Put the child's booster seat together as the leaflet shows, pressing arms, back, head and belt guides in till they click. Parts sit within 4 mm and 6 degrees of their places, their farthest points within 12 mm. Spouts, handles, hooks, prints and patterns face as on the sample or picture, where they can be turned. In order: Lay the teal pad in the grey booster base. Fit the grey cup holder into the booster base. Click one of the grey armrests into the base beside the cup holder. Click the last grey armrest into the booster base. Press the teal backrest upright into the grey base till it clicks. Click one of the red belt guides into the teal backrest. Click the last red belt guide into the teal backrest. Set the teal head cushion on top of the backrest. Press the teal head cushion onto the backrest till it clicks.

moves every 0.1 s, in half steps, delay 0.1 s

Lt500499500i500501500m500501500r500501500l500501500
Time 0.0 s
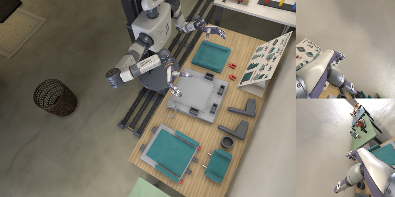C565 R518740371583500444445515418096t515488623i521606624m504606625r487607622l472604602e417749394 L578785479494499400409542505096t515512623i521394624m504394625r487393622l472396602e531857578

L513510504502498502500t500489501i500512501m500512500r500512500l500509505
L535524510507498505500t500488501i500514501r500512500l500508504
L558538517510496510500t500486501i500513500m500512500r500512500
L573548521514494513500t500488500i500510500m500512500r500512500l501511503
L579552523518492513500t500492500i500503500m500502500r500507500l500505502
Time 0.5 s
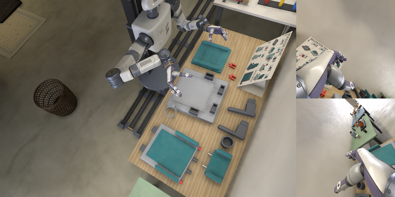C565 R518741371583500444445515418096t515488623i521606624m504606625r487607622l472604602e417749394 L589793482496505400407536505070t515496625i521412625m504409625r488409622l473409608e535855584

L585554526520490516500t501475498i500513500m500507499r500506500l500504501
L585556526520490516500t500493500i500504500m500502500
L584556528519488518500t501478497i500514499m500510499
L584556528521486518500t499511500i500496500m500502500
L582556527521486518500
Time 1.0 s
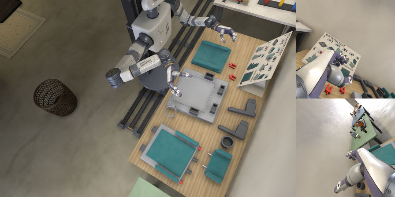C565 R518740371583500444445515418096t515488623i521606624m504606625r487607622l472604602e417749394 L611808489503522403402521501040t516476623i521424625m504418625r488415622l473413609e543849591

L582556527521484518500
L582556527521482518500
L582558527523482516500e534484494
L581560527523480516500e534484492
L578560528521478516500e530490483
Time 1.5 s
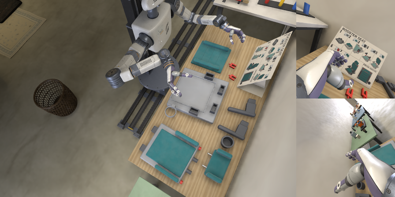C565 R518741371583500444445515418096t515488623i521606624m504606625r487607622l472604602e417749394 L633824497513542410401506489059t515491624i521416625m504416625r488415622l473413609e551845591

L578560528521476516500e525494472
L575560526520476514500
L569558523518478511500
L559554521517480509500
L550544517515482507500
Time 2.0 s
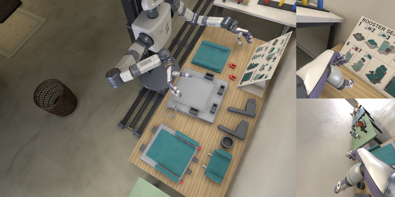C565 R518741371583500444445515418096t515488623i521606624m504606625r487607622l472604602e417749394 L653841504524559423405498469059t515491624i521416625m504416625r488415622l473413609e557844583

L534530512509486504500
hold
L502504500502498500500
hold
L500500500
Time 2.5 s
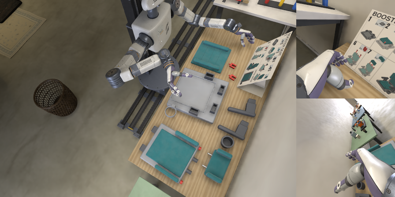C565 R518741371583500444445515418096t515488623i521606624m504606625r487607622l472604602e417749394 L656844505527562426407498464059t515491624i521416625m504416625r488415622l473413609e559844580

R500498500 L500498500
R500488500e500488500 L500488500e502486502
R500472500e500470500 L500470500e500470502
R500456500e500456500 L500456500e500456502
R500450500e500452500 L500450500e500454500
R500456500e500456500 L500456500e500456500
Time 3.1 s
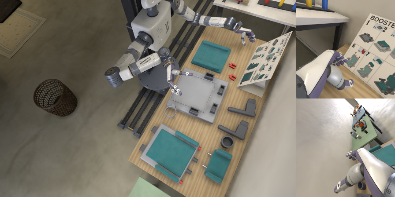C565 R518734371583500444445515418096t515488623i521606624m504606625r487607622l472604602e417741394 L656837505527562426407498464059t515491624i521416625m504416625r488415622l473413609e559836580

R500468500e500464500 L500466500e498462502
R500484500
hold
hold
hold
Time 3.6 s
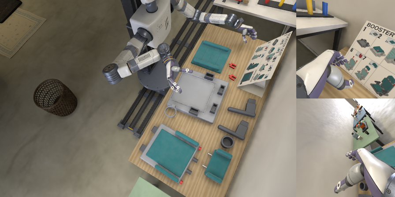C565 R518728371583500444445515418096t515488623i521606624m504606625r487607622l472604602e417736394 L656832506526562426407498464059t515491624i521416625m504416625r488415622l473413609e559831581

hold
hold
B500498501
B500492505
B501484511
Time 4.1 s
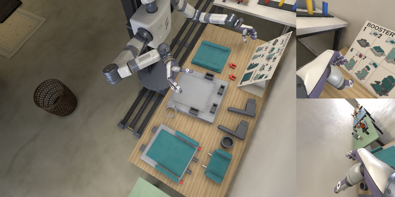C565 R519728370584500445446515417096t515488623i521606624m504606625r487607622l472604602e417736393 L655831506527562427407498463059t515491624i521416625m504416625r488415622l473413609e558831580

B501476517
B500467522
B500460527
B499453532
B497447536
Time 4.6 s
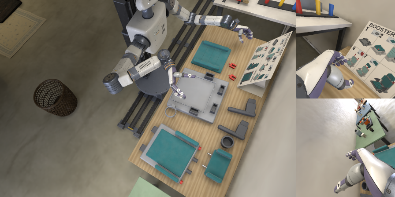C565 R523728359588500452453515413096t515488623i521606624m504606625r487607622l472604602e420736373 L647831507533562429410498456059t515491624i521416625m504416625r488415622l473413609e543831572

B496442539
B494438542
B492434544
B489432545
B486432545
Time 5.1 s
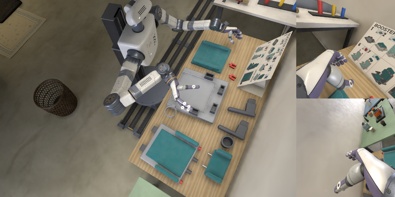C565 R528728342594500467468515407096t515488623i521606624m504606625r487607622l472604602e424736339 L627832508544562436419498442059t515491624i521416625m504416625r488415622l473413609e513831555

B484433545
B483436545
B481439543
B480443541
B480447538
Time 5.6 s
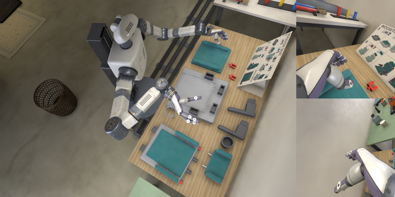C565 R531728328599500484484515402096t515488623i521606624m504606625r487607622l472604602e429736308 L600831508555562444430498429059t515491624i521416625m504416625r488415622l473413609e480831536

B480454534
B482461529
B485468525
B487475520
B490481514
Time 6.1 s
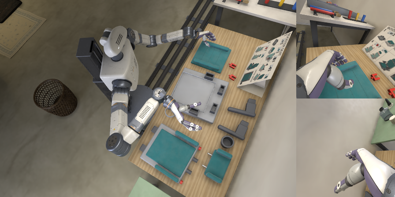C565 R531728322600500494495515401096t515488623i521606624m504606625r487607622l472604602e432736290 L581831508560562450438498422059t515491624i521416625m504416625r488415622l473413609e458831523

B494489508
hold
hold
hold
hold
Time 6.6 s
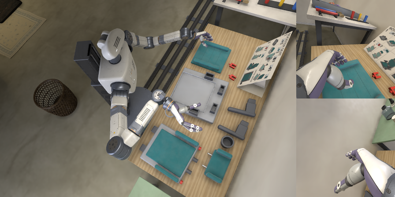C565 R531728321600500496496515401096t515488623i521606624m504606625r487607622l472604602e432736288 L578832508561562451439498421059t515491624i521416625m504416625r488415622l473413609e456831521

hold
hold
hold
L511512516503496505500
L521524530507492507500
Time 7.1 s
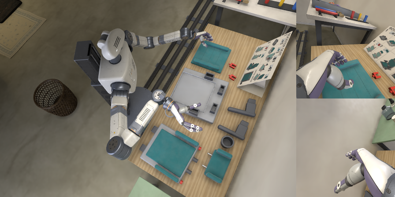C565 R531728321600500496496515401096t515488623i521606624m504606625r487607622l472604602e432736288 L579833510561564453441498420059t515491624i521416625m504416625r488415622l473413609e456831521

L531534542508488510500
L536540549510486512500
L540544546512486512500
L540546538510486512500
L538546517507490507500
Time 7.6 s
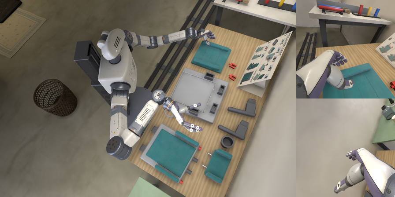C565 R531728321600500496496515401096t515488623i521606624m504606625r487607622l472604602e432736288 L589844521558574466450499413059t515491624i521416625m504416625r488415622l473413609e466827517

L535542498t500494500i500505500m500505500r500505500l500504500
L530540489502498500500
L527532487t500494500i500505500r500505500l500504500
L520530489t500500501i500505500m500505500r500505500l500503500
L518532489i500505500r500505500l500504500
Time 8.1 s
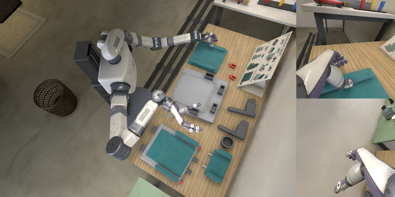C565 R530728321600500496496515401096t515488623i521606624m504606625r487607622l472604602e433736288 L595850519559574467451500413052t515489624i521422625m504422625r488421622l473418610e472825512

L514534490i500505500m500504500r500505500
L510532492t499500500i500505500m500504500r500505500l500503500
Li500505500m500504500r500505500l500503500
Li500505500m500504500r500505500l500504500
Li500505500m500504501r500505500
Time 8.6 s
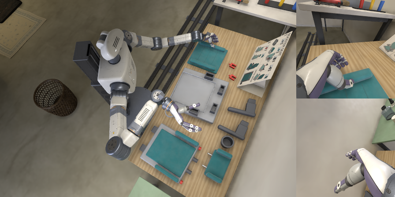C565 R530728321600500496496515401096t515488623i521606624m504606625r487607622l472604602e433736288 L596850519559573466450499413045t516490624i521430625m504429625r488429622l473423609e473825512

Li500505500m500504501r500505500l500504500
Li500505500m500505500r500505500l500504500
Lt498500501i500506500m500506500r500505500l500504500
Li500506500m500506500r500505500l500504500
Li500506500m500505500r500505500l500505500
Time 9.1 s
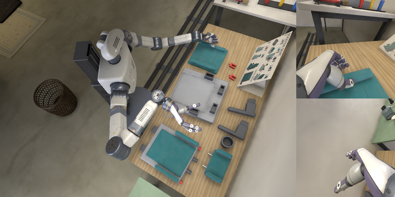C565 R530728321600500496496515401096t515488623i521606624m504606625r487607622l472604602e432736288 L596851519559573466450499413037t519489624i521439626m504436626r488437622l473429609e473825511

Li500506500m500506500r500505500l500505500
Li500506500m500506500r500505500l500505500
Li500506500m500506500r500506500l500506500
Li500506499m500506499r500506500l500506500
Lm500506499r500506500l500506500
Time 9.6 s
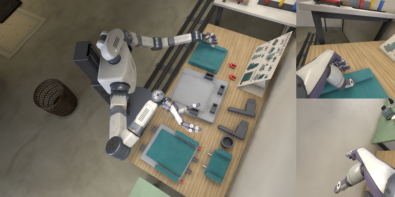C565 R530728321600500496496515401096t515488623i521606624m504606625r487607622l472604602e432736288 L596851519559573466450499413028t519489624i521448626m504445626r488445622l472438610e473825511

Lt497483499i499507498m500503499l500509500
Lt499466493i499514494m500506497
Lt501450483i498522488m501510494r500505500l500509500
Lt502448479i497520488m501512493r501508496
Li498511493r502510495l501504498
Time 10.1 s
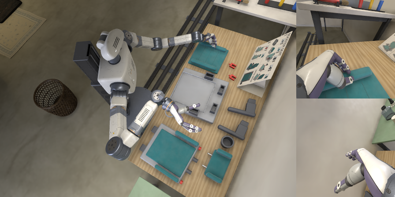C565 R530728320600500496496515401096t515488623i521606624m504606625r487607622l472604602e432736288 L596851518559574466450500413009t520483624i518470615m505447625r487447623l472448611e473825511

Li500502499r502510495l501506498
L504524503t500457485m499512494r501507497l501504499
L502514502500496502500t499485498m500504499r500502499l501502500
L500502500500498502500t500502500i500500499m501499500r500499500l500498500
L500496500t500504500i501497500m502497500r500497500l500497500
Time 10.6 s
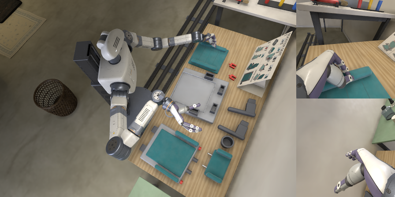C565 R531728321600500496496515401096t515488623i521606624m504606625r487607622l472604602e432736288 L596851518558574466449500414009t520482624i519471614m505447626r487447623l472448610e473825511

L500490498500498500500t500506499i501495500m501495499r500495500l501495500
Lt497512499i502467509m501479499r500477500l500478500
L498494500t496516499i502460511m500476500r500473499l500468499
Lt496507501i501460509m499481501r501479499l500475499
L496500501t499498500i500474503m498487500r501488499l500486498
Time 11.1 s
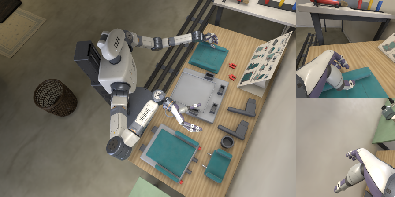C565 R531728321600500496496515401096t515488623i521606624m504606625r487607622l472604602e432736288 L596849518558574466450500414056t517498624i521431625m505423625r487420622l473417610e473825511

L492500501t500494501i500486501m499493500l500496499
L489500502t499495500i500493500e490502512
L487500502
L486500499i500498500
L486500497
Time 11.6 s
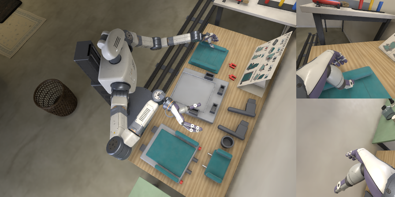C565 R531728321600500496496515401096t515488623i521606624m504606625r487607622l472604602e432736288 L593849518558574466450500413060t515491624i521416626m504416625r488415622l473413609e470826513

L490498498
L492500501
L494500501
hold
hold
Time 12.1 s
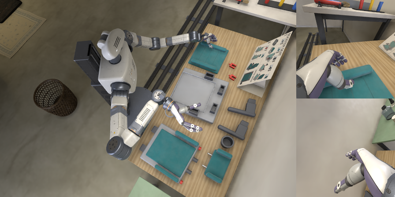C565 R531728321600500496496515401096t515488623i521606624m504606625r487607622l472604602e432736288 L591849518558574466450500413060t515491624i521416626m504416625r488415622l473413609e468827514

hold
L500512500
L500522500
L500526498
L502518498t500494500i500504500m500505500r500505500l500505500
L500512500
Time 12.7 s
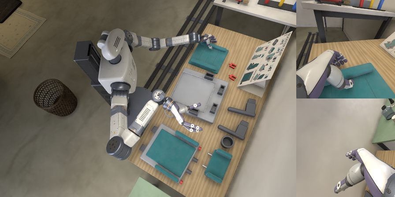C565 R531728321600500496496515401096t515488623i521606624m504606625r487607622l472604602e432736288 L592853518558574466450500413058t515490624i521417626m504417625r488416622l473414609e468828513

L500508500500498502500i500505500m500505500r500505500l500504500
Lt500496500i500505500m500505500r500505500l500504500
L502500500500500500500t500496500i500505500m500505500r500505500l500504500
L500500500i500506500m499505500r500506500l500504500
Lt499496500i500506500m499505500r500506500l500504500
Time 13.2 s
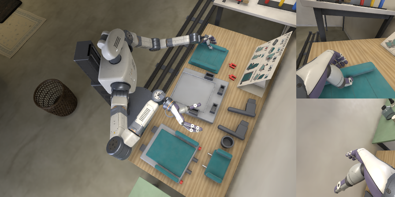C565 R531728321600500496496515401096t515488623i521606624m504606625r487607622l472604602e432736288 L592854518558574466450500413042t516483624i521426626m504426625r488426622l473422609e468828513

Lt500501500i500506500m500505500r500506500l500504500
Li500506500m500505500r500506500l500504500
Li500506500m500505500r500501499l500504500
Li500506500m500505500l500504500
Li500506500m501500500l500505500
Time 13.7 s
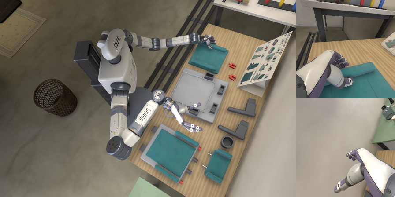C565 R531728321600500496496515401096t515488623i521606624m504606625r487607622l472604602e432736288 L592854518558574467450500413037t515485624i521434626m504432626r488429622l473428609e468828513

Li500506500m500499500l500505500
Li500506500l500505500
Ll499500500
Lt501478496i500510496m500506498r500502500l500501500
Lt503459487i499518491m500511496r500504499l500502500
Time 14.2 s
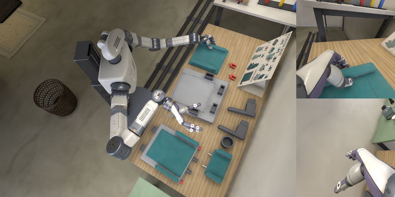C565 R531728321600500496496515401096t515488623i521606624m504606625r487607622l472604602e432736288 L592854518558574466450500413034t515485624i521440626m504432625r488429621l472432609e468828513

Lt505447478i499525487m501514495r500506499l500503499
Li498526487r500506499l500504499
Lt506449478i499528487m501514495
Lm500514495
Lt505449477r501506499
Ll501504500
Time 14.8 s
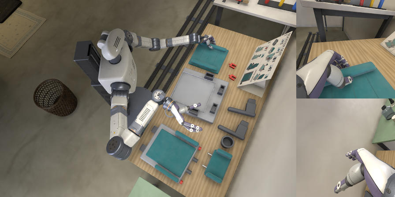C565 R531728321600500496496515401096t515488623i521606624m504606625r487607622l472604602e432736288 L592854518558574467450500413030t516482624i522440626m504434625r488431621l472432609e468828513

L500496500
L500482500
L500460500
L497436495496502499500
L492420490494506501500
L482412478491508503500e502486523
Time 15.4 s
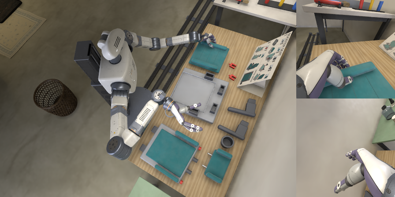C565 R531728321600500496496515401096t515488623i521606624m504606625r487607622l472604602e432736288 L591843517558574465449499414030t516482624i522440626m504434625r488432622l472433609e469827515

L474408465491506504500e503486519
L465416447493506505500
L462422432497504506500
L457436421499504508500
L457444415501502506500
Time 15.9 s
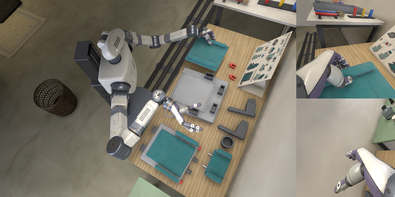C565 R531728321600500496496515401096t515488623i521606624m504606625r487607622l472604602e432736288 L583824504554574460445495416030t516482624i522440626m504434625r488432622l472433609e470825515

L454454408501500506500r500507498l502504499
L454464404501498504500
L455474402499496504500e513508460
L453482400500496502500m500513495l501502500e512510455
L453490398502494502500e509512449
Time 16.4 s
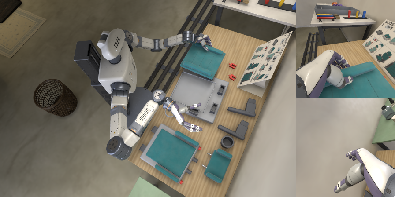C565 R531728321600500496496515401096t515488623i521606624m504606625r487607622l472604602e432736288 L571814481552577463447495415030t516482624i522440626m504434625r487432621l473433609e473828506

L453498398502494500500e506514442
L453508400500496498500e498518443
L453518400500496498500e492522446
L455530402499498496500e483524450
L458540409499500494500
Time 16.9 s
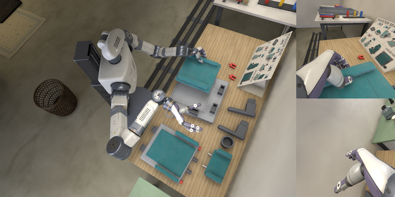C565 R531728321600500496496515401096t515488623i521606624m504606625r487607622l472604602e432736288 L558817452556576468451499413030t516482624i522440626m504434625r487432621l473433609e472832491

L463552422497502493500
L471560436497502495500
L480562454498498500500
L488556467498496502500e479514484
L493534484498496502500e489506494
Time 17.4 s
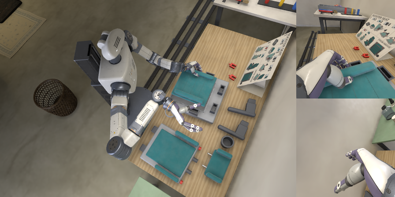C565 R531728321600500496496515401096t515488623i521606624m504606625r487607622l472604602e432736288 L551831438559574468452501412030t516482624i522440626m504434625r487432621l473433609e463839484

hold
hold
hold
L500498500
L500506500
L500522502497502504500
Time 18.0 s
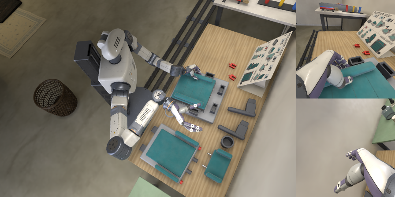C565 R531728321600500496496515401096t515488623i521606624m504606625r487607622l472604602e432736288 L551834436559574469453500412030t516482624i522440626m504434625r487432621l473433609e463839484

L500532502
L500530502496502501500
L500524500
L500520500
L500514500
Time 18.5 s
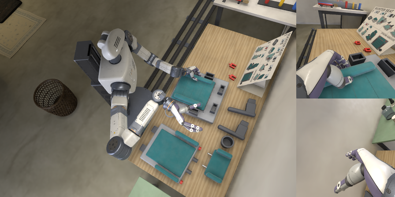C565 R531728321600500496496515401096t515488623i521606624m504606625r487607622l472604602e432736288 L551842436558574467452499413030t516482624i522440626m504434625r487432621l473433609e459841486

hold
hold
hold
L500504502500500502500t503458486i498521491m500509497r501505499
L500502502t501485498i499507498m500503499r500502500l500501500
L500500502t500501500i501499500m500499500r500499500l500499500
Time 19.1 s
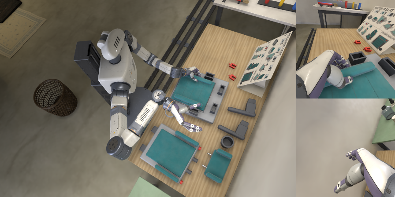C565 R531728321600500496496515401096t515488623i521606624m504606625r487607622l472604602e432736288 L551842436558575467451499413031t516483625i520440626m504434625r488432621l473433609e459841486

L500500502t500503499i501497500m500496500r500497500l500496500
L493490505t500504499i501495500m500494500r500495500l500495500
L482476511500500500500t500510499i500478499m500483501r500485500l500484500
L472460519t499507500l501488500e499498518
L471452527500502498500t499498500i499489499m500495500r500495500l500493499e499498528
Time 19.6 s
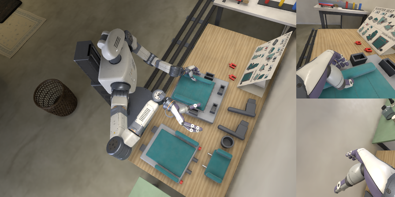C565 R531728321600500496496515401096t515488623i521606624m504606625r487607622l472604602e432736288 L548837439558575467452499413057t516493624i522421625m504419625r487419622l473419610e459841487

L491450547501508494500t499505500i499488500m500490500r500490500l500491499e502492547
L522456571503512492500t500517500i500480500m500479500r500479500l500483495e504486566
L554470585505514495500t500521499i500477499m500476500r500480500l500481494e513478572
L572486584507512497500e521474565
L581496582506510501500r500493499e526470556
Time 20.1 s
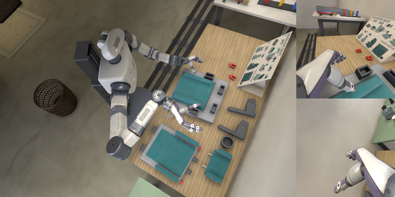C565 R531728321600500496496515401096t515488623i521606624m504606625r487607622l472604602e432736288 L557828458557574464443504418096t515511623i521394624m504395625r487397622l472398603e461836503

L583500580505508505500l499497498e530466546
L583500580505506507500r500497500e534462537
L583500580506504509500e539460530
L585498580506504511500l500500501e544456524
L583496582506502513500l501502501e549452519
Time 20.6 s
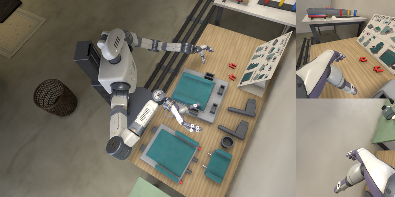C565 R531728321600500496496515401096t515488623i521606624m504606625r487607622l472604602e432736288 L579828479549580465438503422096t515512623i521394624m504394625r487393622l472395602e471826512

L579494579505502515500l501500500
L574494574505500515500l500499499
L562494562504500513500
L550494550504498511500
L529496530503498507500
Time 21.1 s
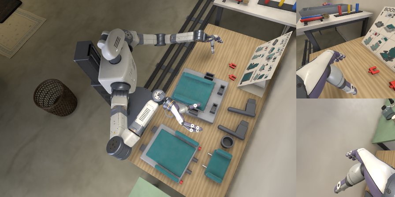C565 R531728321600500496496515401096t515488623i521606624m504606625r487607622l472604602e432736288 L594827495539586467438499422096t515512623i521394624m504394625r487393622l473399604e483814513

hold
hold
L500500498
hold
hold
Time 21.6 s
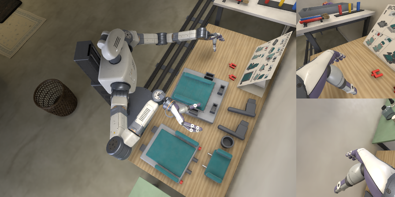C565 R531728321600500496496515401096t515488623i521606624m504606625r487607622l472604602e432736288 L595826496539586468438499422096t515512623i521394624m504394625r487393622l473399604e484813513

B500501498
B501501491
B502502482
B502504473
B503505465
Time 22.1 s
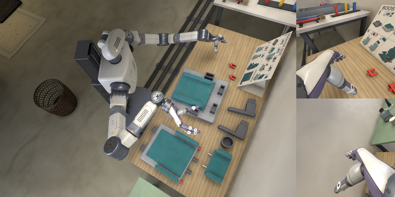C565 R526728316600500491491515402096t515488623i521606624m504606625r487607622l472604602e426736288 L599827487537586466434499425096t515512623i521394624m504394625r487393622l473399604e489813509

B503507456
B503508448
B504509442
B504510435
B504511431
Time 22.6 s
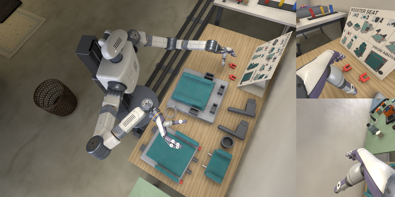C565 R504728297596500471471515405096t515488623i521606624m504606625r487607622l472604602e400737290 L610827451529586459420499440096t515512623i521394624m504394625r487393622l473399604e507813495

B504513426
B503514423
B502514421
B501514420
B500514420
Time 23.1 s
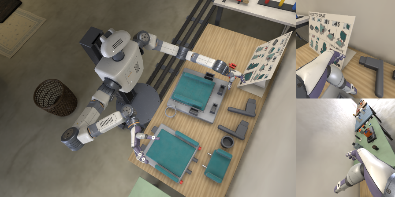C565 R465728281583500444445515418096t515488623i521606624m504606625r487607622l472604602e363737305 L612827397516586452406499466096t515512623i521394624m504394625r487393622l473399604e526813469

B500514421
B499514424
B498513428
B497511433
B497510438
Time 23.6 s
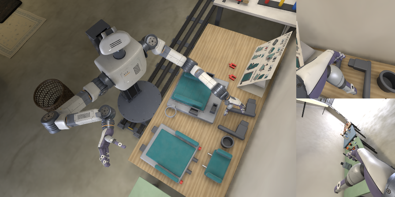C565 R423728279564500423424515437096t515488623i521606624m504606625r487607622l472604602e332737330 L596827348502586450400499494096t515512623i521394624m504394625r487393622l473399604e534813441

B498509443
B497508450
B497506459
B498505467
B498503476
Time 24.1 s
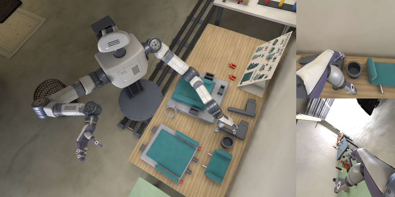C565 R395728284549500413414515452096t515488623i521606624m504606625r487607622l472604602e316737350 L578826321493586450401499512096t515512623i521394624m504394625r487393622l473399604e535813423

B498502485
hold
hold
hold
hold
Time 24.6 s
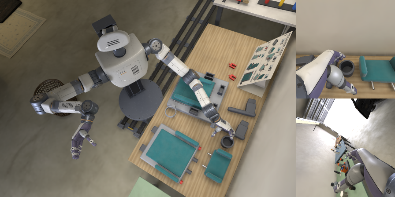C565 R392728285547500411412515454096t515488623i521606624m504606625r487607622l472604602e314736354 L575827317492586450401499514096t515512623i521394624m504394625r487393622l473399604e534813421

hold
hold
hold
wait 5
L516512503
L533524506498498500500
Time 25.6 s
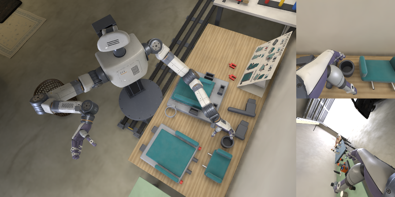C565 R391728285546500411412515454096t515488623i521606624m504606625r487607622l472604602e314736354 L576827317492586450401499514096t515512623i521394624m504394625r487393622l473399604e534813421

L545532508
L547534509498498498500
L545534508
L535530508
L520518504498498500500
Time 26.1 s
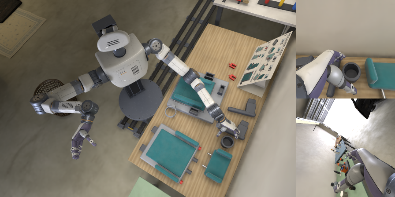C565 R391728285546500411412515454096t515488623i521606624m504606625r487607622l472604602e314736354 L587835319493586449401500513096t515512623i521394624m504394625r487393622l473399604e535813423

L508506501
L500500500
hold
hold
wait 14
L500518490502502500500
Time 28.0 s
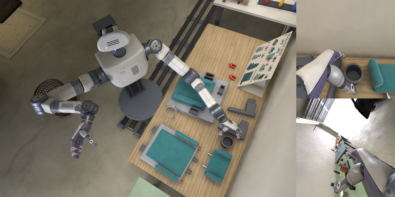C565 R391728285546500411412515454096t515488623i521606624m504606625r487607622l472604602e314736354 L588836319494585449401500512096t515512623i521394624m504394625r487393622l473399604e535813423

L500534480502504500500
L498540475500504500500
L498536477t500491501i500508501m500506500r500506500l500505503
L497532483i500514501m500512500r500512500
L496524487t500492501i500507501m500512500r500512500
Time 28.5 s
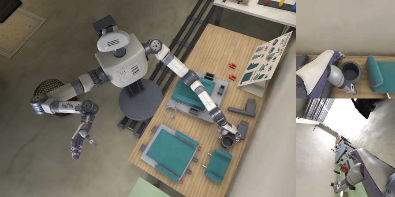C565 R391728285546500411412515454096t515488623i521606624m504606625r487607622l472604602e314736354 L588844314492586449401500515094t515507624i521400625m504397625r487397622l473401605e532812418

L499514492t500494500i500505500m500505500r500504500l500503501
Lt500497500i500501500r500504500l500503501
Lt500483501i500510500m500503500r500505500l500504502
Lt501468500i500517501m500507500
Lt502464498i499520501m500509500
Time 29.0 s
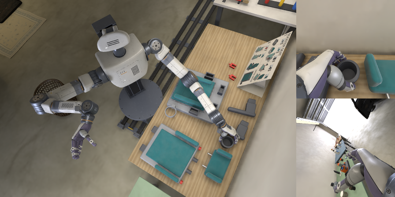C565 R391728285546500411412515454096t515488623i521606624m504606625r487607622l472604602e314736354 L588847313492586449401500515078t515499624i521406625m504406625r487409622l473407608e531812417

Lt501472499i499518501m500508500
Lt501474498i499520500m500510499r500502500l500502501
Li499521500
Lt501473498r500502500
Lt501474499i499518500m500508500
Lt501477499i499515500m500507500
Lt501479500i500514501m500506500
Lt500481500i500513501
L500490500t500484500i500512501m501505500
L500472500t500485500i499513501
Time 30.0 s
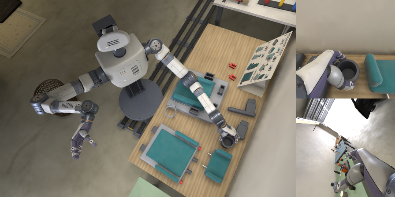C565 R391728285546500411412515454096t515488623i521606624m504606625r487607622l472604602e314736354 L588847313492586449401500515077t515498625i521406625m504406625r487412622l473411609e531812417

L497454504498506498500
L492448509495516495500m500505500
L485450518491524492500e526506547
L475452526493532495500
L461456534496538497500
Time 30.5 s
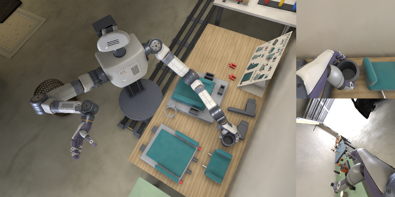C565 R391728285547500411412515454096t515488623i521606624m504606625r487607622l472604602e314736354 L585835315489584447404505527078t515499624i521406625m504406625r487412622l473411609e537813425

L452456538500540498500t501485501i499511501m500504500
L441462544502538498500
L432468549506538501500
L424474551506538503500t501482500i500513500m500505500
L415476554504538503500t501478500i500515501m500506500
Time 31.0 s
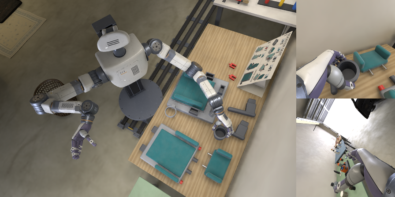C565 R392728285547500411412515454096t515488623i521606624m504606625r487607622l472604602e314736354 L570825327473585455418505558078t515499625i521406625m504406625r487412622l473411609e542813441

L409482555504536503500t502477500
L407486554502532502500t502478500
L405488554502530502500t501479500
L405490554502530502500
L405488552502532502500t501477499i499516500m501507500
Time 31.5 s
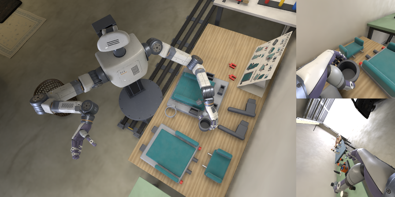C565 R391728285547500411412515454096t515488623i521606624m504606625r487607622l472604602e314736354 L543821343460586467441503580077t515499625i521406625m504406625r487412622l473411609e544814455

L405490552502532502500e505494541
L405490552502532502500e505494538
L405492552501530504500t501479500i499515501m500506500e502496533
L405494552501532504500t501481500i499513501
L405498554502532502500t501484501i499511501m500505500
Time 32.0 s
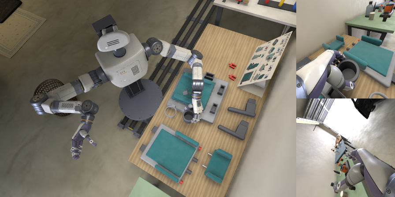C565 R391728285546500411412515454096t515488623i521606624m504606625r487607622l472604602e314736354 L521819355452585479462502593077t515498624i521406625m504406625r487412622l473411609e544813464

L409506553504532503500t501485501i499512501
L416516550504532503500
L427522544504528503500t501481500i499514501
L441526536502524500500t502476499i499516500m501506499
L459522525502518500500t502473499i499517500m501507500
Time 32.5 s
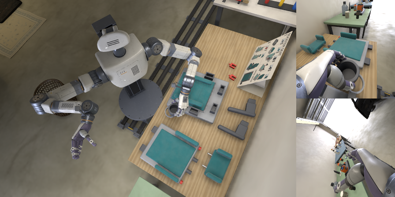C565 R391728285546500411412515454096t515488623i521606624m504606625r487607622l472604602e314736354 L499822369448585494488499599077t515499625i521406625m504407625r487412622l473411609e543814469

Lt501475499
L496502501t501477499i500515500
Lt501480500i500514501m500506500
Lt501481500i499513501
L502502500t501484500i499512501m500505500
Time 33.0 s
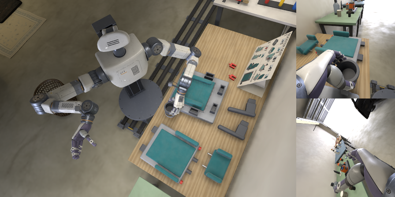C565 R391728285546500411412515454096t515488623i521606624m504606625r487607622l472604602e314736354 L495824371447585498494499600077t515498625i521406625m504406625r487412622l473411609e542815470

L506516501t501485501
L508534501
L506544501
L502546500t501481500i499514501
L498544502t501475499i499517501m500507500
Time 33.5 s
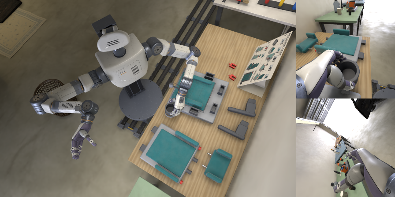C565 R391728285546500411412515454096t515488623i521606624m504606625r487607622l472604602e314736354 L496832371447585498494499600078t515499625i521406625m504406625r487412622l473411609e540817473

L498544502t501473498i499518500
L498536500m501508499
L498526500t500476499
L500516500t500478500i499516501m501507500
L500506500t500482500i499513501m500505500r500502500
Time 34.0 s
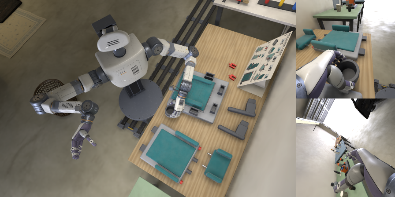C565 R391728285546500411412515454096t515488623i521606624m504606625r487607622l472604602e314736354 L496840371447585498494499600077t515498625i521406625m504406625r488412622l473411609e538819475

Lt500485500i499511501
Lt501486501i499513501
hold
L500502500t500492501i500506501m500502500r500501500
L500504500t500499500i500499500m500499500r500499500
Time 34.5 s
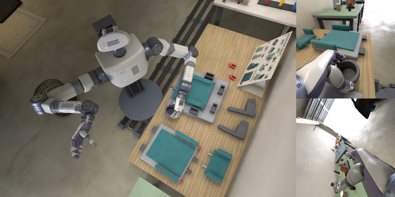C565 R391728285546500411412515454096t515488623i521606624m504606625r487607622l472604602e314736354 L496841371447585498494499600078t515500625i521407625m504407625r487413622l473411609e538819475

L500504500t500501500i500497500m500497500r500497500l500498499
Lt500503500i500495500m500495500r500495500l500496499
L504494501t500510499i500490499m500490500r500484500l500491496
L512484500t500512498i500491498m500490500r500487500l499486494
L522468500t500508499r500490500
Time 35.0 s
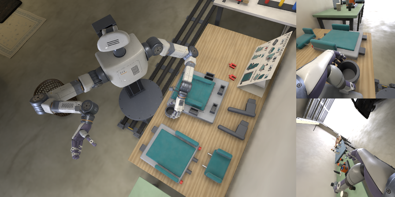C565 R391728285546500411412515454096t515488623i521606624m504606625r487607622l472604602e314736354 L497840371447585498494499600096t515509624i521395624m504396625r487398622l473405607e539818475

L532456502501498496500r500495500l499491495
L550450503505492493500t500490502i500504501m500505500r500504500l500503502
L570454507510484488500t500494501i500503500m500505500r500504500l500504502
L588462508513480482500t500493501m500505500l500504502
L598472510514478480500m500505500r500504500
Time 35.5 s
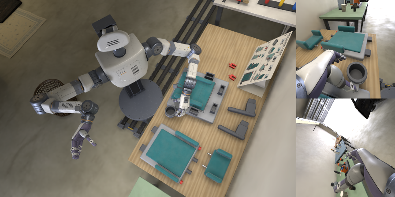C565 R391728285546500411412515454096t515488623i521606624m504606625r487607622l472604602e314736354 L512829372455589499484494599088t515505624i521404627m504399625r487399622l472402606e545809475

L606480511514476480500m500505500
L605488513516476480500i500495498
L607494513516478480500t500490501i500497499
L607498515516478480500t500499500i500495498
L607500517516476480500i501496498
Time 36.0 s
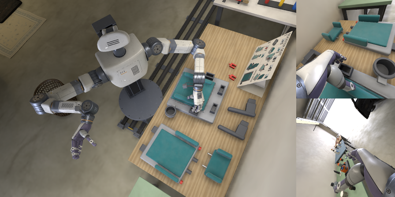C565 R391728285546500411412515454096t515488623i521606624m504606625r487607622l472604602e314736354 L537826375469595503465486593079t515499625i520405627m504404625r487403622l472403606e550799477

L605502517514476480500t500505499
L604504519514476480500
L606506521516476480500i500496498
L604506521515476482500i500496498
L604508523513478482500t500492501i500495499m500502500
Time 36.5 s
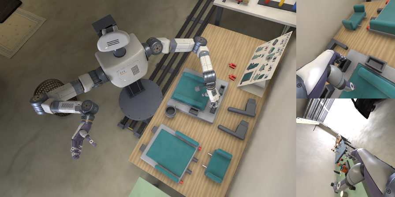C565 R391728285546500411412515454096t515488623i521606624m504606625r487607622l472604602e314736354 L566827381484598511443482580084t515503624i521405627m504404625r487403622l472403606e553795475

L603512525514478480500t501480501i500501500m500505500
L605514527516476480500t500501500i500496498m500499500
L601514526515476482500i500498498m500498500
L601516526515476482500i500499499
L599518528513476482500
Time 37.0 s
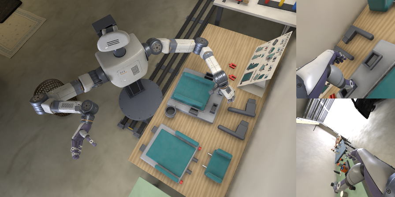C565 R391728285546500411412515454096t515488623i521606624m504606625r487607622l472604602e314736354 L593830388496598522425483564082t515500625i521402625m504404625r487403622l472403606e554794471

L595520527513478482500i500502500
L583518525513480484500
L569516521511482486500
L548510515506488489500
L523504508
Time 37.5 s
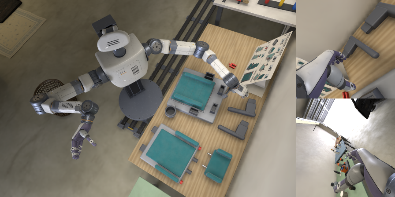C565 R392728285546500411412515454096t515488623i521606624m504606625r487607622l472604602e314736354 L615834395503595532412487546083t515502625i521404625m504404625r487403622l472403606e554795464

hold
L500500500500500498500
hold
L498502498
B500500499
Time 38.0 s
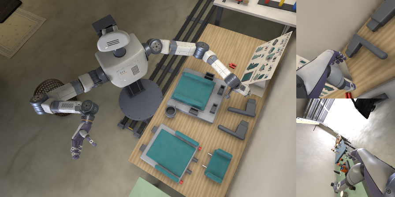C565 R392728285546500411412515454096t515488623i521606624m504606625r487607622l472604602e314736354 L617834396505594533412489545083t515502625i521404625m504404625r487403622l472403606e554795464

B502498491
B504495475
B505491458
B507488445
B509486437
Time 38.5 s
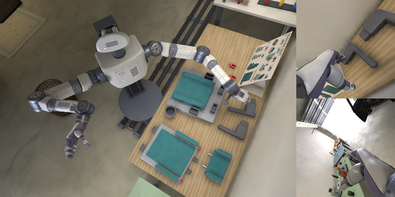C565 R375728285538500408409515462096t515488623i521606624m504606625r487607622l472604602e302736363 L610835375508594532416489553083t515502625i521404625m504404625r487403622l472403606e553795444

B510486435
B510488439
B509490446
B508493459
B505496474
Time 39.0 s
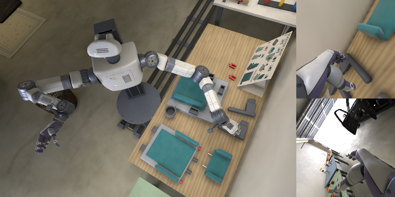C565 R334728292515500401402515485096t515488623i521606624m504606625r487607622l472604602e283737382 L583834323515594530431489572083t515502625i521404625m504404625r487403622l472403606e546795407

hold
hold
hold
hold
hold
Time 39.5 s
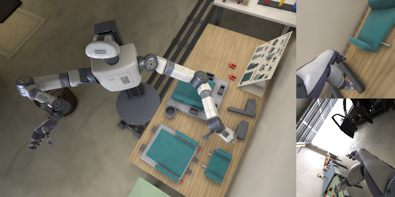C565 R332728293514500401402515487096t515488623i521606624m504606625r487607622l472604602e282736384 L581835320516594529432489573083t515502625i521404625m504404625r487403622l472403606e545795405

hold
hold
hold
hold
L528506505503494494500
L557512510504488489500
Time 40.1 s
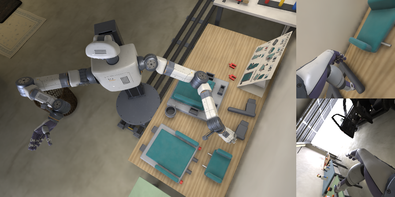C565 R331728293513500401402515487096t515488623i521606624m504606625r487607622l472604602e282736384 L583835320517594530431489572083t515502625i521404625m504404625r487403622l472403606e545795405

L579518514505482485500
L590522518507478483500
L590524520507478483500
L587524522508480481500
L573526521505482483500
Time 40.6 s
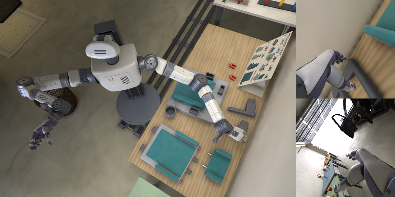C565 R331728293513500401402515487096t515488623i521606624m504606625r487607622l472604602e282736384 L603840325522590538420495559083t515502625i521404625m504404625r487403622l472403606e543795397

L557526521504484487500
L530518514
L511506504501498496500
hold
hold
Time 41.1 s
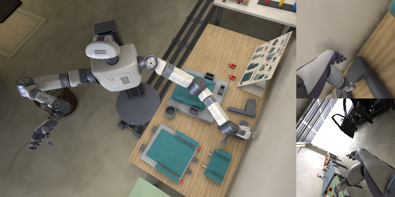C565 R331728293513500401402515487096t515488623i521606624m504606625r487607622l472604602e282736384 L613844328526587543415500552083t515502625i521404625m504404625r487403622l472403606e541795394

hold
L506522511
L513542521t500496500i500505500m500505500r500504500l500502501
L516550525
L514546521t500496500i500505500m500505500r500504500l500503501
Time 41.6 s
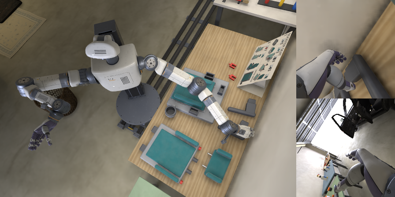C565 R332728293513500401402515487096t515488623i521606624m504606625r487607622l472604602e282736384 L615850331526587543415500552076t515499625i521408625m504408625r487406622l472404607e541797395

L511538518t500496500i500505500m500505500r500504500l500504502
L507530516t500496500i500505500m500505500r500504500
L504518509t500496500i500505500m500505500r500504500l500509502
Lt500496500i500505500m500505500r500504500
Lt500496500i500505500m500505500r500504500
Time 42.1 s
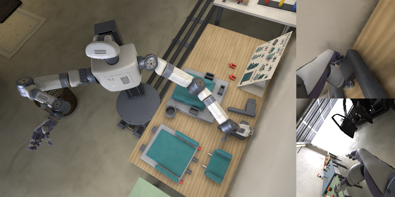C565 R332728293513500401402515487096t515488623i521606624m504606625r487607622l472604602e282736384 L617857334526587543415500552064t515494625i521415625m504415625r488411622l473415610e540799396

Lt500496500i500505500m500505500r500504500l500503500
Lt500496500i500505500m500505500r500505500l500503500
Lt500492500m500502500r500508500l500504500
Lt502471496i500514499m500507499
Lt504453487i499523495m500512497
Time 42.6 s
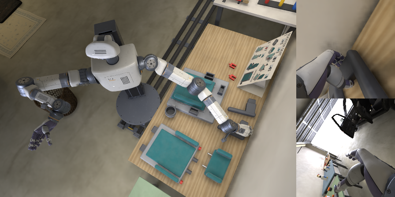C565 R332728293513500401402515487096t515488623i521606624m504606625r487607622l472604602e282736384 L617857334526587543415500552057t515491625i521419626m504418626r488419622l473420610e540799396

Lt504448483i499527494m500514496r500507499
Lt504448482i499530493m500517496l500503500
Li500531493m501518496l500504500
Lr501508499
hold
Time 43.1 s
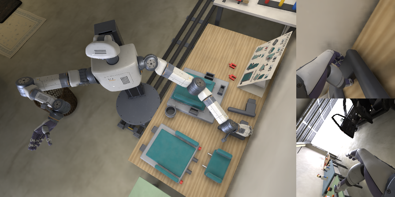C565 R332728293513500401402515487096t515488623i521606624m504606625r487607622l472604602e282736384 L617857334526587543415500552055t516489625i521418626m504418626r487419622l472424610e540799396

hold
L500480500
L500460500498500500500
L498452502491496506500
L492454501483492515500
L486454499476490520500t501449481
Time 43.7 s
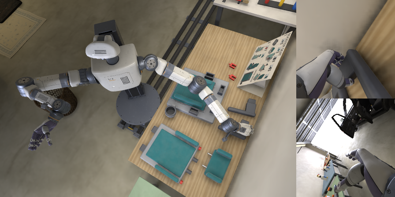C565 R332728293513500401402515487096t515488623i521606624m504606625r487607622l472604602e282736384 L616850334522589540414499550055t517489625i521419626m504419626r488419622l472424610e543797400

L478456498473492524500e521480538
L472462499469492525500
L468466498467494525500
L464472498467496523500
L460474497466496520500
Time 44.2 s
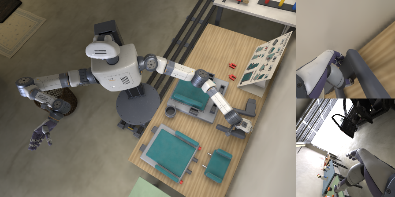C565 R332728293513500401402515487096t515488623i521606624m504606625r487607622l472604602e282737384 L608840333499599513411494546055t516489624i521419626m504419626r488419622l472424610e548793412

L454476498464496518500
L447476499464498518500
L443476500466498518500
L439474501466496520500
L435476502468496521500e512444567
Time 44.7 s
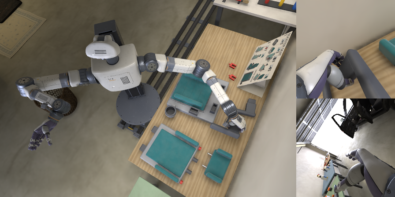C565 R332728293514500401402515487096t515488623i521606624m504606625r487607622l472604602e282737384 L595834331485598485411494545055t516489624i521419626m504419626r488419622l472424610e551788430

L431476502472500519500e506460558
L430476508476502518500e490512553
L429474520477502516500e474564556
L431468534475502512500e458588564
L430460552470502511500
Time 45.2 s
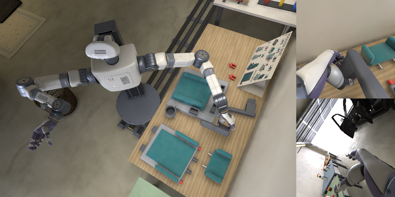C565 R332728292513500401402515487096t515488623i521606624m504606625r487607622l472604602e282737384 L576828333471588462412491547055t516489624i521419626m504419626r488419622l472424610e547794445

L427458568466502510500
L427464578464500510500
L427470580464500510500
L424480582466500510500t501449482e387570583
L424490582468498510500e379554582
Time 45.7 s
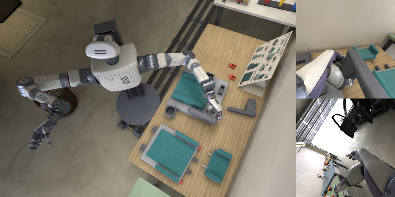C565 R332728293514500401402515487096t515488623i521606624m504606625r487607622l472604602e282736384 L557818351465570438413499549055t515489624i521419626m504419626r488419622l472424610e522817468

L429504579472498511500
L434516573478498510500
L446526561482498509500
L459526547485498505500
L477516524t505448482
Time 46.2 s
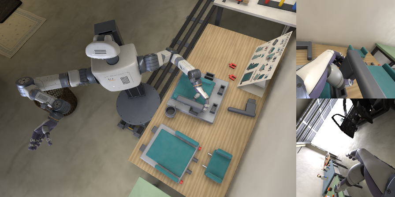C565 R331728293513500401402515487096t515488623i521606624m504606625r487607622l472604602e282736384 L540820369462553424411502546055t513489624i521419626m504418626r488418622l472424610e492824484

L492506509
hold
hold
L500500498500500502500
L498508498499498506500
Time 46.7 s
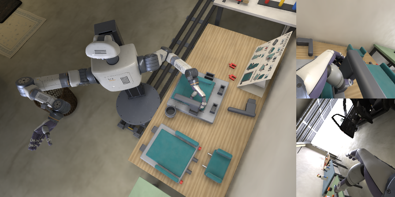C565 R332728293513500401402515487096t515488623i521606624m504606625r487607622l472604602e282736384 L538822371462551423411503546055t513489624i521419626m504418626r488418622l472424610e490824484

L501518496500496510500
L500526498501498508500t506448482
L500530500
L500532500
L500532500
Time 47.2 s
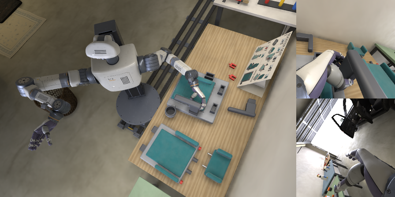C565 R332728293513500401402515487096t515488623i521606624m504606625r487607622l472604602e282736384 L538828370460549422411499545055t514489624i521419626m504419626r488418622l472424610e488825484

L498530500
L500528500
L500530502502498502500
L502536502503498505500t506448481m500518495l495499500
L504540503505500505500l489500501
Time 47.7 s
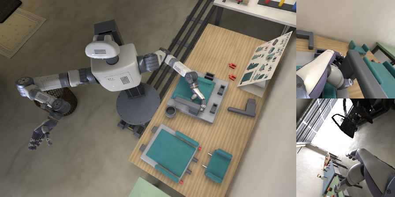C565 R331728293513500401402515487096t515488623i521606624m504606625r487607622l472604602e282736384 L538833371462549422410500544055t515489624i521419626m504419626r488418622l481424608e485826483

L504544503507500507500i499530493m500517496r500507499l491500501
L504548503
L504552503
hold
L504548503508498512500
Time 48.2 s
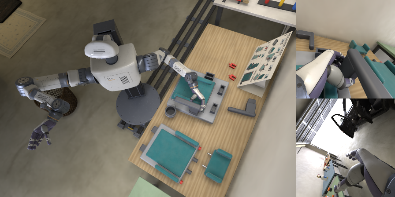C565 R330728293513500401402516487096t515488623i521606624m504606625r487607622l472604602e282736384 L539834371462550422410502545055t520489624i523419626m505419625r489419622l485425607e485826483

hold
hold
L502530500504498509500
L500512498503500509500
L501500496501500508500
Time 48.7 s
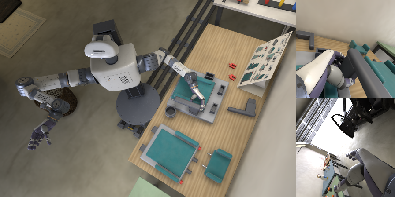C565 R330728293513500401402515487096t515488623i521606624m504606625r487607622l472604602e282737384 L538834371463550422410502545055t519489624i523419626m505419625r488419622l484424608e485826484

L499492496499500506500
L498492498
hold
hold
hold
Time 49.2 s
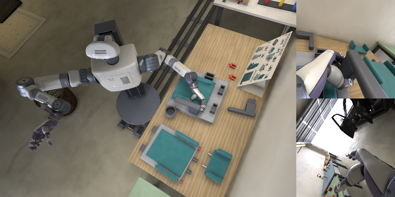C565 R332728293513500401402515487096t515488623i521606624m504606625r487607622l472604602e282736384 L538833371462550422410501544055t514489624i521419626m503419626r487418622l481424608e485826484

L500500500t505459490i500523496m501513497r501506499l496500501
L500502500t502485498i500508499m500505499r500502500l498500500
Lt500501500i500499500m500499500r500499500l500499500
L502500502t500503500i500497500m500497500r500497500l500496500
L506494511t500504499i500495500m500495500r500495500l500494500
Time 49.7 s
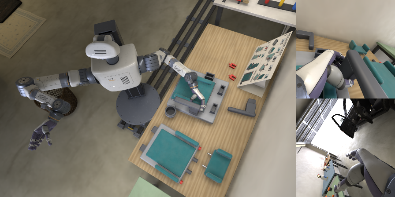C565 R331728293513500401402515487096t515488623i521606624m504606625r487607622l472604602e282736384 L538833371461549422410500544060t514492624i521417626m503417626r487417622l481423608e485826484

L512488525t501515499i500483500m501483500r500484500l497484499
L520480538i500483499r501486500l494477495
L526470547502498498500t500508500i500492499m501493499r501493499l495484496
L530468546506494491500i500501499l497494498
L534472535510492479500t500498501l498501501
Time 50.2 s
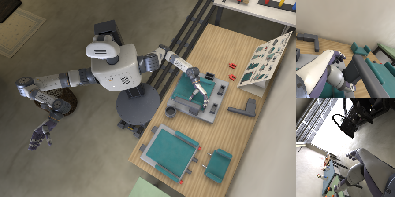C565 R332728293513500401402515487096t515488623i521606624m504606625r487607622l472604602e282736384 L544827380464552422410501543087t515505624i521402625m504403625r488403621l474401605e486820489

L546480516515488472500i500501500
L557488500518486471500t500498500
L568494484520486469500t500499500l499500500
L576498471521486471500
L584502460525486474500
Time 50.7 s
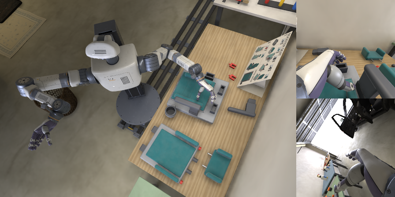C565 R331728293513500401402515487096t515488623i521606624m504606625r487607622l472604602e282736384 L560825380488570429408519535085t515503624i521403625m504403625r488403621l472403606e495821485

L592502454527484476500
L592506452530484481500
L590508453533484484500
L587510455535486488500
L585512457536486490500
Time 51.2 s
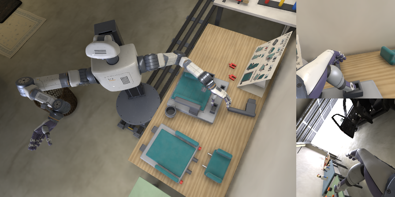C565 R331728293513500401402515487096t515488623i521606624m504606625r487607622l472604602e282736384 L584827369508587451408525529085t515503624i521403625m504403625r488403621l472402606e519820468

L581518458538488493500
L578522461538490495500
L575526467539492497500e579434437
L574528475539492499500e572426438
L574528483539494499500
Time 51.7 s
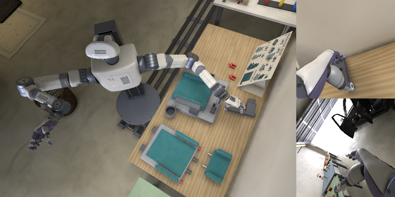C565 R332728293513500401402515487096t515488623i521606624m504606625r487607622l472604602e282736384 L605833361515598484406519528085t515503624i521403625m504403625r488403621l472402606e540805450

L577526492537496497500
L577526502538498495500
L577526510538500495500
L574524518539500497500
L565522520539500499500
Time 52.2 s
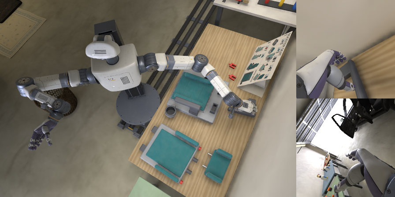C565 R331728293513500401402515487096t515488623i521606624m504606625r487607622l472604602e282736384 L626840363517597519406511531085t515503624i521403625m504403625r488403621l472402606e549792433

L552522516536502501500
L541520509535502500500
L531518506530502501500
L524516504524502500500
L512512500514500501500
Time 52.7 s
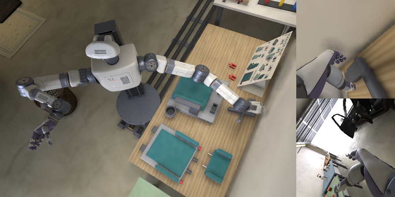C565 R332728293513500401402515487096t515488623i521606624m504606625r487607622l472604602e282736384 L637844368516588545406500534085t515503624i521403625m504403625r488403621l472402606e548794414

hold
hold
hold
L504520511
L508542524t500495500i500506500m500505500r500506500l500501501
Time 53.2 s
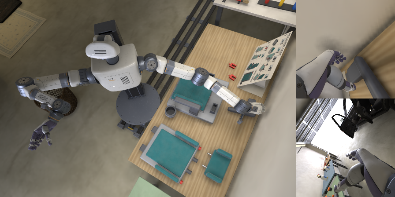C565 R331728293513500401402515487096t515488623i521606624m504606625r487607622l472604602e282736384 L638847369516587547406500533084t515503624i521403625m504404625r488403621l472402606e547795411

L509552528500502500500
L510546524t500495500i500506500m500506500r500506500l500502501
L507538519t500495500i500506500m500505500r500506500l500505502
L505530515t500495500i500506500m500505500r500506500l500505502
L503518509t500495500i500506500m500505500r500506500
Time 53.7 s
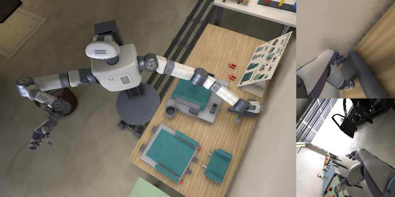C565 R331728293513500401402515487096t515488623i521606624m504606625r487607622l472604602e282736384 L639856374517587547406500534068t515495624i521413625m504412625r488413621l472408608e546798412

Lt500495500i500506500m500505500r500505500l501507501
Lt500496500i500506500m500505500r500505500
Lt500496500i501500500m500505500r500505500l500505500
Lt500501500m500505500r500505500l500504500
Lt500499500i500501500m500499500r500500501l500506500
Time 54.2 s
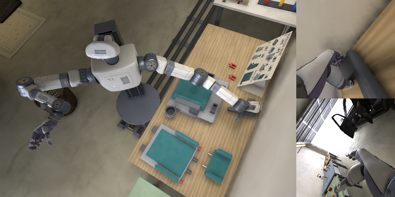C565 R331728293513500401402515487096t515488623i521606624m504606625r487607622l472604602e282736384 L640857375517587547406500534061t515493624i521417625m504419625r488420621l473417609e546798412

Lt501479498i499511499m500504499r500502500
Lt502458491i499521497m500508498r500504500
Lt504447483i499528494m500515497r500508499
Lt504450484
Lt504449482i500531493m501518496l500503500
Lr501509499
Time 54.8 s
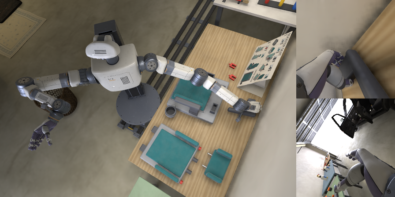C565 R332728293513500401402515487096t515488623i521606624m504606625r487607622l472604602e282736384 L640857375517587547406499534055t516489624i521418625m504418625r487419622l473423609e546798412

hold
hold
hold
L500482500
L500462500498500500500
L498454500491502504500
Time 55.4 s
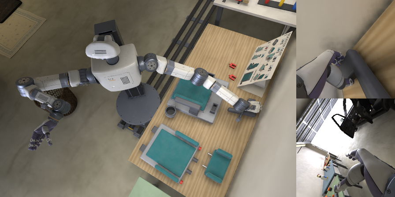C565 R332728293513500401402515487096t515488623i521606624m504606625r487607622l472604602e282736384 L640853375516587546406500534055t517489625i521419625m504419625r488419622l473424609e547797414

L492458499482506511500
L487460496475510516500
L481464491470512519500
L474468485470514521500
L467472480470514521500t501448481
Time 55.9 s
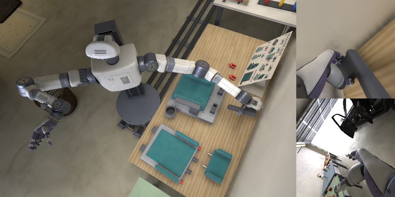C565 R332728293513500401402515487096t515488623i521606624m504606625r487607622l472604602e282737384 L635845372507596526410495543055t517489625i521419625m504419625r488419622l473424609e550792427

L462474477469512523500
L458476476469512523500
L453478477471512523500
L451478479471512525500
L449476481471514525500
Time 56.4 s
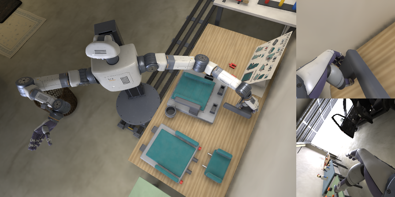C565 R332728293513500401402515487096t515488623i521606624m504606625r487607622l472604602e282737384 L622838364486599498418490556055t516489625i521419625m504419625r488419622l473424609e549791436

L444474482471514523500e489520526
L440470485472514521500
L437464489472516521500
L436460493470516521500
L436458496470514521500
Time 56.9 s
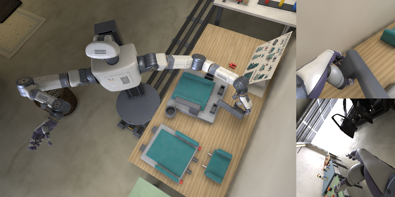C565 R332728293513500401402515487096t515488623i521606624m504606625r487607622l472604602e282736384 L607830360469592478427492568055t516489625i521419625m504419625r488419622l473424609e545799443

L433456498471514523500
L431452500473514524500
L433452498473514524500
L437456499476512522500
L445462498480512519500
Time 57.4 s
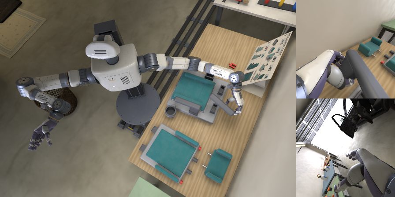C565 R331728293513500401402515487096t515488623i521606624m504606625r487607622l472604602e282736384 L589818359449577462437497577055t516489625i521419625m504419625r488419622l473424609e539809446

L455468500485510516500
L474478499490506510500
L490492500
hold
hold
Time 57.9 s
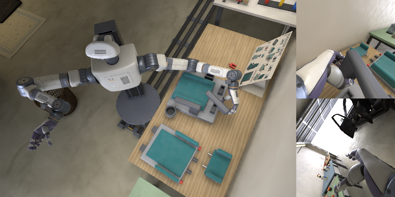C565 R332728293513500401402515487096t515488623i521606624m504606625r487607622l472604602e282736384 L582813359442570458441498581055t516489625i521419625m504419625r488419622l473424609e537812446

B500500501
B501499508
B502498520
B504496534
B506495547
B508493558
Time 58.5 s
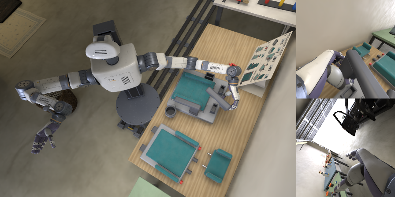C565 R342728286521500402403515479096t515488623i521606624m504606625r487607622l472604602e286736369 L587813371445570454435498576055t516489625i521419625m504419625r488419622l473424609e535812456

B508492566
B508491570
B507491571
B507491570
B506491565
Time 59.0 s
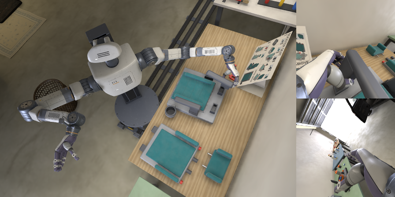C565 R379728267545500411412515455096t515488623i521606624m504606625r487607622l472604602e304736334 L594813413459570441417498556055t516489625i521419625m504419625r488419622l473424609e521812483

B504491557
B503493546
B503495535
B501497521
hold
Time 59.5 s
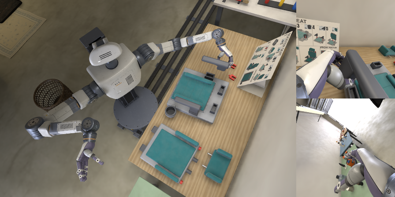C565 R407728261561500421421515440096t515488623i521606624m504606625r487607622l472604602e319736315 L591813444470570435409498540055t516489625i521419625m504419625r488419622l473424609e509812497

hold
hold
hold
hold
hold
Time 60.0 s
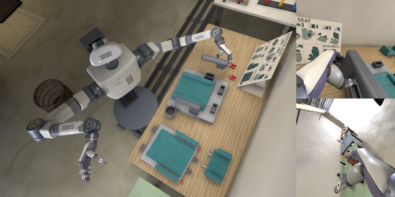C565 R407728261561500421422515439096t515488623i521606624m504606625r487607622l472604602e319736315 L591813445470570435408498540055t516489625i521419625m504419625r488419622l473424609e509812497

L484506497493502503500
L467516492485504503500
L453526489479506506500
L448528486476506508500
L448528486476506508500
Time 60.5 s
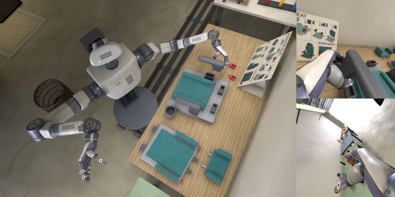C565 R407728261561500421422515439096t515488623i521606624m504606625r487607622l472604602e319736315 L582817442465559427410500543055t516489625i521419625m504419625r488419622l473424609e502820495

L453530487479506506500
L467532492485504503500
L480532496491504503500
L490532498
L498530500
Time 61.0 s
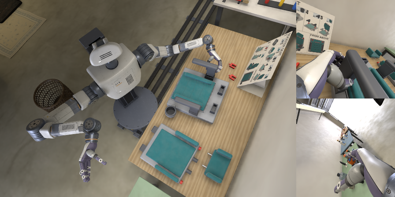C565 R407728261561500421422515439096t515488623i521606624m504606625r487607622l472604602e319736315 L574825440461549422411503546055t515489625i521419625m504419625r488419622l473424609e494827491

L500530500
L500528500
L500528500
L500528500
L500530502502498502500
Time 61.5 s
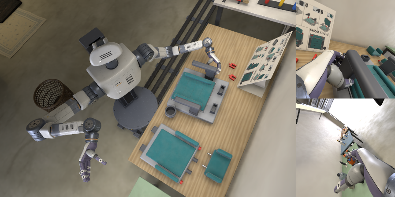C565 R407728261561500421422515439096t515488623i521606624m504606625r487607622l472604602e319736315 L574833440461549422411503546055t516489625i522419625m504419625r488419622l473424609e493829490

L500530502
L497536504503500505500
L497544504t503448481i498530493m499516496r500507499
L498548502505500507500
L496550501
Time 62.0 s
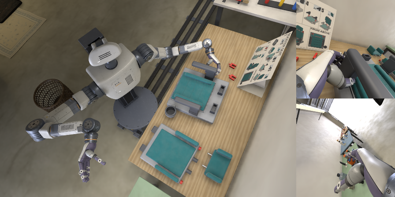C565 R406728261561500421422515439096t515488623i521606624m504606625r487607622l472604602e319736315 L575835441461549422412504546055t521488625i523418625m505419625r489419622l473424609e493829489

L496548501
L496548501508498510500
L498546500
hold
hold
L498528500505498507500
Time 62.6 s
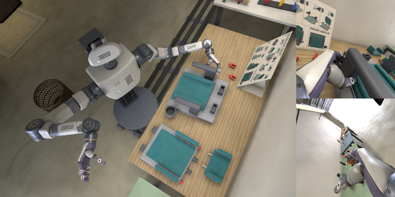C565 R406728261561500421422516439096t515488623i521606624m504606625r487607622l472604602e319736315 L574835441461549422412504547055t523488624i524418625m505418625r489419622l473424609e493830489

L498512500503498505500
L498500498501498504500
L500492498502498502500
L500492500
hold
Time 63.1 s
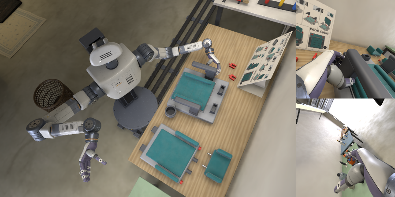C565 R407728261561500421422515439096t515488623i521606624m504606625r487607622l472604602e319736315 L574834440461549422412504547055t519488624i521418625m503418625r487419622l473424609e493830489

hold
R486522499507496493500t500505501i500495501m500494500r500494500l500496502 L500498500t502460489i499524496m501513497r501506499
R474546497515492486500t500512501i500488501m500488500r500488500l500491505 L500500500t501486499i500508500m501504500r500502500
R466564496522492482500t500513501i500486501m500488500r500488500 Lt500501500i500499500m500499500r500499500l500499500
R467568494526492478500t500513500i500489500m500488500r500488500l501494503 L502498502t500503500i500497500m500497500r500497500l500496500
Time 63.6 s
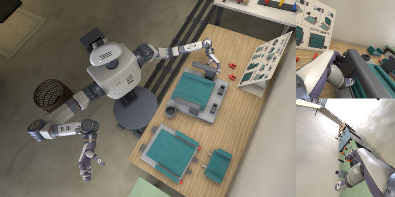C565 R403736261564502423426527438081t515499624i521594626m504596625r488596622l472597606e313747316 L574834440461549422411504546058t518490625i521417625m503417626r487418622l473424609e492830489

R472568497527492474500t500512500i500489500m500488500r500488500l501491503 L506494511t500504500i500495500m500495500r500495500l500494500
R474568497527494472500t500512500i500489500m500488500r500488500l501490502 L510486524t499516499i500483500m500484500r500484500l500485499
R478566496529496475500t500506500i500496500m500495500r500495500l500492501 L518478538t498517499i500486500m501486500l500485498
R482566497529498475500t500504500i500496500m500495500r500495500l500494500 L526468545502502500500t498509499i500494499m501493499r501492499
R486566499527500472500t500503500m500499500 L537446541509506497500t498500500i500502500l500494498
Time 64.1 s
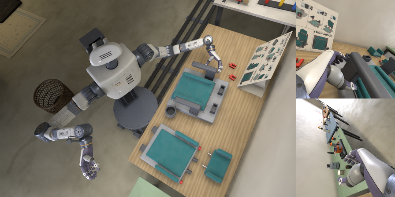C565 R397753260569505428439558446055t515512624i521582626m504582625r488582622l473584609e308770320 L578829448461549422411503546090t517507624i521402625m504402625r487402622l472406607e497826492

R490568500528502470500t501516498i500490499m500495499 L542426524519512495500t498492501i500505500m500506500r500505500l500505502
R494568501528502470500t500506500i500496500m500498500e494556521 L537414486525518496500t499486500i500513500m500513500r500513500l500511502
R496568501525504472500t500497500i500501500e496550522 L527414450527522497500m500513500r500513500l500512502
R501568504525506472500e496544520 L514422423525522496500t500489500i500511500m500512500r500512500l500505500
R507568505527506472500 L502428409521520494500t500496500m500505500r500505500l500502500
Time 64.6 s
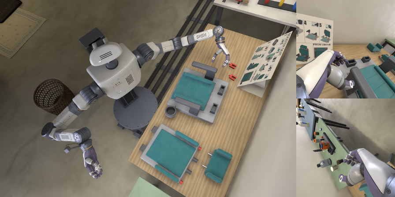C565 R396771261568504427456582464048t515516624i521578625m504579625r488580622l473583609e306785325 L586809442452565441420496560060t515492624i521416625m504417625r488417621l473417609e515807495

R513566508527506472500t500498500 L494438401518516493500t500496500i500504500m500503500r500503500
R517562509525506474500 L488446400514516492500t500496500l500501500e538446491
R525558511527506474500 L482452399512514490500t500496500i500503500m500502500r500501500e534448490
R528554511529506475500 L474458398510514490500t501487499i500508500m500505500e530452489
R532550512529506475500 L464464398508512489500t500495500i500503500m500501500e526458489
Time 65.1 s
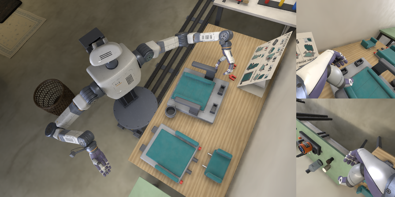C565 R401787263565506424477597489050t515514624i521579625m504579625r488580622l473583609e307790327 L582795417450576458429492570046t515484624i521423625m504422625r487420621l473418609e525792492

R534546512529508475500 L455470400506512491500t500502500i500498500m500499500
R534544512531508477500 L445474403506512491500
R532542514532508479500 L438478405506510491500
R530538514532508479500 L431480410506508491500
R528536515532510481500e507488485 L424480413506508489500
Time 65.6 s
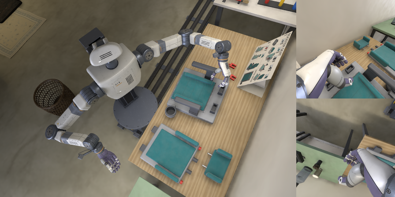C565 R409798266560515422498599517050t515514624i521579625m504579625r488580622l473583609e310789323 L568789393453582468436493576049t515485624i521421625m504421625r487420622l473418609e531784487

R528534515532510481500 L420480414507506485500
R528532515533512484500 L420482416507504483500
R529530518535510484500 L419484418508504479500
R533528520535508484500 L417488418510502477500
R539526519535508486500 L417496418511502474500
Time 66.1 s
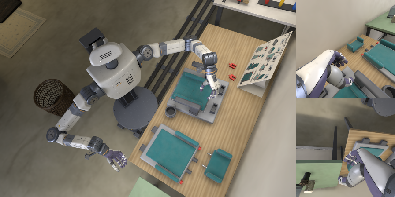C565 R417807271556530423515588545050t515514624i521579625m504579625r488580622l473583609e314790319 L547785372467591477438497578050t515485624i521421625m504421625r487420622l473418609e538787470

R543522518535508486500 L420504416511502472500
R550520517537506488500 L422516417512502468500
R554518516538506491500 L423526419512502466500
R557518512538506495500 L424532423512504466500
R559518509537508497500 L428536428510506465500
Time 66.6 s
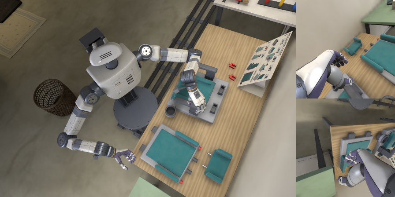C565 R430813275554549432526567570050t515514624i521579625m504579625r488580622l473583609e329802313 L528790351494599488440506580050t515485624i521421625m504421625r487420622l473418609e540789442

R562518507536508501500 L431540433507510463500
R562516505536510502500 L436542436502512464500
R564516506537512507500 L446544441498516465500
R566516504537512509500 L455544447494520468500
R567516502535512510500 L468544453491526472500
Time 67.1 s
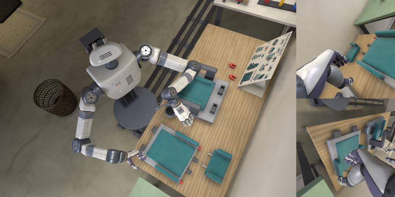C565 R446819277546571448532542585050t515514624i521579625m504579625r488580622l473583609e352808306 L513801335525596489455522586050t515485624i521421625m504421625r487420622l473418609e535793423

R567516498535512510500 L475544459491530474500
R568518496535514510500 L484544467492532478500
R567522492533516510500 L487544473493532481500
R562524485531518510500 L491544480497534483500
R557526480531520510500 L492544486501536486500e508500532
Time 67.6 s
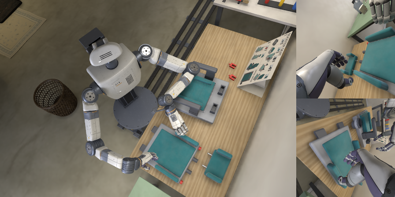C565 R463825276533589467541518590050t515514624i521579625m504579625r488580622l473583609e375808303 L509812326538589474486533593050t515485624i521421625m504421625r487420622l473418609e534798427

R549526474529520509500 L494544491504536489500
R542528471527518509500 L495542495506536489500
R532524471523518506500 L496540497508538491500
R522520478519514506500 L496536501511538494500
R511512486509508504500 L500532502513536498500
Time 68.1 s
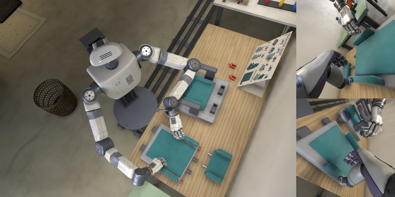C565 R472831270522596485554501584050t515514624i521579625m504579625r488580622l473583609e390803302 L507823324536587467521527594050t515485624i521421625m504421625r487420622l473418609e537796434

R503504494 L504528503516534501500
L509526504520534502500
L511520504524530504500
L514518503526526505500
L512516502526522505500
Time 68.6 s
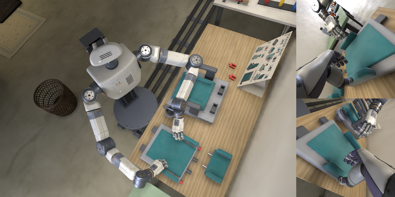C565 R473832270521597486555500584050t515514624i521579625m504579625r488580622l473583609e391803302 L509829325526593475546510588050t515485624i521421625m504421625r487420622l473418609e540787434

R500500500 L507514505524518504500
L505510505519514506500
L501506504512508502500e500488488
hold
hold
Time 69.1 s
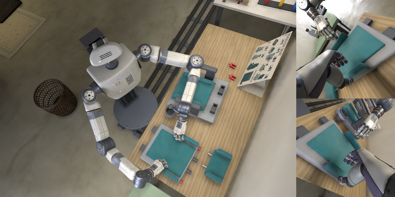C565 R473832270521597486555500584050t515514624i521579625m504579625r488580622l473583609e391803302 L510832327522596486555500583050t515485624i521421625m504421625r487420622l473418609e540783430

hold
R507524495 L505526495
R512548492t500505500i500495500m500495500r500495500l500494500 L512550492t500495500i500505500m500505500r500505500l500504500
R514558490 L514560490
R512552492t500505500i500495500m500495500r500495500l500495500 L514552492t500495500i500505500m500505500r500505500l500504500
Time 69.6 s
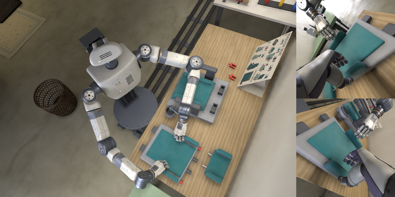C565 R474840269521597486555500584043t515518624i521576625m504576625r488576622l473578609e393804303 L512840325522597486555500584043t515482624i521425625m504424625r487424622l472421609e539787429

R509542494t500504500i500495500m500495500r500495500l500495500 L509542494t500496500i500505500m500505500r500505500l500504500
R507534495t500504500i500495500m500495500r500495500l500495500 L505534495t500496500i500505500m500505500r500505500l500504500
R505520497i500495500m500495500r500495500l500495500 L503520496i500505500m500505500r500505500l500504500
Rt500504500i500495500m500495500r500495500l500495500 Lt500496500i500505500m500505500r500505500l500504500
Rt500504500i500495500m500495500r500495500l500495500 Lt500496500i500505500m500505500r500505500l500505500
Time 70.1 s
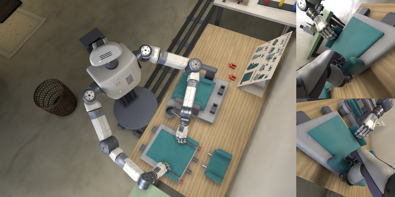C565 R476847267521597486555500584031t515523624i521568626m504568625r488569622l473571609e395805305 L513847324522597486555500583030t515477624i521432626m504432625r488431622l472427609e538790429

Rt500504500i500494500m500495500r500495500l500495500 Lt500496500i500505500m500505500r500505500l500505500
Rt500504500i500499500m500500499r500494500l500495500 Lt499496500i500501500m501500500r500505500l500505500
Rt500501500m500501499r500499500l500495500 Lt499500500i500502500m500501500r500501500l500506500
Rt501518495i500489497m500494498r500496499l500495500 Lt501482495i499511497m500506498r500503499l500507500
Rt504536485i499479492m500488496r500494498l500498500 Lt504464485i499521492m500511495r501506498
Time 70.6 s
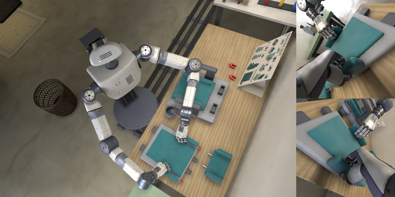C565 R476847268521597486555500584023t515527624i521565626m504566625r487565622l472564609e395805305 L513847324522596486555500583023t515473624i521435626m504434625r487434622l472435610e538790429

Rt506547475i499472488m500485495r501491497l501497499 Lt506453475i499528488m501515494r501508497l501504499
Rl501496499 Ll501505499
Rt506546475i500472488m501485494 Lt507454475i500528488m501515494
Rl501497499
Ri501472488 L502498500500498502500
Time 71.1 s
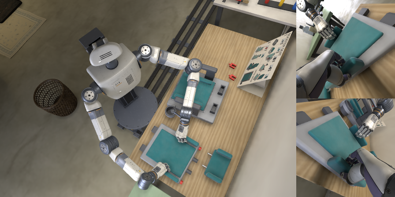C565 R476847268521597485554501584021t516528624i524564625m504564625r488565622l473564609e396804305 L513847324522596486556500583021t516472624i522436625m505435625r488435621l472436610e538790428

L502500502
hold
R498490498 L502490500
R500472498 L502472500500498500500
R502448500497502495500e491500496 L506450499495500495500e509472506
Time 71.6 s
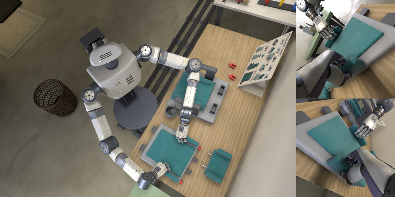C565 R476845267521597486554501584022t516528624i523564625m504565625r488565622l473564609e395804304 L513845324522597486556499583021t517472624i522436626m505435625r488435621l473436610e538790428

R503430505490506486500e472512499 L514434501488504488500
R506422509484510479500 L524428500481506480500
R514416513476512475500 L537428499476508475500
R521416516474512473500 L547428500474508475500
R527420517475512471500 L553430501472508475500
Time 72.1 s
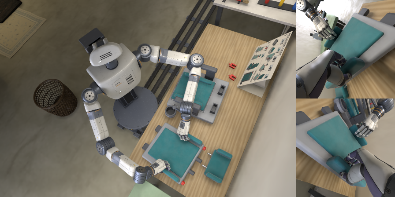C565 R480826269536588468560504580022t516528624i523564625m504564625r488564622l473564609e387808304 L521828323537588469562502579021t517472624i523436626m505435625r488435621l473436610e541782434

R530424516473510471500 L552434503472508473500
R532428516473508471500 L550436505470506472500
R531432518473508471500 L548438507470506472500
R531434518473506471500 L547440509470504472500
R531438518473504469500e503520515 L547438511470502472500
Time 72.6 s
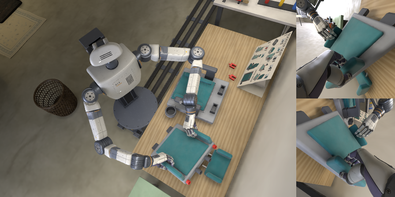C565 R489808273552566446567507574022t517528624i523564625m504565625r488565622l473564609e384811305 L534812323553566447568504573021t517472624i523436626m505435625r488435621l473436610e543779445

R532440516473504469500 L543440512473502471500
R534442516474502467500 L542440514473500471500
R534444516475500467500 L540438515471498468500
R531446518475500467500 L535438519473498469500
R529446518475498467500l501498500 L533438522473498469500
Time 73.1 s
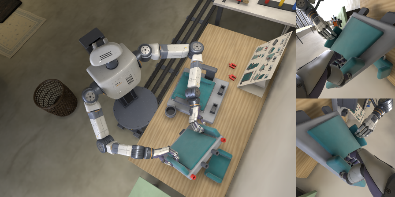C565 R498793277566537434569506572022t516528624i523564625m504565625r488565622l473564609e386816309 L545796326567536435569502572021t517472624i523436626m505435625r488435621l473436610e542780455

R529446518475496467500 L528438523473496469500
R529446518475496467500 L526440527473494471500t504454475r500506498l501505499
R529448518475494467500 L521440530475492471500
R527452517477492467500 L517444531477492471500
R524454514481492470500 L513448531478492474500
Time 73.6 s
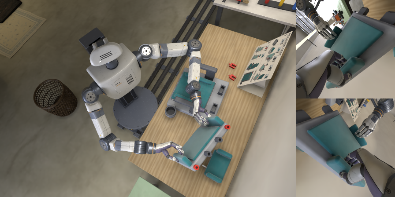C565 R506779282575503433566503575021t517528624i523564625m504565625r488565622l474565609e390819313 L551780333575503434566499575021t517472624i523436626m505435625r488435621l473436610e540785463

R520460512484492475500 L509456526482492478500
R513470506489494482500 L507468519486494485500
R504484501494498491500 L502482511491496492500
L501492504
R498496498
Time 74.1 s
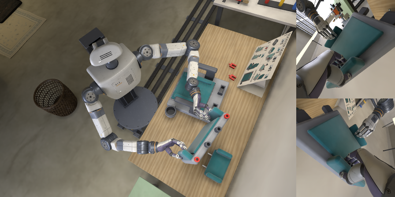C565 R510773284577489437564502577021t517528624i523564625m504565625r488565622l474565609e391818313 L552773337578488438562499578021t517472624i523436626m505435625r488435621l473436610e538790466

hold
hold
B498505500
B495515500
B491525500
B487534500
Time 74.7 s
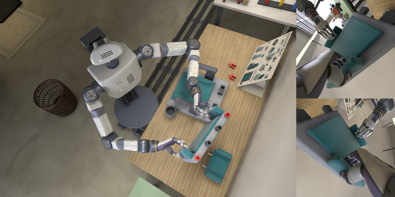C565 R514773291577489437564501577021t517528624i523564625m504565625r488565622l474565609e394818318 L556773343578488438562499578021t517472624i523436626m505435625r488435621l473436610e541790471

B485542500
B482550500
R500496500 B480555500
B479560500
B478561500
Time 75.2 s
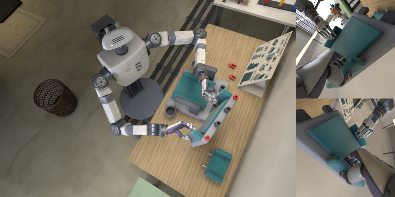C565 R530773318577488437564502577021t517528624i523564625m504565625r488565622l474565609e410818344 L573773371578488438562499578021t517472624i523436626m505435625r488435621l473436610e557790497

B477561500
B478560500
B479558500
B481554500
B483547500
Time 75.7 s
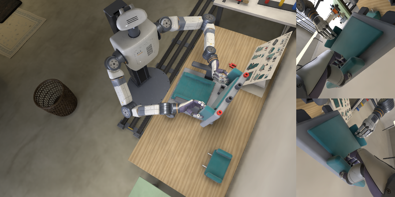C565 R546773345577488437564502577021t517528624i523564625m504565625r488565622l474565609e427818374 L589773397578488438562499578021t517472624i523436626m505435625r488435621l473436610e574790526

Ri496471487m501484493 B485539500
B489531500
B493522500
B496512500
hold
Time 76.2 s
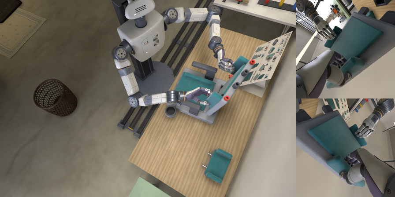C565 R555773359577489437564502577021t517528624i523564625m505565625r488565622l474565609e436818388 L597773412578488438562499578021t517472624i523436626m505435625r488435621l473436610e583790541

hold
hold
hold
Lt503454475l502505499
hold
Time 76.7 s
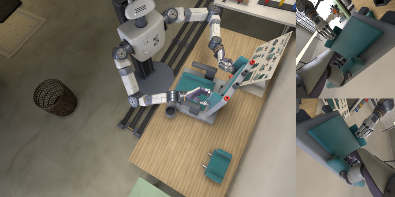C565 R554773358577488437564502577021t517528624i523564625m505565625r488565622l474565609e435818387 L597773411578488438562499578021t517472624i523436626m505435625r488435621l473436610e582790540

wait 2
Lm499514494l501504499
hold
R500500502500500500500 L498500502500500500500
R501506508497494495500 L489506514499494496500
R499514514496488491500 L478512531493488493500
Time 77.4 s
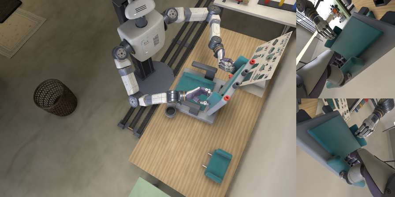C565 R554773359577488437563502577021t517528624i523564625m505564625r488564622l474564609e435819387 L597774411578488438562498579021t516472624i523436626m503435625r488435621l473436609e582790541

R498522520492482488500 L466520543490484488500
R500526522490480486500 L463524548490482486500
R502530521493480484500 L463528546490482486500
R502530521494484487500 L468530541490482488500
R501530514494488489500 L479532529492488490500
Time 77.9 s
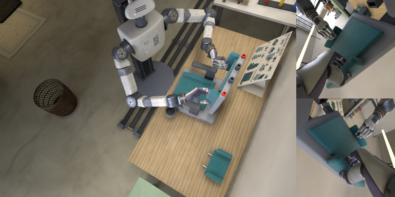C565 R555780364584476451551501586021t517528624i523564625m505564625r488564622l474564609e432823391 L589780423584476452549498587021t516472624i522436626m503435625r488435621l473436609e575803547

R501530508 L487532516495494495500
R502530502t503546475r501491497 L495530507
R500528500 L498528502
R498528500 L500528500
R498528500 L500528502
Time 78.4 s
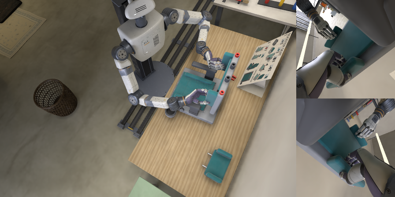C565 R555788366585472455547502588021t517528624i523564625m505564625r489564622l474564609e433828397 L586788426586472456545498589021t516472624i522436626m503435625r488435621l473436609e570810549

R500528500 L500528502
R500528500500498500500 L500528500
R502532498 L502530500e487514504
R505536497502500502500 L504532499500500502500
R505540495503500505500 L504536499504500503500
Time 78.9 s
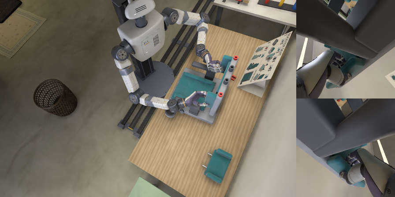C565 R555794366585471455547502588021t516528624i522564625m505564625r489564622l473564609e434830400 L586794426585471457545499589021t515472624i522435626m503435625r488435621l473436609e566814550

R507544493503500507500 L507538497505500505500
R507544493t507546474i498473488m500485494r500493497l500498500 L507538497t507454475m502515494l501503499
hold
hold
hold
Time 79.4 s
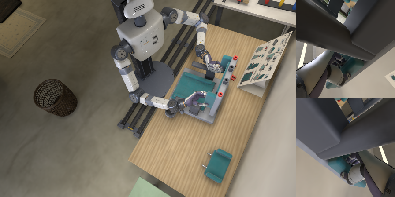C565 R555796366585472455547501588022t511528624i516564625m504565625r487565622l471564609e435831400 L586795426586471457545499589021t514471624i522435626m504435626r487435622l471435609e566815549

L507538497
R505530497 L505532497505500505500
R502516498501500504500 L504518499504500503500
R500504500502500502500 L502504498502500502500
R500494500500500500500t509546475r501494498l501497499 L502496500500500500500
R500490502500500498500 L500492502
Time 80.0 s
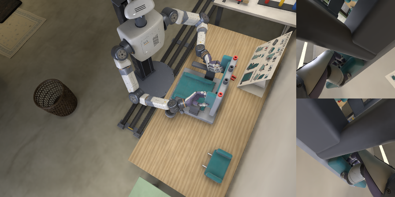C565 R556795366585472455547502588022t513528624i516564625m504565625r488564621l472564609e433830399 L586795426586472457545499589021t516472624i522435626m504435626r488435621l472435609e567814550

L500492502
hold
hold
R498494502t503528490i503484495m500492497r500497499l500499500 L500498502t502472490i498516495m500508497r500503499l499501500
R498496502t500503500i500498500m500499500r500499500l499500500 Lt500497500i500502500m500501500r500501500l499500500
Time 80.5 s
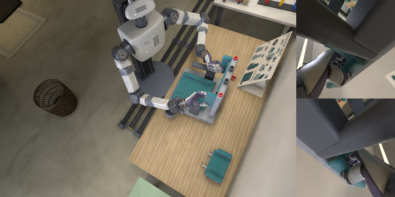C565 R556795366585472455547502588022t513528624i517564625m505565625r488564621l473564609e433830399 L586794426586472457545498589022t517472624i522435626m505435626r488435621l473435609e567814550

Rt500498500i499502500m500502500r500502500l500502500 Lt500502500i500498500m500498500r500498500l500498500
R495498503t499497500i498504500m500504500r500504500l500504500 L497498504t500504500i501496500m500496500r500496500l500496500
R486498508t500491499i499509500m500509500r500507500l500511500 L488500508t499509499i500492499m500492499r500493500l500492500
R473502515t500484499i501514500m500513500r500514500l500516500 L473502513t499515500i499485499m500484499r500485500l500484500
R457504523t501489500i502510500m500510500r500511500 L458502521t499510500i498489499m500490499r500489500l500488500
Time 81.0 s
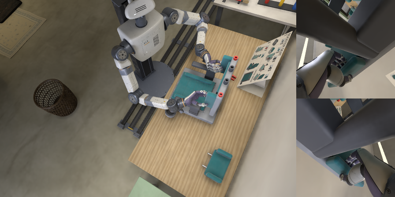C565 R552794368585472455547501588047t514515624i517577626m504577626r488576622l473578609e431831400 L583794428586471457545499589047t516484624i522422625m505421625r488423622l473422610e566814551

R442504526502498502500t501496501i503505500l500507500 L449500525502502500500t499505500i499495500m499495500r500494500l500493500
R427502519504496513500i503501500 L453502524508510503500t499500500
R418502505506494525500t501502500e404468458 L468506519515520507500t499501500r500499500l499498500
R413504484508496532500r499500500e399450449 L485512514523524510500
R414504470512500535500e404440448 L496514511526526513500
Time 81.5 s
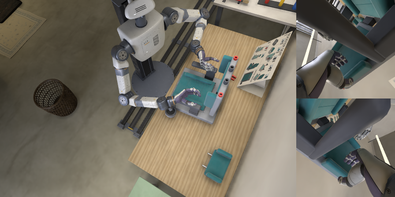C565 R534795370589487457544505589050t515514624i521579626m504579625r488580622l473582609e409827393 L574795433581480445555493583052t515487624i522420625m504420625r488419622l472417609e569804559

R417504463514502535500 L504516513528524515500
R418504461516506537500 L509516518527520517500
R422500459514508537500 L514514525527514519500
R424500460514510535500 L515514531529508521500
R426502462514512535500 L518512536528502523500
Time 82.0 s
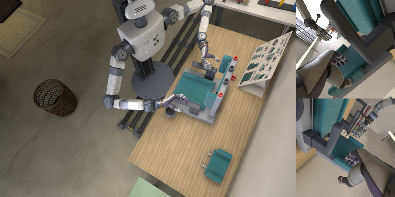C565 R511798359584524451548509587050t515514624i521579626m504579625r487580622l473582609e388809383 L576801438572511431570483570052t515487624i522420625m504420625r488419622l472417609e574779567

R427502464512512535500 L521508538524496525500
R431500467510512532500 L525506539522490524500
R436500470511512530500 L528508538520488522500
R445500476509512526500 L530510536521486520500
R457500480508510522500 L530512534523484518500
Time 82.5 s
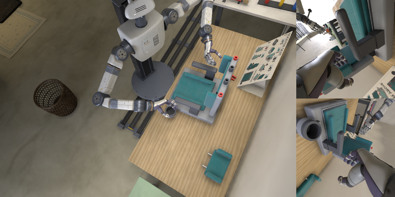C565 R495799351570548447554514583050t515514624i521579626m504579625r487580622l473582609e377794381 L582804448573535441567483572052t515487624i522420625m504420625r488419622l472417609e572763572

R476500487506506513500 L531516530523484518500
R491500494 L533520528523484520500
L538526527524484523500
L540530526526484523500
L543536522526486527500
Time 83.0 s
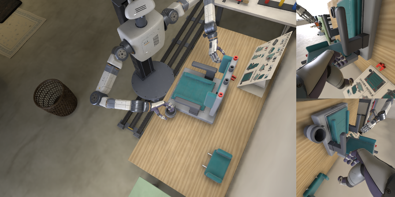C565 R491799350566553446555515582050t515514624i521579626m504579625r487580622l473582609e376792381 L593811457570561464559478577052t515487624i522420625m504420625r488419622l472417609e572762572

L547540519525488529500
L548544517523492531500
L548548515521494530500
L550548515521494532500
L550552515520496534500
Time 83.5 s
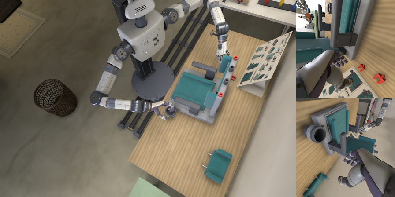C565 R491799350566553446555515582050t515514624i521579626m504579625r487580622l473582609e376792381 L604823461554582481560479577052t515487624i522420625m504420625r488419622l472417609e575774566

L550554515516496533500e516546456
L552556516514498533500
L552558516514498535500
L552562518512498537500
L548562517510498534500
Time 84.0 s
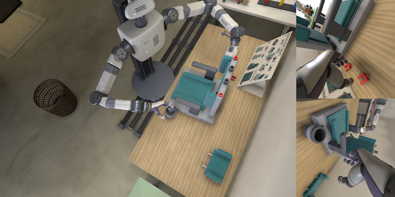C565 R491799350566553446555515582050t515514624i521579626m504579625r487580622l473582609e376792381 L616838466525597493564489576052t515487624i522420625m504420625r488419622l472417609e579787554

L544556516506498532500
L536548513506498525500
L527538509503498519500
L515522507502500511500
L506508503
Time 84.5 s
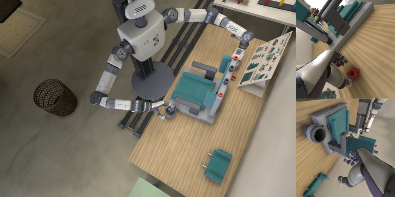C565 R492799350566553446555515582050t515514624i521579626m504579625r487580622l473582609e376792381 L623849469504600496565500576052t515487624i522420625m504420625r488419622l472417609e581795541

hold
hold
hold
L502518500
L502534500
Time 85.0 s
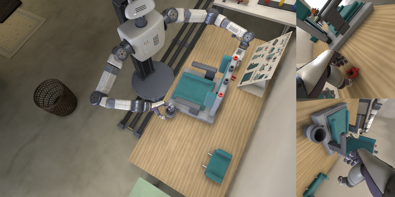C565 R491799350566553446555515582050t515514624i521579626m504579625r487580622l473582609e376792381 L623850469504600497565500576052t515487624i522420625m504420625r488419622l472417609e580795540

L500540498
L500536498t500495500i499505500m500505500r500505500l500504500
L500532498
L500524500t500495500i500505500m500505500r500505500l500504500
L502512500t500496500i500505500m500505500r500505500l500504500
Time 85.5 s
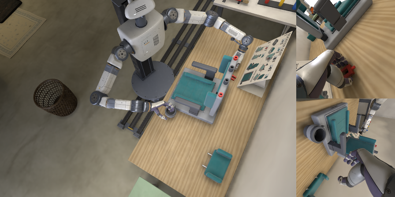C565 R491799350566553446555515582050t515514624i521579626m504579625r487580622l473582609e376792381 L623860469504600497565500576042t515482624i521426626m504425625r488424622l472421609e580799537

L500504500t500496500i500505500m500505500r500505500l500504500
Lt500496500i500505500m500505500r500505500l500504500
L500500500t500496500i500506500m500505500r500505500l500504500
Lt500499500i500506500m500505500r500505500l500505500
Lt500492499i500505499m500502500r500506500l500508500
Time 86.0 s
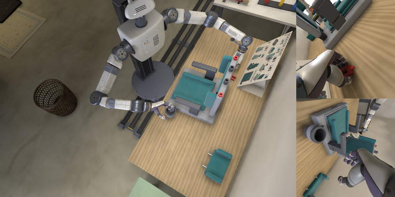C565 R491799350566553446555515582050t515514624i521579626m504579625r487580622l473582609e376792381 L623860469504600497565500576033t515480625i521432626m504431626r488431622l472427609e579799537

Lt502471492i500513496m501506498
Lt505454480i499521491m501510495r500506498
Lt506451476i499525490m501512495r500508497
Lt505451476i499529489m500515494l500503500
Lt503453476i499530488
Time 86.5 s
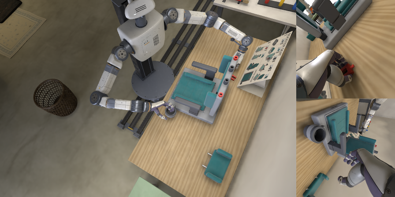C565 R491799350566553446555515582050t515514624i521579626m504579625r487580622l473582609e376792381 L623860469504600497565500576029t518476624i523431626m504432625r487433622l472435609e579799537

Lr501507498
hold
L500490500
L500470500t500454476i505531488
L500446498497500495500
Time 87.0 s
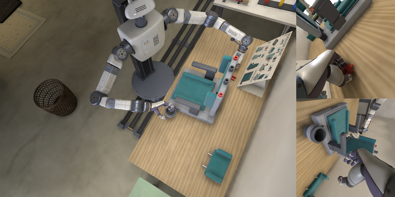C565 R492799350566553446555515582050t515514624i521579626m504579625r487580622l473582609e376792381 L623857469504600497565500576028t519475624i518431625m503433625r488436621l472436609e580798538

L497428493494498487500
L494414487491498480500t500452476i496528489m501514495e503460549
L494402479488498475500
L491394472485500473500i493525490
L490392468485498473500
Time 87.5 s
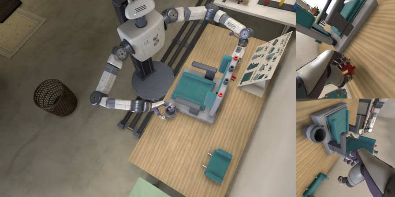C565 R491799350566553446555515582050t515514624i521579626m504579625r487580622l473582609e376792381 L623834464522597488564495577029t513477624i527434625m505430626r487433622l472436609e580789549

L488394467485498473500t506452476m500518493r502508498
L486394467483498472500t505458482i495523492m500516494
L484396467483498472500t504465487i496519494m500514495r502507498
L484394467481496470500i496519493
L482396466481496470500t505464487i497520493
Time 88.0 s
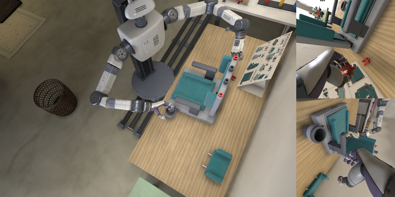C565 R491799350566553446555515582050t515514624i521579626m504579625r487580622l473582609e376792381 L620806455546585476560490580030t513477624i523433626m504430626r486433622l472436609e580782554

L479396468479496470500
L477396467479496470500
L477398469479496470500e504478499
L475398469477498469500e505482495
L475400471477498469500t505461485i498521493m500514495
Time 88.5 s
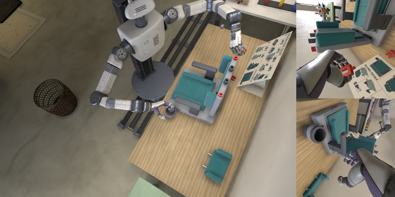C565 R491799350566553446555515582050t515514624i521579626m504579625r487580622l473582609e376792381 L614775445570561462554490584030t514477624i522433626m504430626r486434622l472436609e581777554

L473404471475498469500t504464486i498520493r503506498
L471410468475496469500
L470414466473496469500t504464486
L468420464473496469500
L465434457475498469500
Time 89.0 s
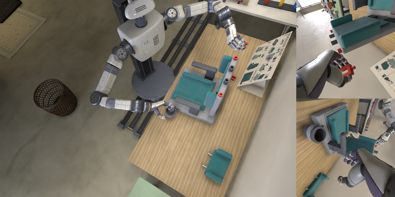C565 R491799350566553446555515582050t515514624i521579626m504579625r487580622l473582609e376792381 L608754437583533455549495587030t515477624i522433626m504431626r486434622l472436609e583778548

L462448450475498469500
L459466446477498471500t504462485i498522492
L459484444479498472500t504464486i497521492
L463502448482498474500
L469514456486496479500
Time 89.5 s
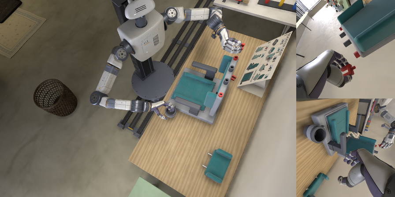C565 R491799350566553446555515582050t515514624i521579626m504579625r487580622l473582609e376792381 L598745424588502453547500588030t515477624i521433626m504431626r486435621l472436609e585786533

L479514472492496486500
L490508488
L498502498498500498500
hold
hold
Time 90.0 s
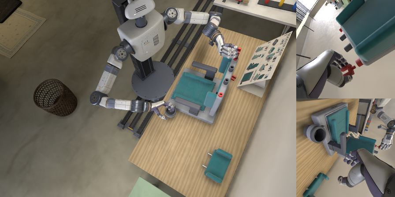C565 R491799350566553446555515582050t515514624i521579626m504579625r487580622l473582609e376792381 L595747420589494455546501589030t516477624i520433625m504431625r486435621l472436609e584791529

L500500498497502506500t502464486i500520493
L500500498494502509500
L500502498494502509500
L500506498497502508500
L500510500
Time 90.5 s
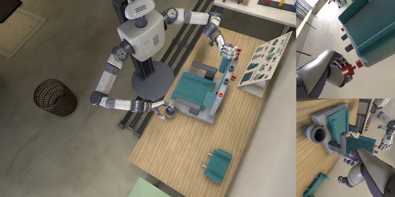C565 R491799350566553446555515582050t515514624i521579626m504579625r487580622l473582609e376792381 L595747419588498453547507588030t516477624i522433626m504431625r486435621l472436609e584792528

L500514500498500502500
L500514500
L500516500
L500514500t501464486i498521493
L500514500
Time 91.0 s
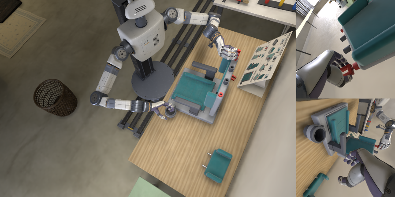C565 R491799350566553446555515582050t515514624i521579626m504579625r487580622l473582609e376792381 L595751420588498453547508588030t516477624i521433626m504431625r486435621l472436609e583794530

L502510500
hold
hold
L500514498502500502500t501464486
L501526496504500503500
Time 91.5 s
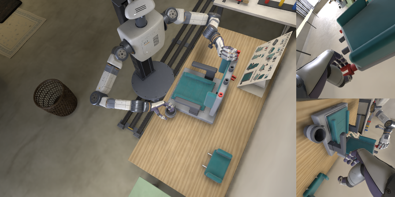C565 R491799350566553446555515582050t515514624i521579626m504579625r487580622l473582609e376792381 L595752420588498453547508588030t515477624i521433626m504431626r486434621l472436609e582795530

L501534496506500503500t502462485i499522492r503507498
L503538494507500505500t504458482i499524491m501516494
L505538495t509454478i500527490r503508498
Lt509452476i500528489m501517494
Lr504508498
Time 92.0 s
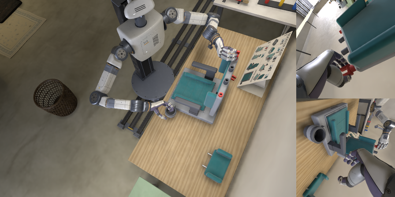C565 R491798350566553446555515582050t515514624i521579626m504579625r487580622l473582609e376792381 L595753420588498453547509588030t512476624i521432626m503430626r484433622l472436609e582796531

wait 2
L503522494506500503500
L503508496504500501500
L502498498502500500500
L502490500
L500490500500500500500
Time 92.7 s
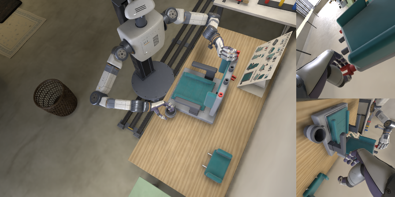C565 R491799350566553446555515582050t515514624i521579626m504579625r487580622l473582609e376792381 L595753420588499453547509588030t515476624i521432626m504430626r486434622l472436609e582795531

L500492500
hold
hold
L500498500t501473491i499515495m500509497r501504499
L500502500t499500500i500501500m500501500r499500500
L500502500500500500500t500502500i500498500m500498500r500498500l500498500
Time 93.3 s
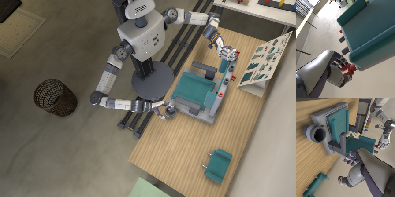C565 R491799350566553446555515582050t515514624i521579626m504579625r487580622l473582609e376792381 L595753420588498453547508588033t515478624i521431626m504429626r485434622l472436609e582795531

L498502500t500504500i500496500m500496500r500495500l500495500
L489502506t500509499i500491499m500490499r500489500l500487500
L475502512t500512500i500487499m500487499r501487500l500486500
L464500522504502503500t500507500i500492499m500494499r502486499l500488500
L460498531507502507500t500502500i500497500r502494499l500492500
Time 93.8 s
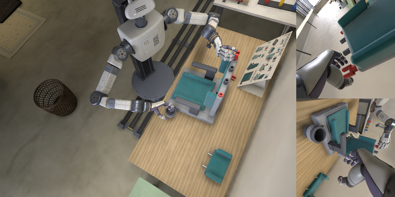C565 R491799350566553447555515582050t515514624i521579626m504579625r487580622l473582609e376792381 L591753422588500453547508588056t515488624i521419625m504417625r486420622l472421610e582795532

L470494541511502516500i500501500m500503500r501499500
L483492550516504523500t500499500
L502490555520504526500
L518496558523502529500
L533504555523500531500
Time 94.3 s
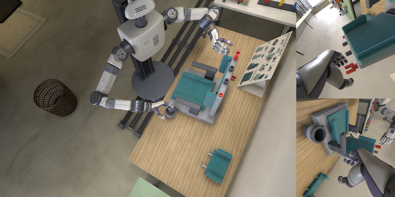C565 R491799350566553447555515582050t515514624i521579626m504579625r487580622l473582609e376792381 L589752437584527453548503588053t515487624i521419625m504420625r487419622l472417610e584783543

L540516548523500531500
L544530538525502531500
L545542531525502529500
L541558520525504529500
L541570509525506529500
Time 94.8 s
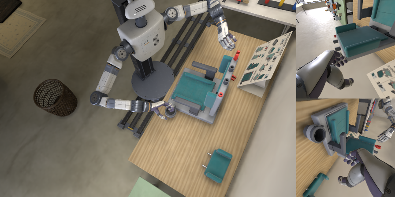C565 R491799350566553446555515582050t515514624i521579626m504579625r487580622l473582609e376792381 L598762445574554460549498587053t515487624i521419625m504420625r487419622l472417610e582777552

L538580501525508529500
L537588497523508529500
L536596494523508529500
L534600494521508528500
L532602492521508528500
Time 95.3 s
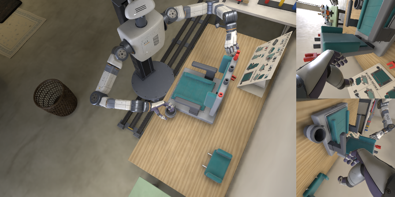C565 R491799350566553446555515582050t515514624i521579626m504579625r487580622l473582609e376792381 L607786445553579469557494582053t515487624i521419625m504420625r487419622l472417610e582782548

L530604491520508526500
L528604491518506526500
L526602492518506526500
L525602494518508526500
L523606494518508524500
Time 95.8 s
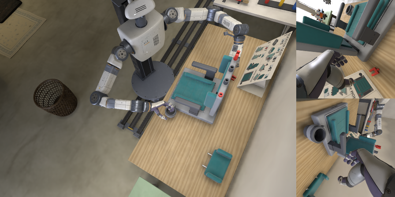C565 R491799350566553446555515582050t515514624i521579626m504579625r487580622l473582609e376792381 L613814443531593480564495577053t515487624i521419625m504420625r487419622l472417610e583791538

L521606494516506523500
L519604495516506523500
L517600497514506523500
L515594497513506521500
L513580498511504516500
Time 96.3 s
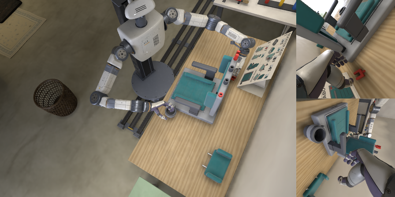C565 R491799350566553446555515582050t515514624i521579626m504579625r487580622l473582609e376792381 L617841443509599492569499572053t515487624i521419625m504420625r487419622l472417610e582798523

L508564499510502512500
L504536501
L502512500
hold
L500500500500500500500
hold
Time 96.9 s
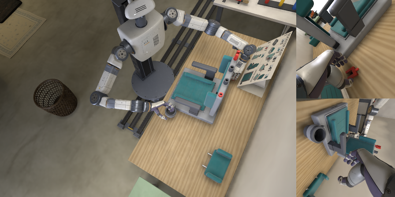C565 R491799350566553446555515582050t515514624i521579626m504579625r487580622l473582609e376792381 L618849443504600497570500572053t515487624i521419625m504420625r487419622l472417610e581800517

hold
L502516500
L502532498
L502540498
L500536498t500495500i500505500m500505500r500505500l500503500
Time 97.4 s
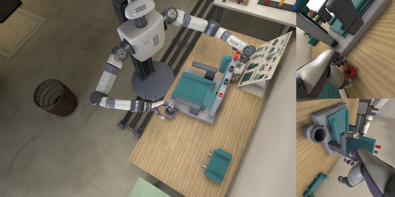C565 R491799350566553446555515582050t515514624i521579626m504579625r487580622l473582609e376792381 L619856442503600496570500572052t515487624i521419625m504420625r487419622l472417610e580801515

L500532500
L500526500t500495500i500505500m500505500r500505500l500503500
L500514498t500496500i500505500m500505500r500505500l500503500
Li500505500m500505500r500506500l500503500
Lt499497500i500504500m500505500r500506500l500503500
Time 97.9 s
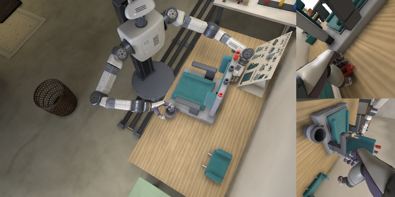C565 R491799350566553446555515582050t515514624i521579626m504579625r487580622l473582609e376792381 L619860442503600496570500572038t516481624i521427625m504428625r487427622l473422610e579803514

Lt499497500i500504500m500505500r500506500l500503500
Lt500496500i500504500m500505500r500506500l500503500
Lt500501500i500504500m501500500r500506500l500503500
Lt500499500i500499500m500501500r500501500l500505500
Lt501480496i500508498m500505498r500503499l500509500
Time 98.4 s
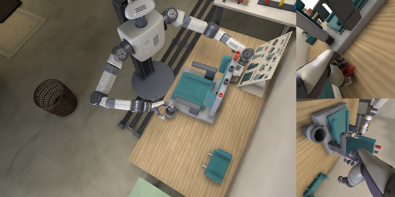C565 R491799350566553446555515582050t515514624i521579626m504579625r487580622l473582609e376792381 L619860442504600496570500572035t515481624i521431625m504432625r487434622l473427610e579803514

Lt503461487i499518494m500511496r501506498
Lt505451477i499526490m501514494r501509497
Lt505454478
Lt504453477i499529489m501516494l500503500
hold
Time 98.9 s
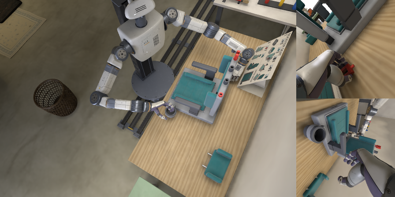C565 R491799350566553446555515582050t515514624i521579626m504579625r487580622l473582609e376792381 L619860442504600496570500572029t518476624i520431625m504433625r487435622l473435610e579803514

L500490500m500516494
L500472500t502454477
L503450496498500498500
L504432489497498495500
L508418479495498493500t500454477e515470507
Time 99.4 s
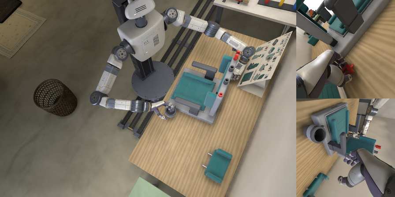C565 R491799350566553446555515582050t515514624i521579626m504579625r487580622l473582609e376792381 L620848441506600495569499572029t519476624i518431625m503433625r487436621l473437610e580800516

L512406470494498491500
L513400462492496488500
L512398455492494488500
L513400453492494486500t499454477i502530488
L511400451490496486500
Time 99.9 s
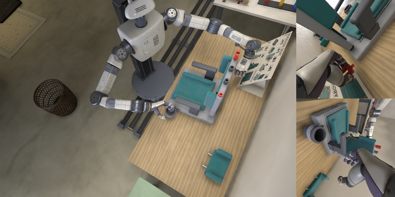C565 R491799350566553446555515582050t515514624i521579626m504579625r487580622l473582609e376792381 L623825431516598490567497575029t518476624i520431625m503433625r487436621l473437610e584791512

L509400451490496486500
L505402452490494486500i496526490
L503400452491494484500
L501402451491494484500e505452470
L499402451490494486500
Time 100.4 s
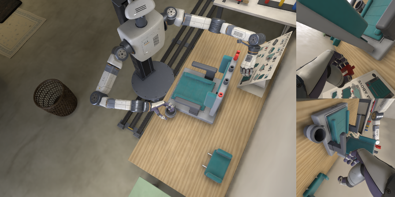C565 R491799350566553446555515582050t515514624i521579626m504579625r487580622l473582609e376792381 L625799418529594483562495578029t514478624i523433625m504433625r487434622l473437610e585781504

L497400451488494486500
L491402452489496484500
L489402451491494484500
L483404450491494484500
L475406447489494482500t505451476r501508498
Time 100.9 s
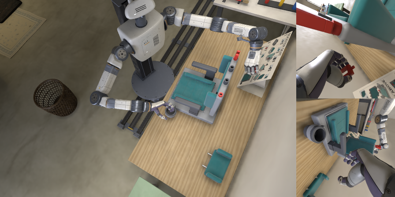C565 R491799350566553446555515582050t515514624i521579626m504579625r487580622l473582609e376792381 L623773405543587476558494582029t514478624i523433625m504433625r487434622l473437610e584769494

L465412447488492477500
L453418443487492473500
L442428439483494469500
L434442437481494468500
L428452438481494468500
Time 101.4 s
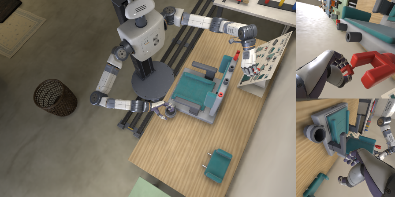C565 R491799350566553446555515582050t515514624i521579626m504579625r487580622l473582609e376792381 L611752389564571469551492586029t514478624i523433625m504433625r488434622l473437610e581763487

L424462439480494466500e490500478
L421470441480496466500e488502475
L423478445479498468500e487508473
L422484447479498468500e485512471
L423490452479498468500
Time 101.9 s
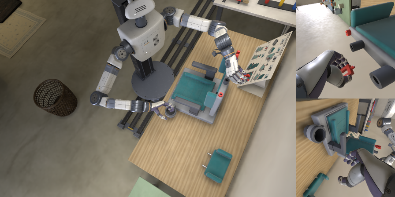C565 R491799350566553446555515582050t515514624i521579626m504579625r487580622l473582609e376792381 L592744374582542462545494589029t514478624i523433625m504433625r488434622l473437610e578764480

L423496455477500467500t506452476
L422504459478500465500
L427512466479502468500
L434518474479502470500
L442522481480502474500
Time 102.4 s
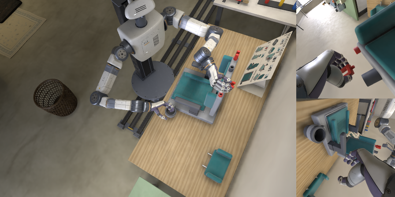C565 R491799350566553446555515582050t515514624i521579626m504579625r487580622l473582609e376792381 L572744364589509456544498590029t515477624i523433625m504433625r488434622l473437610e573771473

L455524488484504477500
L469518490489504484500
L487510496
hold
hold
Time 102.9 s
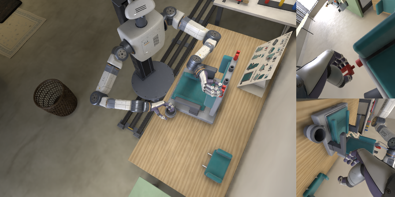C565 R491799350566553446555515582050t515514624i521579626m504579625r487580622l473582609e376792381 L565747362589495454546501589029t515477624i523433625m504433625r488434622l473437610e571777471

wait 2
L502502498505498497500
L501506496509498494500
L501510496509500496500
L500514498505500497500t506452476i497526489
L500516500
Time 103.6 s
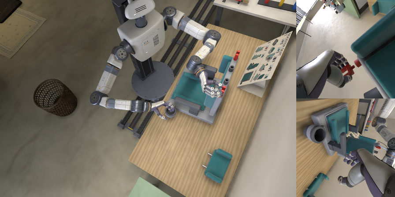C565 R491799350566553446555515582050t515514624i521579626m504579625r487580622l473582609e376792381 L566748361589495455545495589029t515477624i523433625m504433625r488434622l473437610e571776471

L500518500
L500516500
L500518500
L500518498
hold
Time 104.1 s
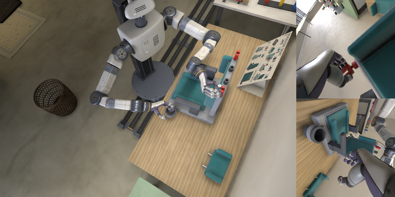C565 R491798350566553446555515582050t515514624i521579626m504579625r487580622l473582609e376792381 L565751362589493455545495589029t518477624i518432625m503434625r488437621l473437610e571778472

L503516496t502453476i502528489
R502502498
hold
L501506496
L501492496
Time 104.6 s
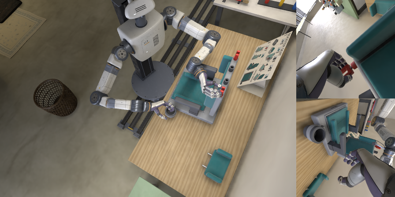C565 R492799350566553446555515582050t515514624i521579626m504579625r487580622l473582609e376792381 L566752362589494455545495589029t516477624i518432625m503434625r488436622l473437610e571778472

L500480498
L500472498
L500478498t502453477r500507498
hold
L500496500
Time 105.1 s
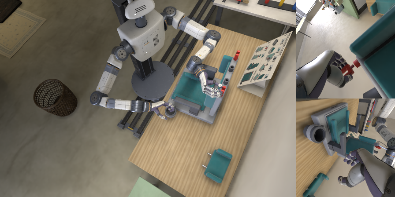C565 R491799350566553446555515582050t515514624i521579626m504579625r487580622l473582609e376792381 L566748362589494455545495589029t517477624i518432625m503434625r487436622l473437610e571776471

hold
hold
L498500500509500497500
L498500500515500495500t500453477m502515494
L498500500515500495500
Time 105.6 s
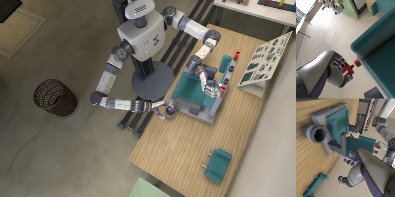C565 R492799350566553446555515582050t515514624i521579626m504579625r487580622l473582609e376792381 L566748362589495455545491589029t517477624i518432625m503434625r487436622l473437610e571774471

L500504500513500496500
L500508500
L500512500504500499500
L500516500
L500516500
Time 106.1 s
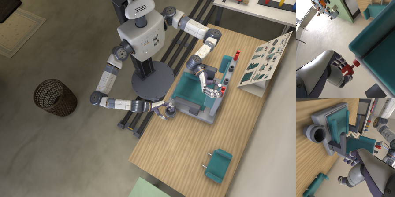C565 R492799350566553446555515582050t515514624i521579626m504579625r487580622l473582609e376792381 L565750362589496454545482588029t516477624i518432625m504434625r487436622l473437610e571772470

L500516500e502502502
L500514500
L500510500t499453477i502528489
hold
hold
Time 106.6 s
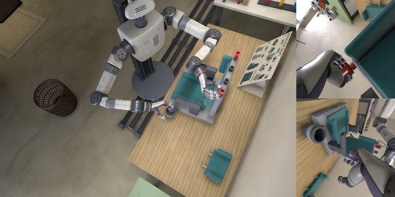C565 R492799350566553446555515582050t515514624i521579626m504579625r487580622l473582609e376792381 L565753361589496454545482588029t515477624i517432625m504434625r487436622l473437610e572774471

hold
L500514500502500500500
L500528498504500501500
L500536498506500503500
L501540496
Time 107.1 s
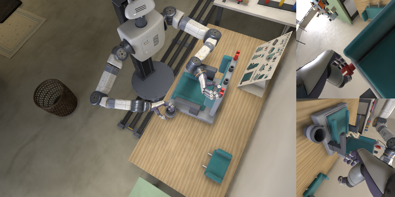C565 R491799350566553446555515582050t515514624i521579626m504579625r487580622l473582609e376792381 L565754361589496454545482588029t512477624i516432625m504433625r486435622l473437610e572775471

L503538496t510452476i504526490m501515494
hold
hold
hold
L501522496
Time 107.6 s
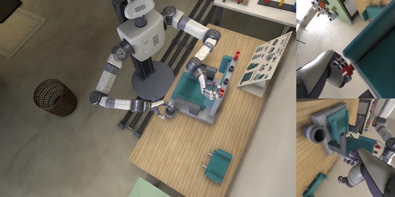C565 R491798350566553446555515582050t515514624i521579626m504579625r487580622l473582609e376792381 L565755362589496454545483588030t512477624i517432625m504433625r487435622l473437610e572775471

L500510498504500501500
L498500500
L498492500500500500500
L498492500
hold
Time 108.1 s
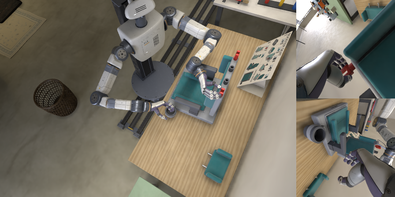C565 R492799350566553446555515582050t515514624i521579626m504579625r487580622l473582609e376792381 L565754362589497454545482588029t517477624i519432625m505434625r487436622l473437610e572774471

hold
L498498500t501473492i501514496m500508497r500504499
L498500500t499500500i499500500m500501500r500499500
Lt500502500i500498500m500498500r500498500l500498500
Lt500503499i499496500m500496500r500495500l500495500
L493502505t499509499i500489500m500489500r500488500l501487500
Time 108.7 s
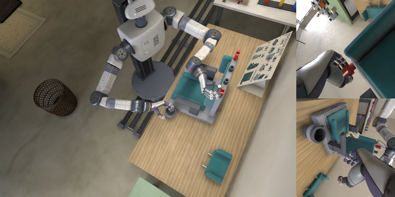C565 R492799350566553446555515582050t515514624i521579626m504579625r487580622l473582609e376792381 L565753362589496454545482588035t517481624i519429625m505431625r487434622l473435610e572774471

L484502509t498511500i501487500m499488500r500488500l500485500
L473502513t498507501i501493500r500488500l500487499
L471502515t499501501i502499500l499492499
L480502511t499498500
Lt500497500l500499500
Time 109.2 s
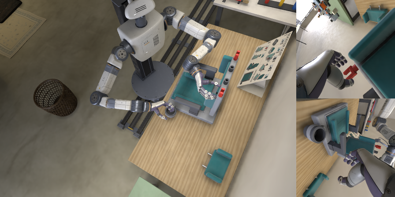C565 R491799350566553446555515582050t515514624i521579626m504579625r487580622l473582609e376792381 L560754365589496454545483588054t515488624i521420625m504420625r487419622l472417609e571775471

hold
L500500500t500499500
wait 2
R506496503501498496500
R513488508502496490500
R520480516503494482500e498498502
R525470519505494474500e494494501
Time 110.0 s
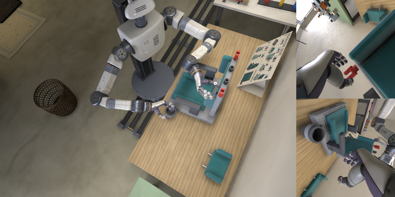C565 R493797351569550448554512583050t515514624i521579626m504579625r487580622l473582609e376792381 L559754365589496454545482588052t515487624i521420625m504420625r487419622l473417609e571775471

R531460520508494467500e496496501
R532452516511496461500e496498501
R531444508512500457500e496498501
R527438497513508453500e496498501
R521440484516516454500e498500502
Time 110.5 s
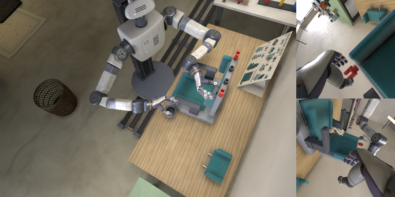C565 R502784355583529453552487584050t515514624i521579626m504579625r487580622l473582609e375791381 L559754365589496454545482588052t515487624i521420625m504420625r487419622l473417609e571775471

R512446466520524457500e498500502
R503460448521532461500e498500502
R494476432524542470500e496498501
R484500422528548481500
R474524418530550491500e495498503
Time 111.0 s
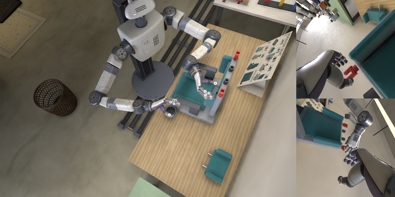C565 R503773342574513434563454562050t515514624i521579626m504579625r487580622l473582609e374790381 L559754365589496454545482588052t515487624i521420625m504420625r487419622l473417609e571775471

R468548421530550501500e495500503
R462574428532548514500e495502503
R458584442533544520500e496498501
R457590458532540526500e496498501
R456590474529532530500e496498501
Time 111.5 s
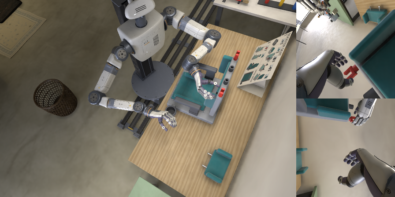C565 R492790323539539417584449516050t515514624i521579626m504579625r487580622l473582609e373790381 L560754365589496454545482588052t515487624i521420625m504420625r487419622l473417609e571775471

R457586488527524529500e498498502
R462574497524518527500e498498502
R469560503520514524500e500500500
R477546504515510519500
R485528503510506512500
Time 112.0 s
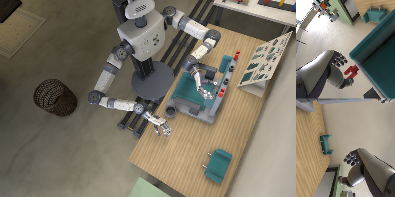C565 R481810321512562423595470491050t515514624i521579626m504579625r487580622l473582609e373790382 L559754365589496454545482588052t515487624i521420625m504420625r487419622l473417609e571775471

R494512501505502505500
R498502500
hold
hold
R484494489503500505500 L490486521499496506500
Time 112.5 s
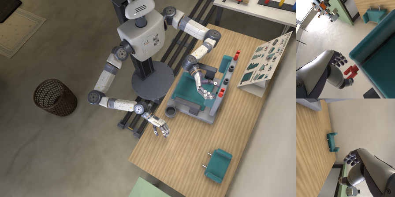C565 R480813321509565425596474489050t515514624i521579626m504579625r487580622l473582609e373789382 L559753365589497454545483588052t515487624i521420625m504420625r487419622l473417609e571775471

R464488475506500511500 L484470546497490514500
R449482466510498514500 L494458566494484521500
R442480461511496516500 L515454574495480526500
R439480456511494516500 L544456573497480528500e522476526
R435484454511494516500 L565458567497480526500
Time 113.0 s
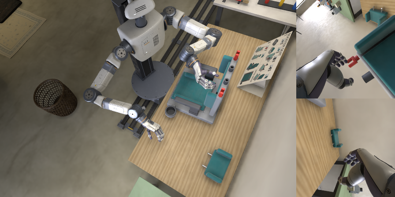C565 R467809313502571430599487490050t515514624i521579626m504579625r487580622l473582609e368779382 L562744381593512466535493593052t515487624i521420625m504419625r487419622l473417609e574771473

R435484454510492514500 L581464559498480524500
R435486454508492514500 L588468553498482524500
R435488454508490512500 L591474545498484522500
R435488454506488511500 L596478544496486520500
R435490456506486509500 L595486546497488518500
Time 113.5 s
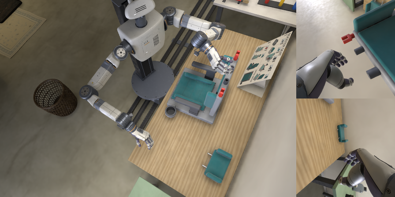C565 R448806300499577436600500498050t515514624i521579626m504579625r487580622l473582609e365774383 L587737396593532480520502598052t515487624i521420625m504419625r487419622l473417609e580768484

R433492457504486509500 L597492548497488518500
R434492460503486509500 L595498548497488518500
R436494460503486507500 L595504548495488517500
R443494465503486505500 L593514547495488515500
R454496473501490504500 L593522549496488513500
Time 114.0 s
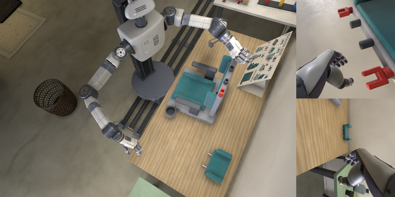C565 R432804290503579438599505511050t515514624i521579626m504579625r487580622l473582609e365774383 L611739409588546488509508599052t515487624i521420625m504419625r487419622l473417609e585770496

R474498485500494502500 L588530551496488513500
L586536550496488513500
L579540547494490511500e509518552
L571540543495490507500
L558538537497490506500
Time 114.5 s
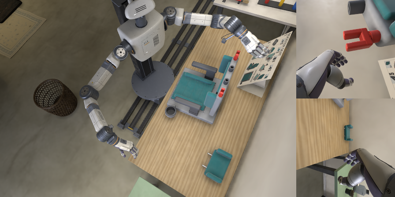C565 R430804289503579438599506513050t515514624i521579626m504579625r487580622l473582609e366774382 L630747421584553494499512599052t515487624i521420625m504420625r487419622l473417609e587775509

L546532529499492504500
L525520517500496502500
hold
hold
hold
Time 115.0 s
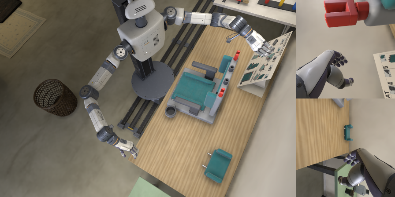C565 R430804289503579438599506513050t515514624i521579626m504579625r487580622l473582609e366774383 L637752425584555497496513599052t515487624i521420625m504420625r487419622l473417609e587777513

L500500500
B500498502
B502494510
R498500500 B505488520
B507481531
B508473541
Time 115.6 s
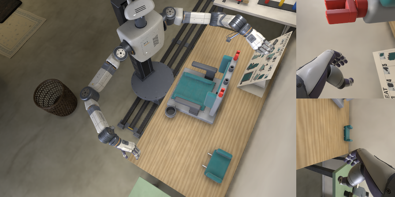C565 R437803285506578438598506517050t515514624i521579626m504579625r487580622l473582609e370774374 L638752430584555500491513599052t515487624i521420625m504419625r487419622l473417609e584777516

B509467550
B511461557
B510456564
B508451570
B507447574
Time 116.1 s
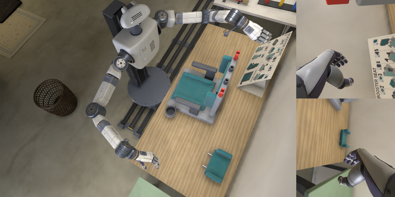C565 R471804269519579441593506537050t515514624i521579626m504579625r487580622l473582609e387774340 L637752453582555518471513595052t515487624i521420625m504419625r487419622l473417609e563777527

B504445576
B500443578
B497444578
B494446576
B491449574
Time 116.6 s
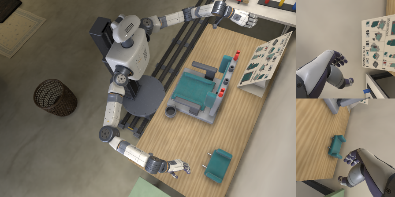C565 R514804262535579449578506563050t515514624i521579626m504579625r487580622l473582609e414774305 L619752486573555541444513582052t515487624i521420625m504420625r487419622l473417609e527777536

B489453568
B487458563
B487464556
B488470547
B489477538
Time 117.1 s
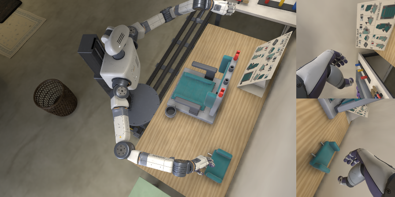C565 R547804270547579460559506581050t515514624i521579626m504579625r487580622l473582609e435774288 L590752514560555558425513565052t515487624i521420625m504420625r487419622l473417609e492777539

B492483529
B494489519
B497496508
hold
hold
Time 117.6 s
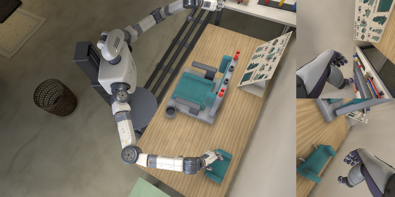C565 R553804274550579463554506584050t515514624i521579626m504579625r487580622l473582609e440774285 L581752520556555562421513560052t515487624i521420625m504420625r487419622l473417609e482777539

hold
hold
hold
R500506500e500506500 L500506500e500506500
R500520500e500520500 L500520500e500520500
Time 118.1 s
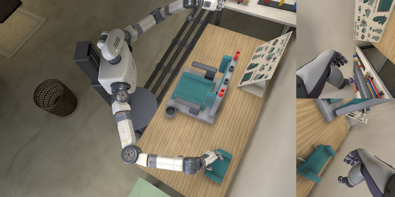C565 R553804274550579463554506584050t515514624i521579626m504579625r487580622l473582609e440774285 L581752520556555562421513560052t515487624i521420625m504419625r487419622l473417609e482778539

R500536500e500536500 L500536500e500536500
R500548500e500544500 L500548500e498546502
R500554500e498544500 L502554500e495550503
R500552500e500544500 L500552500e498548502
R500544500e500544500 L500544500e500544500
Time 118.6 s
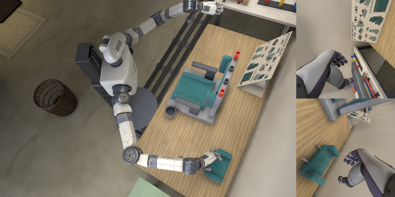C565 R553815274550579463554506584050t515514624i521579626m504579625r487580622l473582609e440785285 L581763520556555562421513560052t515487624i521420625m504419625r487419622l473417609e481789539

R500542500e500544500 L500542500e500542500
R500542500e500542500 L500542500e500542500
R500540500e500542500 L500542500e500542500
R500536500e502542500 L500536500e502540498
R500528500e502538500 L500528500e505534497
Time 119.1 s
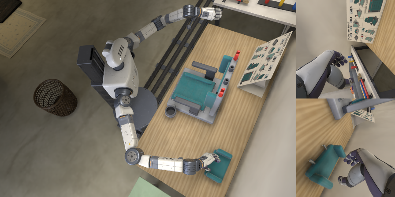C565 R553826274550579463554506584050t515514624i521579626m504579625r487580622l473582609e440796285 L581774520556555562421513560052t515487624i521420625m504419625r487419622l473417609e481800539

hold
hold
hold
L500502500
hold
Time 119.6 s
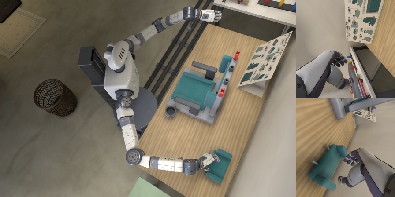C565 R553828274550579463554506584050t515514624i521579626m504579625r487580622l473582609e440798285 L581777520556555562421513560052t515487624i521420625m504420625r487419622l473417609e482802539

hold
R495506481500496500500
R489512461500492502500
R485518448500488502500
R483522448500488500500
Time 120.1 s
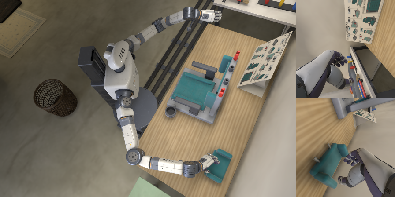C565 R552830269550579465551506586050t515514624i521579626m504579625r487580622l473582609e441799285 L581777520556555562421513560052t515487624i521420625m504419625r487419622l473417609e482802539

R486530455500488500500
R490532468500490500500
R497522483500494500500
R499508494
hold
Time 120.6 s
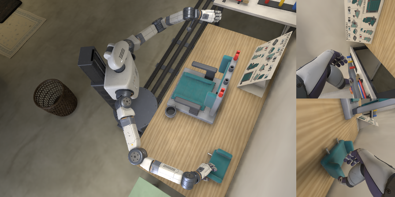C565 R550836261553579469543506590050t515514624i521579626m504579625r487580622l473582609e444801286 L581777520556555562421513560052t515487624i521420625m504419625r487419622l473417609e482802539

hold
hold
R514520492
R525540484t500505500i500495500m500495500r500495500l500496500
R532548481
R530544481t500505500i500495500m500495500r500495500l500496500
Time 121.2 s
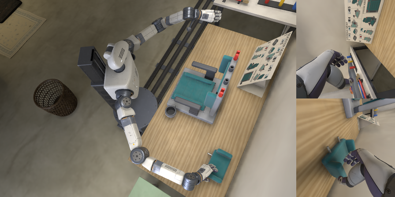C565 R554842258553579469543506590043t515518624i521576626m504576625r487576622l473579609e450805289 L581777520556555562421513560052t515487624i521420625m504419625r487419622l473417609e482802539

R525534486498500500500t500504500i500494500m500495500r500495500l500496500
R518528491t500504500i500494500m500495500r500495500l500495500
R511516494i500494500m500495500r500495500
Rt500504500i500494500m500495500r500495500l500495500
Rt500504500i500494500m500495500r500495500l500495500
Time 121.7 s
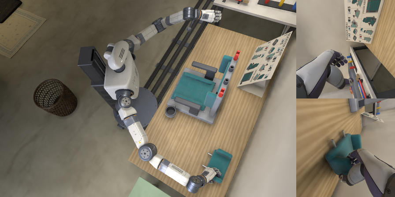C565 R558848256553579469543506590031t515523624i521568626m504568625r487569622l473573609e458807293 L581777520556555562421513560052t515487624i521420625m504420625r487419622l473417609e482802539

Rt500504500i500499500m500495500r500495500l500495500
Rt500504500m500495500r500495500l500495500
Rt500499500m500495500r500495500l500495500
Rt500510498i500491498m500497499r500495500l500493500
Rt503529490i500482494m500493496
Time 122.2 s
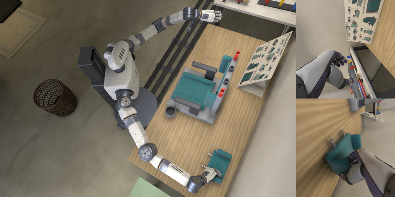C565 R558848256553579469543507590026t515524625i521567626m504564626r487562622l473565609e458807293 L581777520556555562421513560052t515487624i521420625m504419625r487419622l473417609e482802539

Rt505546478i499475490m500489494r501494498
Rt506548474i499474489m500487494r501492497
Rt506548474i499472488m500486494l500498500
hold
hold
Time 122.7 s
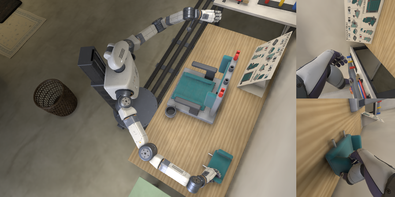C565 R558848256553579469543507590021t516528624i521565626m503563625r487561622l473560609e458807293 L581777520556555562421513560052t515487624i521420625m504419625r487419622l473417609e482802539

R500482500i498471487
R500462502
R503438507497498495500
R505424515492496488500
R509410526489496484500t504546475
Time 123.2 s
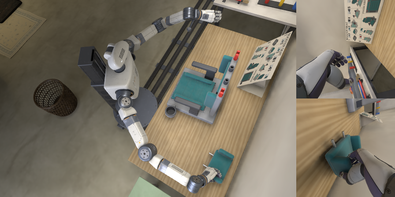C565 R559837257556576467542508590021t517528624i521565626m503563625r487561622l473559609e455804291 L581777520556555562421513560052t515487624i521420625m504420625r487419622l473417609e482802539

R514404537489498482500e463476479
R518402548489498480500
R519406552487496479500
R520408557488496477500
R518410556488496477500
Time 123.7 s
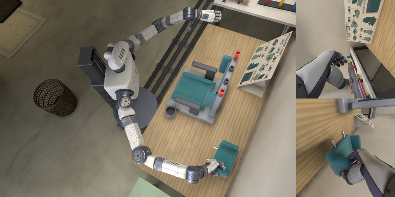C565 R563815267567563461542512590021t516528624i521565626m503563625r487561622l473559609e448799287 L581777520556555562421513560052t515487624i521420625m504420625r487419622l473417609e482802539

R516410560488496477500
R515414562488498475500
R515414562488498475500
R513414563488496475500
R513416565489496474500t504546475m501485493r501491496e502490500
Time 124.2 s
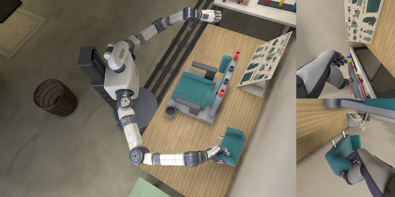C565 R568789284580541456542514590021t516528624i521565626m503563625r487562622l473559609e447797287 L581777520556555562421513560052t515487624i521420625m504419625r487419622l473417609e482802539

R510416567489498474500e506490501
R508416567489498474500e510490502
R508418567489496474500
R508416569489496472500
R508418570489496472500
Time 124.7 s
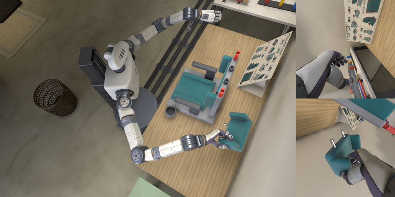C565 R571769300587519455543514589021t516528624i521565626m503563625r487562622l473559609e451795288 L581777520556555562421513560052t515487624i521420625m504419625r487419622l473417609e482803539

R504420570489498472500
R503420572491498472500
R503420572491498472500
R503422574489498472500
R501424575489498470500
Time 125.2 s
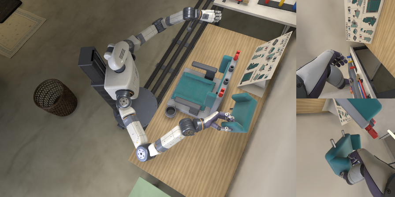C565 R572747319589492456545512589021t516528624i521565626m503563625r487562622l473559609e461794292 L581777520556555562421513560052t515487624i521420625m504419625r487419622l473417609e482803539

R500426577489498470500
R500430579490498468500
R499434585490500468500
R494444588489500470500
R491452594489500470500
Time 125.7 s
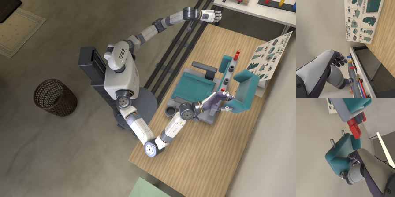C565 R571727342583462459547509588021t515528624i521564626m503563625r487562622l473559609e474794301 L581777520556555562421513560052t515487624i521420625m504419625r487419622l473417609e482803539

R488464599489500470500
R483476603489502472500
R476490599488504475500
R474500589489504480500
R474510575491502484500
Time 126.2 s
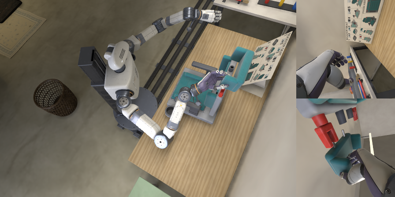C565 R567721366572442463550507586021t515528624i521564625m503563625r487562622l473559609e486800314 L581777520556555562421513560052t515487624i521420625m504419625r487419622l473417609e482803539

R477514559492502486500
R486510534496502491500
hold
hold
hold
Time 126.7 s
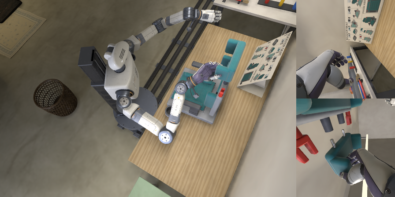C565 R563723376567435465552508585021t515527624i521564625m503563625r487562622l473559609e489804318 L581777520556555562421513560052t515487624i521420625m504419625r487419622l473417609e482803539

R500498500
Rt504546475
R500498502
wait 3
R500512500504500501500
R502524500506500503500
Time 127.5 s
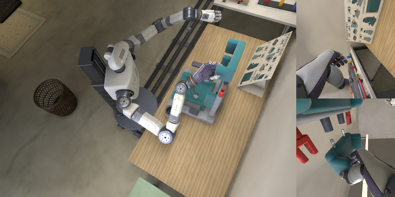C565 R563723376567435465552507585021t515527624i521564625m503563625r487562622l473559609e489804319 L581777520556555562421513560052t515487624i521420625m504420625r487419622l473417609e482803539

R502530502505500505500
R500526502501502504500
R498524502499504506500
R500522500497508508500
R500514498497506508500
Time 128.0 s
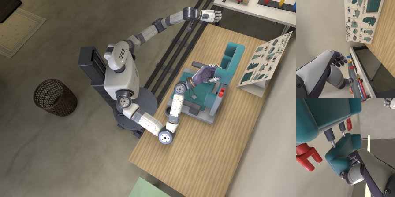C565 R563731376570439462554510584021t516527624i521564625m503563625r487561621l473559609e488807319 L581777520556555562421513560052t515487624i521420625m504419625r487419622l473417609e482803539

hold
hold
hold
R498510500503500496500
R498520500503498494500
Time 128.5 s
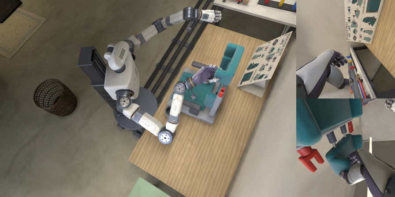C565 R563733376570440462554510584021t516527624i521564625m503563625r487561621l473559609e488808318 L581777520556555562421513560052t515487624i521420625m504420625r487419622l473417609e482803539

R500526500501496496500
R500520498501498496500
R500510500
Rt502547475i499471487m502486494
hold
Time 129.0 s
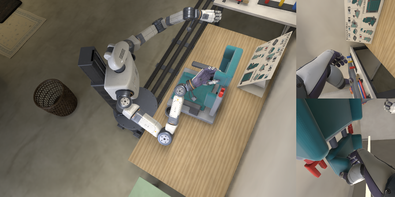C565 R563736376570438463553509584021t515527624i520564625m505563625r487561621l473559609e486812318 L581777520556555562421513560052t515487624i521420625m504420625r487419622l473417609e482803539

hold
R500500500500498500500t500526491i500485495m500493497r501496499
Rt501500500i501500500m499500500r500499500
R500500500500500500500t500498500i501502500m499502500r500502500l500502500
Rt500497500i500504500m499504500r500504500l500505500
Rt500491499i500510500m500510500r500513500l500516500
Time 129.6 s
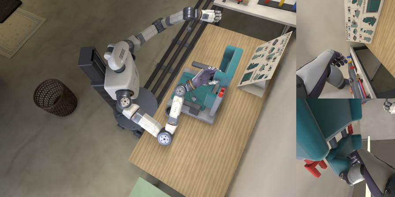C565 R563737376570439463553509585027t516524624i520567625m504565625r487563622l473561609e486812318 L581777520556555562421513560052t515487624i521420625m504420625r487419622l473417609e482803539

Rt499485499i500516500m500515500l500516501
R500500500t499490500i501510500m500511500r500512500l500514500
Rt499496501m500506500r500508500l500509499
Rt500501501
Rt500502500
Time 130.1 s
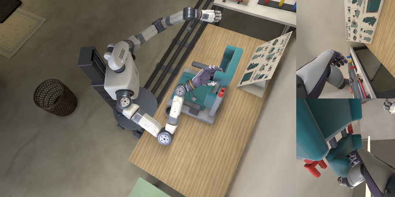C565 R563736376570439463553509585052t515513625i521580625m504579625r487579622l473581609e486812318 L581777520556555562421513560052t515487624i521420625m504419625r487419622l473417609e482803539

hold
hold
R493500503
R482500509
R464500518
R448500527
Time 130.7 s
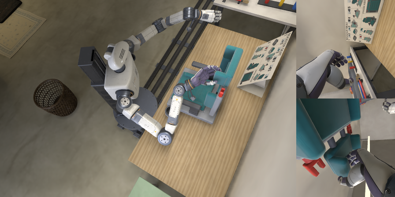C565 R559736378570439463553509585051t515514624i521580625m504579625r487580622l473582609e486812318 L581777520556555562421513560052t515487624i521420625m504419625r487419622l473417609e482803539

R445492533503496507500t500512500i500488500m500488500r501488500l500487500e512494514
R453480532507490516500
R468466531511486526500t500511500i500487500m500488500r500487500l500488500
R482452533515486531500t500510500i500494500
R497440530518488534500t500503500i500494500m500495500r500494500l500495500
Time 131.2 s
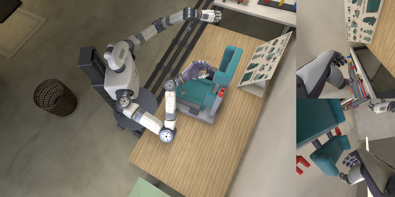C565 R550731386581453466544510589024t515527624i521565626m504566625r487566622l473568609e492803323 L581777520556555562421513560052t515487624i521420625m504419625r487419622l473417609e482802539

R511436526518492534500t500503500i500496500m500496500l500496500
R527440519518496534500t500503499i500497499m500499499
R539444511520498534500t501515495i499492497m500496498
R550452505520500534500t500503499i500497499m500499499
R555458500520504534500t501510497i500494498m500496499
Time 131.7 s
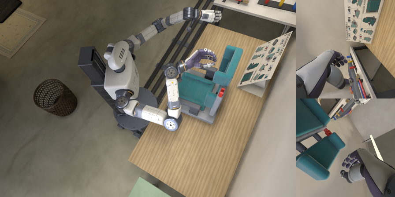C565 R558717391592487464538507592006t516538622i521557624m504561624r488562622l473564609e500783337 L581777520556555562421513560052t515487624i521420625m504419625r487419622l473417609e482802539

R560464495520506534500t502515495i500491498m501495499
R562470493521506532500t502518493i499490497m501494499
R563480491521508530500t499489504i500507503m500503502
R559486490519508528500i500507502
R550494491516508525500
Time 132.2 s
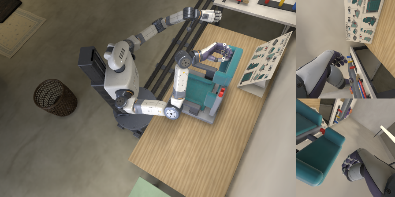C565 R573712389589521459542502591007t515537623i521559625m504560625r488562622l473564609e501767350 L581777520556555562421513560052t515487624i521420625m504419625r487419622l473417609e482802539

R542500493514508523500
R529510495509506516500t500499500
R513522496
R504530499
R500532498
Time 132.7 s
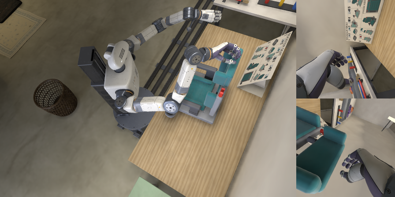C565 R579716388584534457545501589014t515533624i521561626m504561625r488562622l473564609e501764353 L581777520556555562421513560052t515487624i521420625m504419625r487419622l473417609e482802539

R502530500500500500500
R508530501501500504500
R512534502501500506500
R516542503499500508500
R518544501498500510500
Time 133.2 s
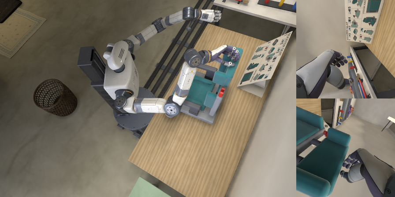C565 R579720388584534458545500589013t515533624i518560625m504561625r488562622l473564609e502768352 L581776520556555562421513560052t515487624i521420625m504419625r487419622l473417609e482802539

hold
R518540501i504503501
hold
Ri505503501
R516536503t500494500i506509501m500506500r500506500l500506500
R502516511t500482500i506524500m500517500r500518500l499515501
R482490521i507527499m500517500l500515500
R461460534i509527499l500511500
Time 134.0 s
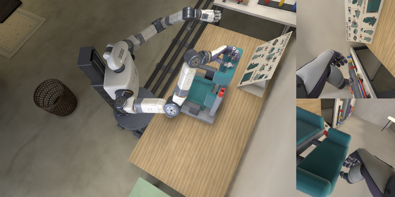C565 R578719389583536457545501589041t515519624i520574624m504575626r488577622l472577610e502766353 L581777520556555562421513560052t515487624i521420625m504419625r487419622l473417609e482803539

R447434537i509518499
R439418532i500501501
R442424526i495492502
R453436524i494489502
R464448522
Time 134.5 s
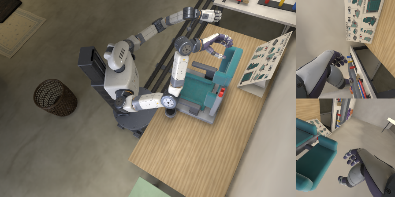C565 R564702397582537457545502589052t515514624i523583625m504580625r488580622l472582610e496750361 L581777520556555562421513560052t515487624i521420625m504419625r487419622l473417609e482802539

R477470512i498497500
hold
hold
hold
hold
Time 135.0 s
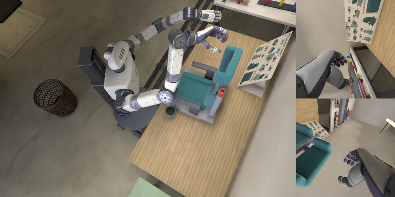C565 R561698399582537457545502589050t515514624i521580626m504580625r488580622l472582610e495747363 L581777520556555562421513560052t515487624i521420625m504419625r487419622l473417609e482802539

hold
hold
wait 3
R500500498
hold
hold
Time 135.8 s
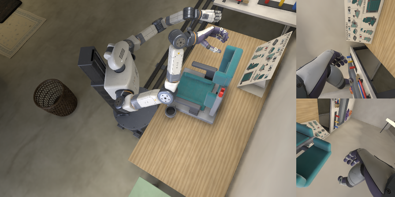C565 R561698398582537457545502589050t515514624i521580626m504580625r488580622l472582610e495747363 L581777520556555562421513560052t515487624i521420625m504419625r487419622l473417609e482802539

hold
hold
hold
hold
hold
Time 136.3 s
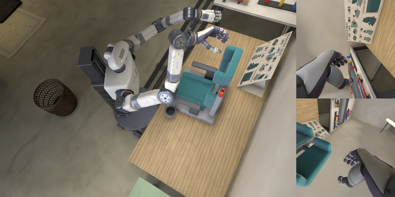C565 R561698398582537457545502589050t515514624i521580626m504580625r488580622l472582610e495747363 L581777520556555562421513560052t515487624i521420625m504419625r487419622l473417609e482802539

hold
hold
hold
hold
hold
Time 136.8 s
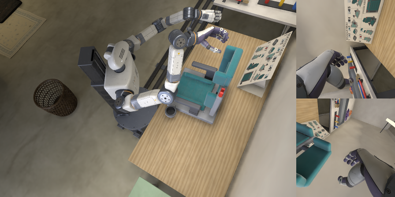C565 R561698398582537457545502589050t515514624i521580626m504580625r488580622l472582610e495747363 L581777520556555562421513560052t515487624i521420625m504420625r487419622l473417609e482802539

done
